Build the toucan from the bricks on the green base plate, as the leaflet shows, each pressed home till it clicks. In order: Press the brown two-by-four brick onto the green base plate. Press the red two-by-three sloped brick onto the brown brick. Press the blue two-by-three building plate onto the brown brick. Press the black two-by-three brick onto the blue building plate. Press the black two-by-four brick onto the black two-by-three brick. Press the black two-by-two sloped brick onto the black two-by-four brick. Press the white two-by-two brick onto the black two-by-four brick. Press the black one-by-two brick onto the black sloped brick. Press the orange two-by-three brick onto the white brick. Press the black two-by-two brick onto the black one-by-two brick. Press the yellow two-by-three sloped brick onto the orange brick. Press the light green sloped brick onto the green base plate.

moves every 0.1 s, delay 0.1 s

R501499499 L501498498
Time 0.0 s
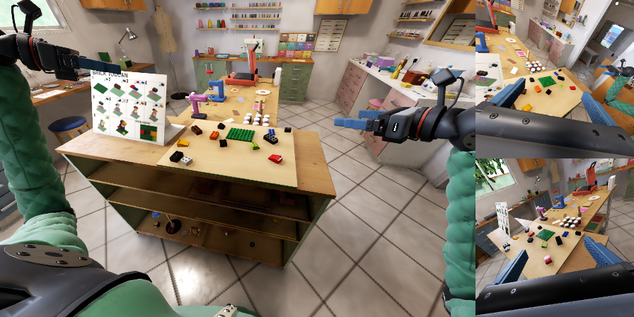C541 R579549355448530580585507553110e658638266 L423524371581531550556486418110e351624312

R501498499
R501495498e499498501 L501495499e501497500
R500492498e498495500 L501492499e501494500
R500489498e498491500 L500488498e501490500
R501486498e499488500 L500485498e501488500
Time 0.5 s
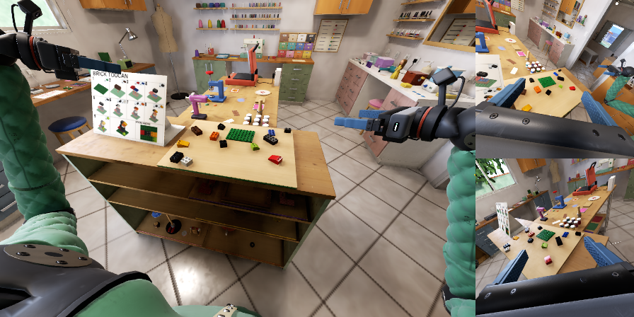C541 R579549354448530580585507553110e658638266 L423524371581531550556486418110e351624312

R501482499e499484500 L501481498e500484500
R501479499e498481500 L501479498e500481499
R501477499e499480501 L501477498e500479500
R501473498e500477504 L501473499e498475502
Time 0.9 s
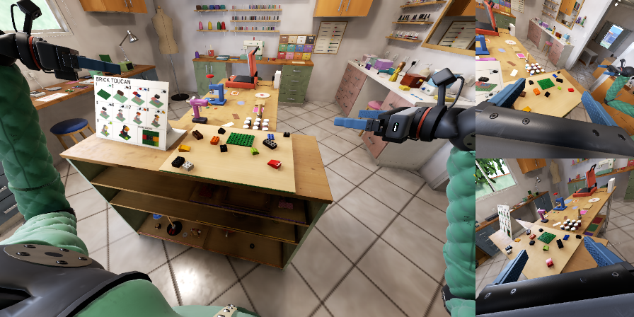C541 R579549355448530580585507553110e658638266 L423524371581531550556486418110e350624312

R501473498e500477505 L501473499e498474502
R500475498e499478503 L500475498e499477501
R500477499e499479501 L500476498e500478500
R501477499e499480500 L501476498e500479500
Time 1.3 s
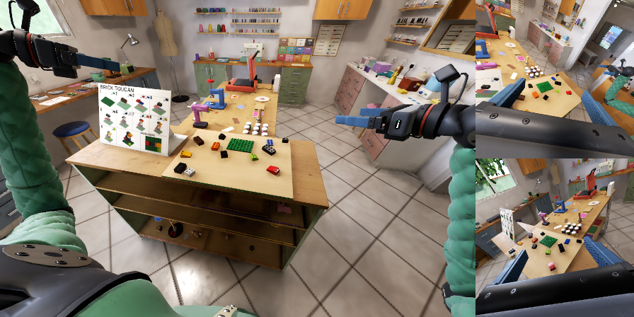C541 R579548354448530580585507553110e658637268 L423522371581531550556486418110e350623313

R501478498e498481500 L501478498e501480500
R501478498e498480500 L501477499e501480500
R501478499e498480500 L501477499e501479500
R501477499e499479501 L501476498e500478500
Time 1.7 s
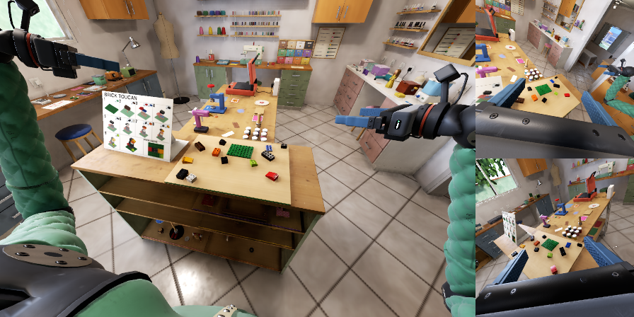C541 R579548354448530580585507553110e658637267 L423522371581531550556486418110e350623313

R500475498e499478502 L500475498e500477501
R500478498e498480500 L500477498e501480500
R501477498e498480500 L501477498e501479500
R501476498e499479501 L501476498e500478500
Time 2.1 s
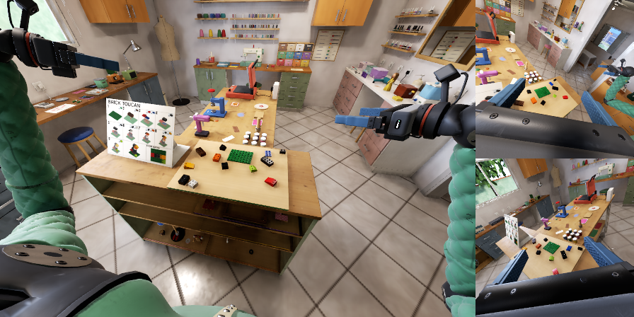C541 R579548354448530580585507553110e658637267 L423522371581531550556486418110e350623313

R501476498e499479501 L501476498e500478500
R501476499e499478501 L501475499e500477500
R501477499e498480500 L501477498e501479500
R501476498e498479501 L501476498e500478500
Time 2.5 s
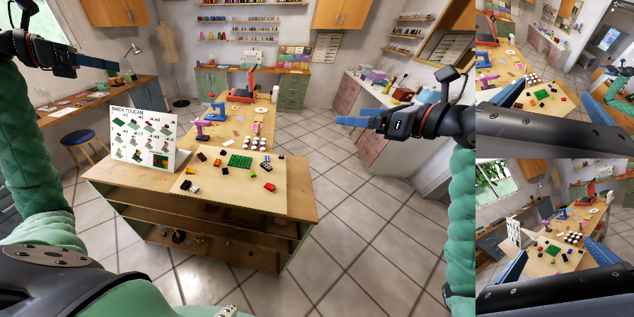C541 R579548354448530580585507553110e658637267 L423522371581531550556486418110e350623312

R501478498e498480501 L501477498e501479500
R501476498e499478502 L501475498e500477501
R501477498e499480501 L501477498e500479501
R501478498e499480501 L501478498e500480500
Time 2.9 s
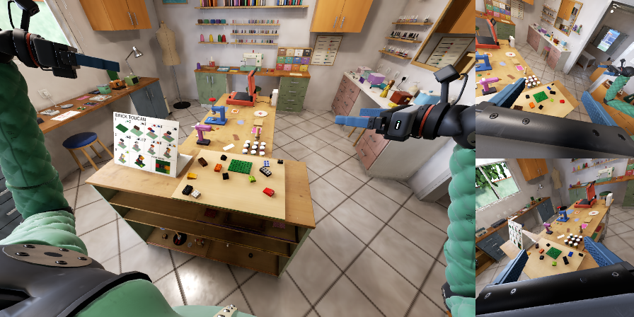C541 R579548354448530580585507553110e658637267 L423522371581531550556486418110e350623312

R501479499e498481501 L500478498e501480500
R501478499e498481502 L500477498e500479500
R500477498e498480501 L501477498e500479500
R500477498e498479500 L501477498e501479500
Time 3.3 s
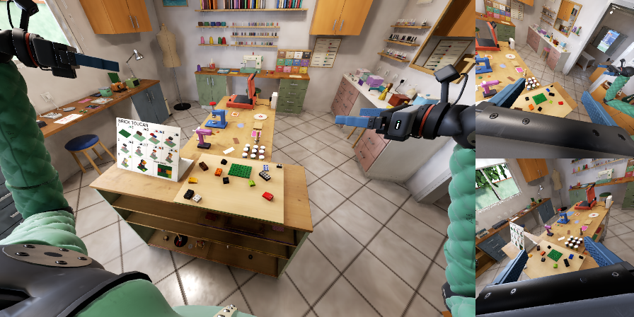C541 R579548354448530580585507553110e658637267 L423522371581531550556486418110e350623312

R501476498e499479501 L501476498e501478501
R502475498e499478502 L501475498e500476501
R501477498e498480501 L501477498e500478500
R501478498e498480501 L501476498e500478500
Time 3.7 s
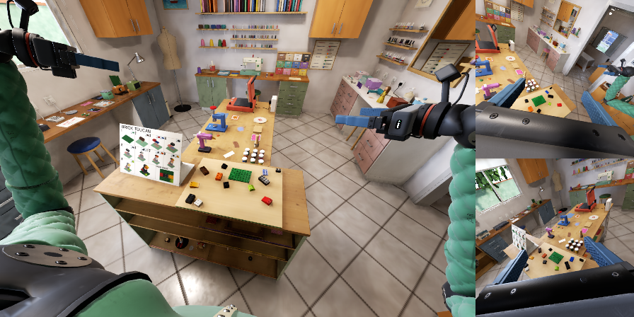C541 R579547354448530580585507553110e658637267 L423522371581531550556486418110e350623312

R501478498e498480500 L501477498e501479501
R501477498e499480501 L501477498e501479501
R501477498e498479501 L501477498e500479500
R501477498e498479502 L501476498e500478500
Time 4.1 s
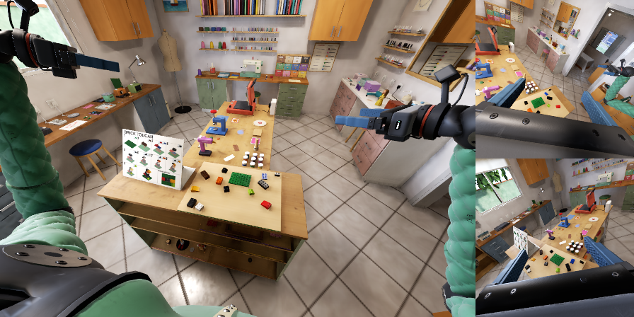C541 R579548354448530580585507553110e658637267 L423522371581531550556486418110e350623312

R501476498e498479502 L501476498e500478500
R501477498e498479501 L501477498e501479500
R501479498e498481499 L501479498e502481500
R501483498e497484497 L501482498e503484499
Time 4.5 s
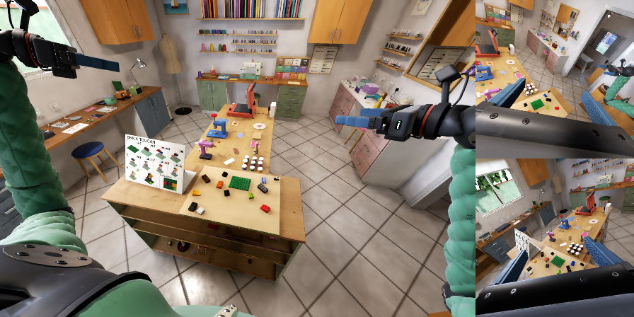C541 R579548354448530580585507553110e658637267 L423522371581531550556486418110e350623312

R501486498e497487498 L501485498e502487499
R501489498e498490500 L501488498e501490500
R501492499e498494502 L501492498e500493500
R501495499 L501495498e500496501
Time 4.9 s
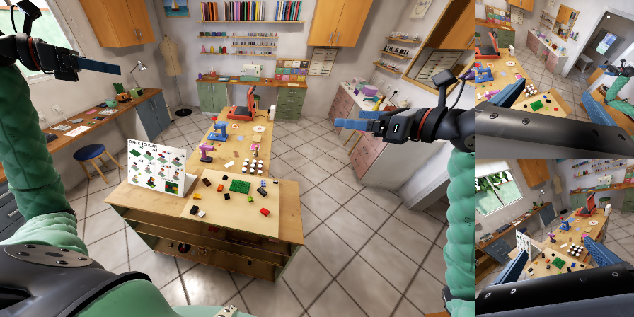C541 R579549354448530580585507553110e658639265 L423524371581531550556486418110e351625312

hold
hold
hold
hold
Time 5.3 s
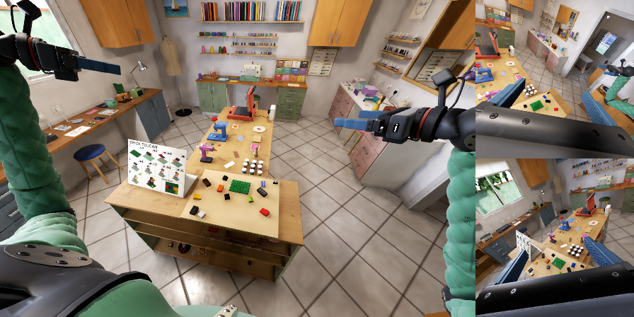C541 R579549354448530580585507553110e658638265 L423524371581531550556486418110e351624311

hold
R500499501500500501500
R497502508499500502500
R493505516498499503500e492502510
R488507523497499503500e491501514
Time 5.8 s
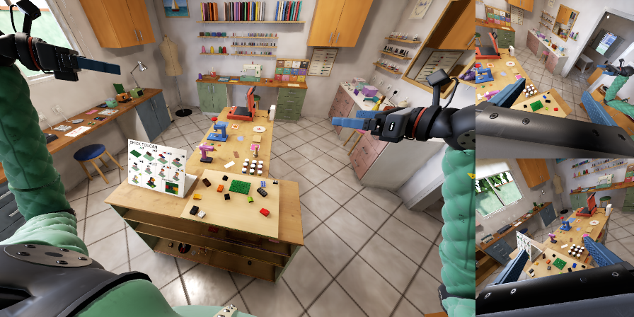C541 R578550357447530579584509553110e657639267 L423524371581531550556486418110e351624312

R484510530496499504500e487503519
R478515537495498506500e483503523
R472520543494498506500e481504525
R464525547494498505500e477502529
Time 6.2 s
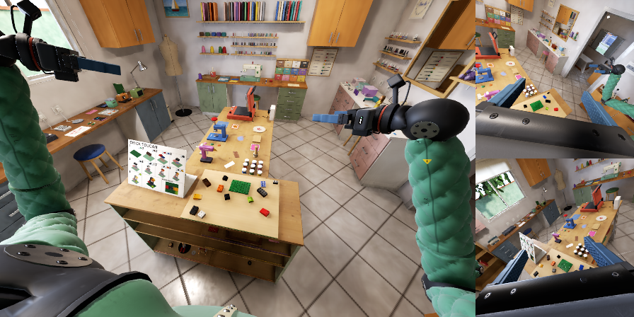C541 R569556371443532576582518554110e652640273 L423524371581531550556486418110e351625311

R456530550493498505500e474502531
R448536552492498504500e471501534
R441541552492498503500e469499536
R434547549492498502500e467498536
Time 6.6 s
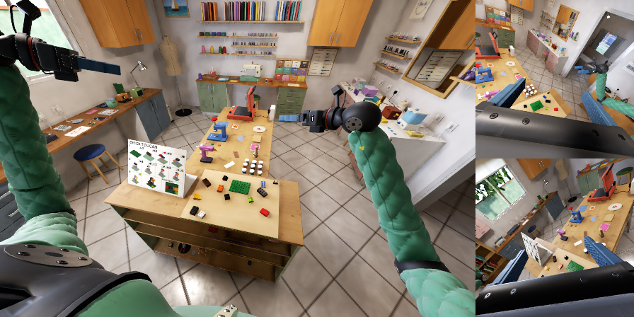C541 R549571393439537570579529554110e642640286 L423524371581531550556486418110e351624311

R425553547492498500500e464496537
R422557542493498498500e463493537
R419562536494497496500e462492537
R418567530495497495500e460490536
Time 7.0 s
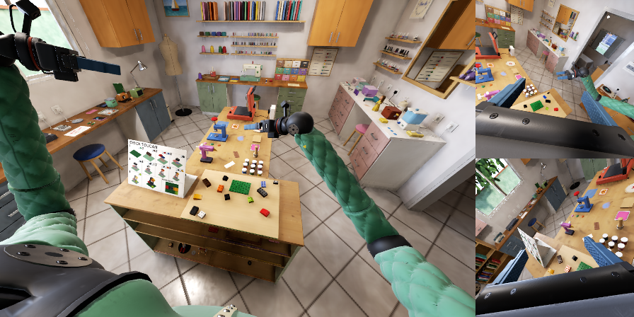C541 R517595413437545563577535553110e628639300 L424524370581531550556486418110e351624311

R422567523496498493500e461488534
R426567517497498492500e460487533
R429569512498497491500e459486532
R438566508499497490500e461485528
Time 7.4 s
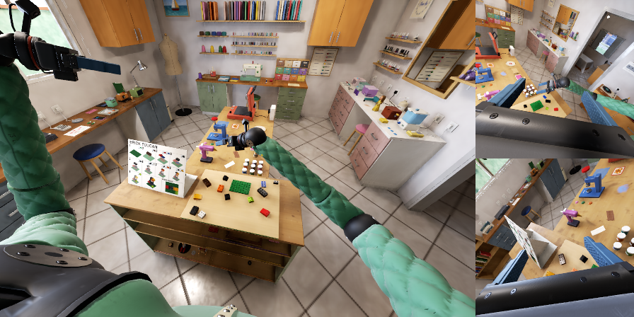C541 R484623422440555558579529554110e612634313 L424524370581531550556486418110e351624311

R446563505501497489500e462484526
R456557503502498490500e465485523
R463553501502497490500e466486520
R470546501503497491500e468486518
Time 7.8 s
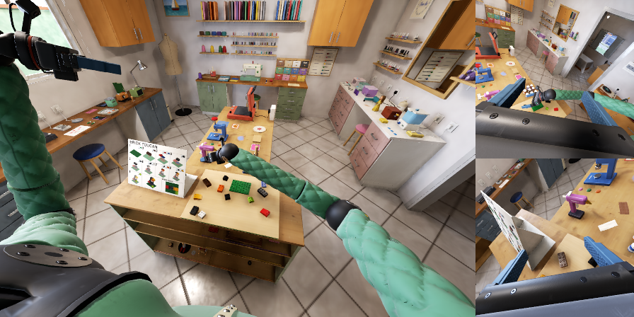C541 R462650424446563556580517558110e599629323 L424524370581531550556486418110e352624311

R477539501503498492500e472487515
R484532500503498493500e475489513
R488525500503498493500e478490511
R492519500502498495500e480492509
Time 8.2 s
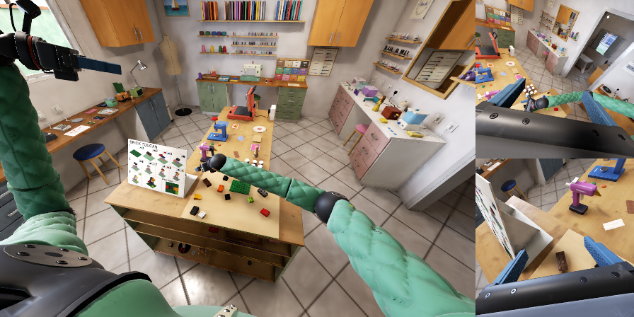C541 R452667425452566557579505561110e589624328 L425524370581531550556486418110e352624311

R495512500501499497500e484494506
R498506499e488496504
hold
hold
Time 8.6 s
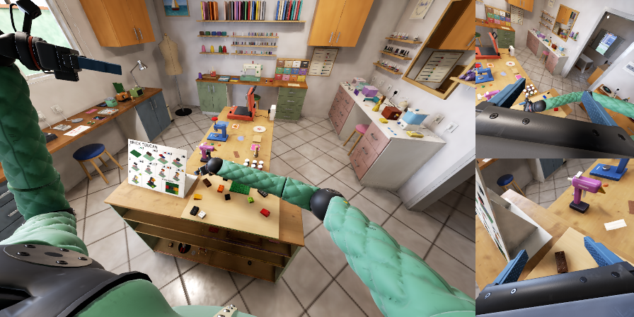C541 R450672426454567558578501562110e585622330 L425524370581531550556486418110e352624311

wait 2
R500498498
R501497497
R501496497
hold
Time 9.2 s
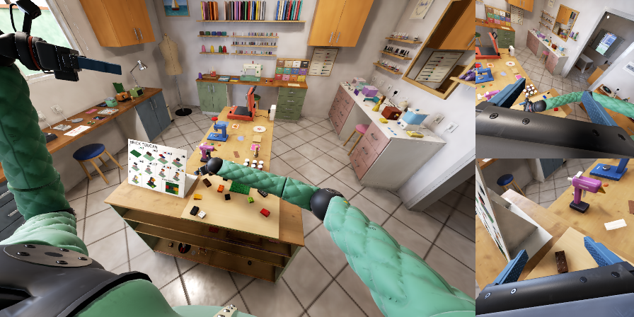C541 R450672425454567558578501562110e585622330 L425524370581531550556486418110e352624311

hold
hold
R500506498501500499460
R500515498501500499460
R500523498500500500460
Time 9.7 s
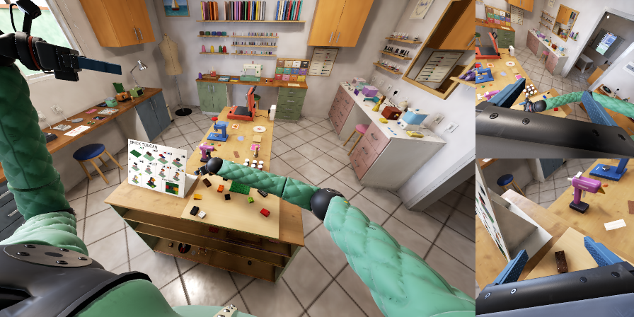C541 R450673425454567558578500562110e585622330 L425524370581531550556486418110e352624311

R501525498500500500463
R501527498
R501525498
R501518499e488505499
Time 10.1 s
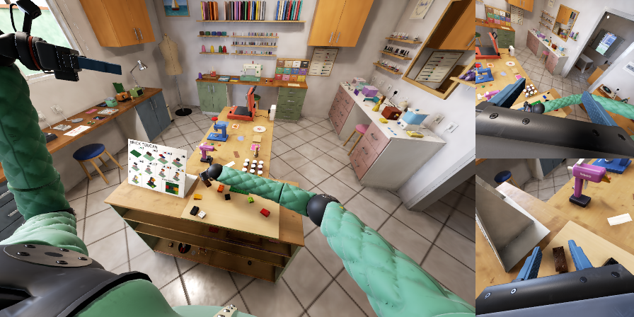C541 R450684425454567558578500562053e582628327 L425524370581531550556486418110e352624311

R501513498
R501506499
R500501498
hold
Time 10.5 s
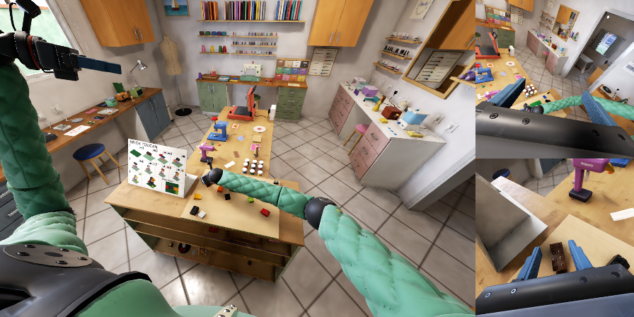C541 R450690425454567558578500562053e581630326 L425524370581531550556486418110e352623311

hold
R501506498
R501515498
R500520498
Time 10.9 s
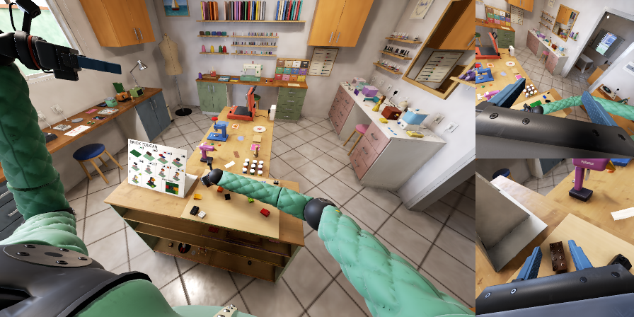C541 R450693425454567558578500562053e581630325 L425524370581531550556486418110e352624311

R500519499
R500515498
R502510499
R501504498
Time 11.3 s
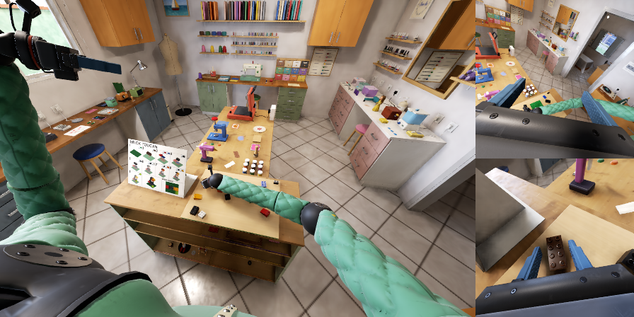C541 R450701425454567558578500562053e578634323 L425524370581531550556486418110e352624311

hold
hold
R501498499501500500460
R501498499500500500460
R501498499500500500460
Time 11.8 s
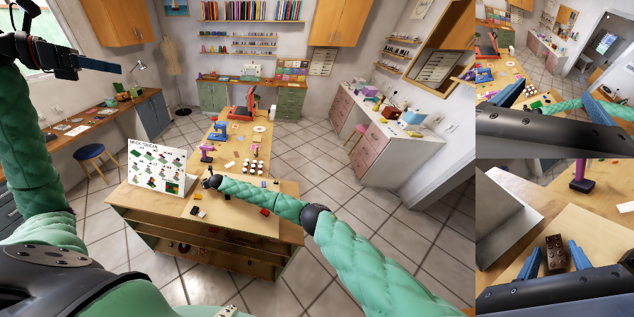C541 R450701425454567559578499562053e577635322 L425524370581531550556486418110e352623311

R501498499500500500460
R501499498500500500469
hold
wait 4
R501489498e496492506
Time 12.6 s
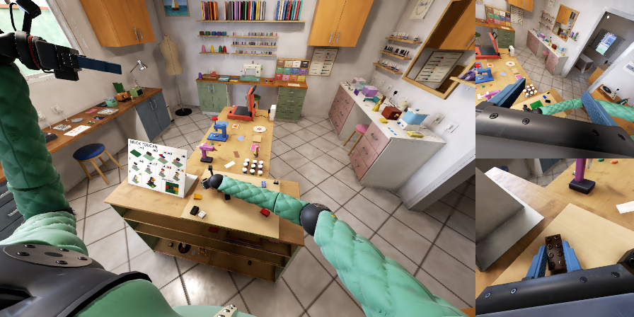C541 R450701426454567558578499562031e577635323 L425524370581531550556486418110e352624311

R503479498500499500500e502488508
R514474496500496500500e516482510
R527478494500492500500e530477511
R540484493500487501500e542468512
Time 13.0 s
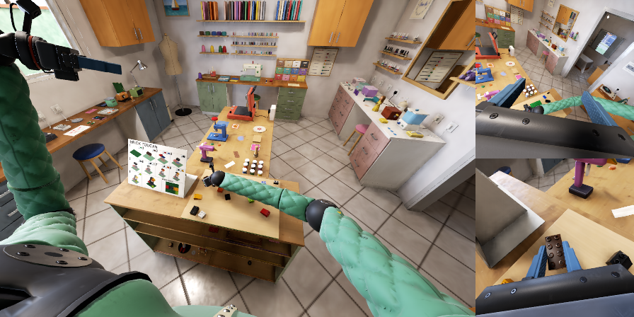C541 R454694425452567557576499565031e583631324 L425524370581531550556486418110e352624311

R546490491500484501500e545460514
R547494491500482500500e541453516
R542497491499482500500e531450517
R539498493499484500500e522451516
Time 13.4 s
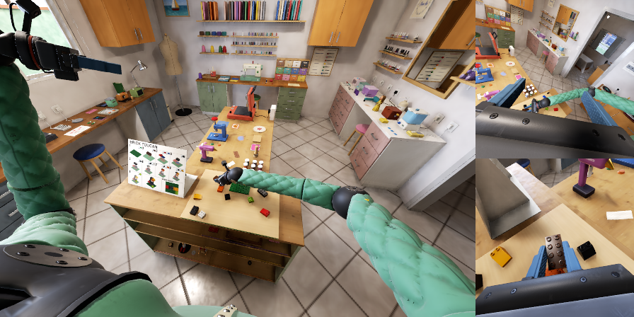C541 R471691422441567545560499580031e602617329 L425524370581531550556486418110e351624311

R538498493500485500500e519464509
R535499493500486500500e518492496
R539499492500486500500e522528477
R544501490500485500500e523544468
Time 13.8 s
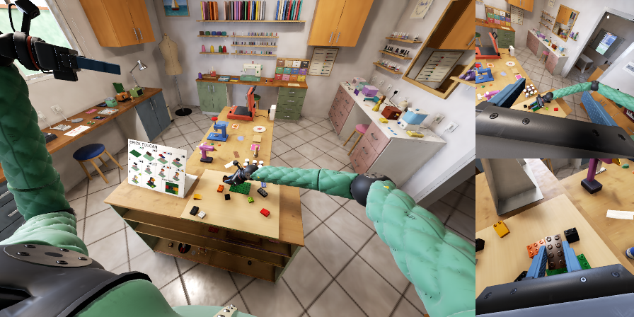C541 R487692420433567531541499591031e614602331 L424524370581531550556486418110e352624310

R543504491500486501500
R537506493500489501500
R523509495500493500500
R511512497
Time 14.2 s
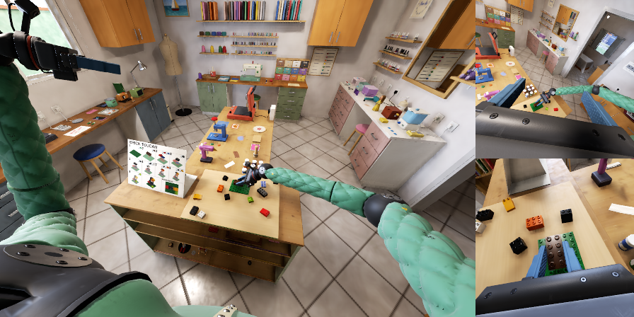C541 R503694418428567518524500597031e624615320 L424524370581531550556486418110e350624311

R503508498
hold
R501498499
hold
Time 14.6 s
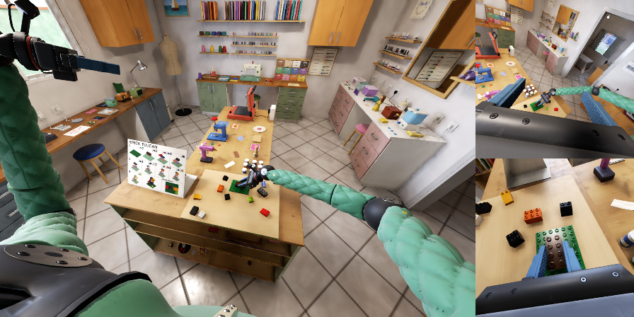C541 R505697417428567517523500597031e625618318 L424524370581531550556485418110e351624310

hold
hold
R500501499500499500500
R500503499
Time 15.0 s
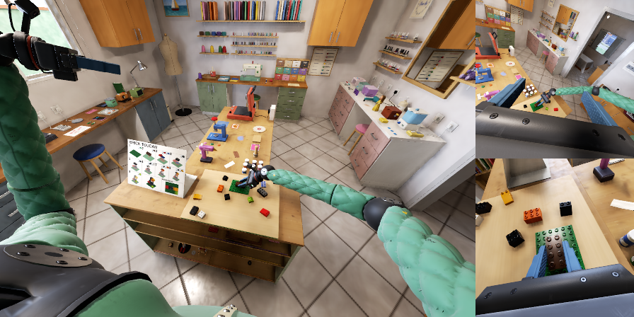C541 R505697418428567517523500597031e625618318 L424524370581531550556486418110e351624311

R501504499
R502503499
R501503499
R501505498
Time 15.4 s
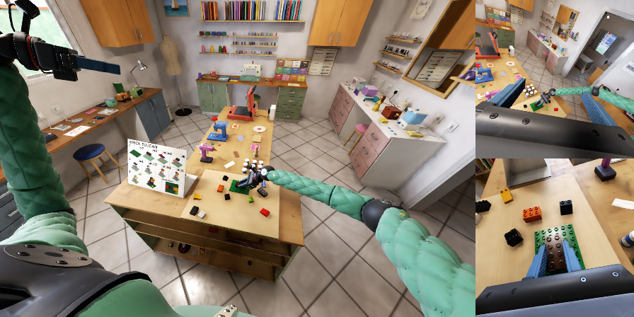C541 R505699418427567517522500598031e624620318 L424524370581531550556486418110e351624311

R501507498
R501508498
R501510498
R501512498
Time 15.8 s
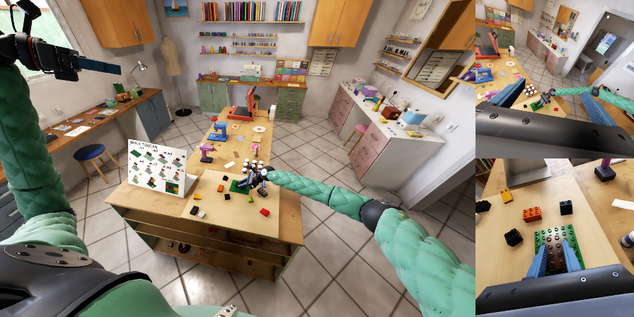C541 R505699419427566517522500598031e623620318 L424524370581531550556486418110e351624312

hold
hold
R501506498
R501502498
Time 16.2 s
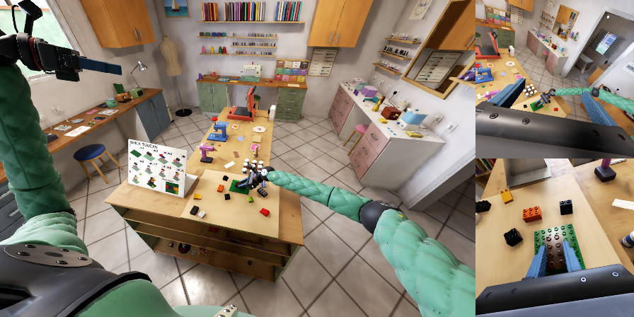C541 R505699419427566517522500598031e623621318 L424524371581531550556486418110e351624312

hold
R501501498 L501497497
hold
hold
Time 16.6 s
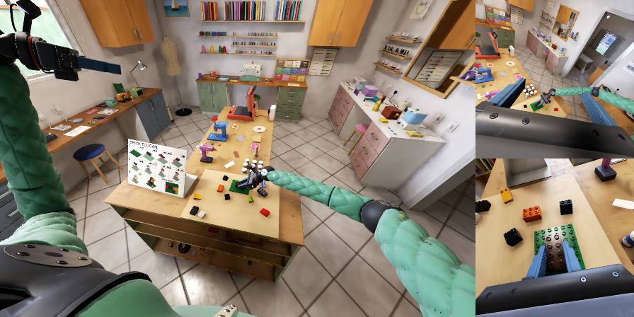C541 R505699418427566517522500598031e624621317 L424524370581531550556486418110e351624311

hold
R501500498
hold
R501500498500500500500
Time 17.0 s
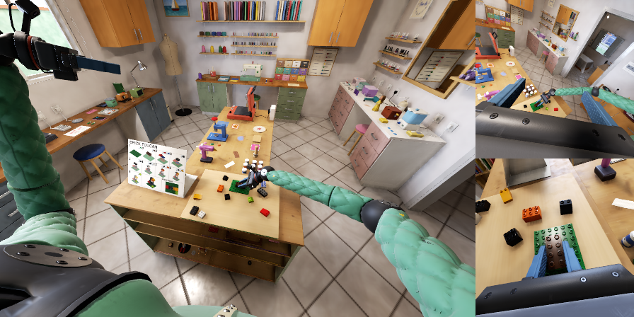C541 R505699418427566517522500597031e624620317 L424524370581531550556486418110e351624311

R502500498
hold
hold
R501500499
R500500499
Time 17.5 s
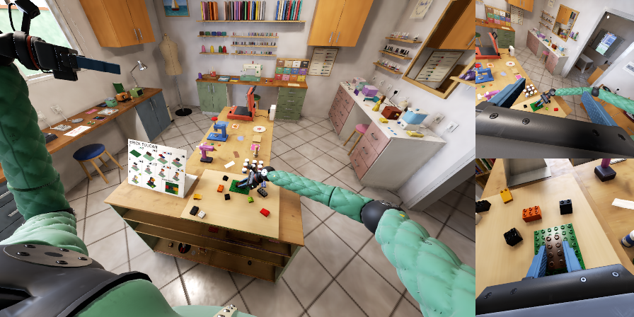C541 R505699418427566517522500598031e624621317 L424524370581531550556486418110e351624311

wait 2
R500500498
hold
R501500497
R501500498
R501501498
R500503499
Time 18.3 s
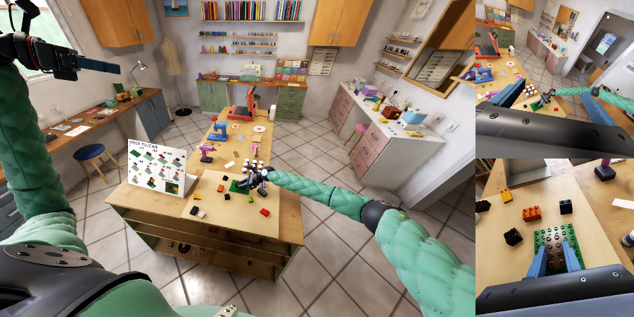C541 R505699418427566517522500598031e624621317 L424524370581531550556486418110e351624311

R500504498
R500506498
R500508498
R500510498
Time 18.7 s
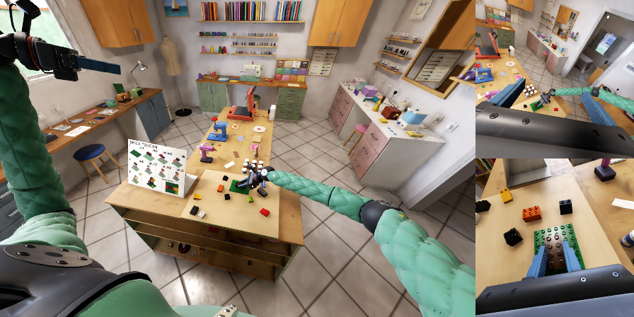C541 R505699418427566517522500597031e623621318 L424524370581531550556486418110e351624311

R500511498
R500512498
R501511498
R501507498
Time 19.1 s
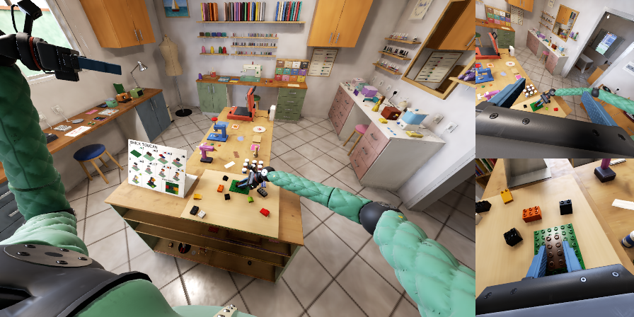C541 R505700419426565517522500598031e623622318 L424524371581531550556486418110e351624312

R501503498
R500502498
hold
hold
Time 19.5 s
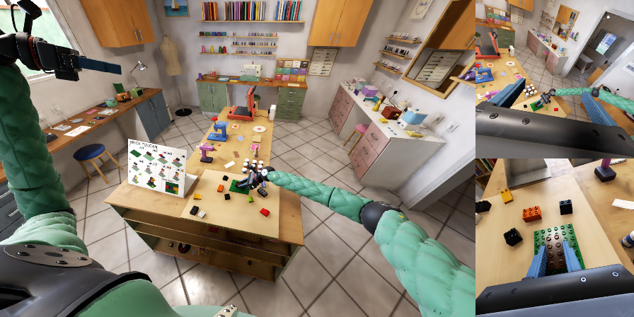C541 R505699418426565517522500598031e623622317 L424524371581531550556486418110e351624311

hold
R501501498
R500500498
R500500498500500499500
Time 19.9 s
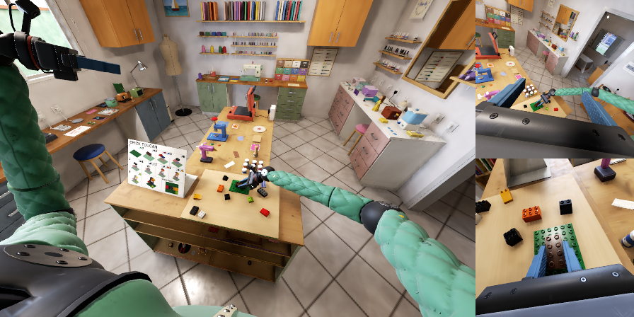C541 R505699418427566517522500597031e623621317 L424524370581531550556486418110e351624311

R500500498500500500500
hold
R499500498
R500500497
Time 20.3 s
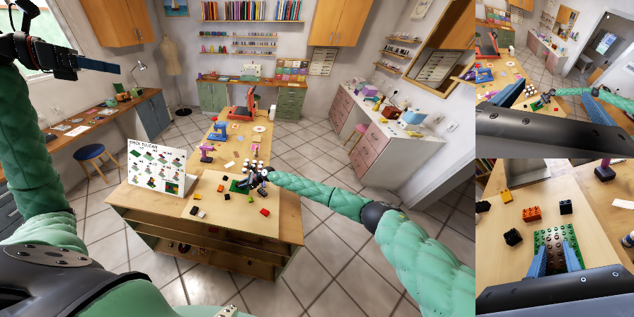C541 R505700418426566517522500597031e624621317 L424524370581531550556486418110e351624311

hold
R502500498
hold
R502500499
R501500500
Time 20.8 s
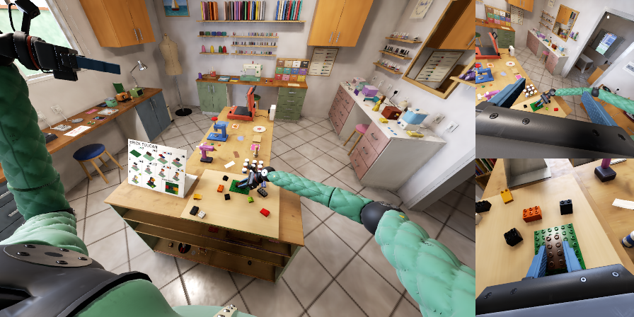C541 R505700418426565517522500598031e624621316 L424524370581531550556486418110e351624311

R500500500
R499500499
hold
R500501498
R501503498
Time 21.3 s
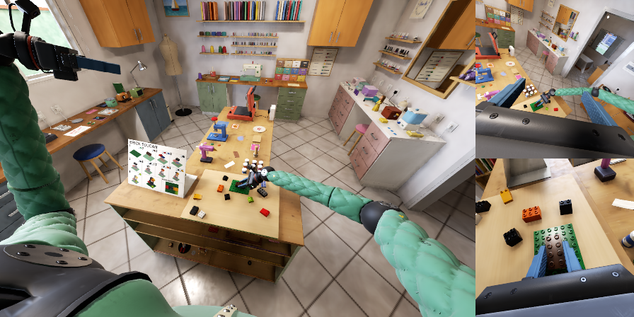C541 R505700418426566517522500597031e623621317 L424524370581531550556486418110e351624311

R501505498
R501507498
R501509498
R500511498
R500512498
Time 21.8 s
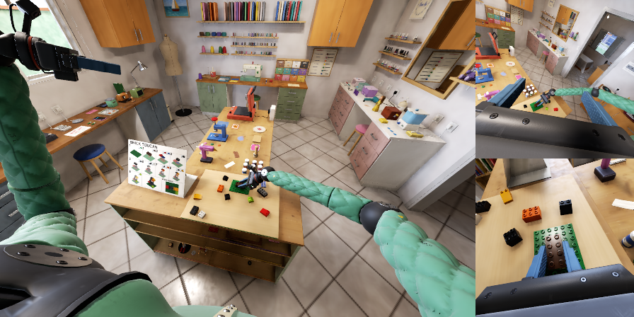C541 R505700419426565517522500597031e623622317 L424524370581531550556486418110e351624312

R500513498500500499500
R501512498
R501508498
R501504498
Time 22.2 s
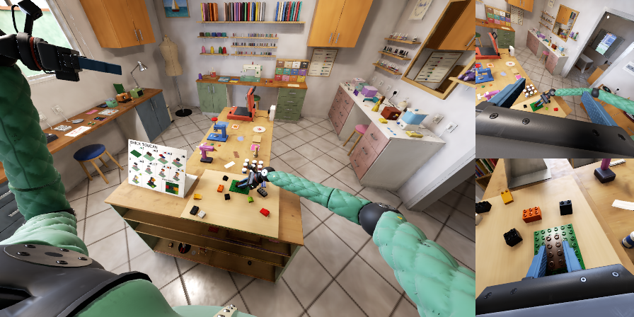C541 R505700419425564517522500598031e622623318 L424524371581531550556486418110e351624312

R500503498
hold
hold
hold
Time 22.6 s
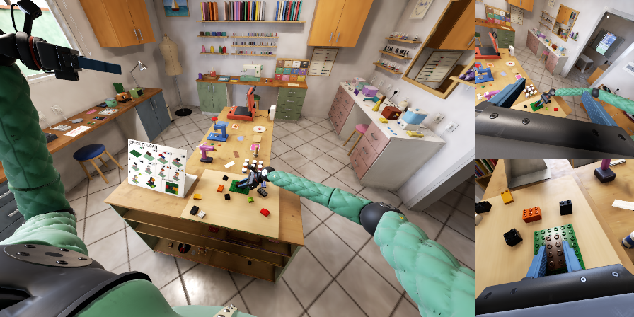C541 R505699418426565517522500598031e623622316 L424524371581531550556486418110e351624311

R501500498
R500497498
R500496498
R499495499
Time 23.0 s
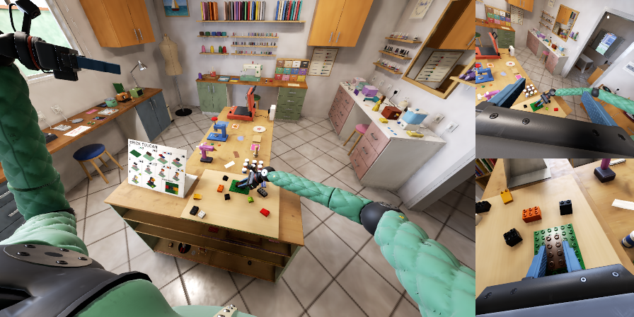C541 R505699418426565517522500597031e623622317 L424524370581531550556486418110e351624311

R500495499
hold
R501498498
hold
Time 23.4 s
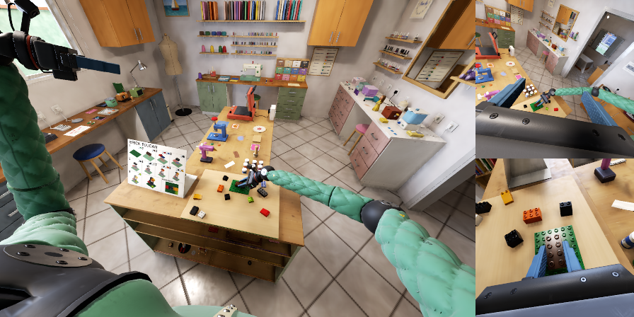C541 R505698418427566517522500598031e624621317 L424524370581531550556486418110e351624311

hold
hold
R500499499
R500500499
R500502498
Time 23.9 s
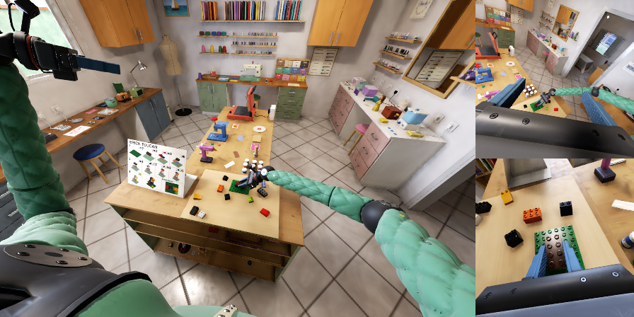C541 R505699418427566517522500597031e624621317 L424524370581531550556486418110e351624311

R500503498
R501503498
R501503499
R501505499500500500500
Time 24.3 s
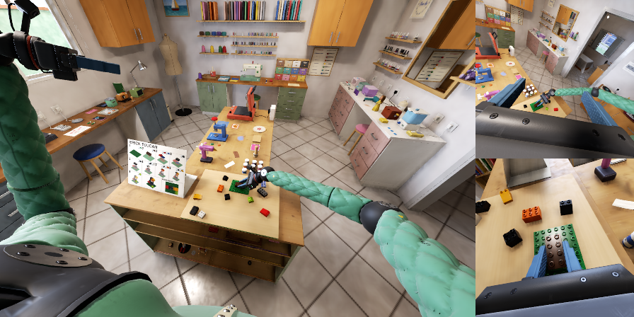C541 R504700418426565517522500597031e623622317 L424524370581531550556486418110e351624311

R501507499
R501509499
R501510499
hold
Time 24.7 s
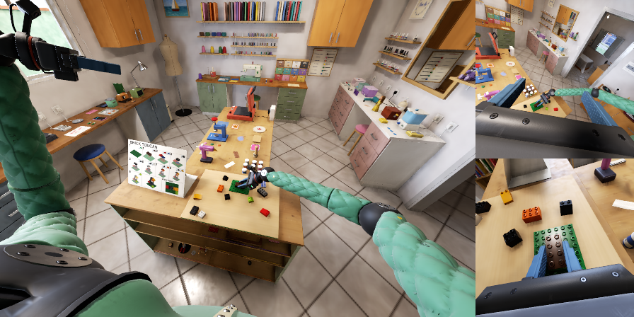C541 R504700419426565517522500597031e622623317 L424524370581531550556486418110e351624312

hold
R501503499
R501500499
R501499499
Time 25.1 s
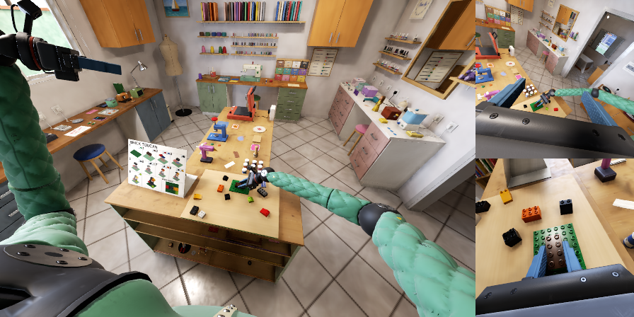C541 R505701419426565517522500597031e622623317 L424524371581531550556486418110e351624312

hold
hold
R500497498500500500500
hold
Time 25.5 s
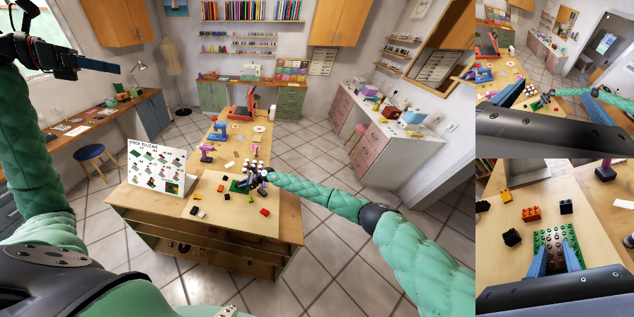C541 R504700418426565517522500598031e623623316 L424524370581531550556486418110e351624311

hold
R501498498
R501498498500500500521
hold
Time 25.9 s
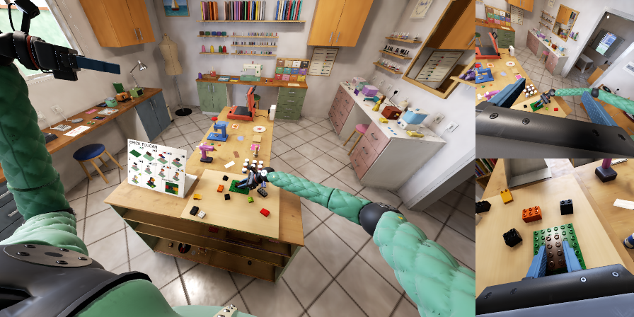C541 R504700418426565517522500598031e623623316 L424524370581531550556486418110e351624311

hold
hold
hold
R502492498
R504484495500501499500
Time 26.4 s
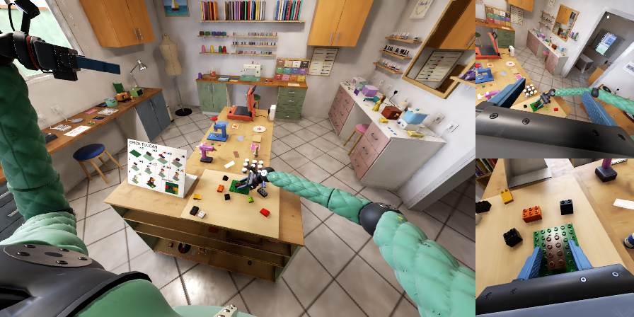C541 R504700418426565517522500598052e623623316 L424524370581531550556486418110e351624311

R511480487500503499500
R518482476500505500500
R526485467500508500500
R529487461500510500500
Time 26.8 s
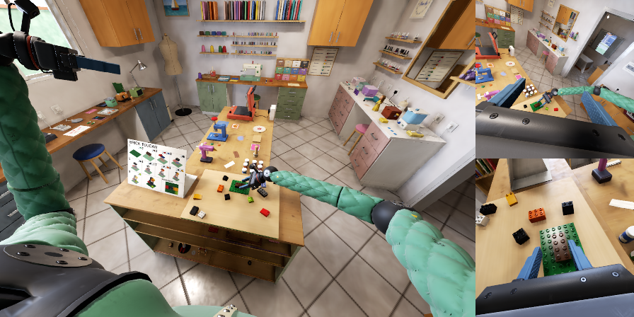C541 R509694412427566520526500597052e633617314 L424524370581531550556486418110e351624310

R532490458500512499500
R531492458500513499500
R531493458500513500500
R530495458499513500500
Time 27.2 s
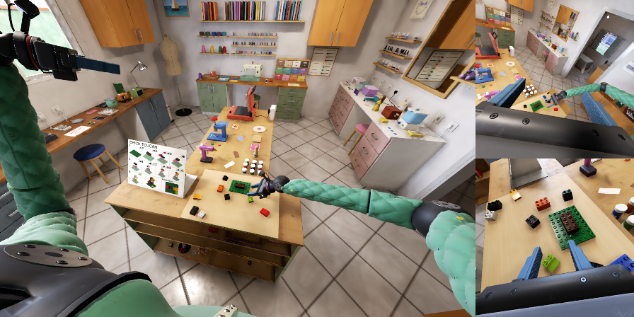C541 R522690397433566532542499591052e651605306 L424524370581531550556486418110e351624311

R530495459499513500500
R530495460500512500500
R528498464500510500500
R523500470500507500500
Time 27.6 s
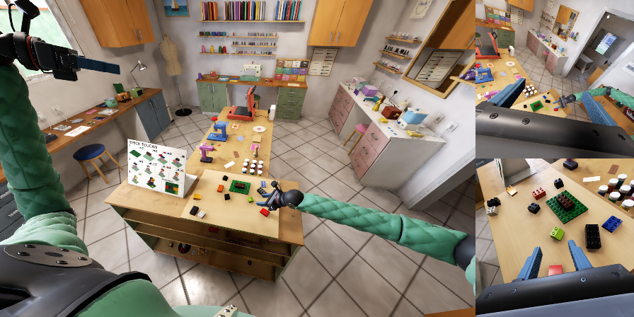C541 R535688380440567544559500581052e665614283 L424524370581531550556486418110e351624311

R516505479500505500500e508507478
R508510488e502505491
R503509494
R501504497
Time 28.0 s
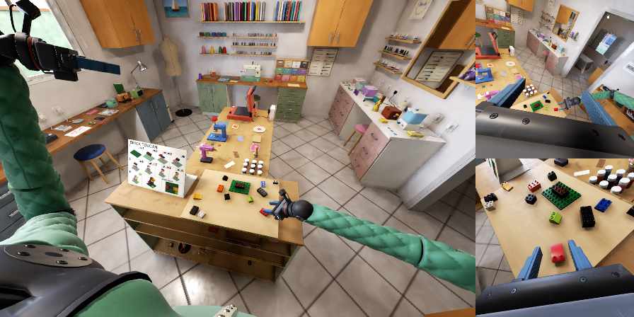C541 R542690372444567549565499576052e670619271 L423524371581531550556486418110e350624312

hold
hold
R500507499
R500516499500501500500
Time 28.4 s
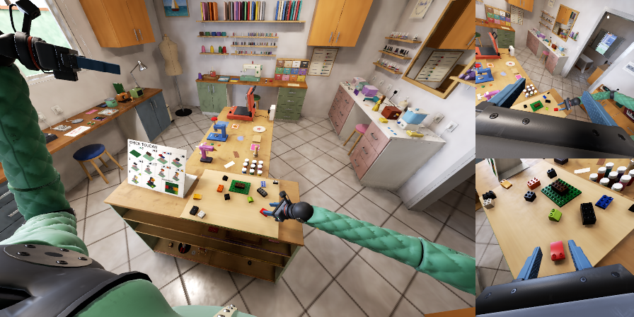C541 R542691371444567549565500576052e670619270 L423524371581531550556486418110e351624311

R500520499
R500520499500501500500
R500516500
R500511499
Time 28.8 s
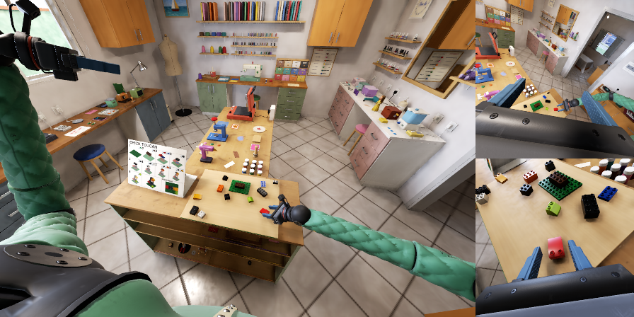C541 R542699371444567549566500575052e667624269 L423524371581531550556486418110e351624311

R500504498
hold
R501499499
R501499499500500500460
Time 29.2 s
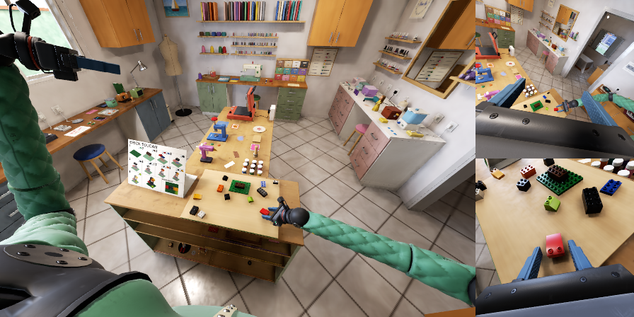C541 R542702371444567549566500575052e666626269 L423524371581531550556486418110e351624311

R501498499500500500460
R500498499500500500460
R500499499500500500460
R500499499500500500469
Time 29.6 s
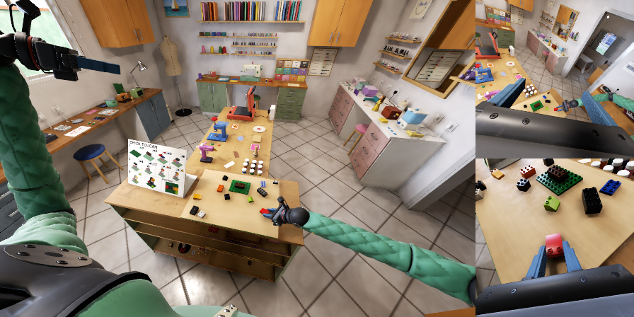C541 R542702371444567549566500575031e666626269 L423524371581531550556486418110e351624311

Re499496507
hold
hold
hold
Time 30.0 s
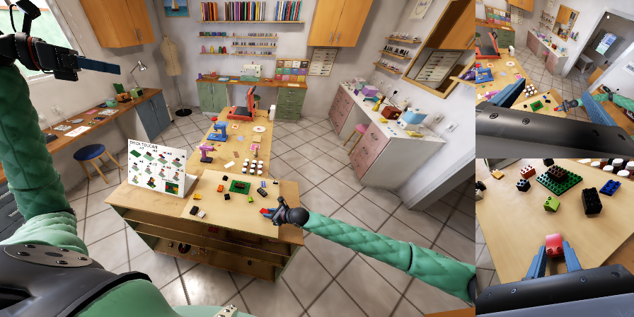C541 R542702371444567549566500575031e666625269 L423524371581531550556486418110e351624311

hold
R501490498
R499480500
R493475508500498500500
R484477516500495500500e494480535
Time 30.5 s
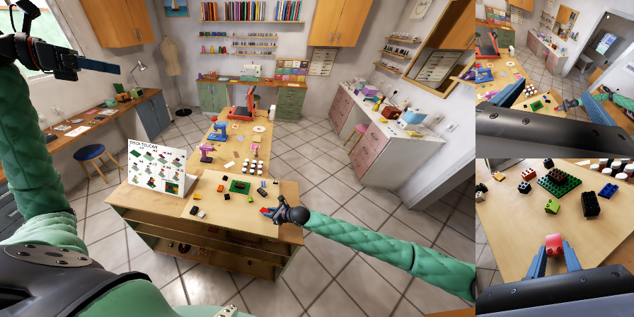C541 R542699372444567549566500575031e667624269 L423524371581531550556486418110e351624311

R476481527500492500500e487475550
R471486533500490500500e479472559
R467490537500489500500e473467565
R468492537500489500500
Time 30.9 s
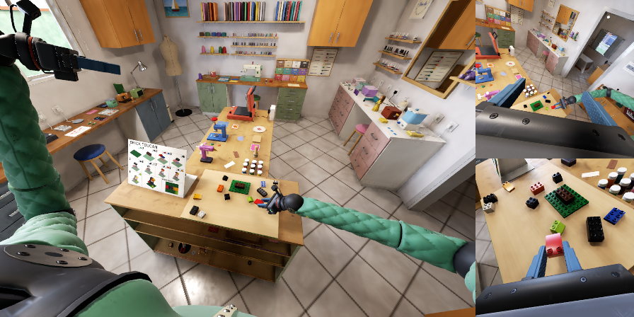C541 R532691382439567543558500582031e662615287 L423524371581531550556486418110e350624312

R468494536500488500500
R468494535500487500500
R467494536500487500500
R467495536500488500500
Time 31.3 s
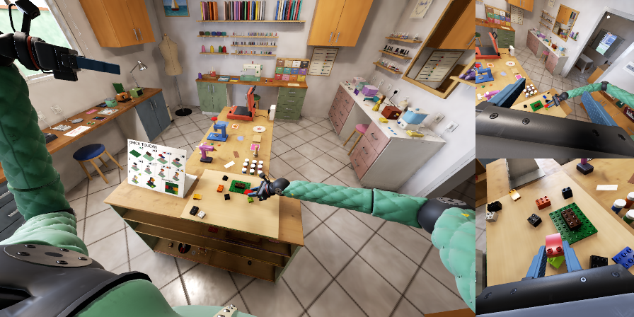C541 R518690397433567532542500591031e649602310 L424524370581531550556486418110e351624311

R469498533500490500500
R470499532501491500500
R475501527501493500500
R479504522500495500500
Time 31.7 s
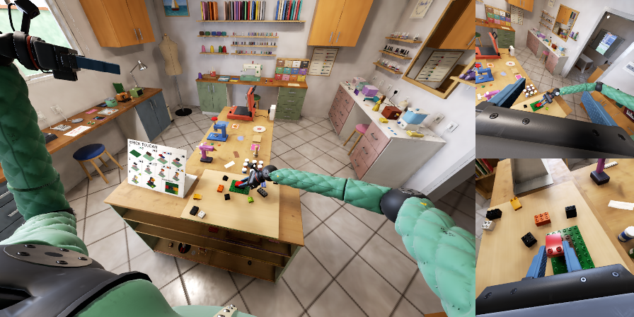C541 R505689412429567520527500596031e632608320 L424524370581531550556486418110e351624311

R489507513
R495510505501499500500
R500507500
hold
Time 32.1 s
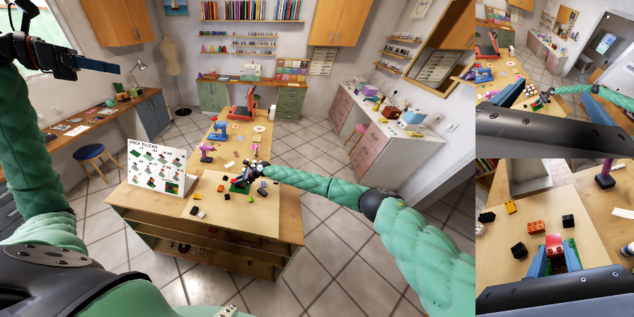C541 R499693419428567517522500597031e622613322 L424524370581531550556486418110e351624310

hold
hold
R500501498
R500503498
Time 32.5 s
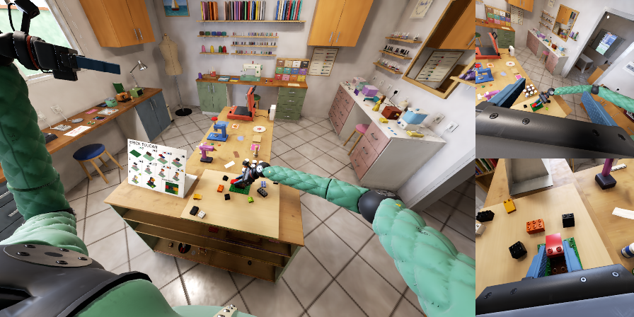C541 R499693419428567517522500597031e621614322 L424524370581531550556486418110e351624311

R501504498
R501503498
R501502498
R501503498
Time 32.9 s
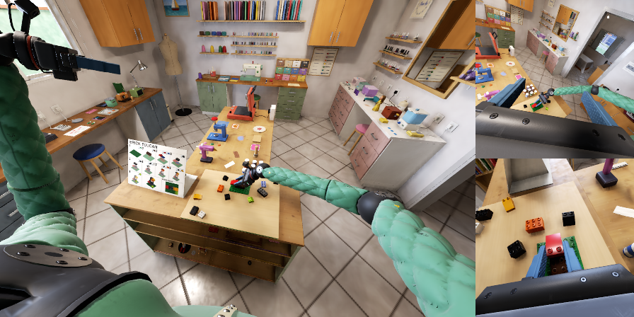C541 R499695419428567517522500597031e621615322 L424524370581531550556486418110e351624311

R501504498
R501504498
hold
hold
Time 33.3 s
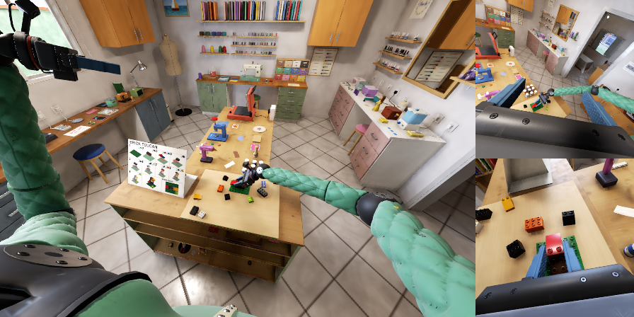C541 R499696419427566517522500597031e620616322 L424524370581531550556486418110e351624311

R501502498
R501500498
hold
hold
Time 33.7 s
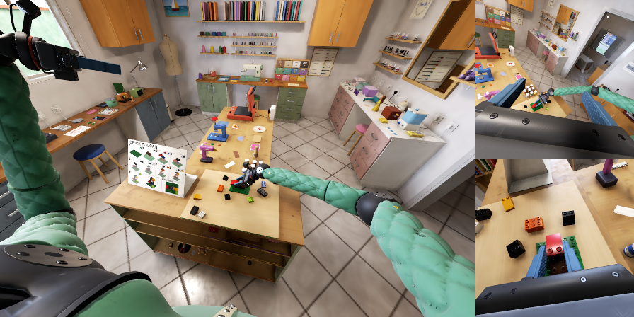C541 R499696419427566517522500597031e620616322 L424524370581531550556486418110e351624311

hold
R500498498500500500500
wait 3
R501498498500500500521
hold
hold
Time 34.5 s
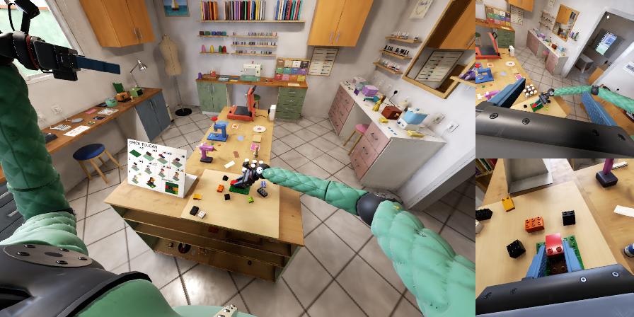C541 R499696419427566517522500597031e621616321 L424524370581531550556486418110e351624311

hold
hold
hold
hold
hold
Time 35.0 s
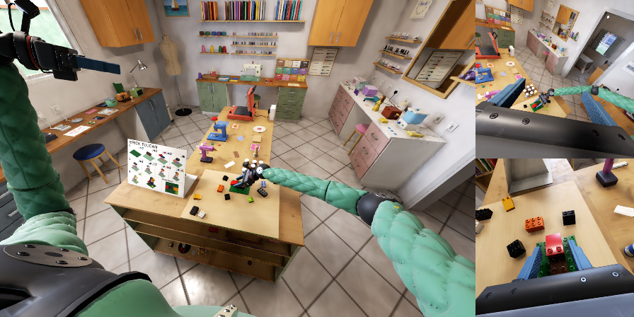C541 R499696419427566517522500597052e621616321 L424524370581531550556486418110e351624311

R500497499
R503491499
R506484500500501499500
R512483501500505499500
R516486500499510499500
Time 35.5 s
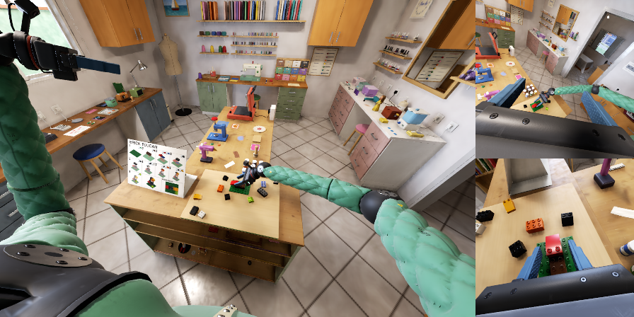C541 R500692419428567518524500597052e622614322 L424524370581531550556486418110e351624311

R522491501499515499500
R524492502499518498500
R522495501499518498500
R520494501499518498500e507483503
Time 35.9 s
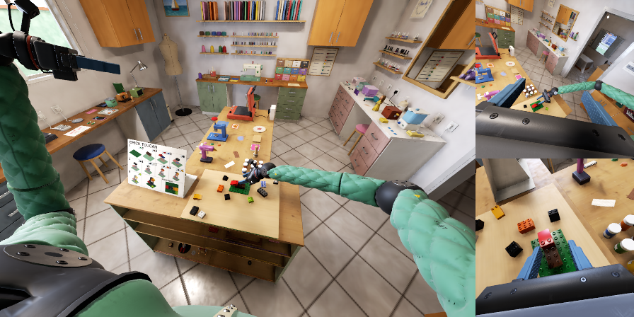C541 R509689421435569532545500589052e630603323 L424524370581531550556486418110e351624311

R519497500499518498500e507506493
R520498500499519498500
R520497501499520498500
R519497500498520499500
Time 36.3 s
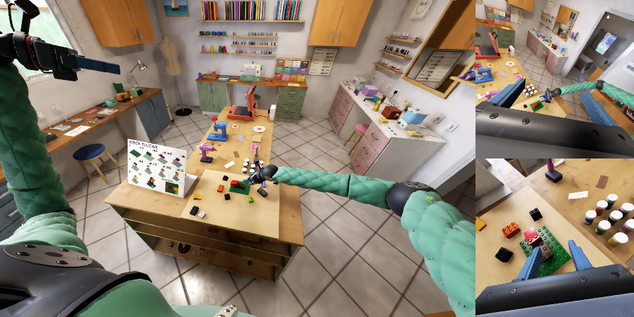C541 R517688422448571547567500574052e636601320 L424524370581531550556486418110e351624311

R520498501498520499500
R520498502499520499500
R518498502499520498500e494521492
R519498501499519498500e493516495
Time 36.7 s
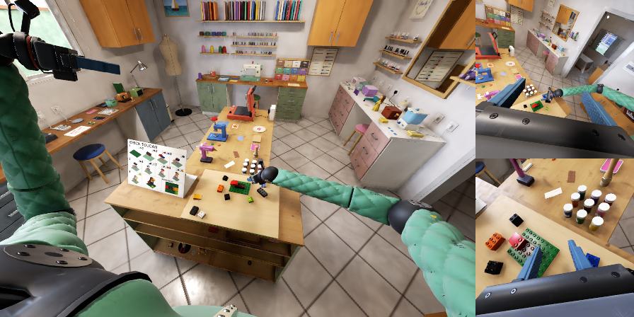C541 R525688423464573558585501552052e638613312 L424524370581531550556486418110e351624311

R520498502498520499500e494508500
R521499501498519500500e494506501
R522498502498520499500e492507501
R524500501498520499500e491510500
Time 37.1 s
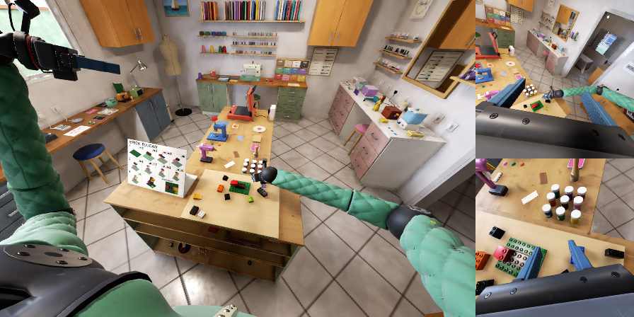C541 R534688424483576563597501526052e638617310 L424524370581531550556486418110e351624311

R523501502498518499500e491510500
R522503501499516500500e492508501
R517505501499512500500e492507501
R511509500499507500500e491507502
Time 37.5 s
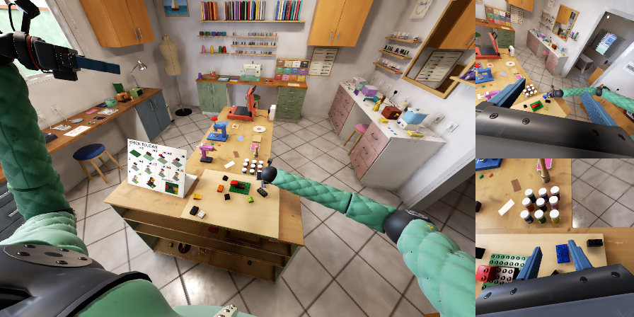C541 R543689426499577563600500501052e637620308 L424524370581531550556486418110e351624311

R506508499
hold
hold
R500500499
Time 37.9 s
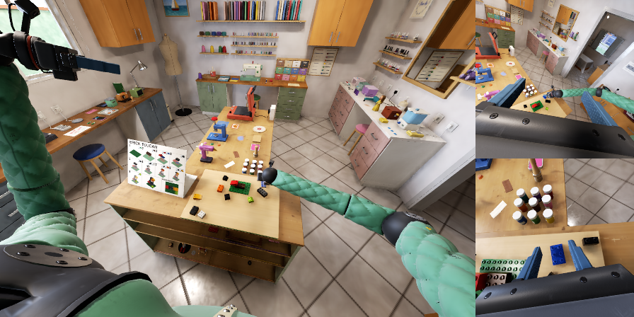C541 R545692426502578563600500497052e636622308 L424524370581531550556486418110e351624311

R500507499
R499515498
R500520497
R501519498
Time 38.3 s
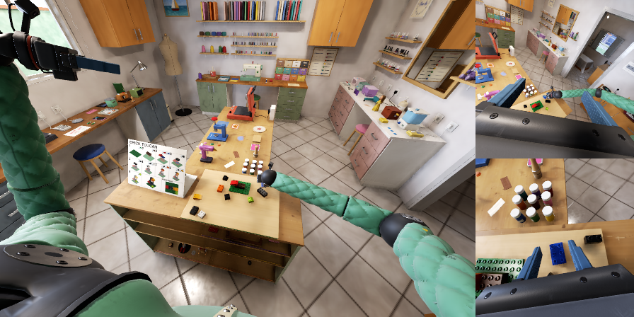C541 R545697426502578563600500497052e635624307 L424524370581531550556486418110e351624311

R501516499
R500510499
R501505498
hold
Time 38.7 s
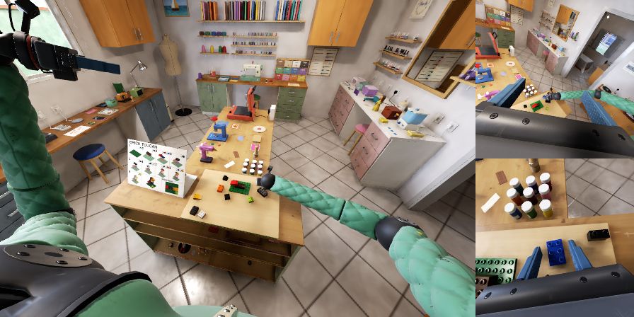C541 R545703426502578563600500497052e633627306 L424524370581531550556486418110e351624311

hold
R501498499501500500460
R501498499501500500460
R500498499500500500460
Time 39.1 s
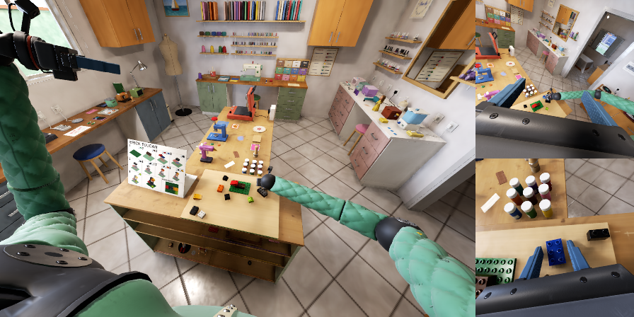C541 R545703426502578563600500497036e633628306 L424524370581531550556486418110e351624311

R500498499500500500469
hold
hold
R501488499
R500479498500499500500e501489508
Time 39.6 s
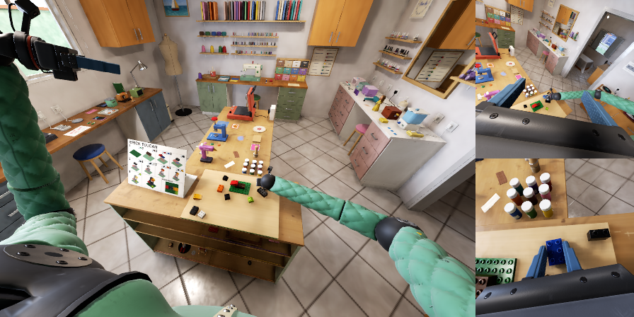C541 R545703426502578563600500497031e633628306 L424524370581531550556486418110e351624311

R496476498500494500500
R491480497500489500500
R486483496500484500500
R483486495500482500500
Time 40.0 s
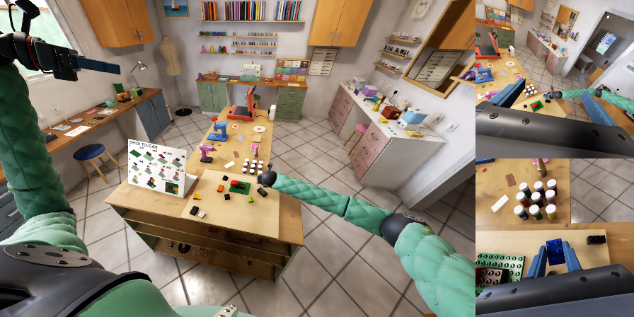C541 R543695425497577563600500505031e636623307 L424524370581531550556486418110e351624311

R482489494500481500500
R482490495500480500500
R483492495500480501500e501478514
R484492495500480501500e499477516
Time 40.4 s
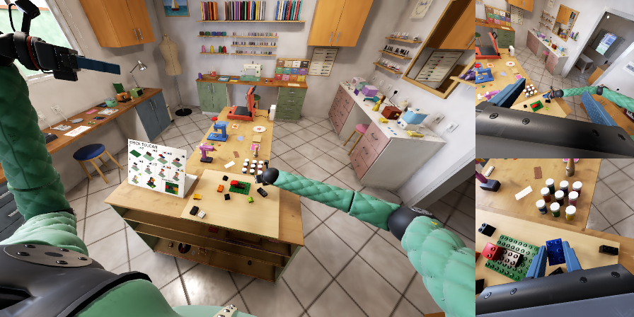C541 R535691424481578560595499532031e639616310 L424524370581531550556486418110e351624311

R484493495499480500500
R483494495499480500500
R483494496500480500500
R484495495500480501500
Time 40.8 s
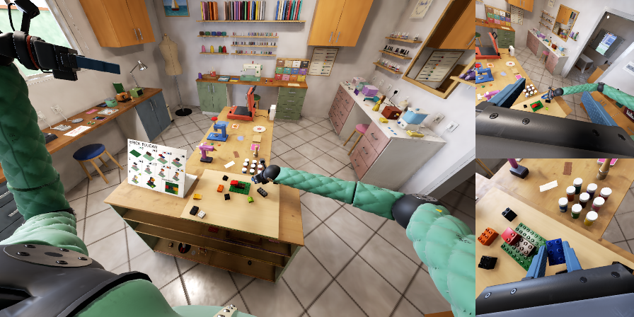C541 R528688422464578551582499558031e640606315 L424524370581531550556486418110e351624311

R484495494500480501500e488475520
R484494495500481500500e486478519
R482494495500481500500e483489516
R481496494500480500500
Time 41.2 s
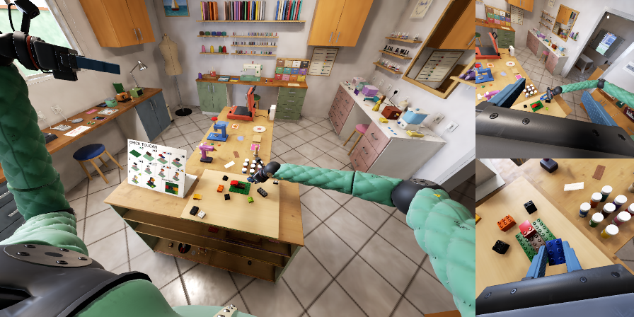C541 R521687420450577539562500579031e637597321 L424524370581531550556486418110e351624311

R480496493500480500500
R479497493500480500500
R480498493500482500500
R481501494500486500500
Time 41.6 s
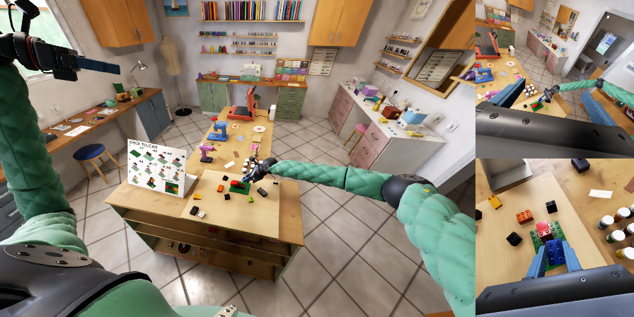C541 R512686418441578523537500593031e632597324 L424524370581531550556486418110e351624311

R487505496500491500500
R494509497500495500500
R499506498
hold
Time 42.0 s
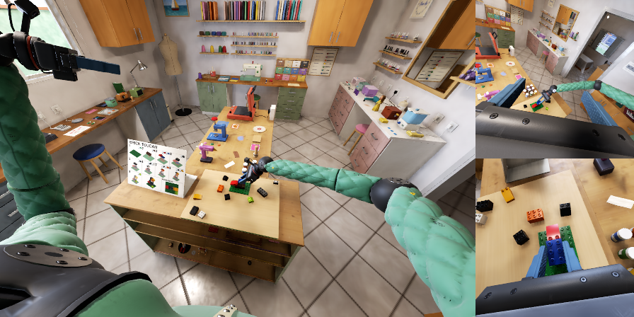C541 R507689417439578514522500597031e627603325 L424524370581531550556486418110e351624310

R501499498
hold
hold
R500503499
R500507499
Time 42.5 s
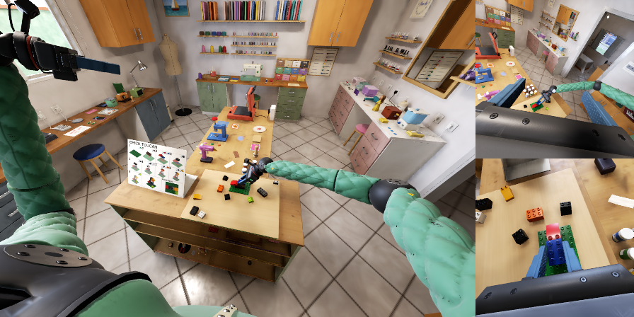C541 R507690417439578514522500598031e626603325 L424524370581531550556486418110e351624311

R500509499
R500507499
R500507499
R500506498
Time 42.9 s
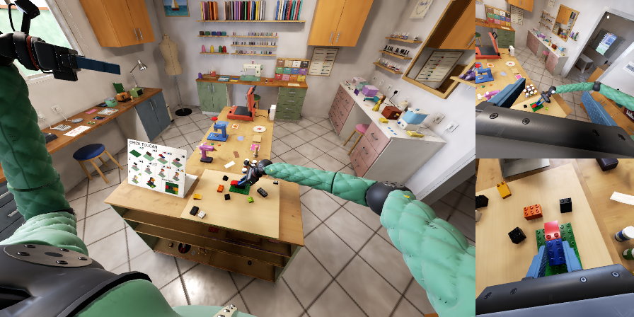C541 R506694417439578514522500598031e625606325 L424524370581531550556486418110e351624311

R500505498
R500504499
R500504499
R500504498
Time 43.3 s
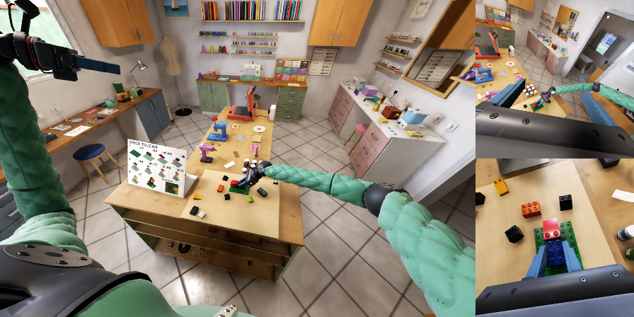C541 R506696417438578514522500598031e624608324 L424524370581531550556486418110e351624311

R501506498
R501508498
R500509498
R500508498
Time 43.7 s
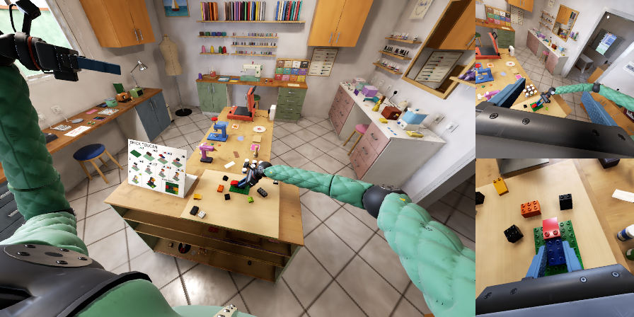C541 R506697418438577514522500598031e623609325 L424524370581531550556486418110e351624311

hold
hold
R501504498
R501499498
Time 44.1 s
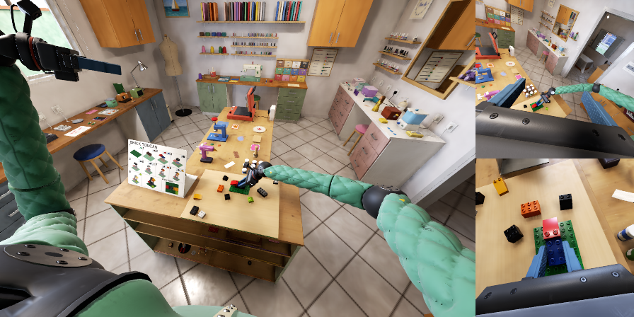C541 R506698418438577514522500598031e623609325 L424524371581531550556486418110e351624312

hold
R500498498
hold
hold
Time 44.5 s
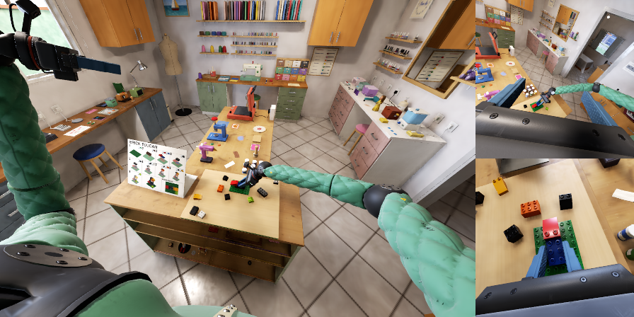C541 R506697417438577514522500598031e624608324 L424524370581531550556486418110e351624311

R501498498500500500521
hold
hold
hold
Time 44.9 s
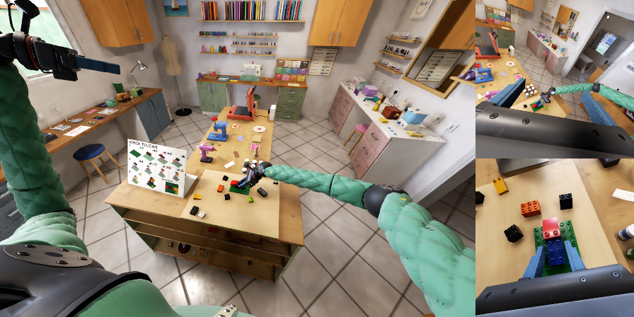C541 R506697417438577514522500598049e624608324 L424524370581531550556486418110e351624311

R500497499
R500488499
R498479497500501500500
R492477493500506500500
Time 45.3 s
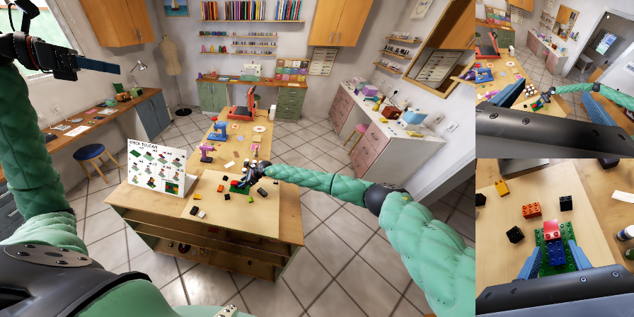C541 R506694417438577514522500597052e624607324 L424524370581531550556486418110e351624310

R483480487500511499500
R477484483500515498500
R473489481499517498488e489495508
R472494480499519499500e487513502
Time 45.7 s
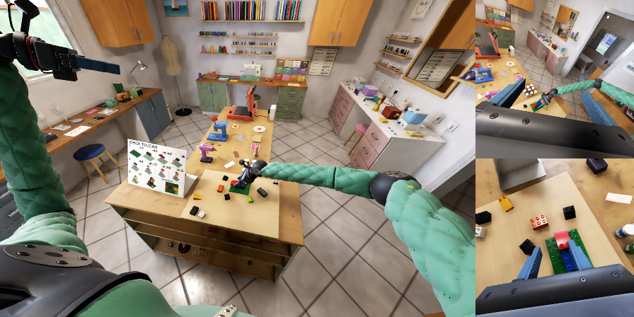C541 R499687412443579524539499592052e625597328 L424524370581531550556486418110e351624311

R473497480499520499500e485522499
R474496482500520499500e482524499
R476498483499520499500
R477498484499520499500
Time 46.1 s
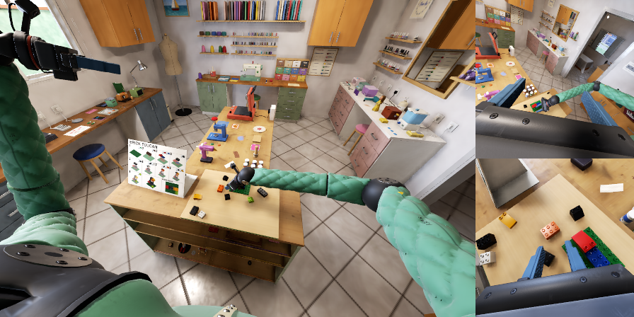C541 R487686404454580538563500578040e622604327 L424524370581531550556486418110e351624311

R477498484500519499500
R477499484500519499500
R478499484499519500500
R477499483499520500500e466523500
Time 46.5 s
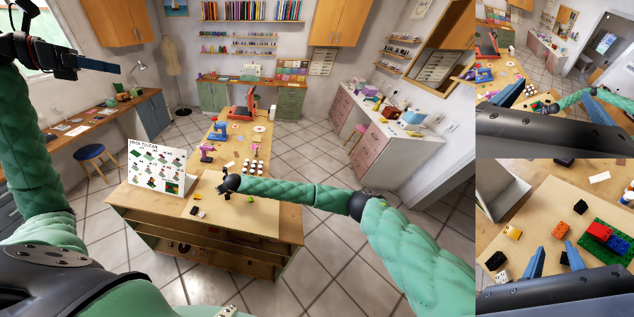C541 R478686398467581548582500557040e613617325 L424524370581531550556486418110e351624311

R478499484499520499500
R477499484499520499500
R478500484499519499500
R477499483499519499500e458513503
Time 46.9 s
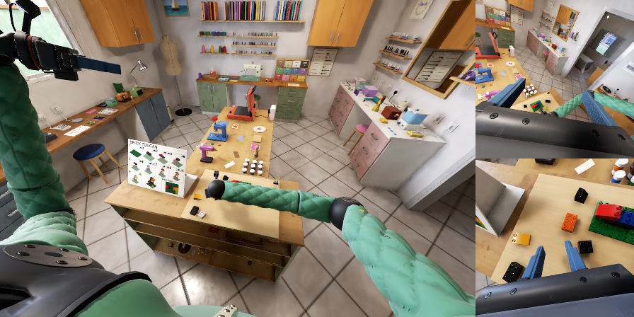C541 R468687391482582554595500531040e600626324 L424524370581531550556486418110e351624311

R477498483499520499500e458497513
R475499482499520500500e456484520
R475499483499519500500e454479521
R474500482498519500500e451479518
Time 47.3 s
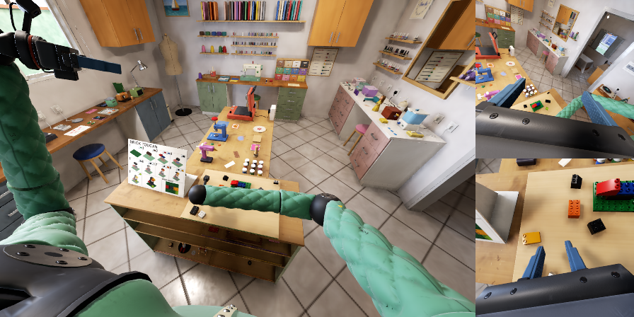C541 R458687384498583555600500502040e584626328 L425524370581531550556486418110e351624311

R472500480498519500500e448481515
R473502480499517500500e450494506
R474503481499515500500e455506497
R483508486499510500500
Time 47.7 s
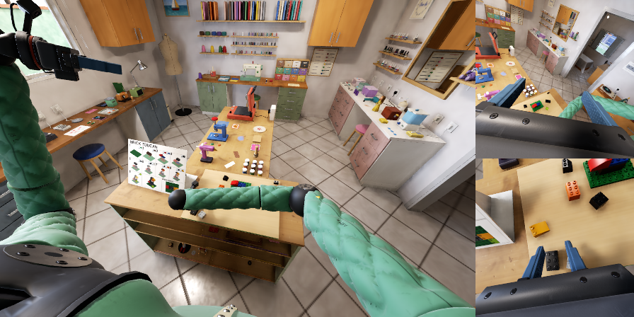C541 R447688377513584552597500476040e566620333 L425524370581531550556486418110e352623311

R491510492499505500500
R498508496
hold
hold
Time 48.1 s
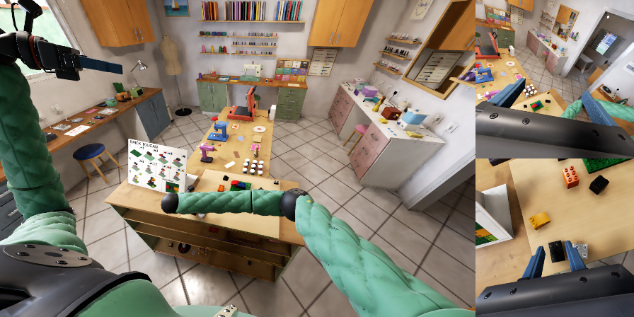C541 R443692374517585550595500469040e558623331 L425524370581531550556486418110e352623311

hold
R500507499
R500516499
R500520498
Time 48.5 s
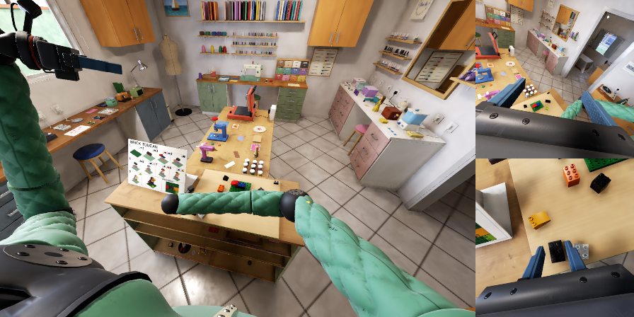C541 R443694374517585550595500469040e558624330 L425524370581531550556486418110e352623311

R500519498
R501515499
R501510499
R500504498
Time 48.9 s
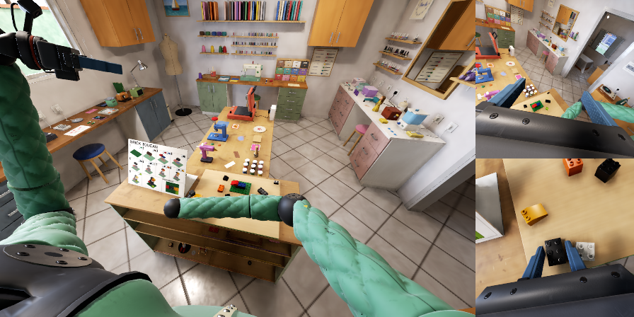C541 R443702374517585550595500469040e557627328 L425524370581531550556486418110e352623311

hold
hold
R500498499500499500460
hold
R501499499
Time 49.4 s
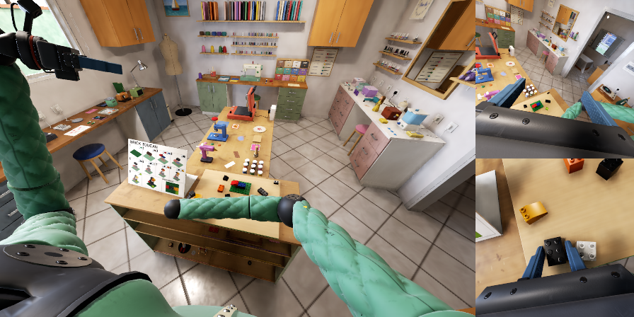C541 R443703374516585550595500470040e556628328 L425524370581531550556486418110e352623311

hold
hold
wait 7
R502489499
R503479500500499500500
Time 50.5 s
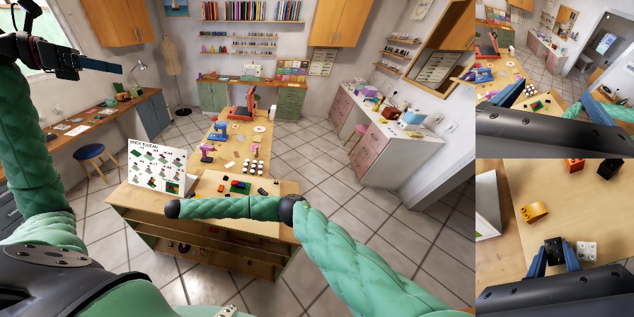C541 R443703374516585550595500470031e556628328 L425524370581531550556486418110e352623311

R509475505500495500500
R517477510501490500500
R525481514501485500500
R529485516500481500500
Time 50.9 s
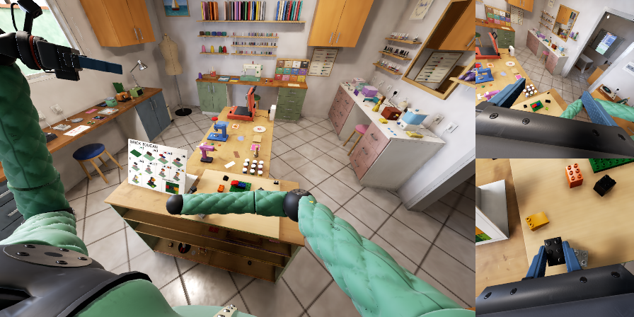C541 R447695377512585552597500477031e563623331 L425524370581531550556486418110e352623311

R530489517499480500500
R528492516499481501500
R526494516500481501500
R525495515500480500500e532479505
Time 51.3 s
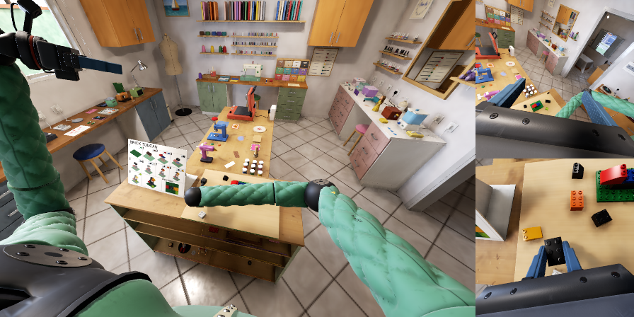C541 R458690384498585553600500505031e581614335 L425524370581531550556486418110e352624311

R525494515500480500500e531477505
R525495514500481500500e529478503
R525496513500481501500e527480501
R524495513500480501500
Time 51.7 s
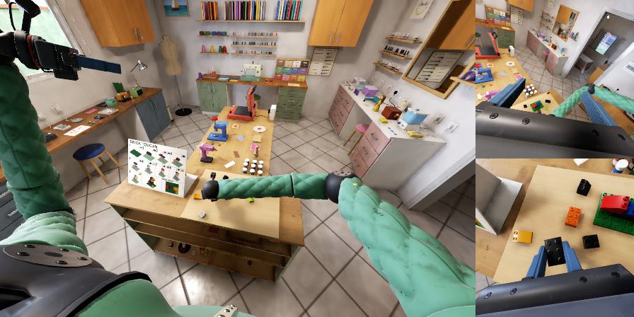C541 R468689391483585550594499533031e596604337 L425524370581531550556486418110e351623311

R524495514500480500500
R523496513500481500500
R523495513500481500500
R524495514500481500500e512470505
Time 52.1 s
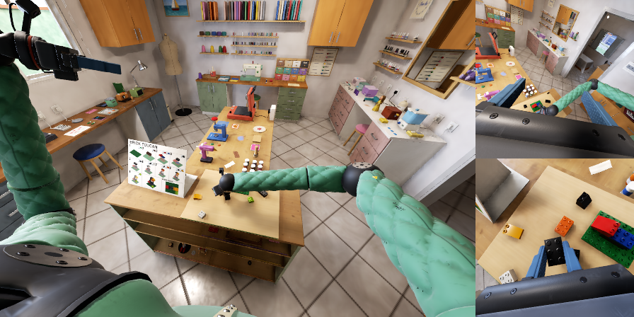C541 R477688397469585543581500558031e607595337 L424524370581531550556486418110e351624311

R525496514499481500500
R525496514499480500500
R527495515500480500500
R528495516500481500500
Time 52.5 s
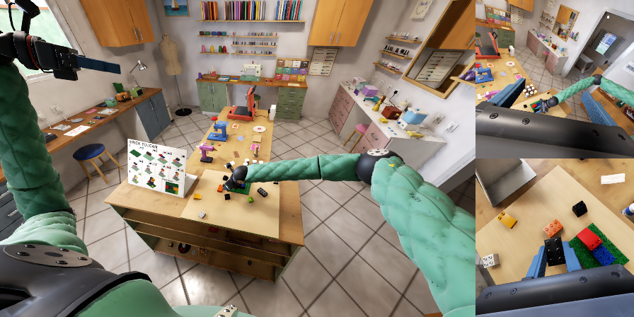C541 R487687404459585532561500579031e613582338 L424524370581531550556486418110e351624311

R529495517500481501500
R529497516500481501500
R530499516500483500500
R527502514500485500500
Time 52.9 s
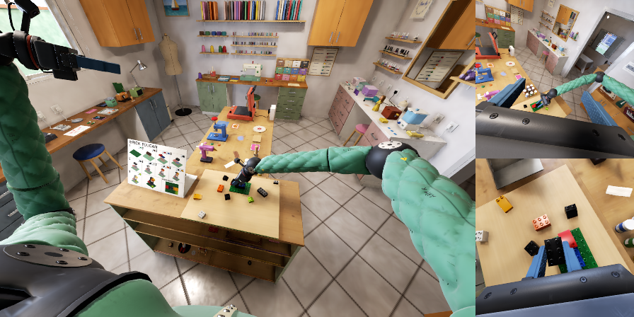C541 R499685412451585520537500593031e618577337 L424524370581531550556486418110e351624311

R519507509500490500500
R510511504500495500500
R503507501501498500500
hold
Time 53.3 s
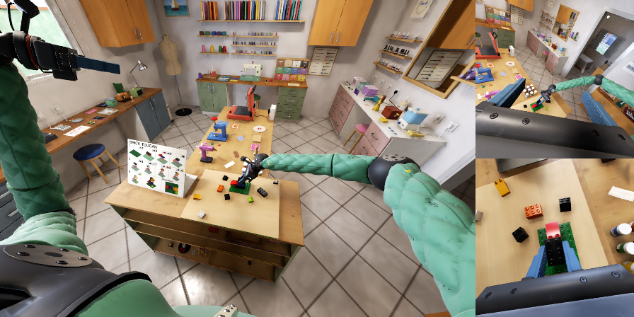C541 R507688417448585512523501597031e621586333 L424524370581531550556486418110e351624311

hold
hold
hold
hold
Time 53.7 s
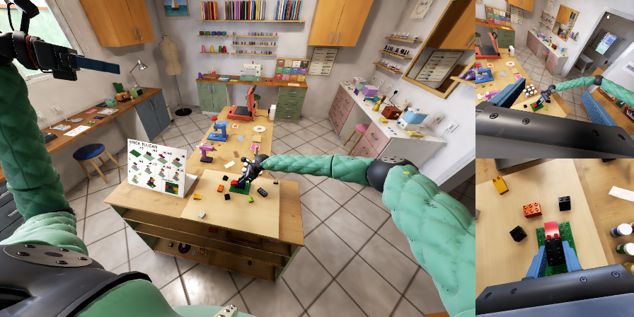C541 R507689417448585512522500597031e621587333 L424524370581531550556486418110e351624311

R500502498
R500505498
R500506498
R500505498
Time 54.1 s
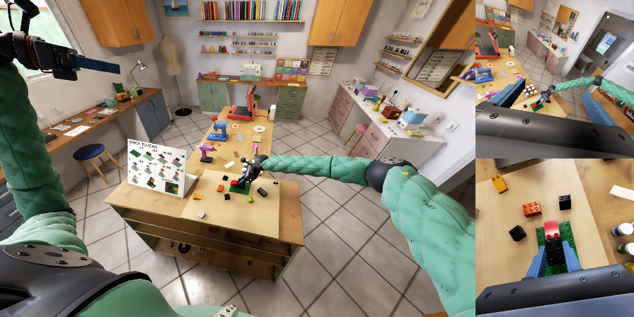C541 R507691417448585512522500597031e621588333 L424524370581531550556486418110e351624311

R500505498
R500504499
R500503499
R500503498
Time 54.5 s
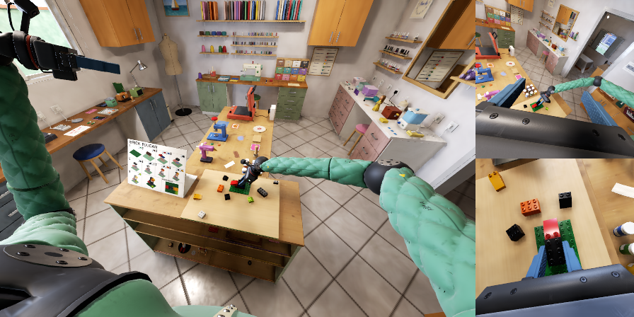C541 R507693417448585512522500597031e620590333 L424524370581531550556486418110e351624311

R501504498
R501507498
R501509498
R501511498
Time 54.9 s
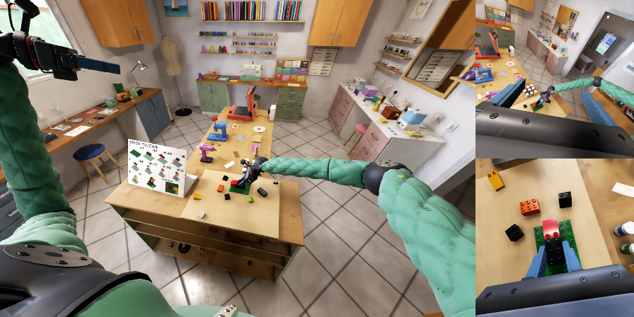C541 R507694417448585512522500597031e620591333 L424524370581531550556486418110e351624311

R501511498500500499500
hold
R501507498
R501504498
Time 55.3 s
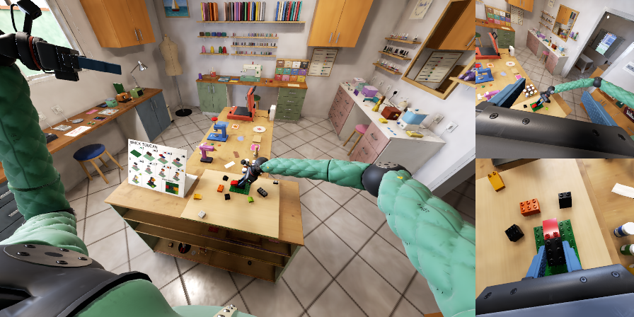C541 R507694418447584512522500597031e619592334 L424524371581531550556486418110e351624312

R501503498
hold
hold
hold
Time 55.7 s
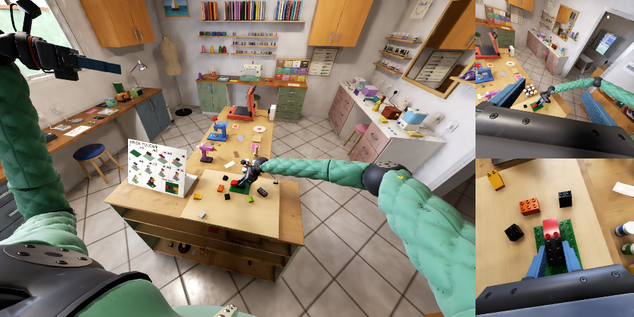C541 R507695417448584511522501597031e620592333 L424524370581531550556486418110e351624311

R501503499
R501506499
R501508499
R501509499
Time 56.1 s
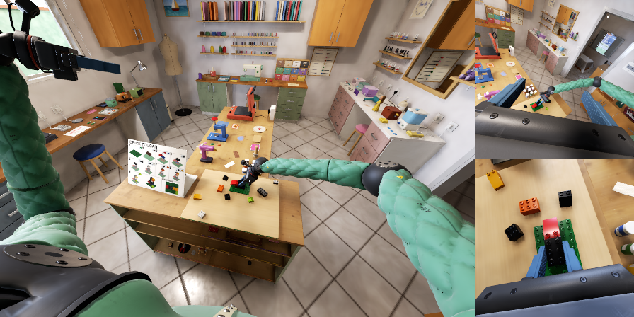C541 R507695417448585512522500597031e619592333 L424524370581531550556486418110e351624311

R501509499
R501508499
R501504499
R501500499
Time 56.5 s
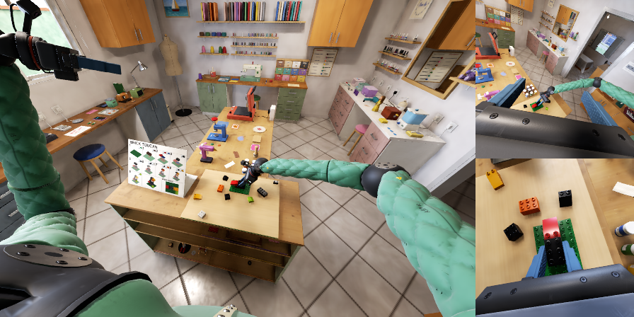C541 R507695418448584512522500598031e619593334 L424524371581531550556486418110e351624312

R501499499
hold
hold
hold
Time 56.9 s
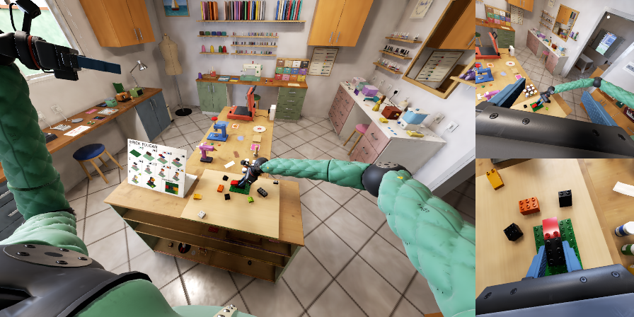C541 R507695417448584512522500598031e620592333 L424524370581531550556486418110e351624311

R501499498500500500521
hold
hold
hold
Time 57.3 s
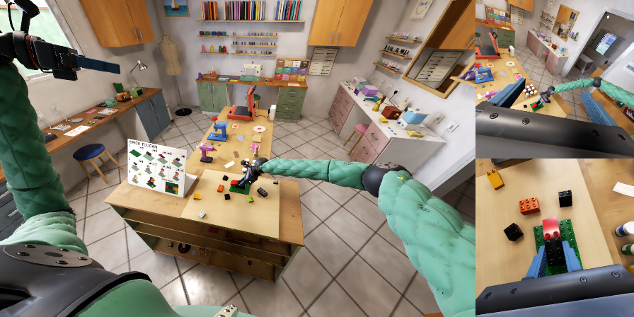C541 R507695417447584512522500598034e620592333 L424524370581531550556486418110e351624311

hold
hold
R501496499
R503488498
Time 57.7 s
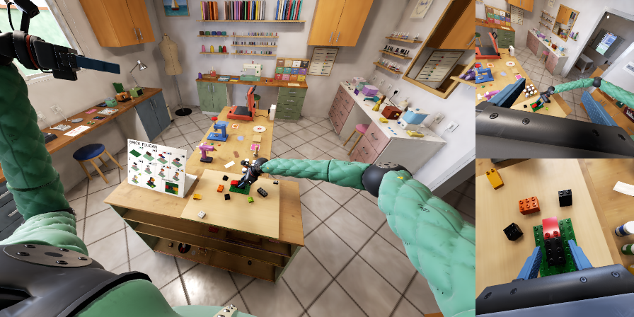C541 R507695417448584512522500598052e620592332 L424524370581531550556486418110e351624311

R506481497500501500500
R515480494501506501500e511486499
R523486491501511502500
R530490489501515503500
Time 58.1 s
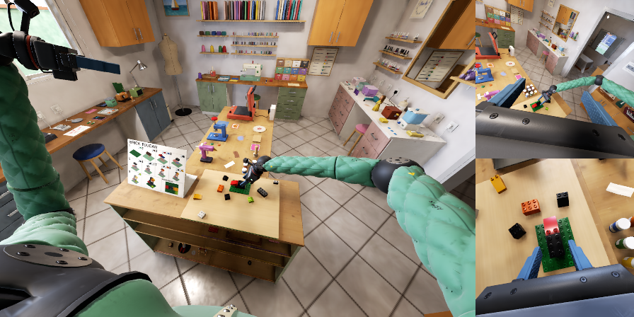C541 R511690415448584515528500596052e624587332 L424524370581531550556486418110e351624310

R532494488501518503500
R531495489501519503500
R530497489502519503500
R530499488502519503500
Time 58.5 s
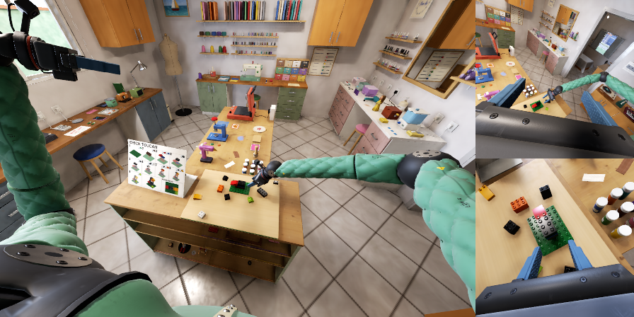C541 R524687412450581530551500586052e635577328 L424524370581531550556486418110e351624311

R530500488502519503500
R531502487502518502500
R529503489502515502500e522531473
R521508492501510501500
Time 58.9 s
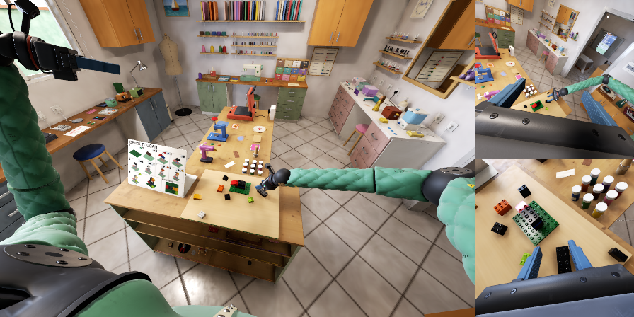C541 R537688408457579545572500569052e648583317 L424524370581531550556486418110e351624311

R510511495501504501500
R503509497
R501502499
hold
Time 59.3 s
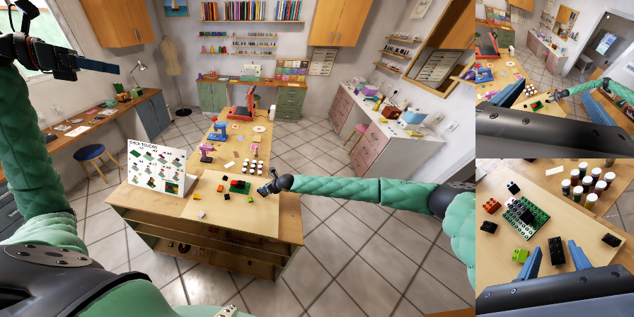C541 R540692407459578548576500565052e652590311 L423524370581531550556486418110e351624311

hold
hold
hold
hold
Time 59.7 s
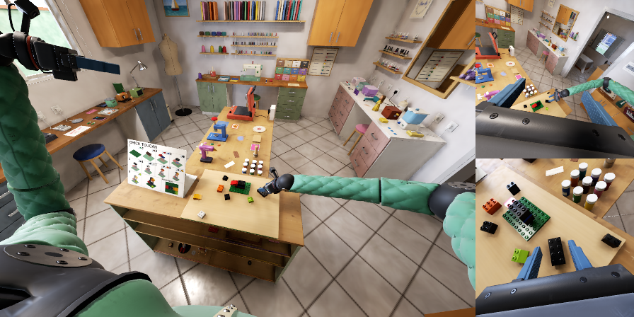C541 R541692407459578548576500565052e653590311 L424524370581531550556486418110e351624311

R500499498
hold
hold
R500498498
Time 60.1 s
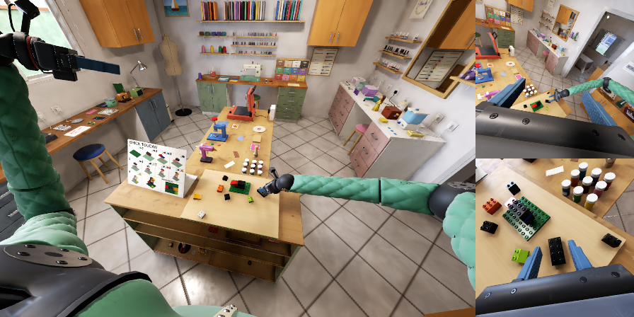C541 R541692407459578548576500565052e653590311 L423524370581531550556486418110e351624311

hold
R500503498
R500512498
R500518497
R501520498500501500500e489512505
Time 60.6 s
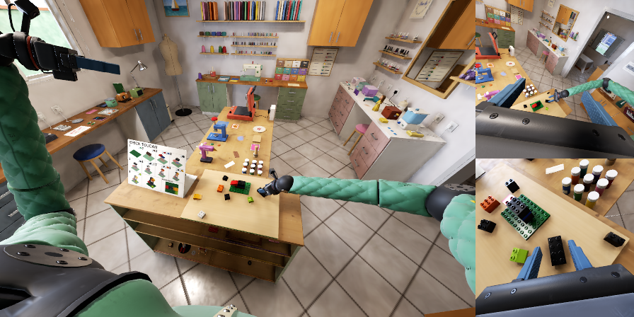C541 R540695406459578548576500565052e652592311 L424524370581531550556486418110e351624311

R501517499
R500514498
R501508498
hold
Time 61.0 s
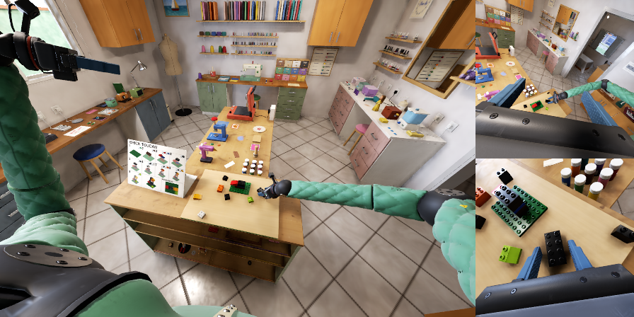C541 R541702406460578548577500564052e650597311 L424524370581531550556486418110e351624311

hold
R500499498500500500460
R500499499500500500460
R500499499500500500460
R500498498500500500469
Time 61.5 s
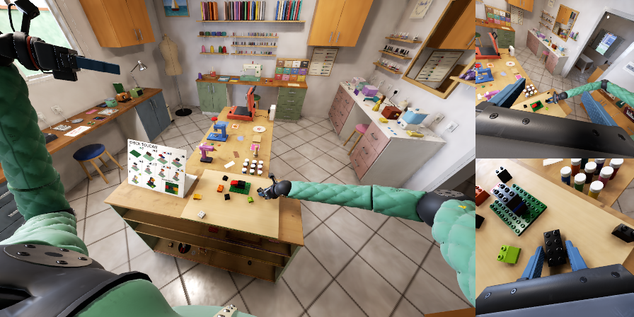C541 R541703406460578548577500564031e650598311 L424524370581531550556486418110e351624311

hold
hold
hold
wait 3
R501488499
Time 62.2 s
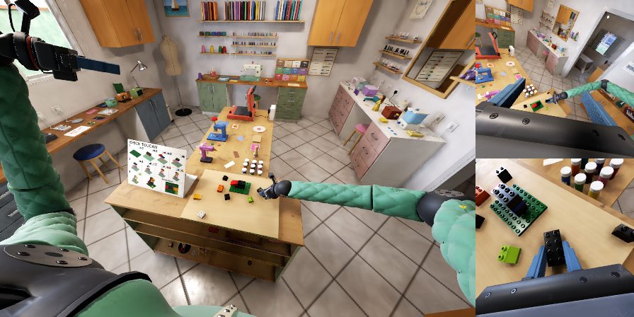C541 R541703406460578548577500564031e650598311 L424524370581531550556486418110e351624311

R500477499500498500500
R495470501500494500500e495467518
R487469503500489500500e487454528
R478472506500485500500e474444539
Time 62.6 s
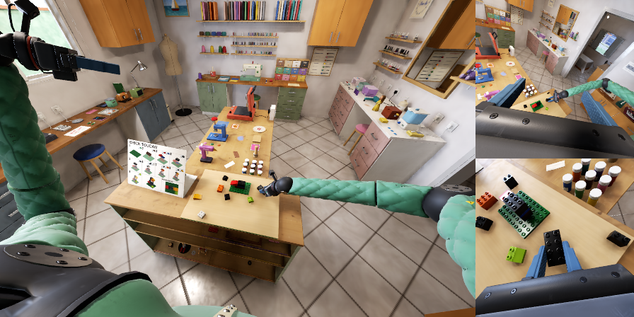C541 R540696407458578547574500567031e651592312 L424524370581531550556486418110e351624311

R472479507500483500500e464446542
R470484509500483500500e463466535
R471488509500483499500e474498519
R470491507500483500500e481526508
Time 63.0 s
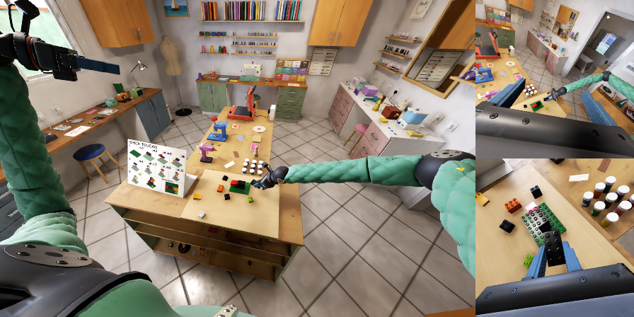C541 R529686410448578536557500582031e641573325 L423524370581531550556486418110e351624311

R467492508500482500500e480541504
R465494509500482501500e474543506
R465497509500484501500
R469502508500487501500
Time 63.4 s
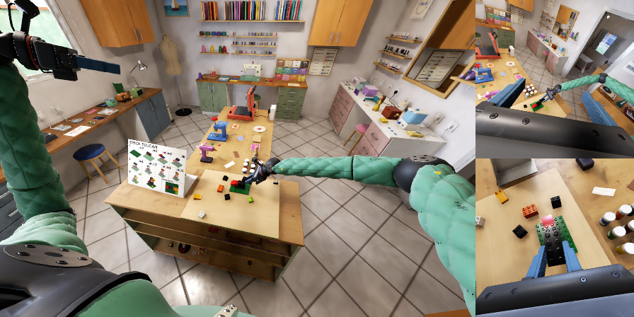C541 R515684414441578521534500594031e633583328 L424524370581531550556486418110e351624311

R481508505501493500500
R492510501501497500500
hold
hold
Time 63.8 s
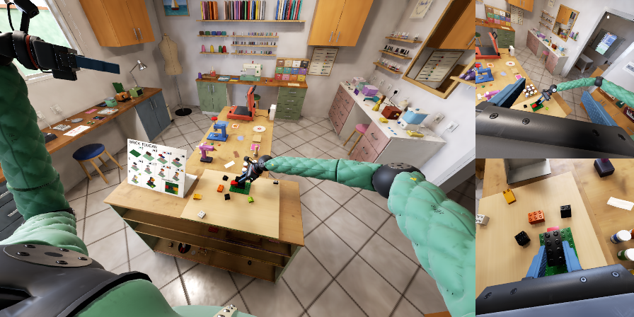C541 R506687417439578514522500598031e626591330 L424524370581531550556485418110e351624310

hold
hold
hold
hold
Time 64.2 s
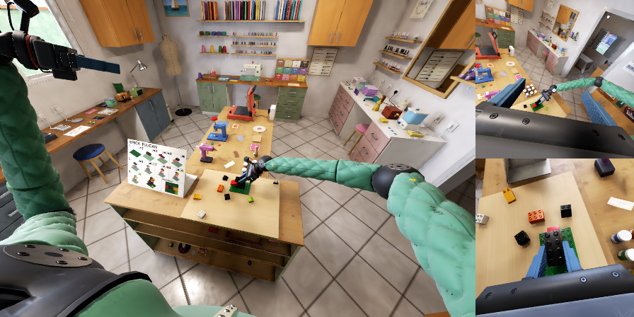C541 R506687417438578514522500598031e625591330 L424523370581531550556486418110e351624311

R500499500
hold
hold
hold
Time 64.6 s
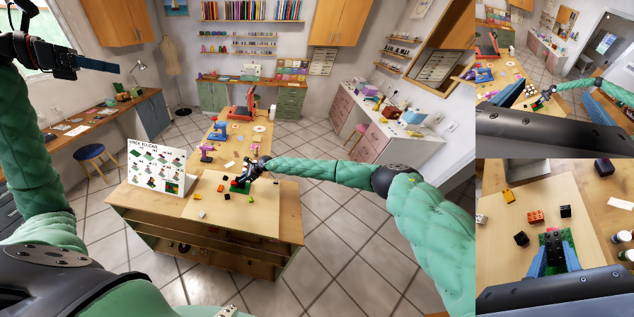C541 R506687417438578514522500598031e625592330 L424524370581531550556486418110e351624311

R501500498
R501503498
R500504498
R500503498
R500503498
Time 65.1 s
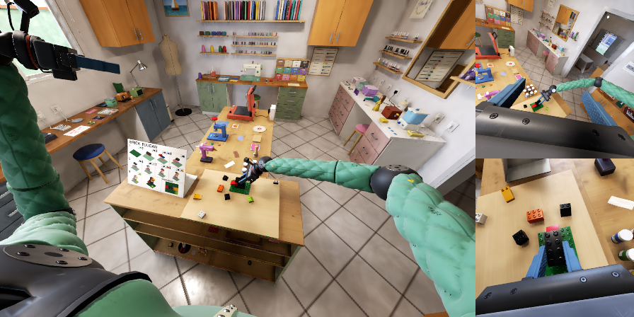C541 R506689417438578514522500598031e625593330 L424523370581531550556486418110e351624311

R501505498
R501508498
R501510498500500499500
hold
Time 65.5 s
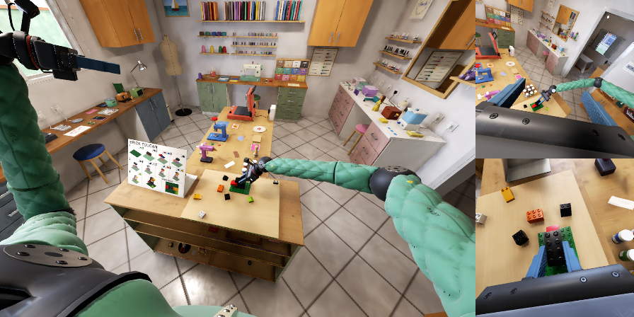C541 R506689418438577514522500598031e625594330 L424524370581531550556486418110e351624311

hold
R501507498
R501504498
R501503498
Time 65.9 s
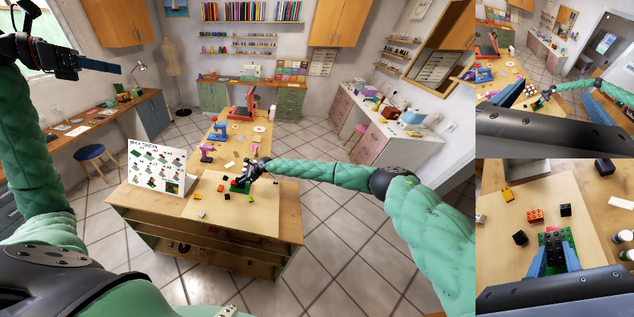C541 R506689418438577514522500598031e624594331 L424524371581531550556486418110e351624312

hold
hold
R501501498
R501500498
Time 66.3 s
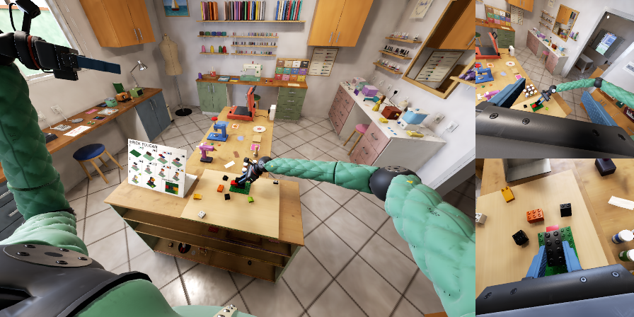C541 R506689418438577514521500598031e625594330 L424524370581531550556486418110e351624311

hold
R501500498500500500500
R501500497
hold
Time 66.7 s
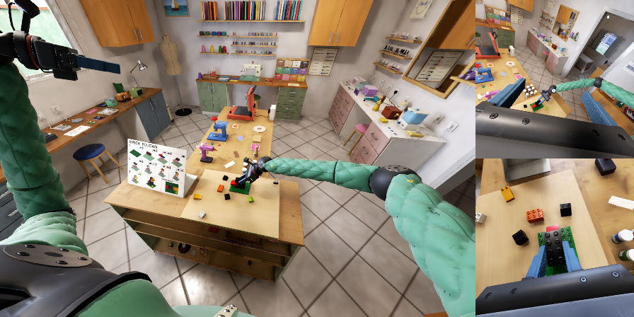C541 R506689417438578514521500598031e625593330 L424524370581531550556486418110e351624311

R502500497
R501499498
R501499499
hold
R500499499
hold
R500499498
hold
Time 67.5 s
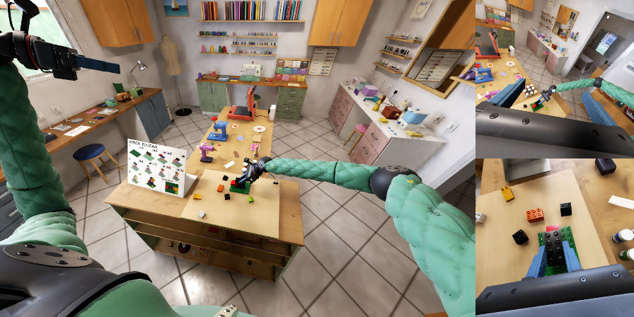C541 R506689417438578514522500598031e625593330 L424523370581531550556486418110e351624311

hold
R500500498
R500502498
R500504498
R500507498
R500508498
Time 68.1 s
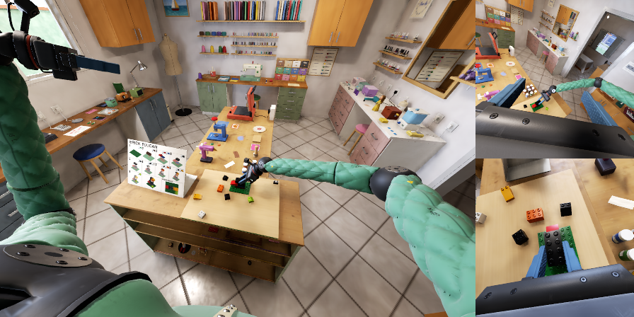C541 R506689417438577514522500598031e625594330 L424523370581531550556486418110e351624311

R500508498
R500505498
R500502498
R500499498
hold
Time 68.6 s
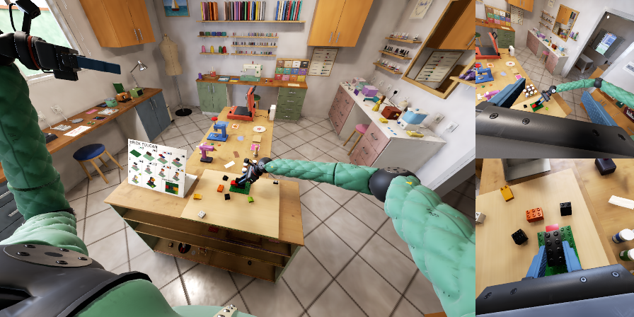C541 R506690418438577514522500598031e624595330 L424524370581531550556486418110e351624311

hold
hold
R500498498500500500500
hold
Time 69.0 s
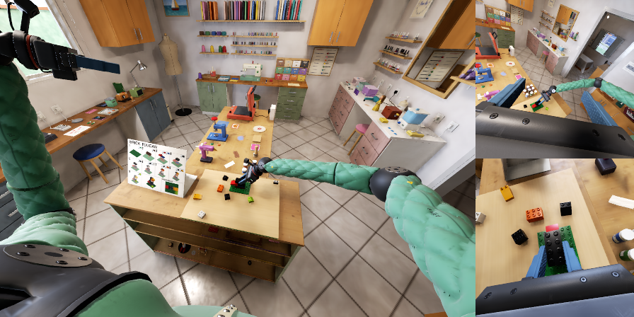C541 R506690417438577514522500598031e625594329 L424523370581531550556486418110e351624311

hold
R501498498
R501498498500500500521
hold
hold
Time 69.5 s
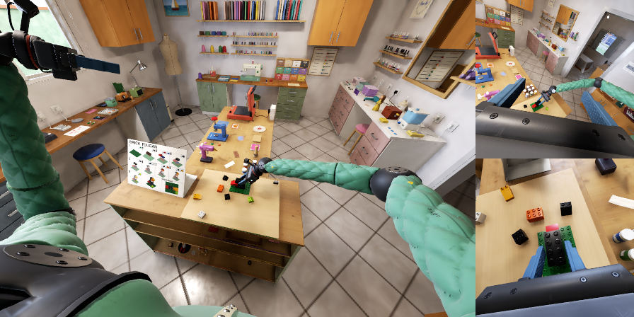C541 R506690417438577514522500598049e625594329 L424523370581531550556486418110e351624311

hold
R500495499
R498487500
R495482503499500498500
R489484507499501494500
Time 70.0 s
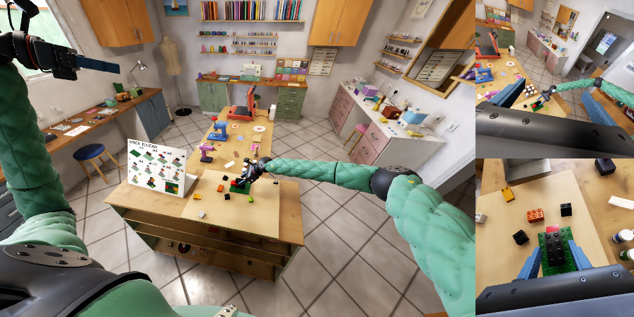C541 R506688417438577514522500598052e625593330 L424523370581531550556486418110e351624311

R483489511498502490500
R480494514497502487500
R478497515496502485500
R478499514495503483500
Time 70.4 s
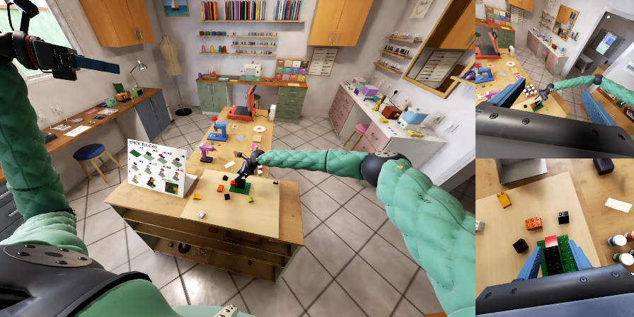C541 R499684422449585512524500597052e614583338 L424524370581531550556486418110e351624311

R480500513495503482500
R481500513495503482500
R482501513496503483500
R480503513495503483500
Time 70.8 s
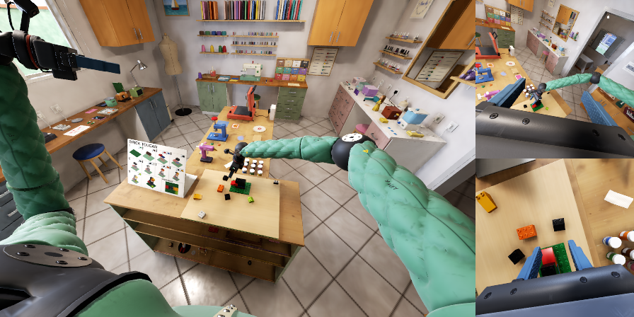C541 R491685428472596507528501596052e591574346 L424524370581531550556486418110e351623310

R481506512495503484500
R482510511496503486500
R488512507497502489500e437531493
R494513502e457534492
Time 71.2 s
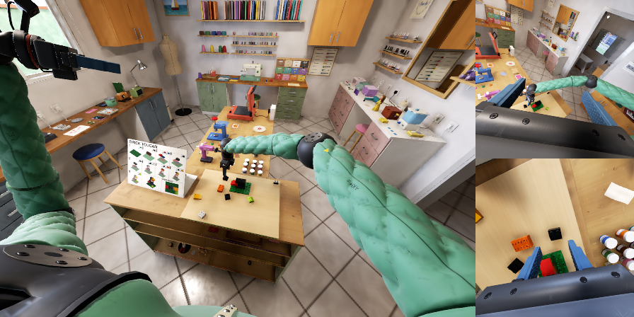C541 R483688434494600501532501595052e564577348 L425524369581531550556486418110e352623310

R500512498500500498500e474528493
R503506498
hold
R501498499
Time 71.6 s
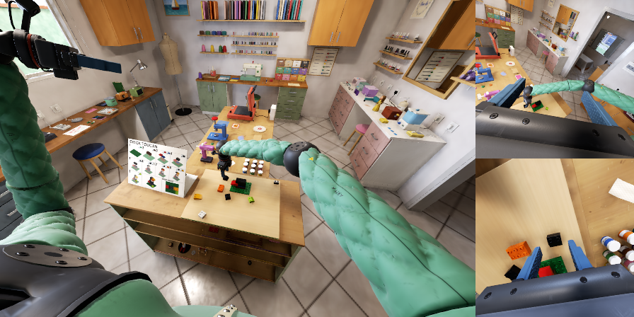C541 R481693434500600499532501595052e557583346 L425523369581531550556486418110e352623311

hold
R500502498
R501509498
R501516498
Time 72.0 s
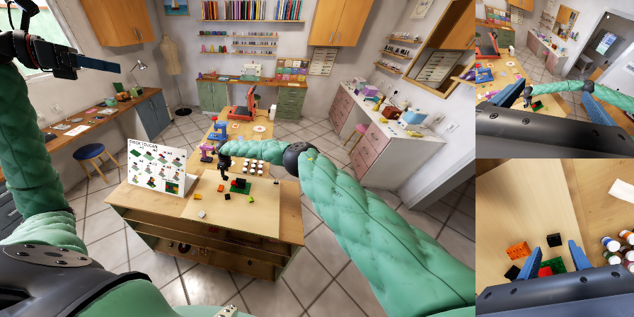C541 R481693435500600500532500595052e556584346 L425523369581531550556486418110e351623311

R502519497
R502518497
R501513498
R500508497
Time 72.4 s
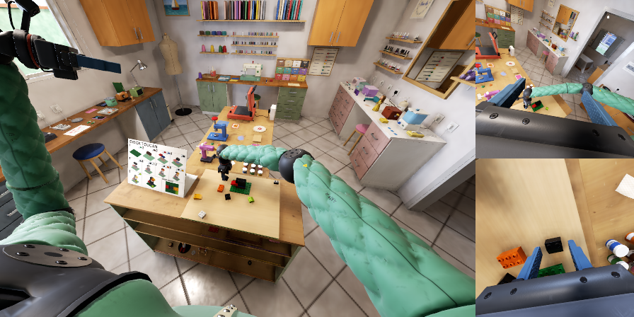C541 R481701435500600500532500595052e553590344 L425523369581531550556486418110e352623311

R501502497
hold
hold
R501498498500500500460
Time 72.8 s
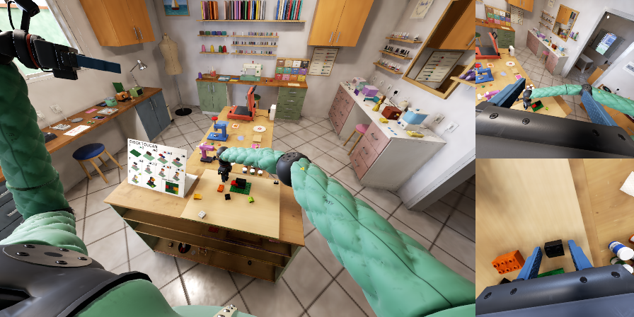C541 R481704434500600500532500595052e552592343 L425523369581531550556486418110e352623311

R501498498500500500460
R501497498500500500460
R501497498501500500469
hold
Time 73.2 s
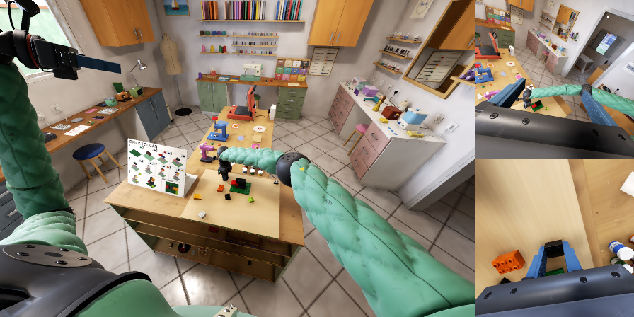C541 R481704435500600500532500595031e552592343 L425523369581531550556486418110e352623311

hold
hold
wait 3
R501488498
R501479498500502500500
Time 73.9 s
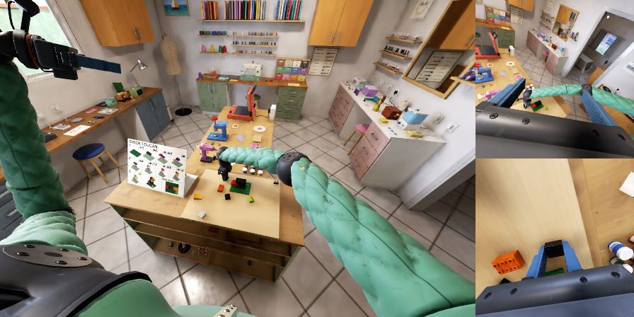C541 R481704435500600500532500595031e552592343 L425523369581531550556486418110e352623311

R501480498500506500500
R501486497500511500500
R502488498500515500500
R503488498500517500500
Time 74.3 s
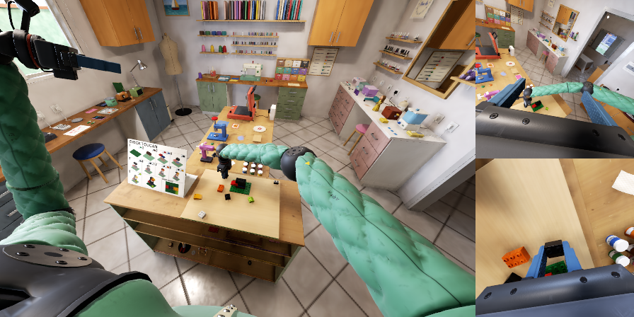C541 R481697434500600500541500591031e555587345 L425523369581531550556486418110e351623311

R503489496500519500500
R504489496500519500500
R504490495500519500500
R505490496500519500500
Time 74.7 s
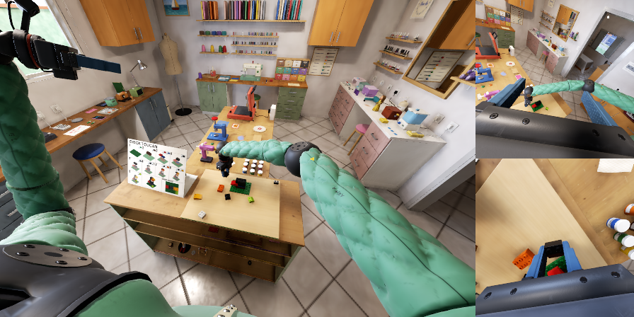C541 R482694434500600500563500577031e559583346 L425523369581531550556486418110e352623311

R505491495500519500500
R505492495500519500500
R505493495500519500500
R505492495500519500500
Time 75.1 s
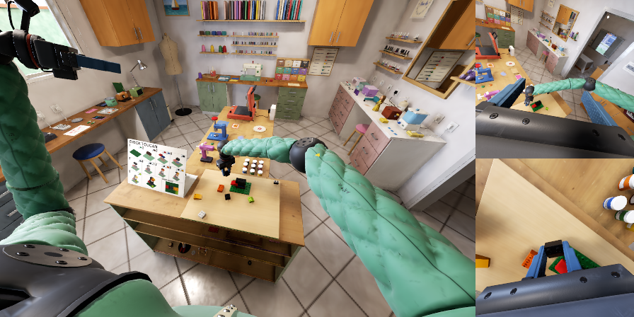C541 R484691432500600500582500557031e562579347 L425523369581531550556486418110e351623311

R505492495500518500500
R505493495500518500500
R505494495500519500500
R505494495500519500500
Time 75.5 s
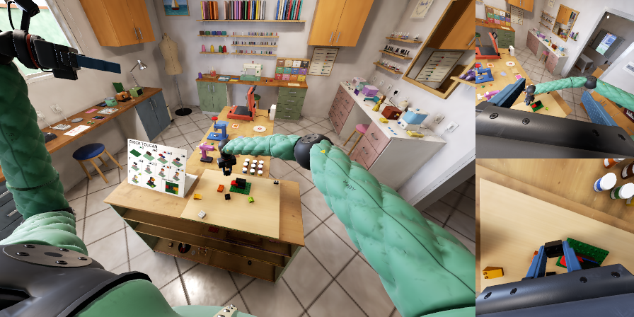C541 R486688431500600500595500532031e565576348 L425523369581531550556486418110e351623311

R505494495500519500500e492501500
R505494494500519500500
R505495494500519500500
R506494495500519500500
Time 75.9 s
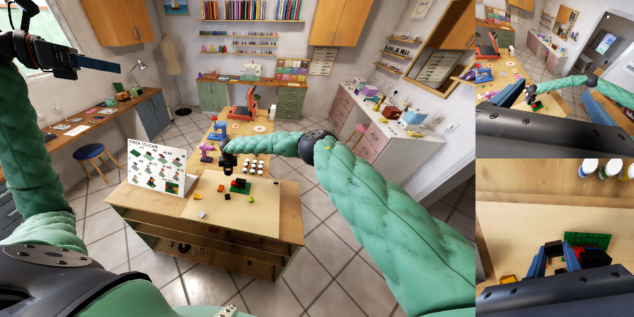C541 R487687430500600500600500504031e567573348 L425523369581531550556486418110e351623310

R506494495500519500500
R506495495500519500500
R506496494500519500500
R505496494500518500500
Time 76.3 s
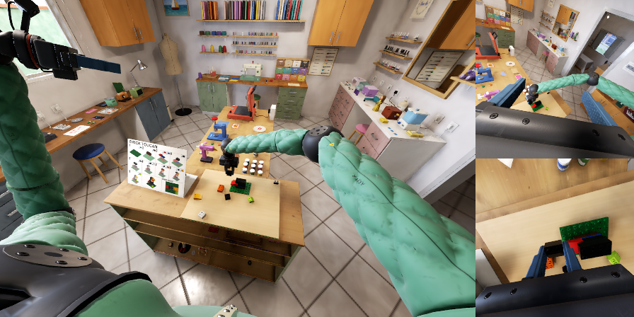C541 R490685428500600500597500476031e570570349 L425523369581531550556486418110e351623311

R506495495500518500500
R506495495500518500500e502514498
R506495495500519500500e503517498
R507497494500520500500e501511498
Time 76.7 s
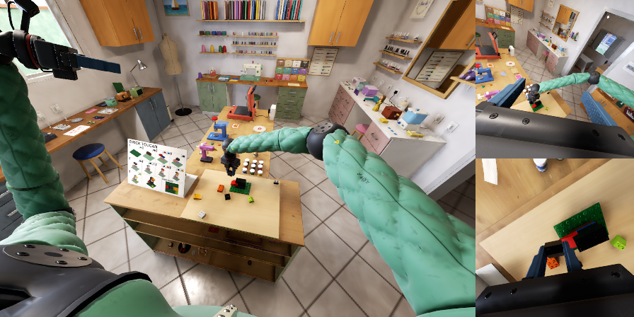C541 R491684427500600500587500451031e574568349 L425523369581531550556486418110e351623311

R505495494500519500500
R505496494500519500500
R506496495500518500500
R507496495500518500500
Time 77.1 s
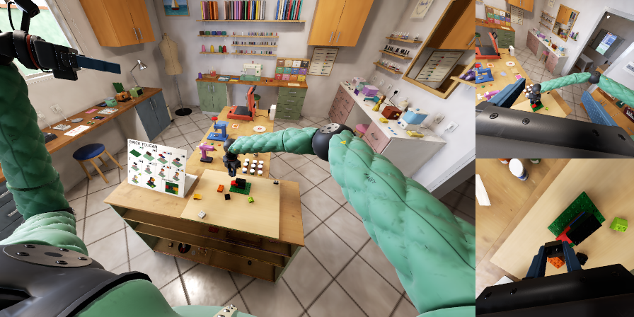C541 R493683425500600500569500428031e577568348 L425524369581531550556486418110e351623310

R507495494500519500500
R506496494500519500500
R506496493500519500500
R506496493500519500500
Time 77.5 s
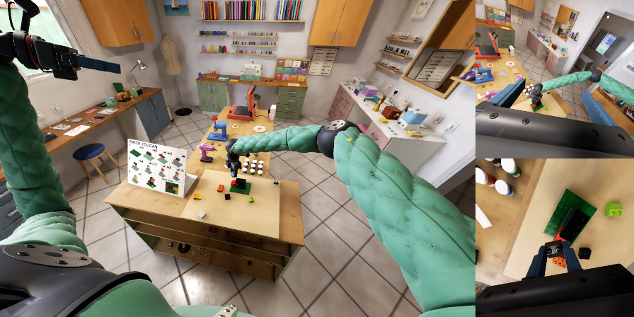C541 R496682423500600500547500412031e581565348 L425524369581531550556486418110e351623310

R507495494500519500500
R507496494500518500500
R508496494500518500500
R508497493500519500500
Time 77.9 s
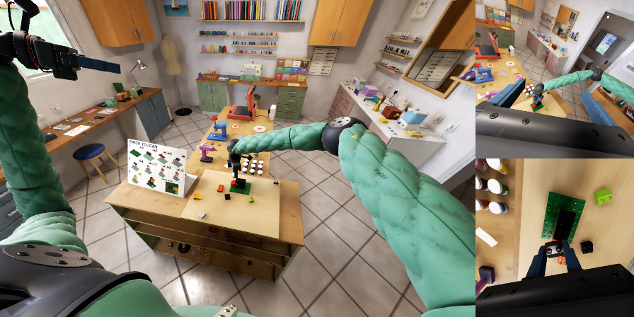C541 R499681421500600500521500402031e583562348 L425524369581531550556486418110e351623311

R508497492500519500500
R508497492500519500500
R508498493500516500500
R507501494500513500500
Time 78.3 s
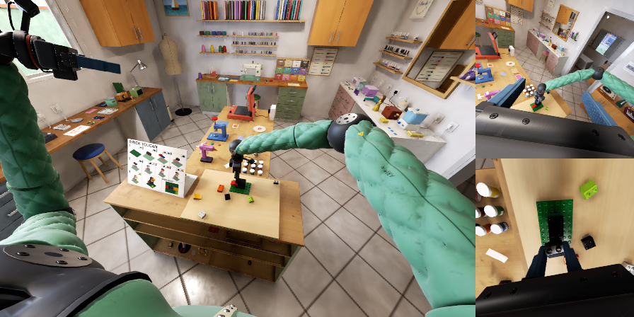C541 R502681418500600500493500400031e586560348 L424524369581531550556486418110e351623311

R505505496500508500500
R503508497500504500500
R501507498
hold
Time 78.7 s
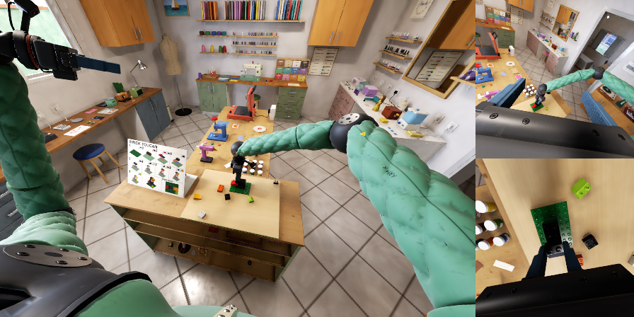C541 R504683417500600499479499402031e588560348 L424524370581531550556486418110e351623311

hold
hold
hold
hold
R502498498
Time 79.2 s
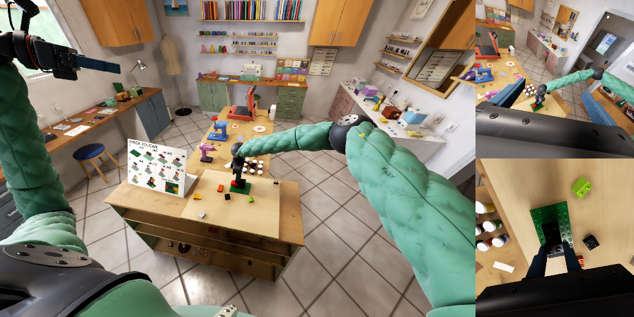C541 R504684417500600499479499402031e587561348 L424524369581531550556486418110e351623311

hold
hold
hold
R500500498
R499503498
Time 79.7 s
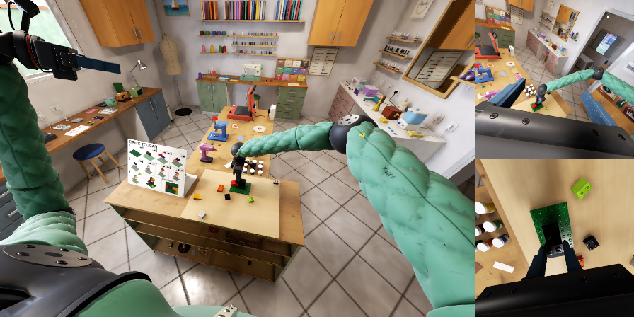C541 R504684417500600499479499402031e588561348 L424524369581531550556486418110e351623311

R500504499
R501503499
R501503498501500500500
R500504498
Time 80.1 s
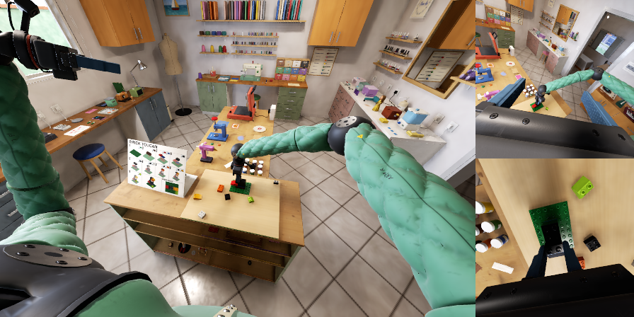C541 R504686417500600499479499402031e587562348 L424524370581531550556486418110e351623311

R501505498
R501507498
hold
hold
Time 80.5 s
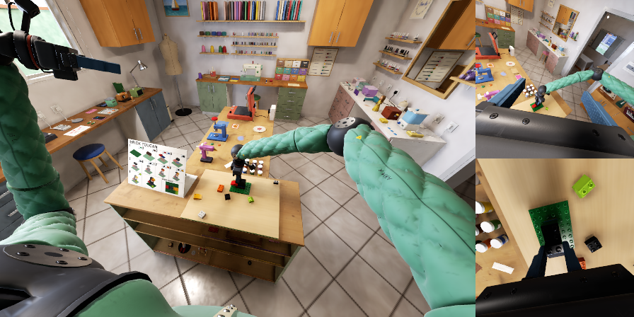C541 R504687418500600500479500402031e587563348 L424524370581531550556486418110e351624311

R501501498e491506501
R501499498
R501498498
hold
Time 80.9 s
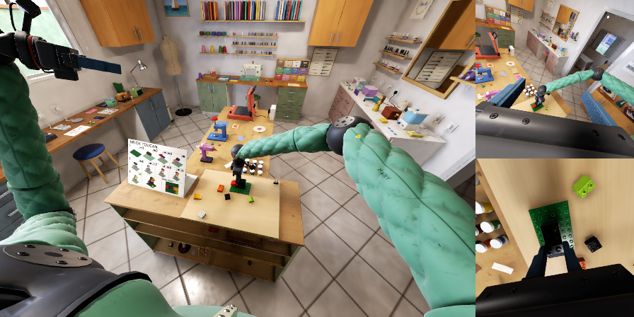C541 R504687418500600500479500402031e586562348 L424524370581531550556486418110e351623311

hold
R501498498500500500521
hold
hold
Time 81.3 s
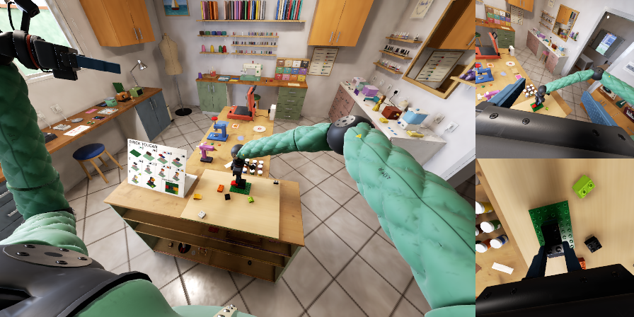C541 R504687417500600500479500402031e586562348 L424524369581531550556486418110e351623310

hold
R500497498
R500488498
R499479497500499499500
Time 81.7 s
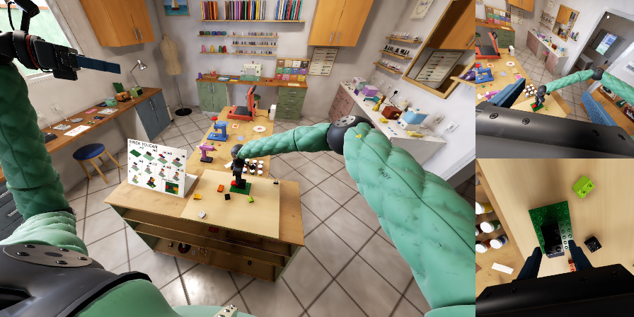C541 R504687417500600500479500402052e586562348 L424524369581531550556486418110e351623311

R492477491500495498500
R483482482499491496500
R477489476499487494500
R474495473499484492500
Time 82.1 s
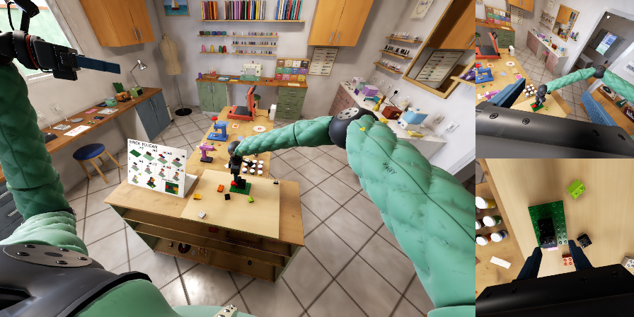C541 R500679413503600500486500401052e584555348 L424524369581531550556486418110e351623310

R473500471500482492500e472512503 Le502504500
R476501474501483492500e478519502
R479503476501483492500e480524501
R479503475501483492500e480529501
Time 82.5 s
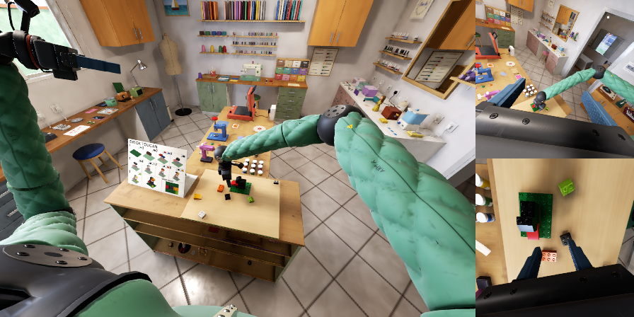C541 R490678403514599502510501401052e577555350 L425523370581531550556486418110e352623311

R479503477502483492500e484532499
R480504477502483492500e485534498
R479503477503483493500e480527499
R479504477503483493500e480527498
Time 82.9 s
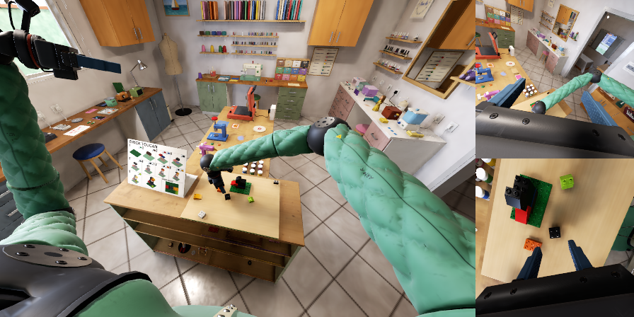C541 R481681393524597509535500406052e572565349 L425523370581531550556486418110e352623311

R478503477504482493500e481532497
R479503477505483493500e482529496
R479504476505483494500e481527496
R477505475505483494500e482532494
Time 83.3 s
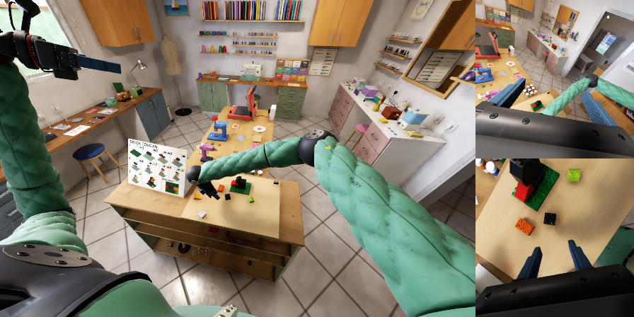C541 R472683384530593522558500418052e567575348 L425524370581531550556486418110e352623311

R476506474506483494500e479531494
R476506474506484494500e479528493
R475507474505485495500e479528492
R478509477504488497500e482529491
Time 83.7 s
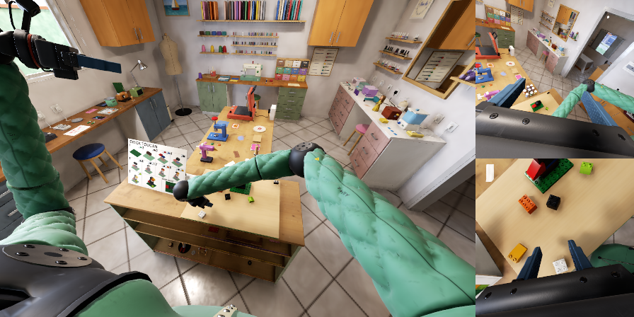C541 R462685373531588536576500435052e560585346 L425523370581531550556486418110e352623311

R486512484503492498500e489531490
R493512491502496499500e492525492
R499507496
hold
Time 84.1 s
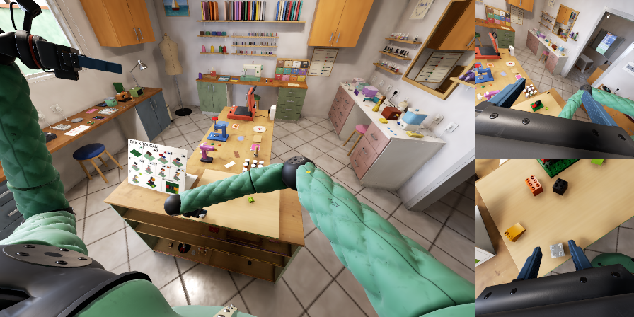C541 R455690367529585544584500445052e557596343 L425524370581531550556486418110e352623311

hold
hold
R500507499
R500516499
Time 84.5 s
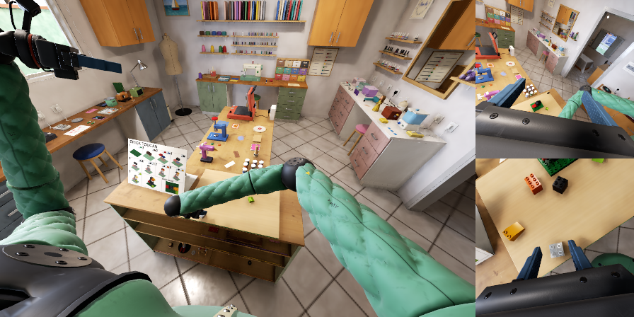C541 R455691367529585544584500445052e557597343 L425523370581531550556486418110e352623311

R501520499
R502519499
R501516499
R500510499
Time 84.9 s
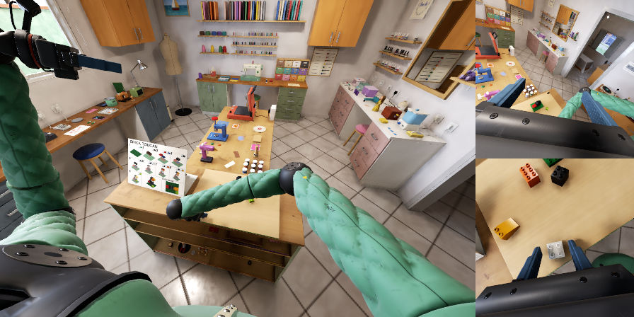C541 R455699367529585544584500445052e555601341 L425523370581531550556486418110e352623311

R501504499
hold
R501499498
R501499499500500500460
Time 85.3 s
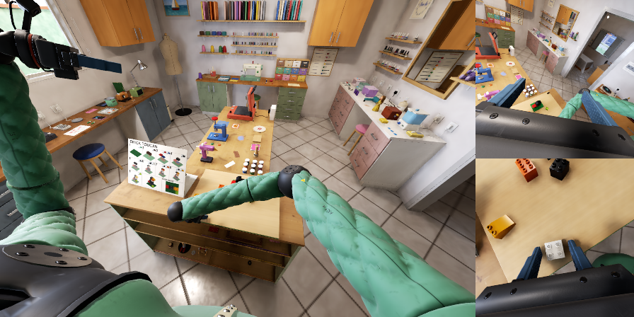C541 R455702367529585544584500445052e555603340 L425523370581531550556486418110e352623311

R501499499500500500460
R501498499500500500460
hold
R500498498500500500469
hold
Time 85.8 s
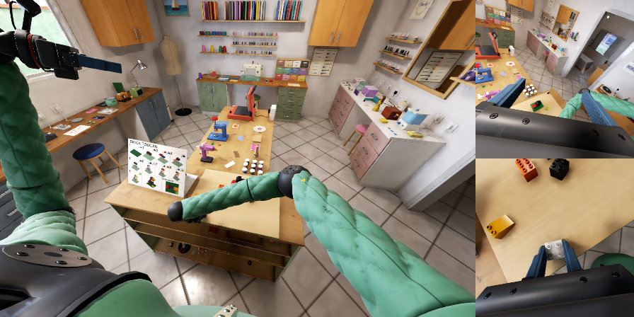C541 R455702367529585544584500445031e555603340 L425523370581531550556486418110e352623311

hold
hold
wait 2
R501489499
R503479500501498500500
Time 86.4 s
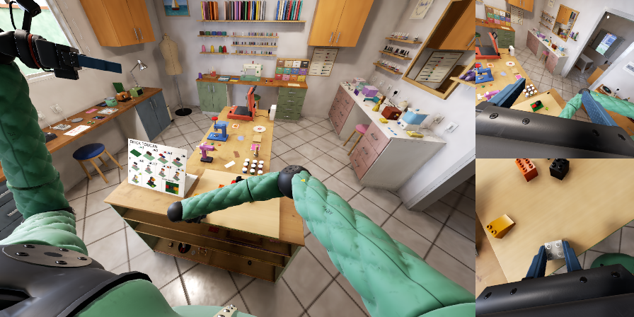C541 R455702367529585544584500445031e555603340 L425523370581531550556486418110e352623311

R507475504501494500500
R512476509500489500500
R517479513500485500500
R521483516500482500500e526473508
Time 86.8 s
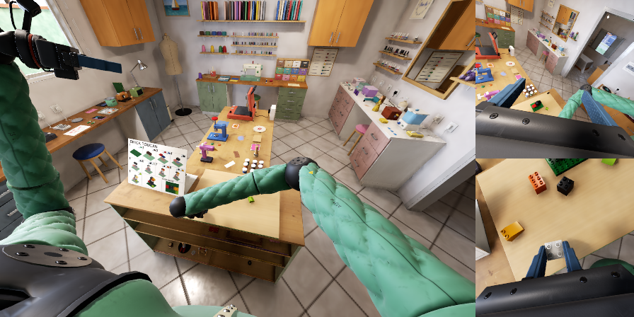C541 R458693370524585547589500455031e560596343 L425523370581531550556486418110e352623311

R522486517500481500500
R521487516500481500500
R520489515500481500500
R519490515500480500500
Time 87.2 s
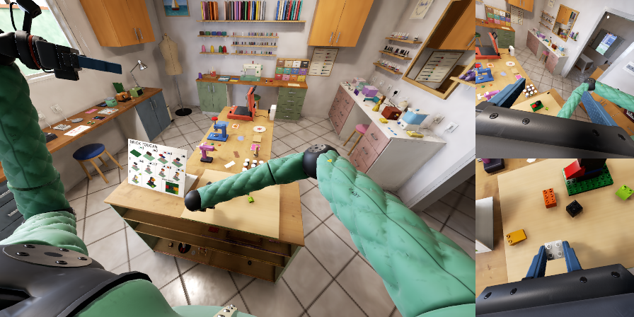C541 R466688377510585552598500481031e572585346 L425524370581531550556486418110e352623311

R519492514500480500500e526481501
R519492514500481501500e524478501
R519492514499481501500e523479500
R518492514500480500500
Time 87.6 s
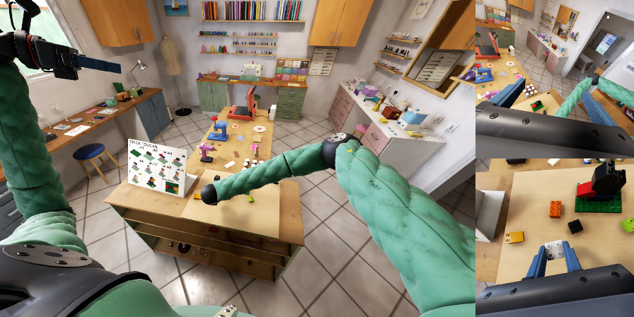C541 R474685384495585553600500510031e585575347 L425523370581531550556486418110e352623311

R518492513500481500500
R518492513500481500500
R518493513500481500500e516480498
R518493513500480500500e511476499
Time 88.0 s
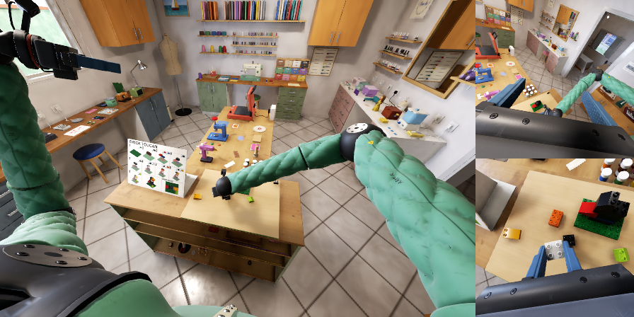C541 R481682390480585549593500537031e595567346 L424523370581531550556486418110e351623311

R517492513500480501500e509474499
R518493513499481501500e510483498
R518492514499481500500e514492496
R519493513500481500500e514496496
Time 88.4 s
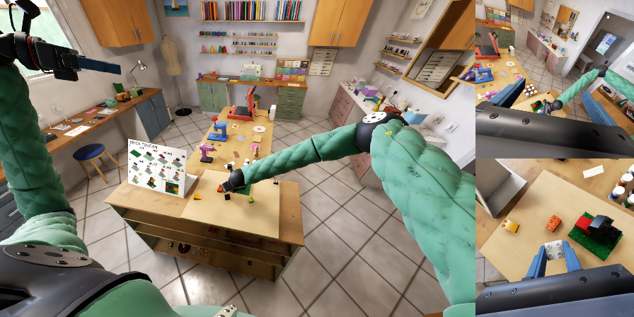C541 R488680397467585541578500563031e603557345 L424524370581531550556486418110e352624311

R519492513500481500500e510492497
R520494514500481500500e505491499
R517490514500482500500e500487500 Le503501498
R516494511500484500500e500496500 Le502504498
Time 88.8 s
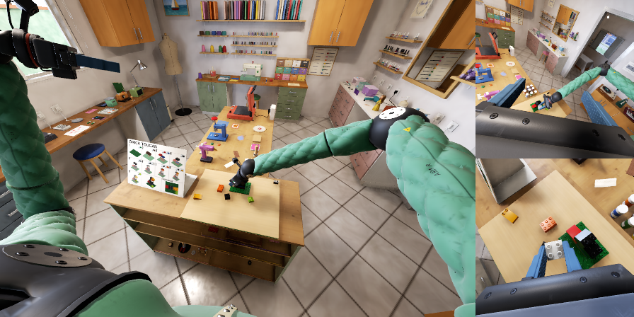C541 R495677403457585530558501581031e610554342 L424523370581531550556486418110e351623311

R516494512501485500500e513517495
R518493514501485500500e529543487
R521495513500485500500e533560483
R524497515500485500500
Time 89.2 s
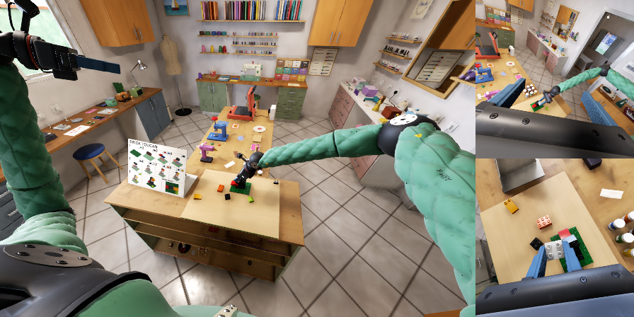C541 R503675410452585520539500592031e617557340 L424524370581531550556486418110e352624311

R522499515500485501500
R514502510500490501500
R507509504500495500500
R502507501
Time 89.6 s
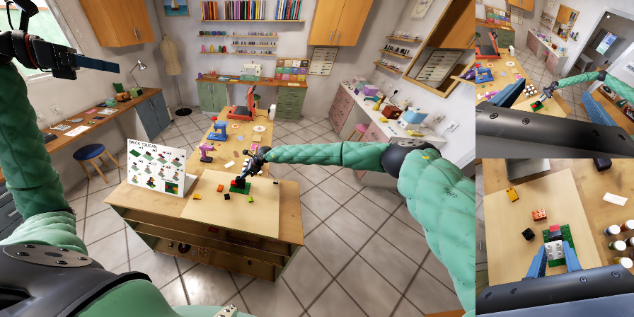C541 R509676415448585511522501597031e625573334 L424523370581531550556486418110e350623311

hold
R501498499
hold
hold
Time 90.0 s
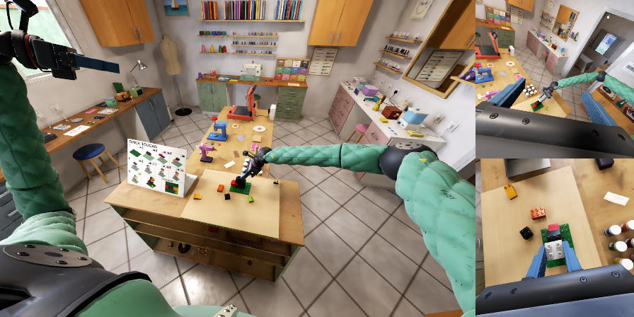C541 R510677416449585511521501598031e625575334 L424523370581531550556486418110e351623311

hold
R500503499
R500507498501499500500
R499508498
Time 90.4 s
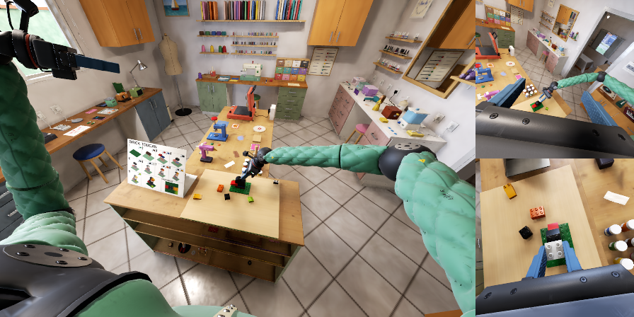C541 R510679416448585511521501598031e625575334 L424523370581531550556486418110e351623311

R500507499
R500507499
R500507498
R500506498
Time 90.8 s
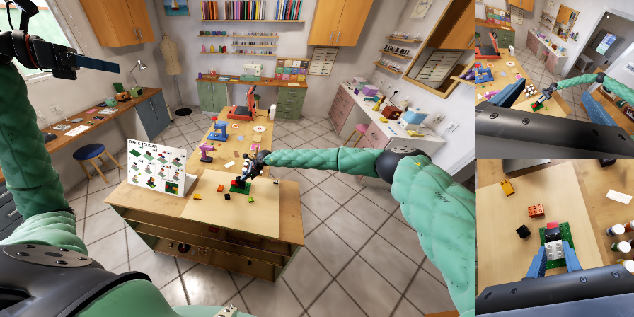C541 R510682416448585511521500598031e624578334 L424523370581531550556486418110e351623311

R501504498
R501503499
R501503499
R501505499
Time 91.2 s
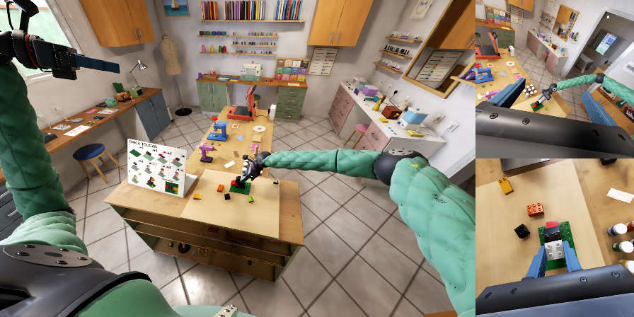C541 R509684416448585511521500598031e623580334 L424523370581531550556486418110e351623311

R501507499
hold
hold
R501501498
R501499498
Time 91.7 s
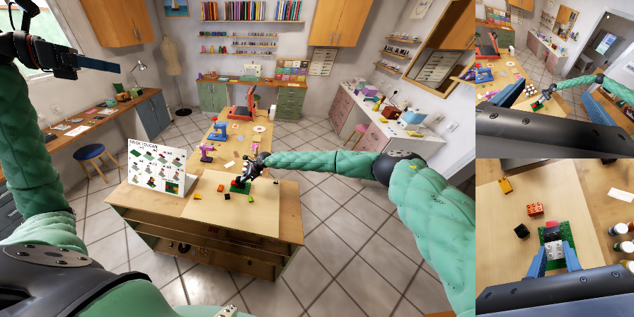C541 R509685417448585511521500598031e623581335 L424523370581531550556486418110e351623311

hold
hold
hold
R501498498500500500500
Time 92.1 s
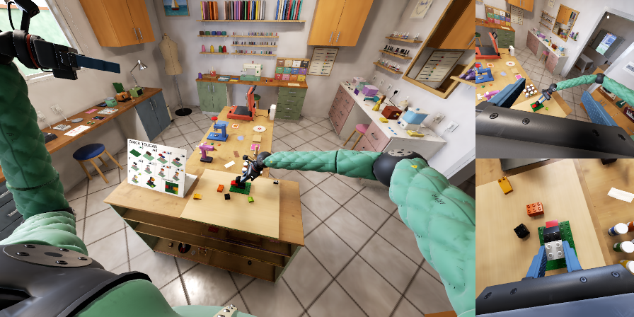C541 R509685416448585511521500598031e623581334 L424523370581531550556486418110e351623311

hold
hold
R500498498
R500498498500500500521
hold
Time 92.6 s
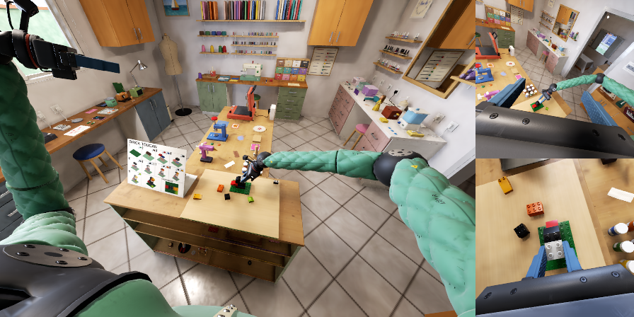C541 R509685416448585511521500598031e623581334 L424523370581531550556486418110e351623311

hold
hold
R502495499
R505487500500501499500
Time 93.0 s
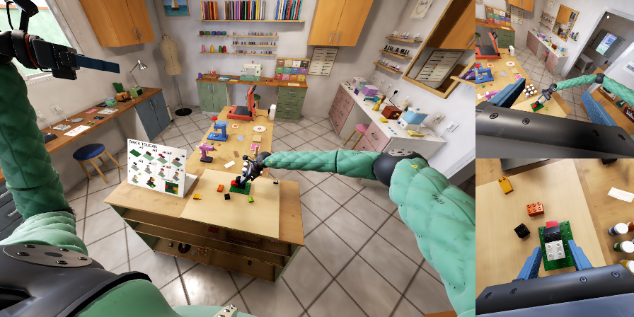C541 R509685416448585511521500598052e623581334 L424523370581531550556486418110e351623311

R510483501500503500500
R517486502501507501500
R524493503501512502500
R526496504501517503500
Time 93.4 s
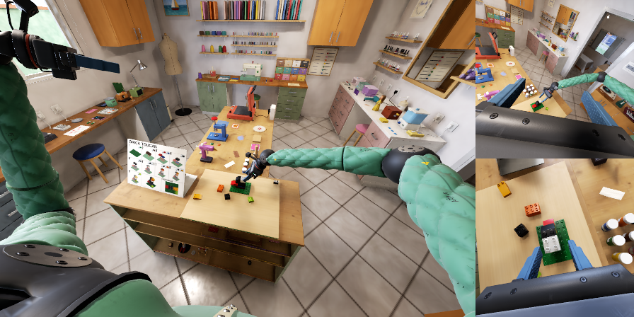C541 R515680417449584515528500596052e627576333 L424523370581531550556486418110e351623311

R528499504502519504500
R526499503502519504500
R524500503502519503500
R521501503502519502500e499487502
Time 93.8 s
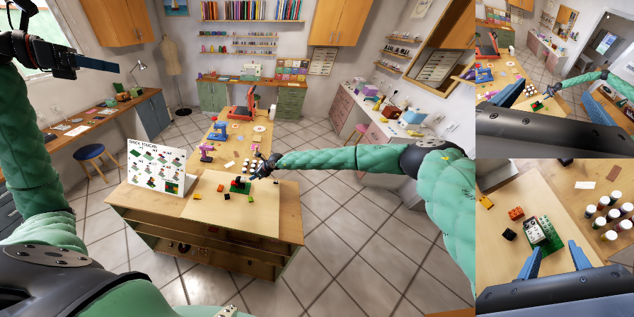C541 R525680420450581530553500585052e634569330 L424523370581531550556486418110e350623311

R520501502502519502500e509510493
R522502501502519502500e518532484
R523503501503520503500e520540480
R522501502504520503500e516541480
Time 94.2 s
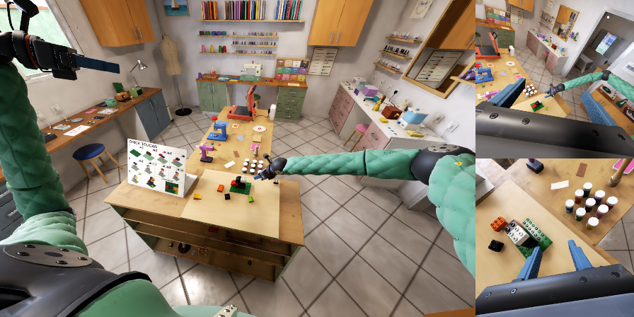C541 R535681421458579545574500567052e640571326 L424523370581531550556486418110e351624311

R520502502503519502500
R520502503503519501500
R521502503504520501500
R521502503505520502500
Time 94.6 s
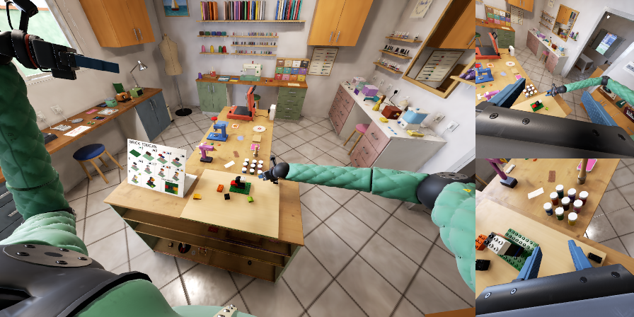C541 R543682424471576559590500544052e647587317 L423523370581531550556486418110e350623311

R522502503504520501500e499531487
R523503503504519501500e496525492
R524503504504519501500e494524493
R526505503504520500500e493524494
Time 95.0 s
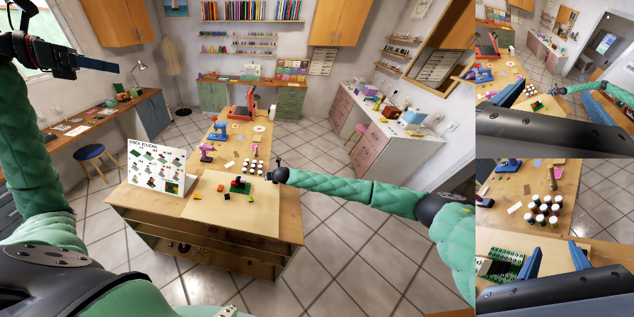C541 R552684426488572569599500517052e649600310 L424523370581531550556486418110e350623311

R527504504504520499500
R525507503504517499500e491513501
R521508503503513500500e491491513
R514510502502508500500e491480519
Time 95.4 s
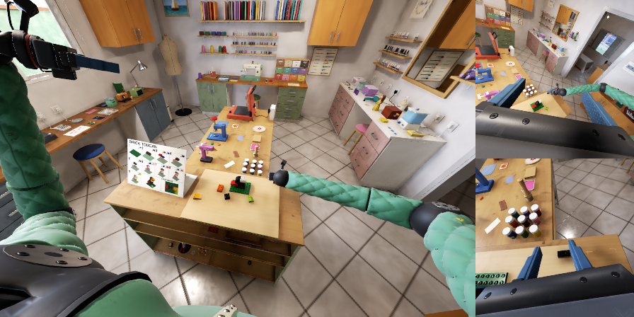C541 R563687428507568573600500490052e648608307 L424523370581531550556486418110e350623311

R508509501501505500500e490481519
R503506498e492490512
Re494498506
R501499498
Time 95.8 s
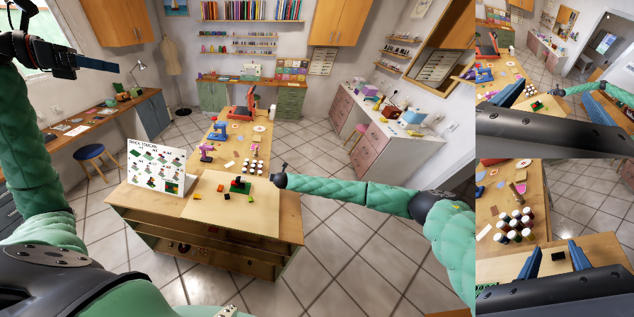C541 R566691428512567573599500484052e647600312 L424523370581531550556486418110e351623311

hold
R500501499e493498507
R500509499e488489515
R500516499e483481522
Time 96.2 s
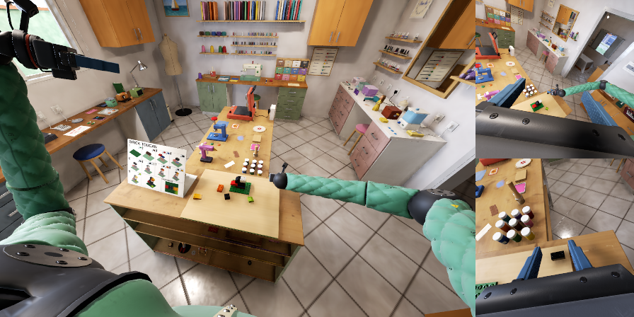C541 R565692428511567573599500484052e646600313 L424523370581531550556486418110e350623311

R500520499e478476527
R501519498e477475527
R501514498e478480523
R501508498e482487517
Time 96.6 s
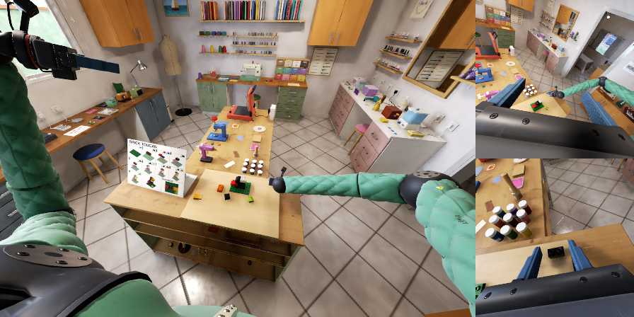C541 R566700428512567574599500484052e640590321 L424523370581531550556486418110e351623311

R501503498e487497510
hold
R501499498
R501499499500500500460
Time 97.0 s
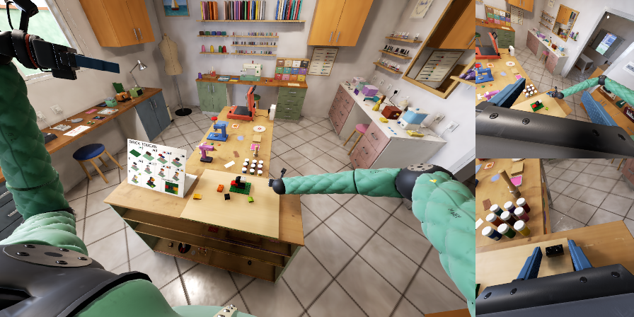C541 R566702428512567573599500484052e637586325 L424523370581531550556486418110e351623311

R501499499500500499460
R500498499500500499460
R500498499500500500460
hold
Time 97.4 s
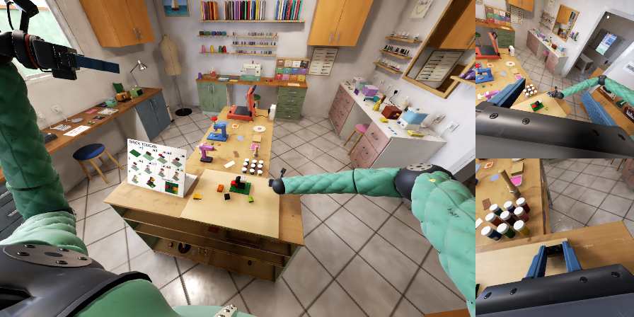C541 R566702428512567573599500484031e637586325 L424523370581531550556486418110e350623311

hold
hold
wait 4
R500488498
R500478498500498500500e501487503
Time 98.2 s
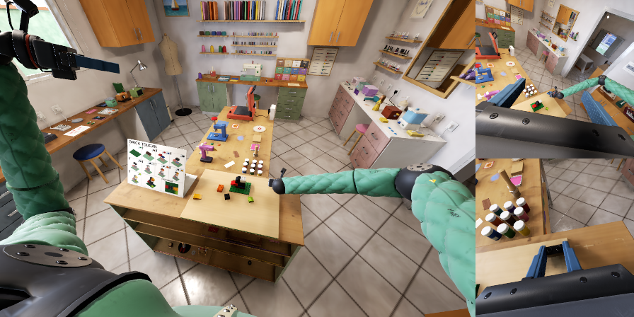C541 R566702428512567573599500484031e637586325 L424523370581531550556486418110e350623311

R496471498500494500500e504479503
R490471497500489500500e504477503
R482474496500484500500e505485500
R476477495500482501500e508496495
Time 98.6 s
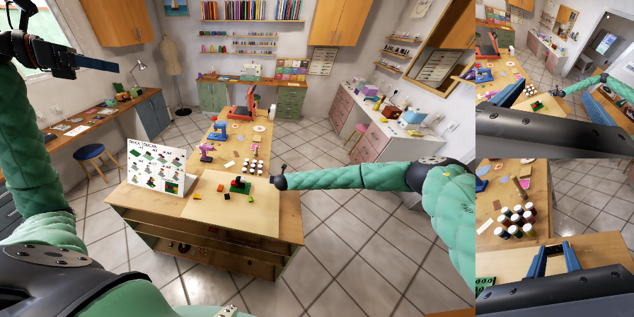C541 R563692428506567574600499493031e640578325 L424523370581531550556486418110e350623311

R473482494500481501500e508509492
R473485494500480500500e507515491
R475488495500480500500e504515493
R475490495500480501500e502510496
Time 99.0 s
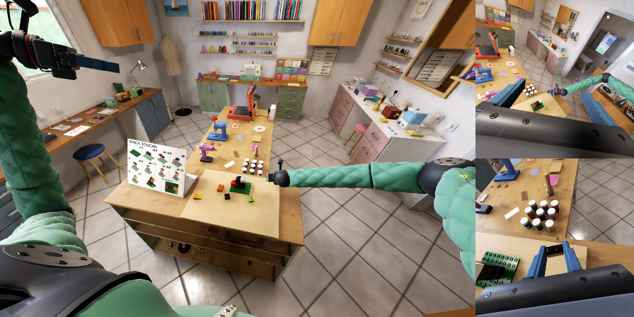C541 R552684426486567572598499520031e646579321 L424523370581531550556486418110e351623311

R474490495501480501500e498507500
R474492495501480501500e494503504
R474493494500480500500e490495509
R475492495500480500500e486484515
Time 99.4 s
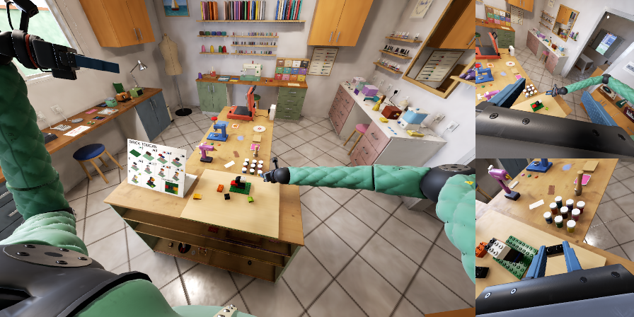C541 R541681424465567566588500547031e647581319 L424523370581531550556486418110e350623311

R475492494500480500500e479474522
R475492494499481501500e469459530
R473491494499481501500e457444537
R474492495500481500500
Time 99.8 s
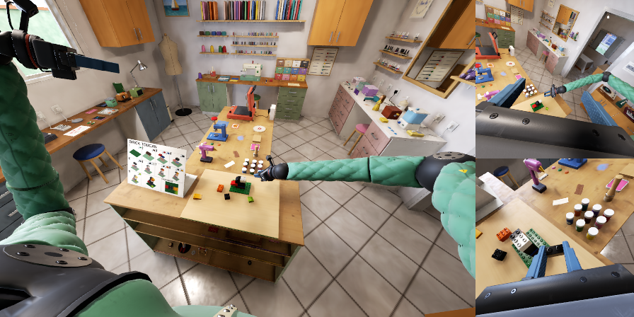C541 R530678422447567553571500571031e641572325 L424523370581531550556486418110e350623311

R474492494500480499500
R473491494500480499500e428445537
R471491493500480499500
R470494492499481500500
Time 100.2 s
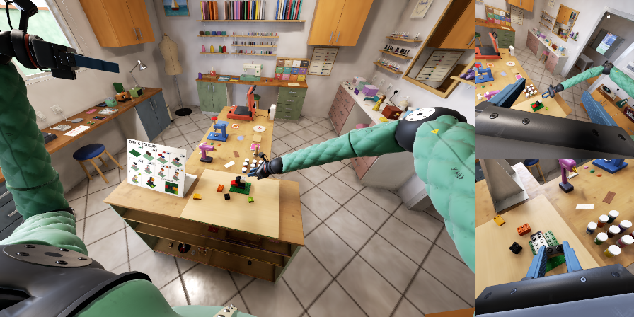C541 R519675420435567536548499588031e621548338 L424523370581531550556486418110e350623311

R469494493499483500500
R472499493500485500500e451498515
R480505494500490500500e468510510
R491510496500496500500e482516506
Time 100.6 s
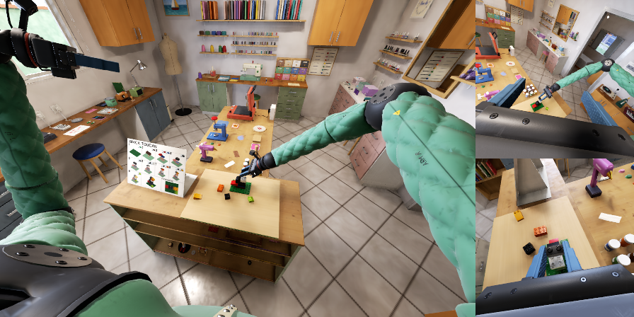C541 R506673418428567518524500597031e600539345 L424523370581531550556486418110e351623311

Re489514504
R500501499
hold
hold
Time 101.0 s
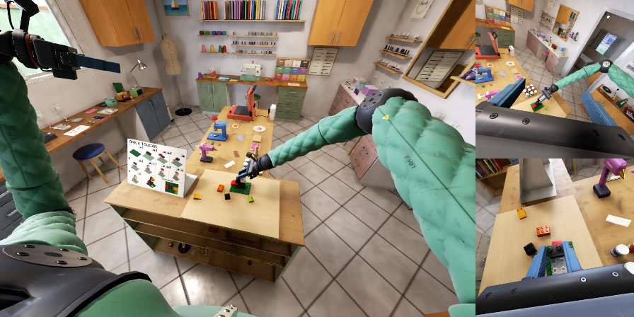C541 R503677417427567515520500598031e598542345 L424523369581531550556486418110e351623311

hold
hold
R502502498
R502504498
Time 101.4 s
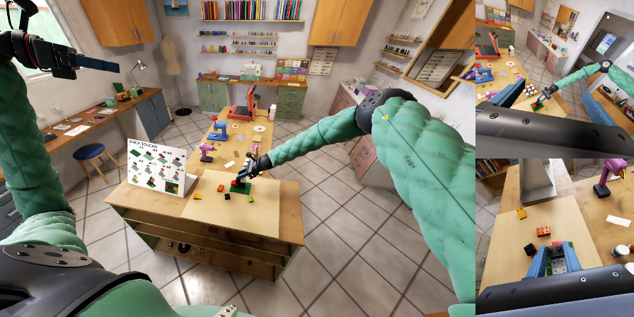C541 R503677417427567515520500598031e598543346 L424523370581531550556486418110e351623311

R502505498
R501503498
R501503498
R501502498
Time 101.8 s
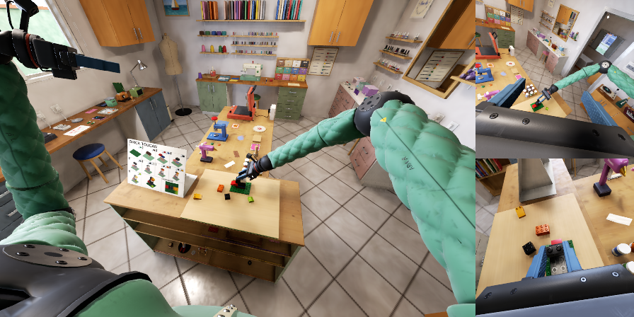C541 R503679417427567515521500598031e598545346 L424523370581531550556486418110e351623311

R501503498
R501504498
hold
hold
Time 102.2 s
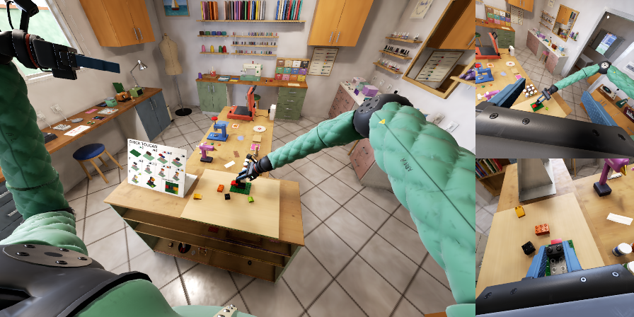C541 R504680417427567515521500598031e598546346 L424523370581531550556486418110e351623311

R501500498
R501499498
hold
R501498498
hold
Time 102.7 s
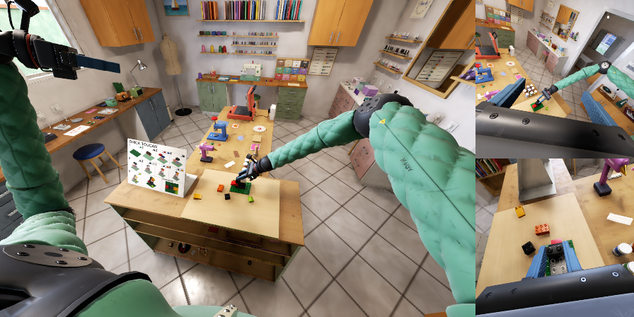C541 R504680417427567515521500598031e598546346 L424523370581531550556486418110e351623311

hold
hold
R500498498500500500521
hold
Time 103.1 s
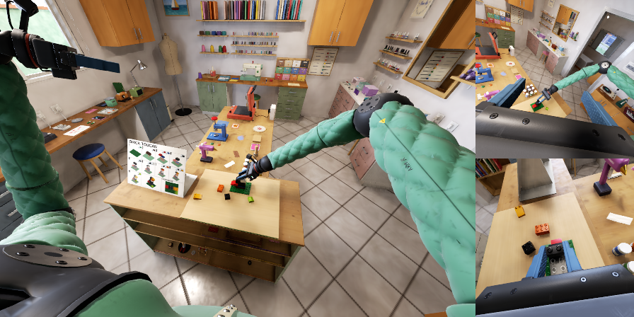C541 R504680417427567515521500598031e598545346 L424523370581531550556486418110e351623311

R501498499
hold
R500494498
R498486498
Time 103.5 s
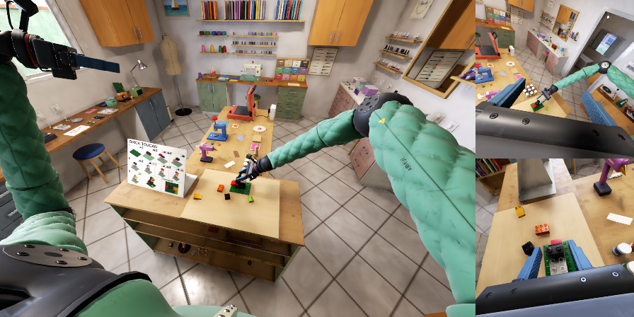C541 R503680417427567515521500598052e598545346 L424523370581531550556486418110e351623311

R494483498500503500500
R491488498500508500500
R488495498500512500500
R487499498500516500500
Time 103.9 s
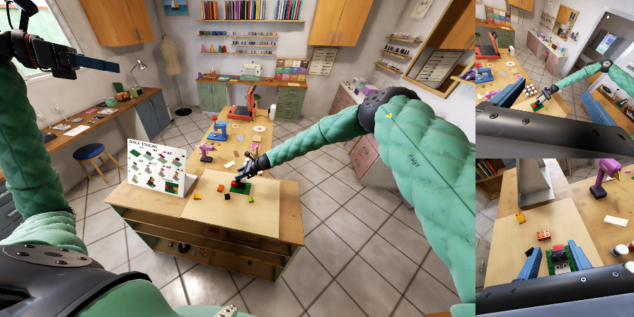C541 R500675417429567520528500596052e599542345 L424523369581531550556486418110e351623311

R486501497501518500500
R487502497501519500500
R488502497500518501500e527562488
R488502497500519501500e520567486
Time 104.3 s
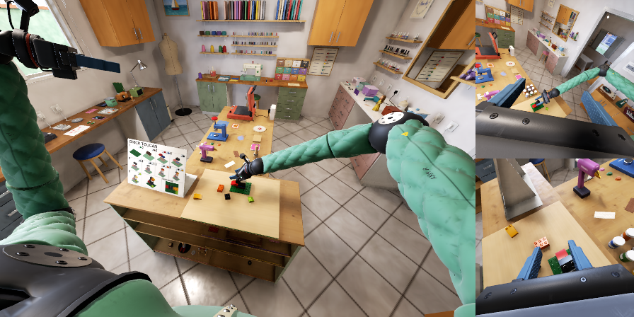C541 R494675417437567538552500586052e612556342 L424523370581531550556486418110e351623311

R488501497500519500500e511566486
R488502497501519500500e502563487
R489502498501519500500e494556489
R489502499501519500500e486548492
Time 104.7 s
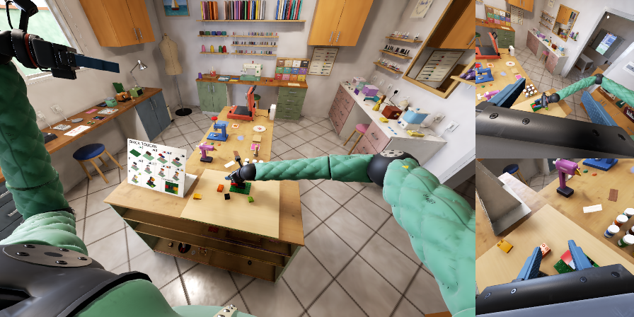C541 R489676416450567554573500568052e620583335 L424523370581531550556486418110e350623311

R490503498501518500500e482541494
R490503497501518501500e478537496
R490502498501519501500e474533498
R490502498501519500500e470529500
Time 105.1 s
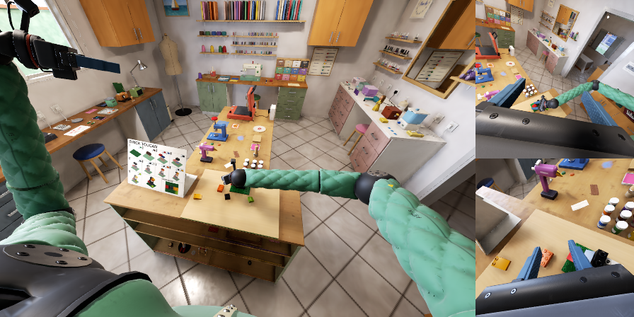C541 R485679416466567566589500546052e616600331 L424523370581531550556486418110e351623311

R490503498500519500500e468526501
R489505497500519500500e465520504
R489505498500519500500e462508509
R489505498501519500500e459500513
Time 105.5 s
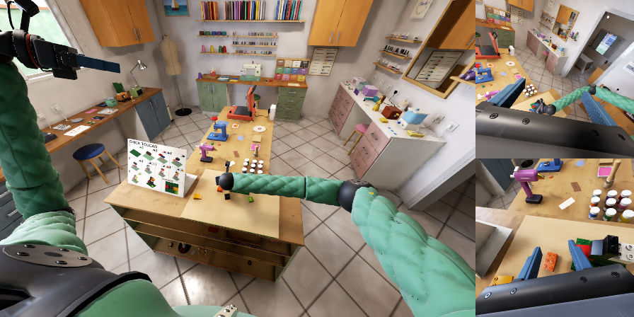C541 R481681416485567572598500520052e605610331 L424523370581531550556486418110e351623311

R491506499501519499500e459500511
R491509498500519499500e459506507
R493510498500517500500e460505506
R496511497500515500500e464498508
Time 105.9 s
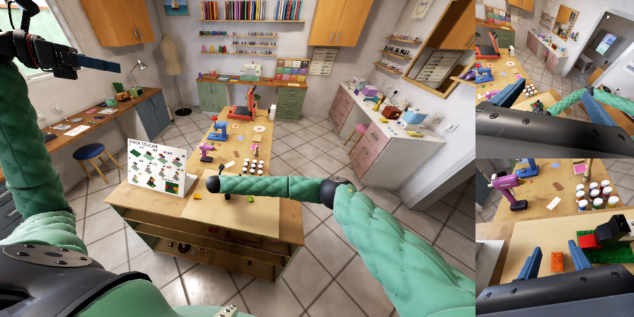C541 R477685416505567574600500493052e591611335 L424523370581531550556486418110e351623311

R499511498500511500500e470494508
R500511498500506500500e478496505
R501508499e484498503
R501503498e491501501
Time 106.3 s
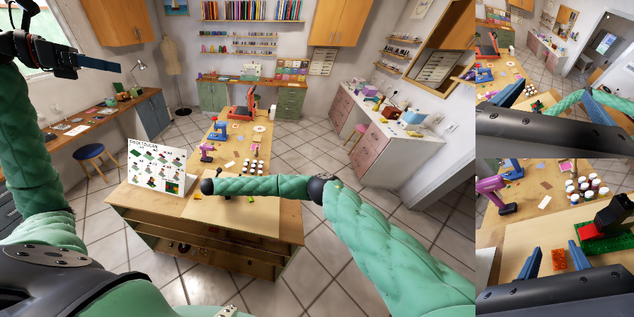C541 R476690415515567573598500479052e582610337 L425523370581531550556486418110e351623311

R501500498500500500500e492502501
hold
R500498499
hold
hold
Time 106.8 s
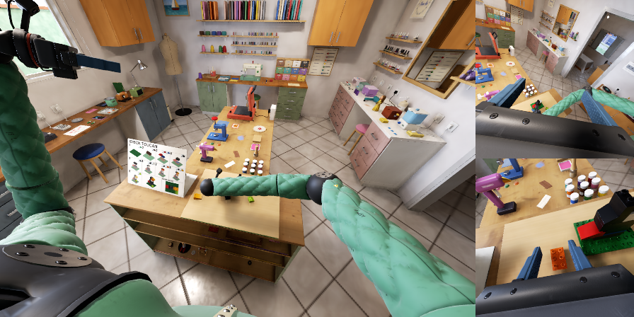C541 R476691415516567573598500479052e580609338 L425523370581531550556486418110e351623311

R500498499
hold
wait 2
R500507498e488497502
R500516498e482493505
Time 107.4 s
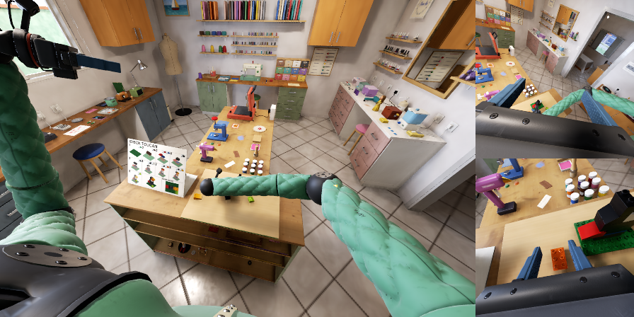C541 R476691415515567572598500479052e580609338 L425523370581531550556486418110e351623311

R500519499e480491506
R502519499e480492506
R501514499e484498502
R501510498e488505499
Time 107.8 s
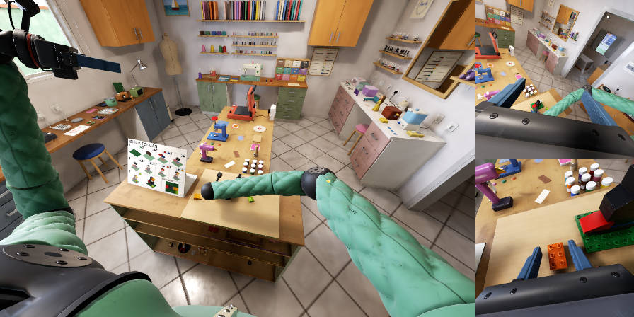C541 R476700415516567573598500479052e575605340 L425523370581531550556486418110e351623311

R502504498
hold
R501498498500500500460
R500498498500500500460
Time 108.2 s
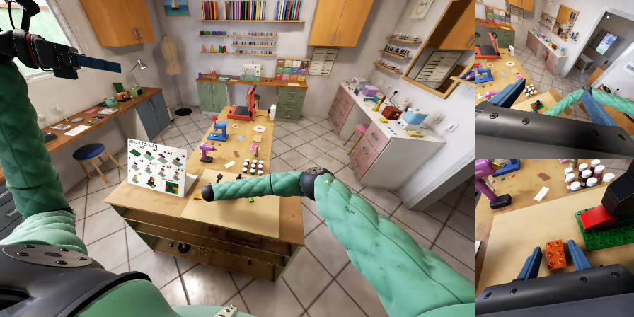C541 R476702415515567573598500479052e574605340 L425523370581531550556486418110e351623311

R500499499500500500460
R500499499500500500462
hold
hold
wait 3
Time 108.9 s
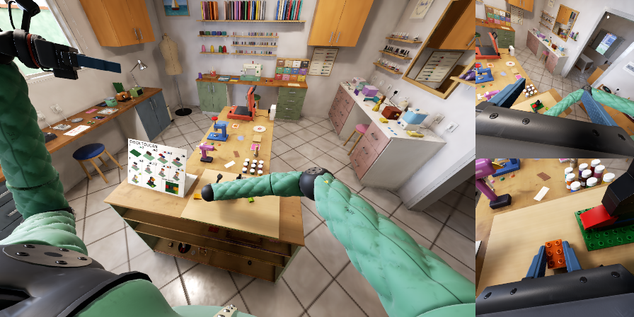C541 R476702415515567573598500479031e574605340 L425523370581531550556486418110e351623311

hold
R501489499
R501479499500499500500
R503474499500495500500
R504476499500490500500
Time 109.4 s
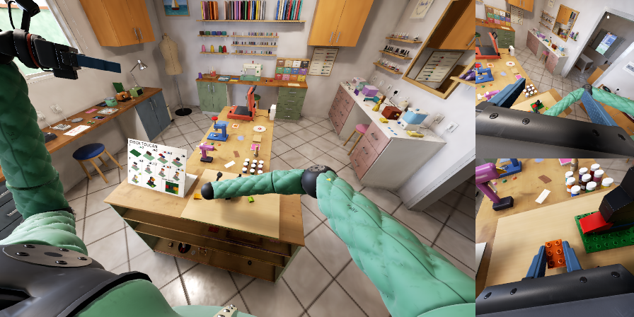C541 R476697415514567573598500481031e576603340 L425523370581531550556486418110e351623311

R506476499501486500500e517478506
R507475499500483500500
R508476499500482500500
R509478499500482500500
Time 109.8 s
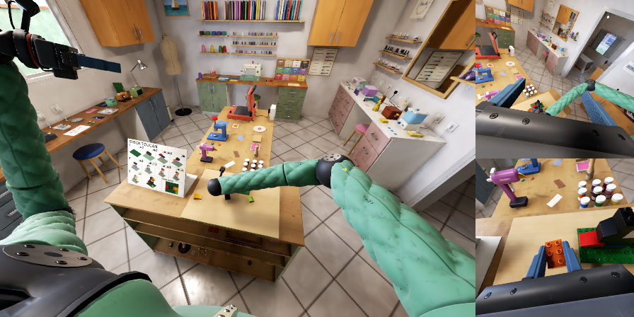C541 R478687415499567574600499502031e585593343 L425523370581531550556486418110e351623311

R509480499500481501500e524476501
R509480499500481501500
R510481499500481500500
R510482498499481500500
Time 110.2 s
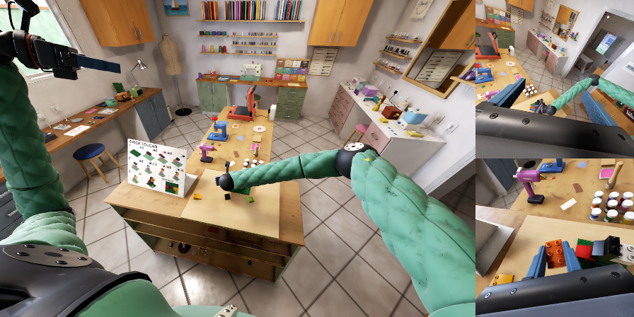C541 R481679415479567571596500529031e598582343 L424523370581531550556486418110e351623311

R510483499499481500500
R512483499500481500500
R513485499500481500500e520485495
R515485499500481500500e520489494
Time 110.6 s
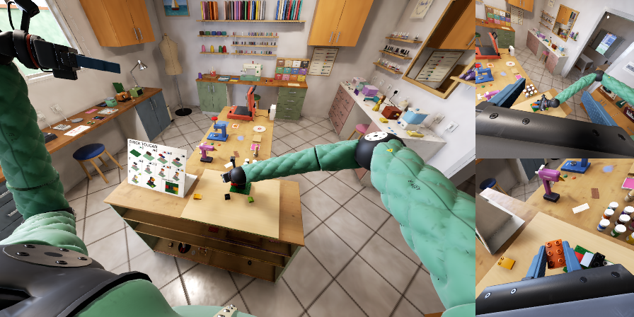C541 R486673415460567563584499554031e608571342 L424523370581531550556486418110e351623311

R516488498500482501500e515483496
R517488498500481501500e507474500
R517491498500481500500e500467502
R519493499499481500500e489458507
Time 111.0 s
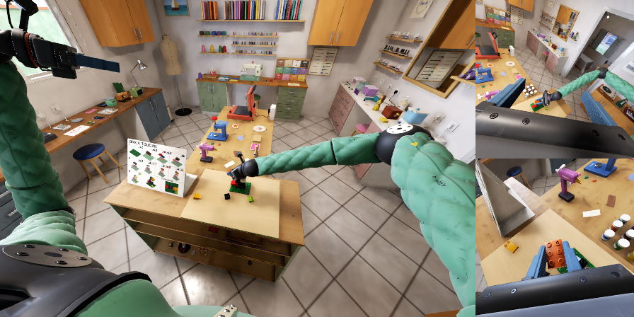C541 R492667415444567550566500575031e617563339 L424523370581531550556486418110e350622311

R521495499499481500500
R522498498500482500500
R523497499500482500500
R525500499500482500500
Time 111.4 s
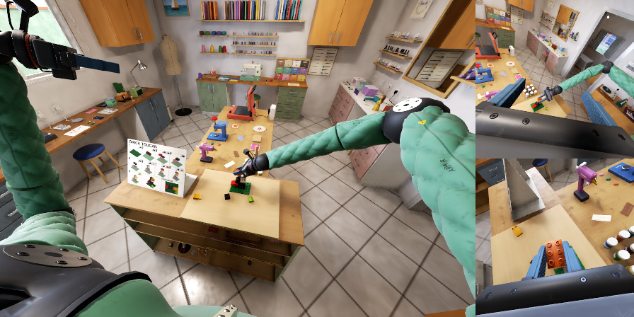C541 R500667416433567533544500590031e614546341 L424523370581531550556486418110e351623311

R524503499500483499500
R520507498500486499500
R513510498500491500500
R506512498500496500500
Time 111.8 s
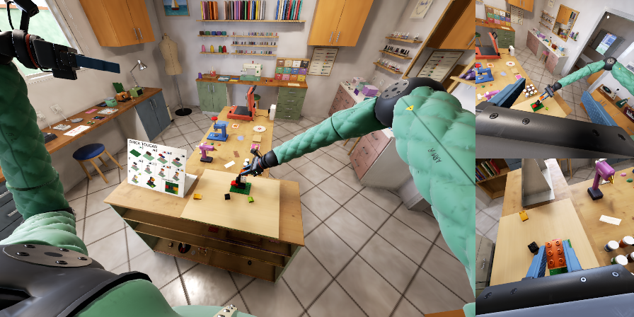C541 R510669416428567517522500597031e606536343 L424523370581531550556486418110e351623311

R502507498
R501501498
hold
hold
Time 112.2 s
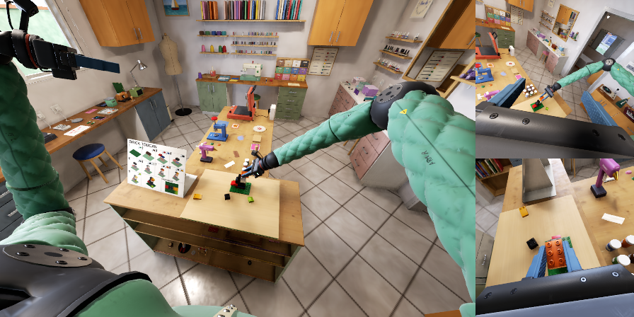C541 R510672415427567515520500598031e604538343 L424523369581531550556486418110e351623311

R501503499
R501508499
R500510499
R500509499
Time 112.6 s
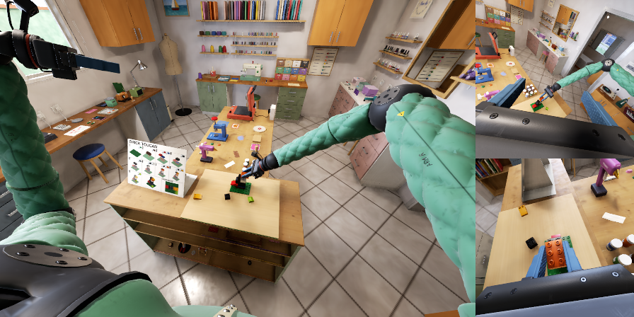C541 R510674416427567515521500598031e604540344 L424523370581531550556486418110e351623311

R500507499500500500500
R500506498
R500505498
R501505498
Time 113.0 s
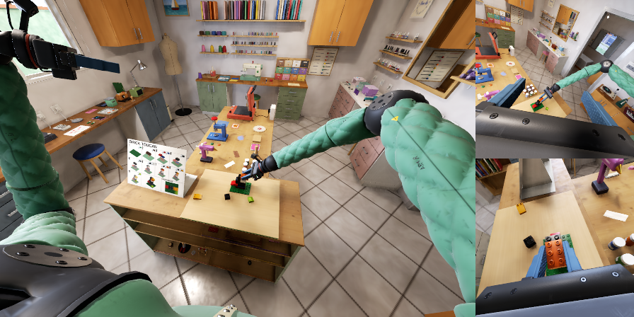C541 R510678416427567515520500598031e603543344 L424523370581531550556486418110e351623311

R501504498
R501505498
R501507498
R501509498
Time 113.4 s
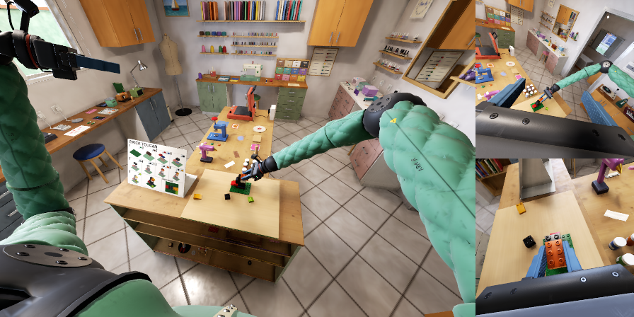C541 R510679416427566515521500598031e603545345 L424523370581531550556486418110e351623311

hold
hold
R500503499
R500500498
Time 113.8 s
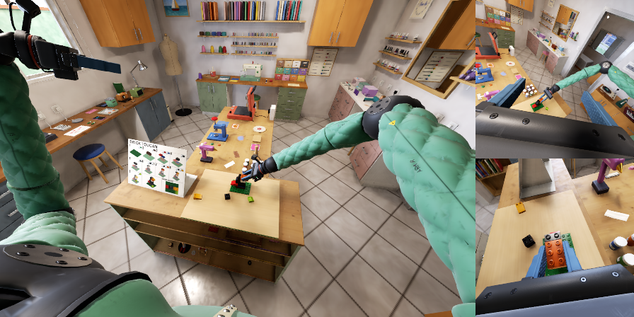C541 R510680417427566515520500598031e604546345 L424523370581531550556486418110e351623311

R500499498
hold
hold
R501499498499500499521
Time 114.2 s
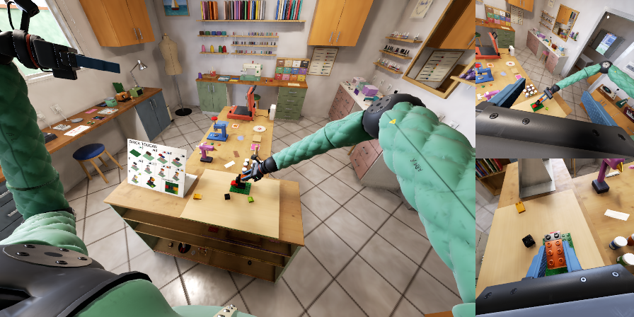C541 R510680416427567515520500598031e603545344 L424523370581531550556486418110e351623311

hold
R501499498500500500500
hold
hold
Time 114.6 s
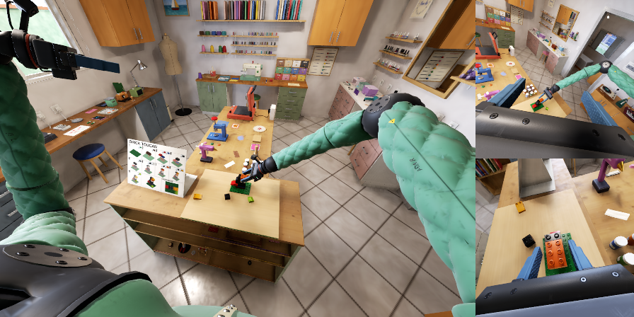C541 R510680416427567515520500598052e603545344 L424523370581531550556486418110e351623311

hold
R500494498
R498485497
R494481494500503499500e495491501
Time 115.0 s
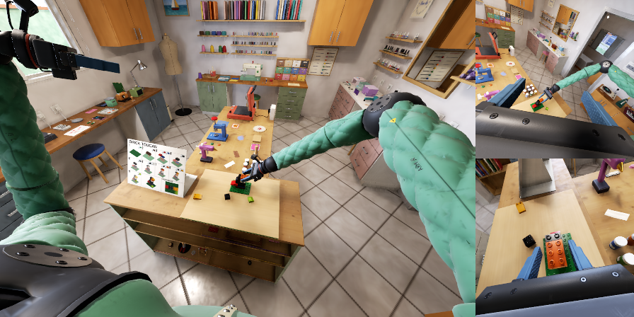C541 R510679416427567515520500598052e603544344 L424523370581531550556486418110e351623311

R490484490499507498500
R486489488499512497500
R483493486499516497500
R482496485499518496500
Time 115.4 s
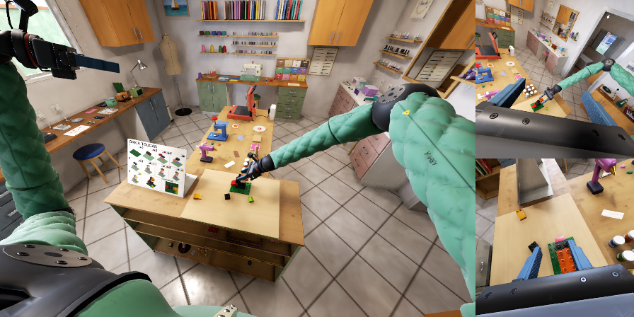C541 R505673412432570523533500595052e605539343 L424523369581531550556486418110e351623311

R483498485498518496500
R484498486498518497500
R485500486498518497500e508534499
R485501487497518496500e500531500
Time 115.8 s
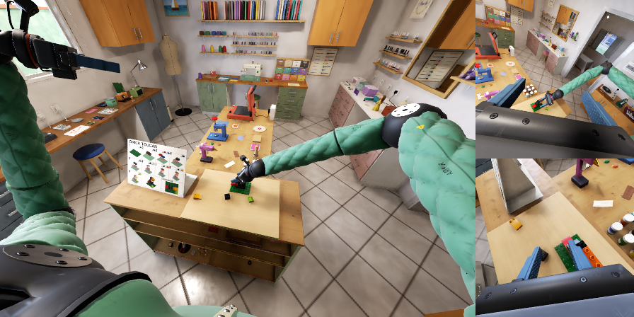C541 R498672407444574538557500582052e615550340 L424523370581531550556486418110e351623311

R484501488497518497500e493531502
R485504487497518497500e489530503
R486505488497518497500e485527504
R488510488497518497500e481527505
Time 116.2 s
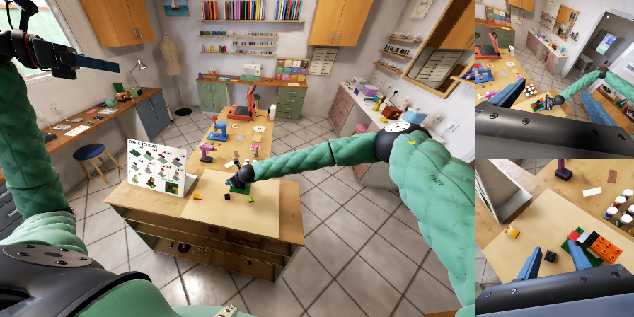C541 R491674402459578547576500565052e616563340 L424523370581531550556486418110e351623311

R490512490497519498500e476527506
R492515492497519498500
R494519494496518498500
R497520496496517498500
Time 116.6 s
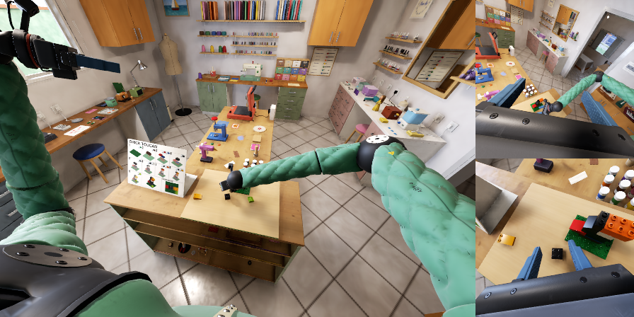C541 R487680399476582552591500542052e609573341 L424523370581531550556486418110e351623311

R499521497497515499500e477523503
R501519498498511499500e481518502
R501515499499506499500
R500510498
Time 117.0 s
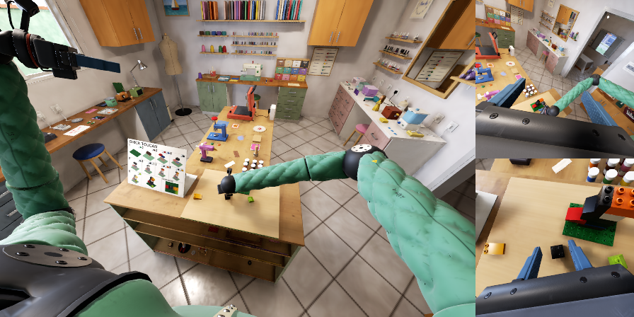C541 R486689398487585552597500524052e603582342 L424523370581531550556486418110e351623311

hold
hold
R501498499
R501499499
hold
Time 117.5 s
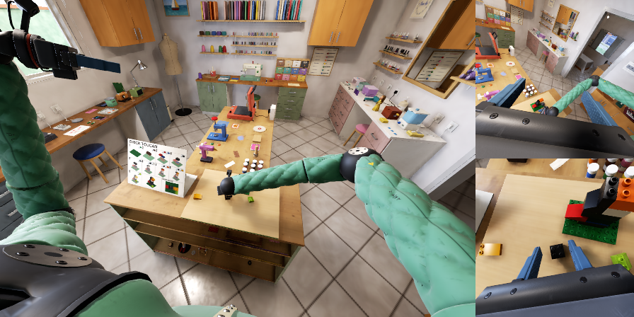C541 R486691398488585552597500523052e602585341 L424523370581531550556486418110e351623311

hold
hold
R501499498
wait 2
R501498499
R501500499
R501507499
R501515498
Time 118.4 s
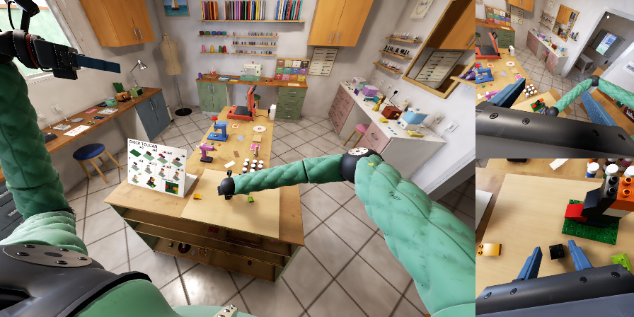C541 R487692398488585552597500523052e602585341 L424523370581531550556486418110e351623311

R501519498
R501518498e490514499
R500515498e489511500
R500510498
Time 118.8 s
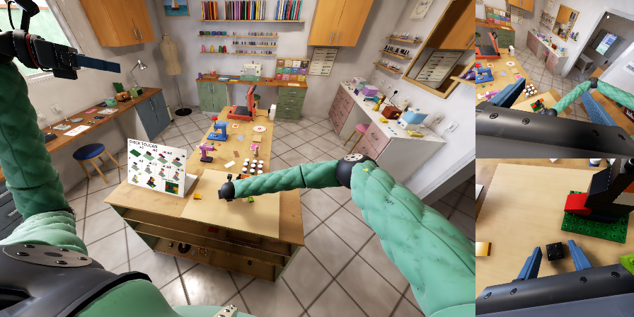C541 R487700398488585552597500523052e600590340 L424523370581531550556486418110e351623311

R501505498
hold
hold
R500498499500500500460
R500498499500500500460
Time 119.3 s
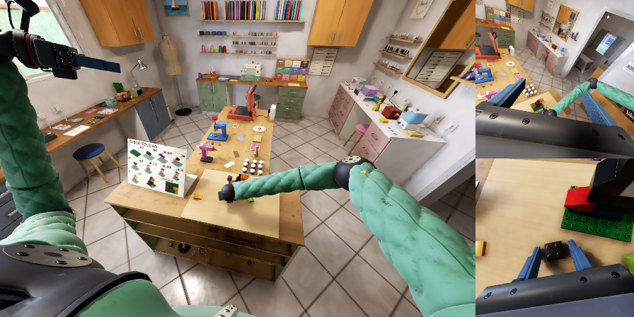C541 R487703398488585552597500523052e600592340 L424523370581531550556486418110e351623311

R500498499500500500460
R501498499500500500467
hold
hold
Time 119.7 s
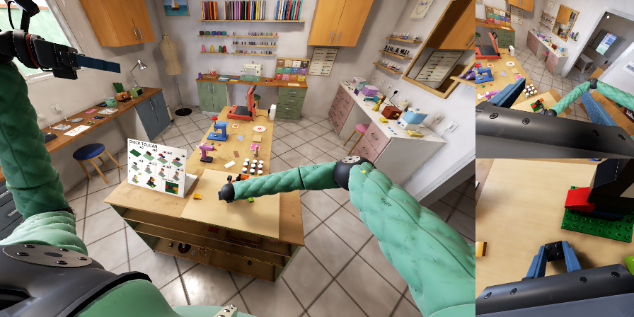C541 R487702398488585551597500523031e599592340 L424523370581531550556486418110e351623311

hold
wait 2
R500489498
R500480498
R501475499500495500500e502483504
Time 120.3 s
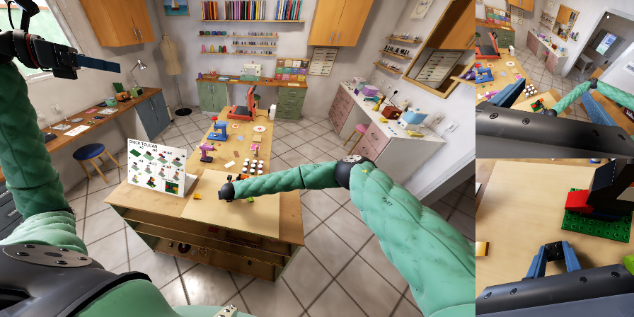C541 R486700398488585552597500523031e600592340 L424523370581531550556486418110e351623311

R502476499500490500500e506478504
R503474500500486501500e506473505
R503474501500484501500
R504474503500482500500
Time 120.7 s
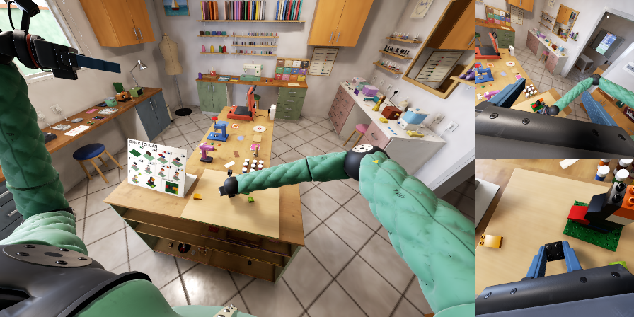C541 R487690398480585549593500538031e604582341 L424523370581531550556486418110e351623311

R506476504500481500500
R507478505499481500500e500464505
R509481506499482500500e495461506
R510482508500482500500e494462505
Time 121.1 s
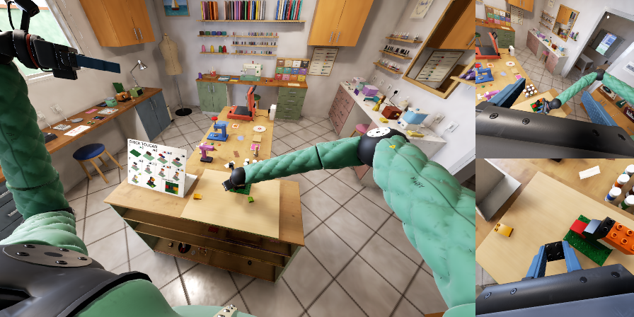C541 R489681401468585542579500561031e608568342 L424523370581531550556486418110e351623311

R511485508500482500500e496470503 Le502502500
R513485510500481500500e497476502
R514488510500482500500e499484501
R515488511500483500500e504496499
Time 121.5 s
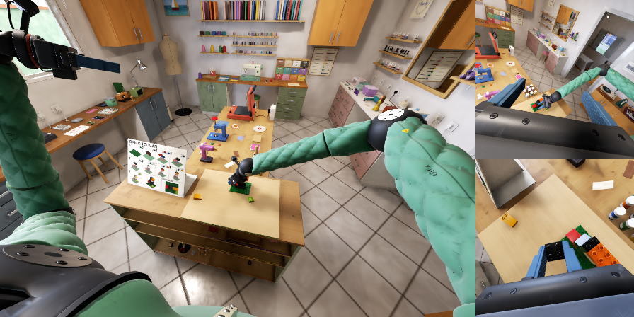C541 R494675405458585532560500580031e610554343 L424523370581531550556486418110e351623311

R514489511500483500500e513517495
R515490512500483500500e521538491
R517489514500482500500e525547487
R518493513500483501500e516545490
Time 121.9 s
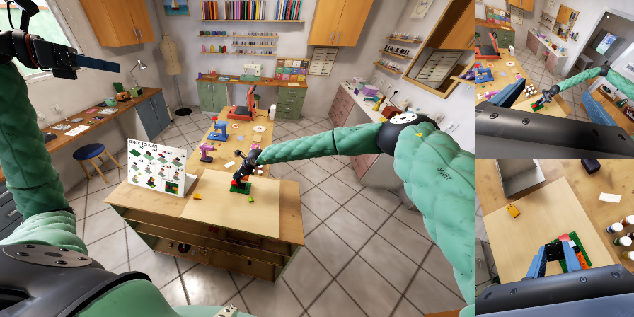C541 R500671411452585520538500592031e616557340 L424523370581531550556486418110e351623311

R517497512500486501500e506537494
R511502509500491500500
R506508503500495500500
R501507499
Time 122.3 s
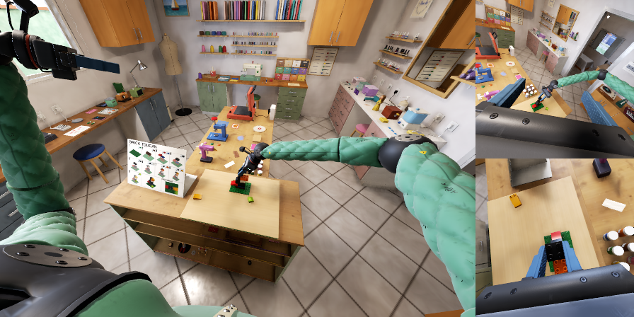C541 R505671417448585511522501598031e622569336 L424523370581531550556486418110e350623311

R501502499
hold
hold
hold
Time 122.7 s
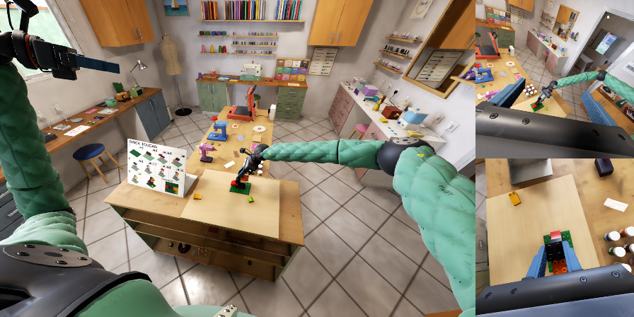C541 R505673417448585510521501598031e622572336 L424523370581531550556486418110e351623311

hold
R500498499
hold
hold
hold
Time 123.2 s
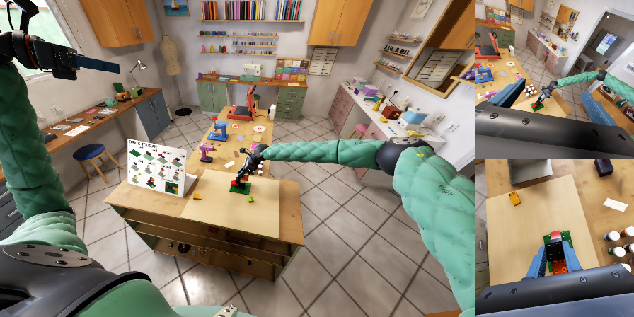C541 R505673417448585510521501598031e622572336 L424523370581531550556486418110e351623311

hold
R501500498501500500500
R501503498
R501504499
R500503499
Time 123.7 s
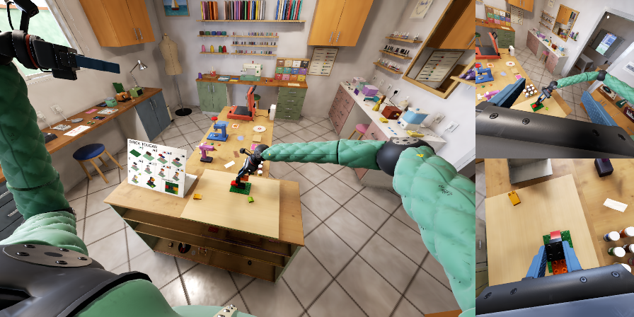C541 R505674417448585511521500598031e622572336 L424523370581531550556486418110e351623311

R500503498
R500504498
R501506498
R501508498
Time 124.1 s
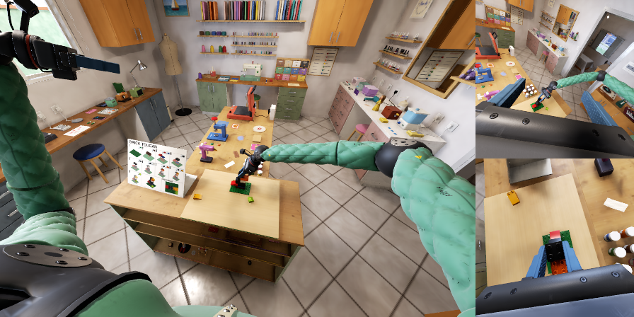C541 R505675417448585511521500598031e622573336 L424523370581531550556486418110e351624311

hold
hold
R501505498
R501499498
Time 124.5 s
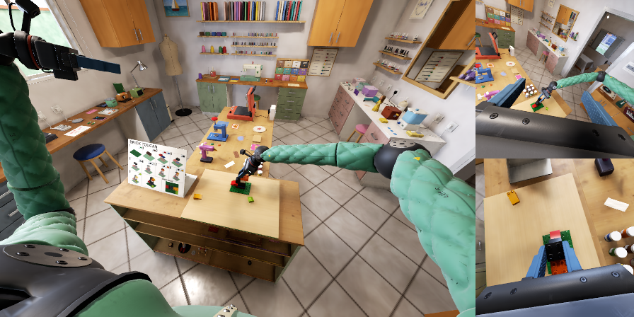C541 R505676418447584511521500598031e622575337 L424523370581531550556486418110e351624312

hold
hold
R501498497500500500500
hold
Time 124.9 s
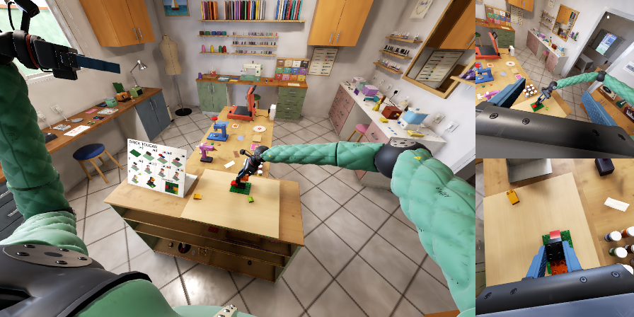C541 R505676417448585511521500598031e622574336 L424523370581531550556486418110e351623311

hold
hold
R500498499500500500521
hold
hold
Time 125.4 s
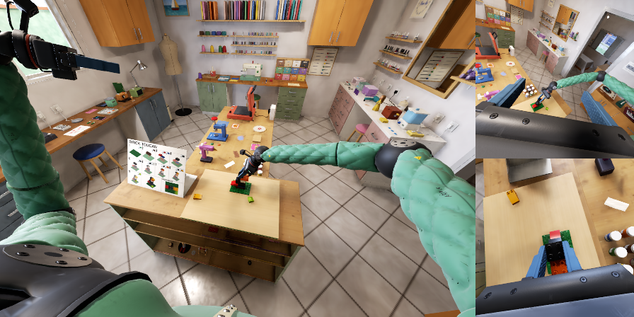C541 R505676417448584511521500598031e622574336 L424523370581531550556486418110e351623311

hold
R501497498
R501490498
R499482498500500499500
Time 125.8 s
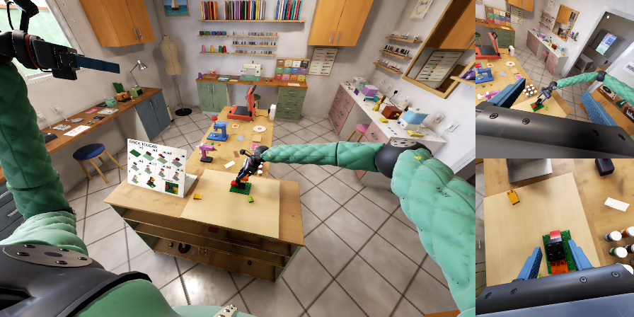C541 R505675417448585511521500598052e622574336 L424523370581531550556486418110e351623311

R488480495500499500500
R474484491501498502500
R460493487501496504500
R453503485501495505500
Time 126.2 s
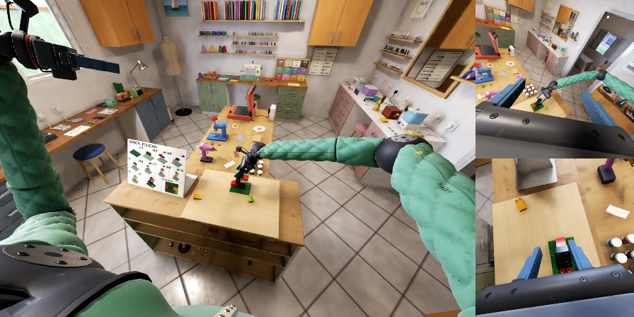C541 R498669415446584510519500598052e620570337 L424523370581531550556486418110e351623311

R450511483501494506500
R451513483501494507500e470533505
R451513483501494507500
R450514483501494507500
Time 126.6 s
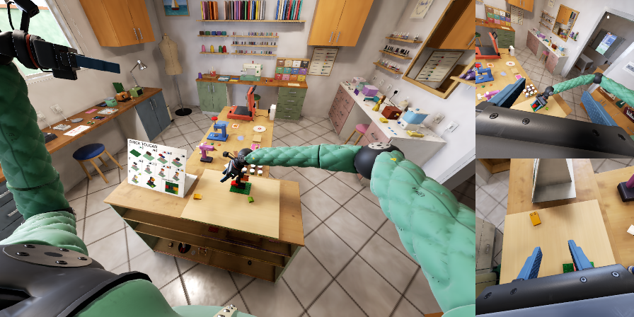C541 R477674408438578506510501600052e611579340 L424523370581531550556486418110e351623311

R451514483501494507500
R451514483501494507500
R452514484501495507500
R455514485501495506500
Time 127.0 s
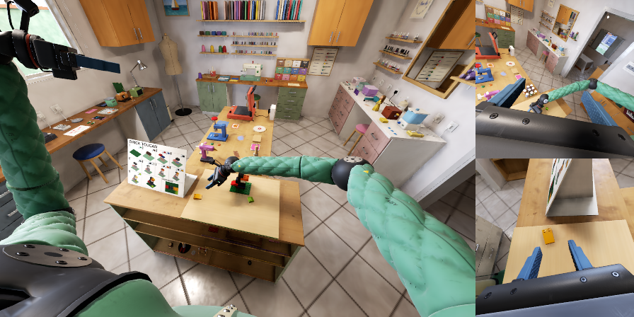C541 R456680401431572500501501600052e598593340 L424523370581531550556486418110e351623311

R461515487501496505500
R469513489500498504500
R479514492500499502500
R490513495
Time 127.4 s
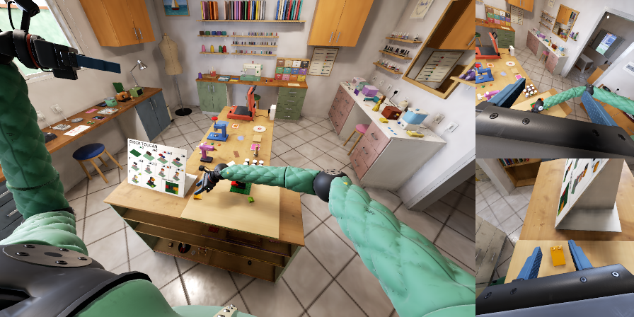C541 R440687396426567496496501600052e586606338 L425523370581531550556486418110e352623311

R497508497
hold
R501499499
hold
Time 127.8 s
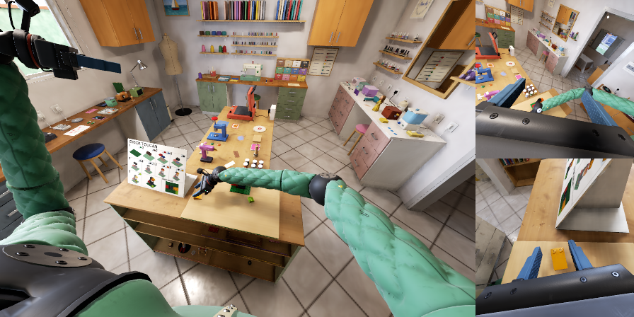C541 R439691395426567497496500600052e583609337 L425523370581531550556486418110e351623311

R500499498
R500505498
R501513499
R501519499500499501500
R501519499
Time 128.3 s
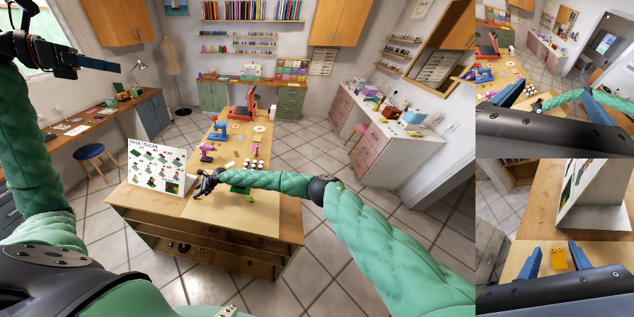C541 R439694395426567497495500600052e582611336 L425523370581531550556486418110e351623311

R501516498
R501511499
hold
R501500499
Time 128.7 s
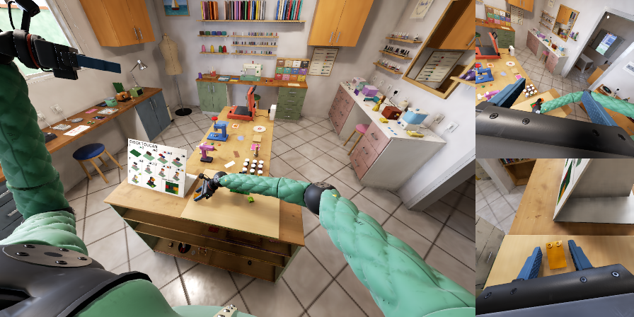C541 R439701395425567496494500600052e579618333 L425523370581531550556486418110e351623311

R501498499501501500460
R501499498500501500460
R500498498500500500460
R500498499500500500467
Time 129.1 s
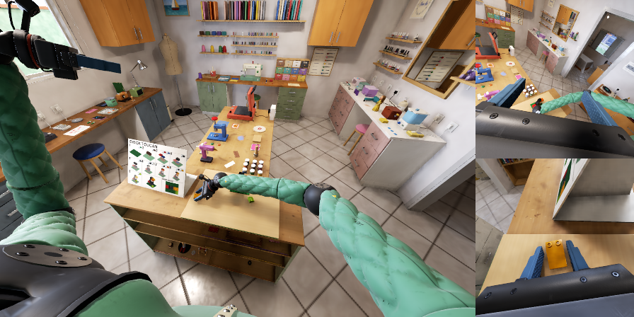C541 R439702395425567496495500600034e580618333 L425523370581531550556486418110e351623311

hold
hold
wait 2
R502487499
R504476499
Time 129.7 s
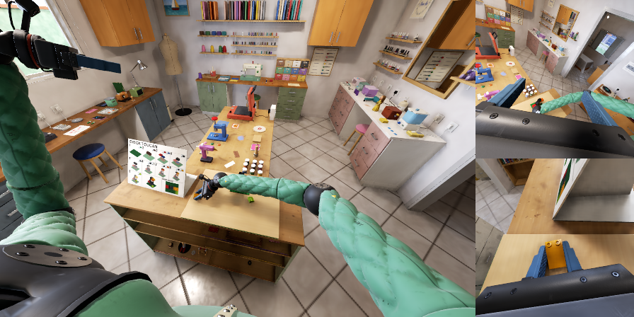C541 R439702396425567496495500600031e579618333 L425523370581531550556486418110e351623311

R513468502e511480508
R524468504500502500500e519479507
R537466508500503500500
R545470509500504500500
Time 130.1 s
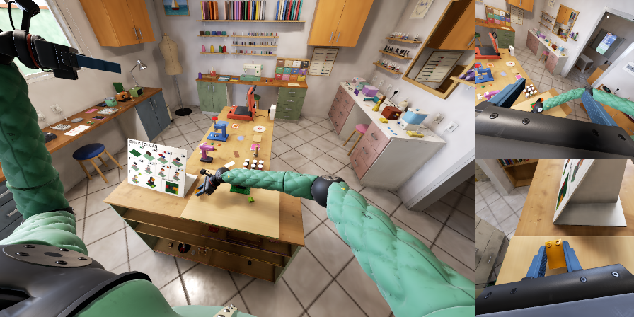C541 R444691397426567498497500600031e587609336 L425523370581531550556486418110e352623311

R549472510500504500500
R551474510500505500500
R550475510500505500500
R550476511500505500500
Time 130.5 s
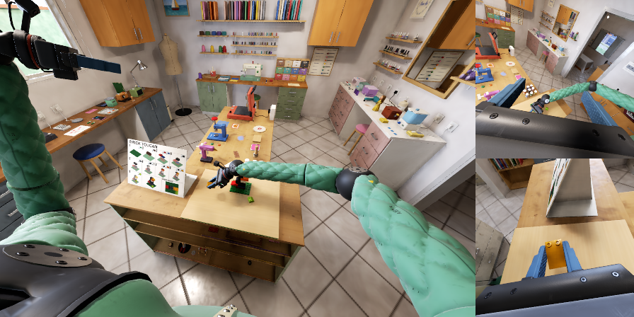C541 R463680402426567503503500600031e605600336 L425523370581531550556486418110e351623311

R551475512500505500500
R550477510500505500500
R551476511500505500500e530489489
R552477511500505500500e530490487
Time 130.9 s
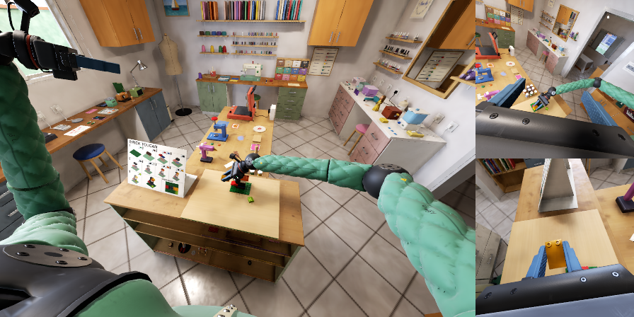C541 R484670407426567508511500599031e622592331 L424523370581531550556486418110e351624311

R551479510500504500500e528493486
R549483510500504501500e524497486
R542493509500503501500e517504487
R533503507500503500500e509511490
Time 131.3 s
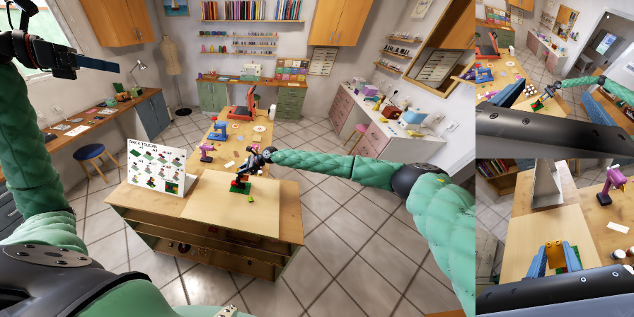C541 R505662413427567513518500598031e637586325 L424523370581531550556486418110e351623311

R518513502e500515495
R507515500
R501509499
R500502499
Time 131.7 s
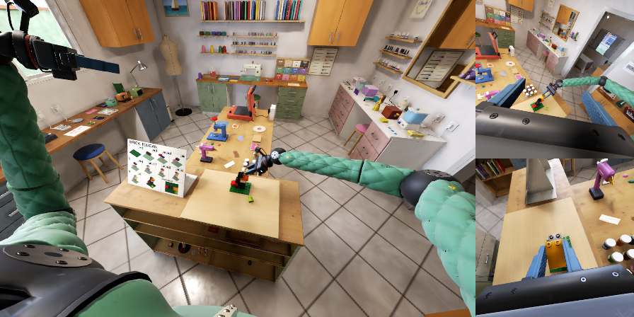C541 R514666415427567515520500598031e640590321 L424523370581531550556486418110e350624311

hold
hold
R500503497
R500507498
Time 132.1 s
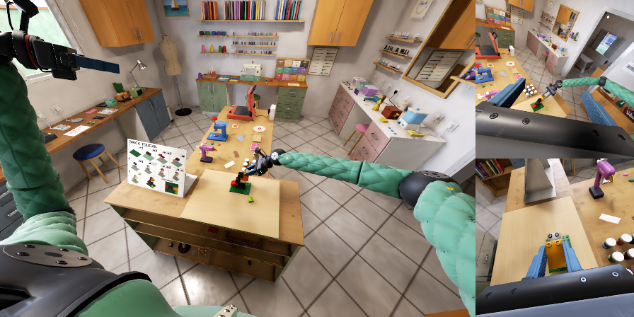C541 R514667415427567515520500598031e640590321 L424523370581531550556486418110e351624311

R499509498
R499508499
R500507499
R501506499
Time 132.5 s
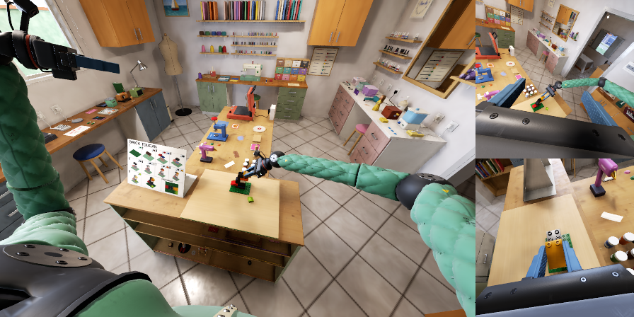C541 R513671415427567515520500598031e639593321 L424523370581531550556486418110e351624311

R501505498
R500504498
R500503499
R501504499
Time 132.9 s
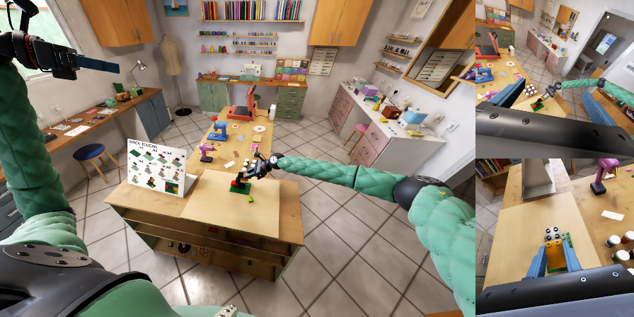C541 R514674415427567515520500598031e638595321 L424523370581531550556486418110e351624311

R501505498
R501506498
hold
hold
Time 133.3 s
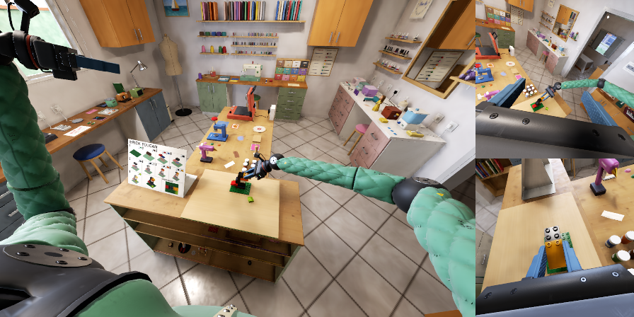C541 R514675416427566516520500598031e638597321 L424523370581531550556486418110e351624311

R500501498
R500499498
hold
hold
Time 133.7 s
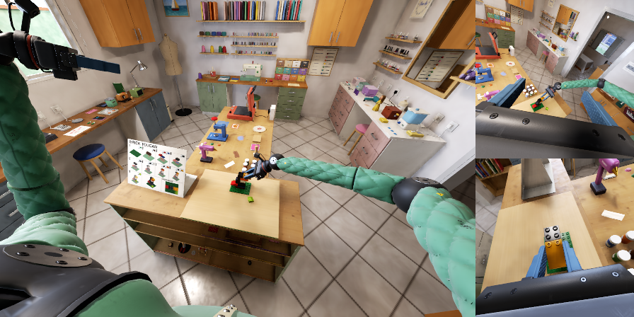C541 R513675415427566515520500598031e638596321 L424523370581531550556486418110e351624311

hold
R500498498500500500500
hold
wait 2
R501498498500500500521
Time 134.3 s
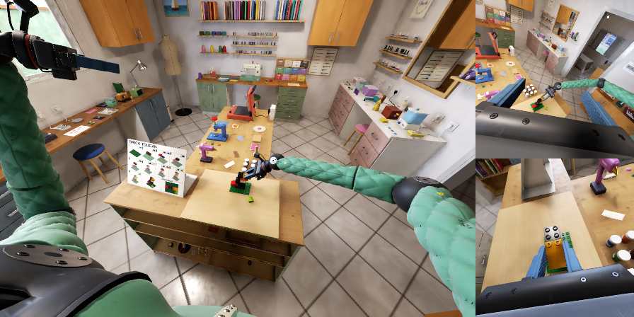C541 R513675415427566515520500598031e638596321 L424523370581531550556486418110e351624311

hold
hold
hold
hold
hold
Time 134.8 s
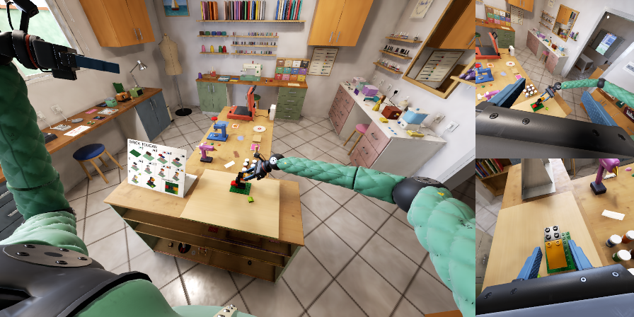C541 R514675415427566515520500598052e638596321 L424523370581531550556486418110e351624311

R500495499
R501487498
R503481492500499500500
R506483481500495500500
R509487472500490500500
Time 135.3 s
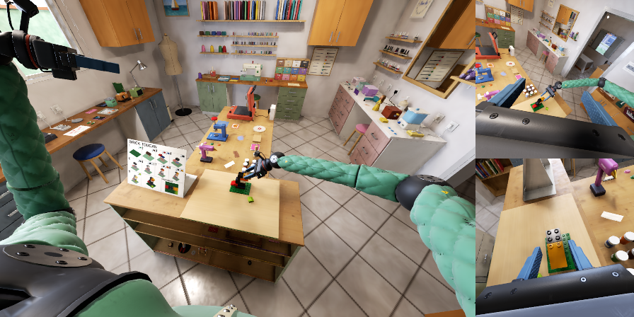C541 R514671414427567515520500598052e640593320 L424523370581531550556486418110e351624311

R512492466500486500500
R512500463500484500495
R511510465500483500500
R508519471500482500500
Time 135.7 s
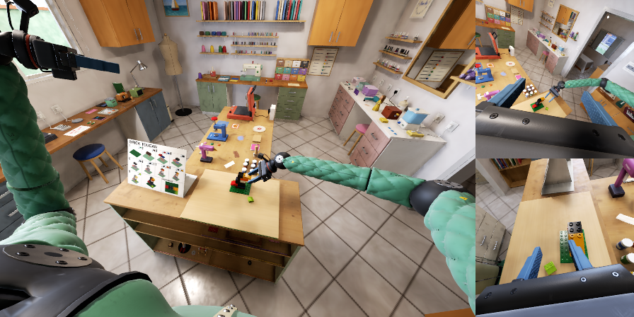C541 R518668401426567502502500600051e647594315 L424523370581531550556486418110e351624311

R506528480500482500500
R504534487500484500500e478524507
R502533493499487500500e475520510
R501527497500491500500
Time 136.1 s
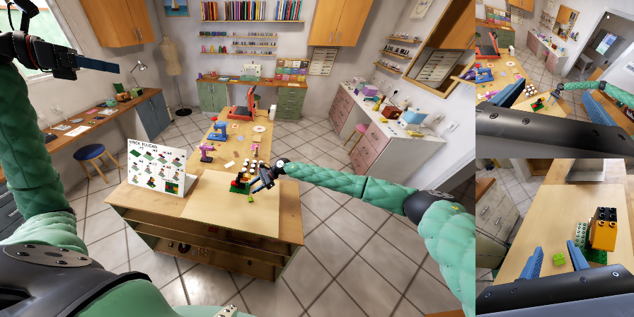C541 R521680392427567483477500597047e644603314 L423523370581531550556486418110e351624311

R501520498500495500500
R501515498
hold
hold
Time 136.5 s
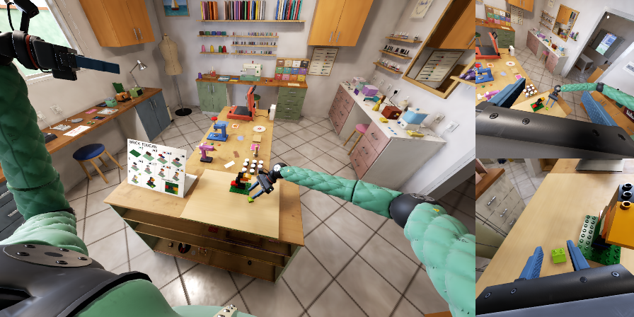C541 R521690392429566476468500595047e639608314 L424523370581531550556486418110e351624311

hold
hold
R500507499
R500516499
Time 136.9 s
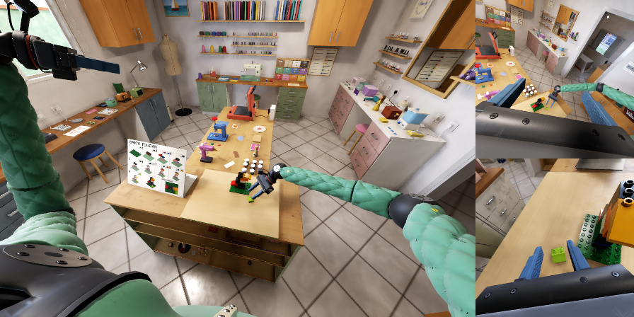C541 R521690392429567476468500595047e638608315 L424523370581531550556486418110e351624311

R500521498
R501520499
R501516499
R501510498
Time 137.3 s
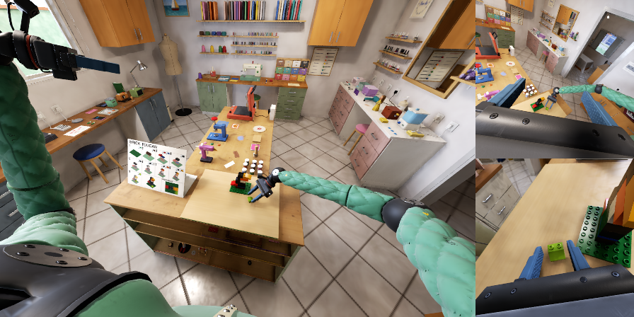C541 R521699392429567476468500595047e635613314 L424523370581531550556486418110e351624311

R500504498
hold
hold
R501498499501500500460
R501498499501500500460
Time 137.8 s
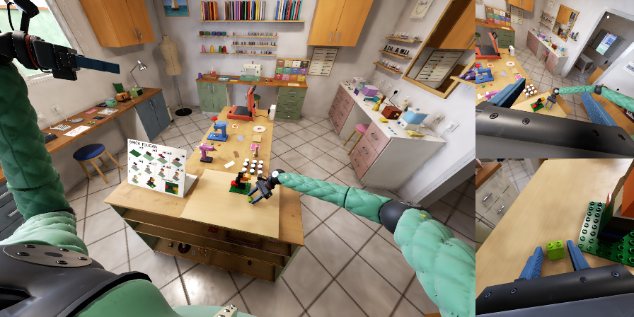C541 R521701392429567476468500595047e634615314 L424523370581531550556486418110e351624311

R501499499500500500460
R501499499500500500469
hold
hold
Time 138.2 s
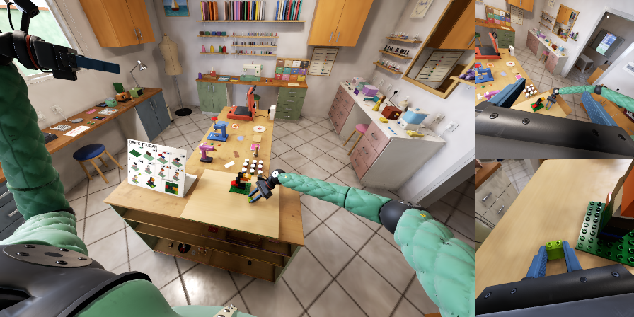C541 R521701392429567477468500595031e634615314 L424523370581531550556486418110e351624311

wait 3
R500489499
R500481499
R501479500500503500500
R501484500500508500500
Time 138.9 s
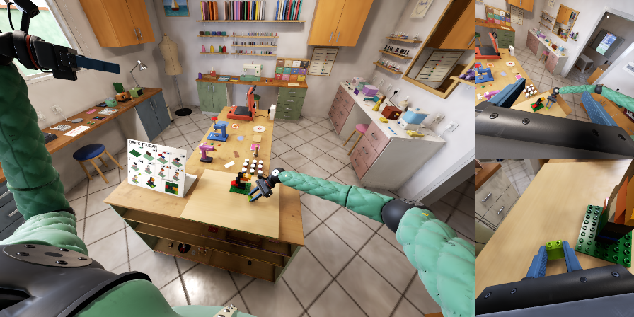C541 R521698392429567477469500595031e636613314 L424523370581531550556486418110e351624311

R502484502500512500500e510492497
R503485504500515500500e511491497
R504487508500517500500
R503491510500517501500
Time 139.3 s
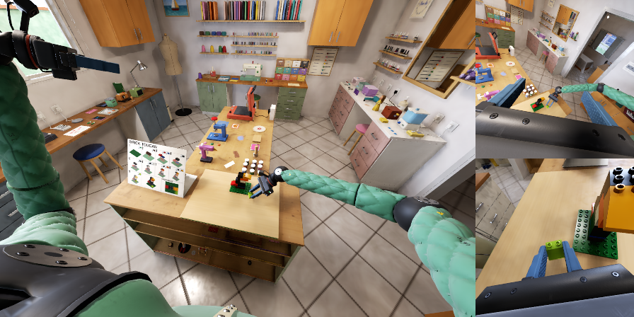C541 R522691394427567488484500599031e642608312 L424523370581531550556486418110e351623311

R504494512500517501500
R504498513500517500500
R504502511501515500500
R503506508501512500500
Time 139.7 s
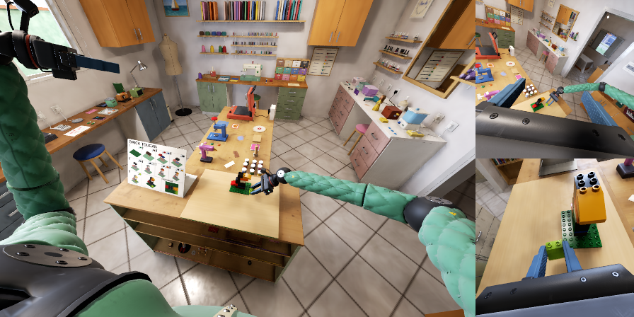C541 R523689399426567506509501600031e646605311 L424523370581531550556486418110e351624311

R502510504500507500500
R501510501500503500500
R501507499
hold
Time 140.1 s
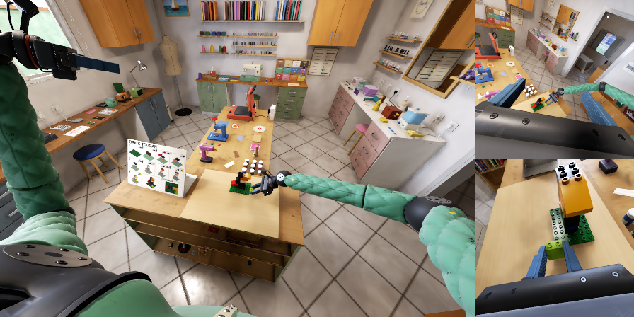C541 R523694402427567515520500598031e646606310 L424523370581531550556486418110e351624311

hold
hold
R493499503
R486501507
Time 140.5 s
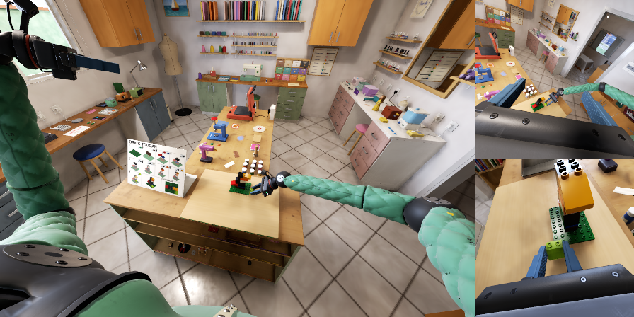C541 R523694402427567515521500598031e646606310 L424523370581531550556486418110e351623311

R483502508
R486503508
R490504506
R495505503
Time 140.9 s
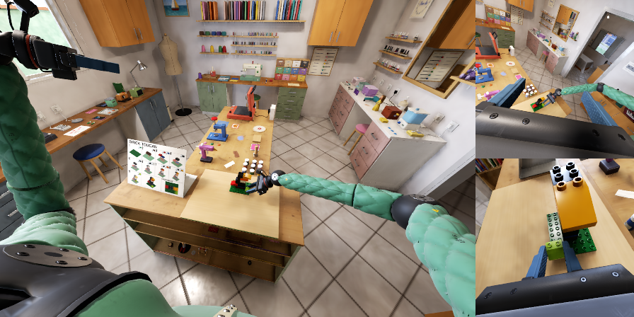C541 R517696405427567515520500598031e640608314 L424523370581531550556486418110e351624311

R499504500
R500502498
R500502498
R500502499
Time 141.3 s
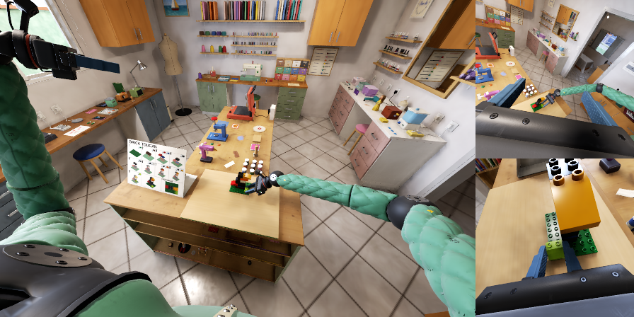C541 R516698406427567515520500598031e638610314 L424523370581531550556486418110e351623311

R500503499e492503504
R501504499e492503504
R501505499e492506502
R501507499e491508502
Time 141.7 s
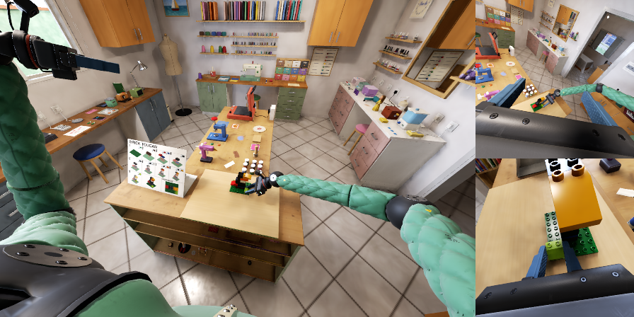C541 R516699407427566515520500598031e637610315 L424523370581531550556486418110e351624311

Re492507502
hold
R501502499
R501499499
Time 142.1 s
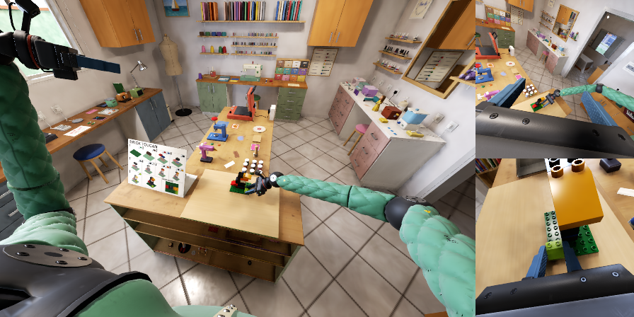C541 R516700407426566515520500598031e637611315 L424523370581531550556486418110e351624312

hold
hold
hold
R500499498500501499515
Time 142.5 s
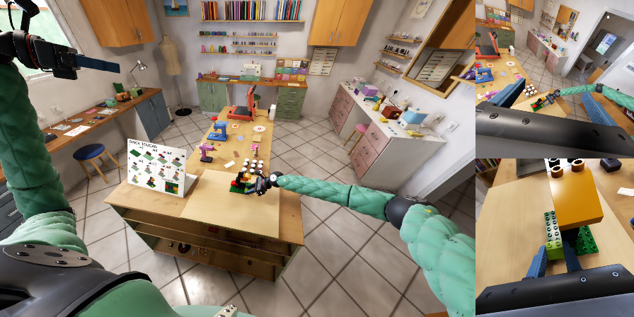C541 R516700406427566515520500598031e637610315 L424523370581531550556486418110e351623311

R500499498500501499513
hold
hold
R501496499
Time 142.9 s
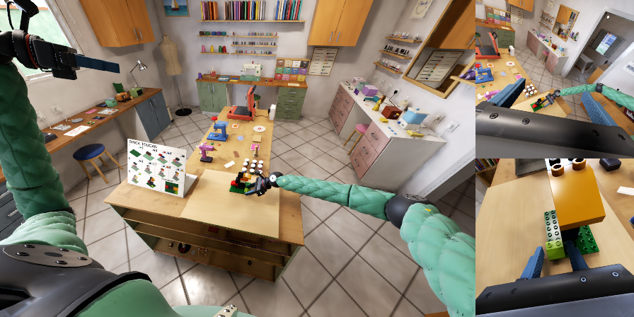C541 R516700406427567515521500598044e637610315 L424523370581531550556486418110e351623311

R501488498
R501480495
R501476484
R502476473
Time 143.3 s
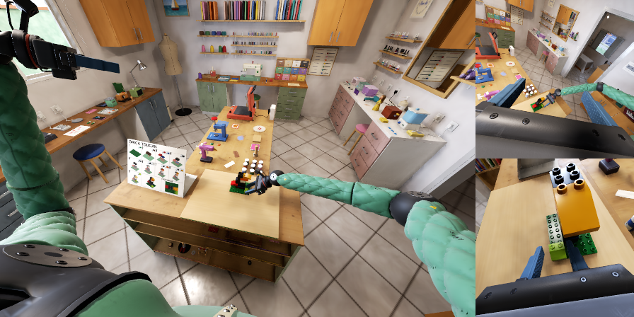C541 R516695405427567516521500598044e639606315 L424523370581531550556486418110e351623311

R503473463
R502469461
R502465462
R501463467500499500526
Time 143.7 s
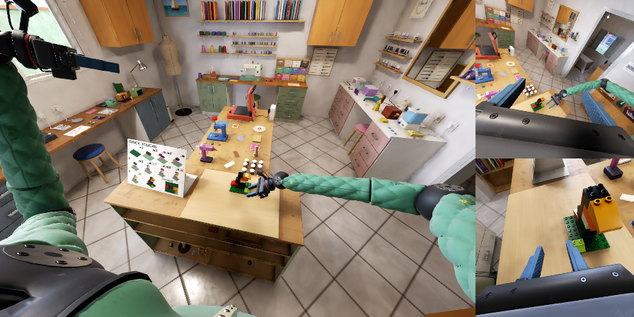C541 R517684391428567516521500598044e648595313 L424523370581531550556486418110e350623311

R501464472
R501470478
R500477483e506484499
R501483487
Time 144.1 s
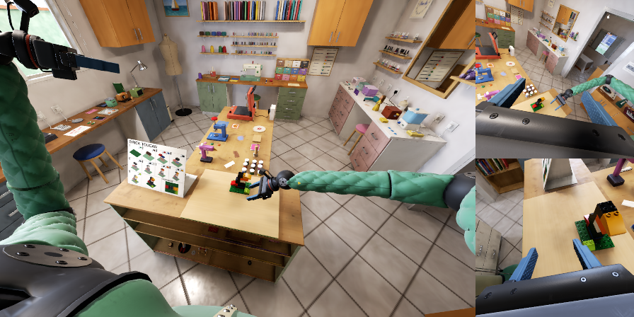C541 R517670380427567516521500598070e656581312 L424523370581531550556486418110e351624311

R501490493
hold
hold
hold
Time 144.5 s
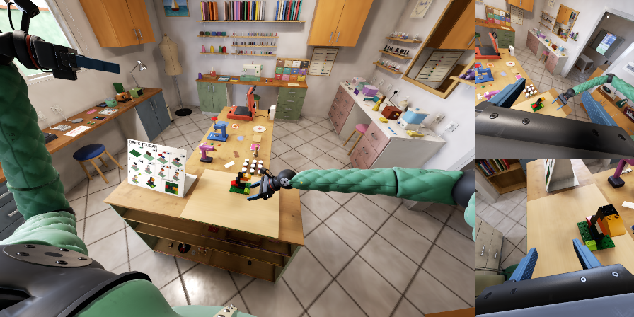C541 R518667378427567515521500598070e657577312 L424523370581531550556486418110e351624311

hold
hold
hold
hold
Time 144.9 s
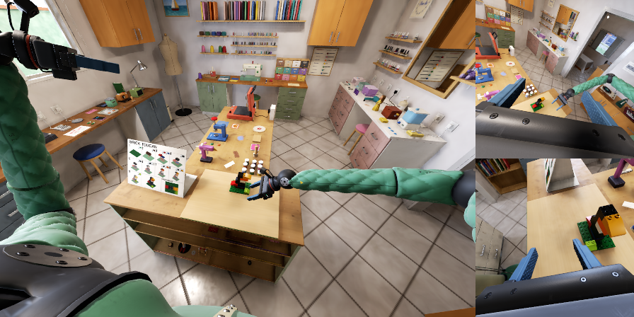C541 R517667378427567515521500598070e657577311 L424523370581531550556486418110e351624311

hold
hold
hold
hold
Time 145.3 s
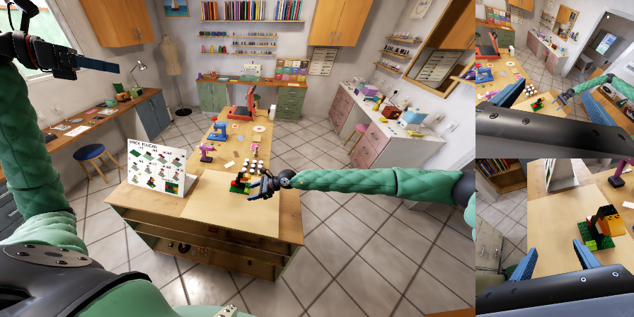C541 R517667378427567515521500598070e657577311 L424523370581531550556486418110e351624311

done
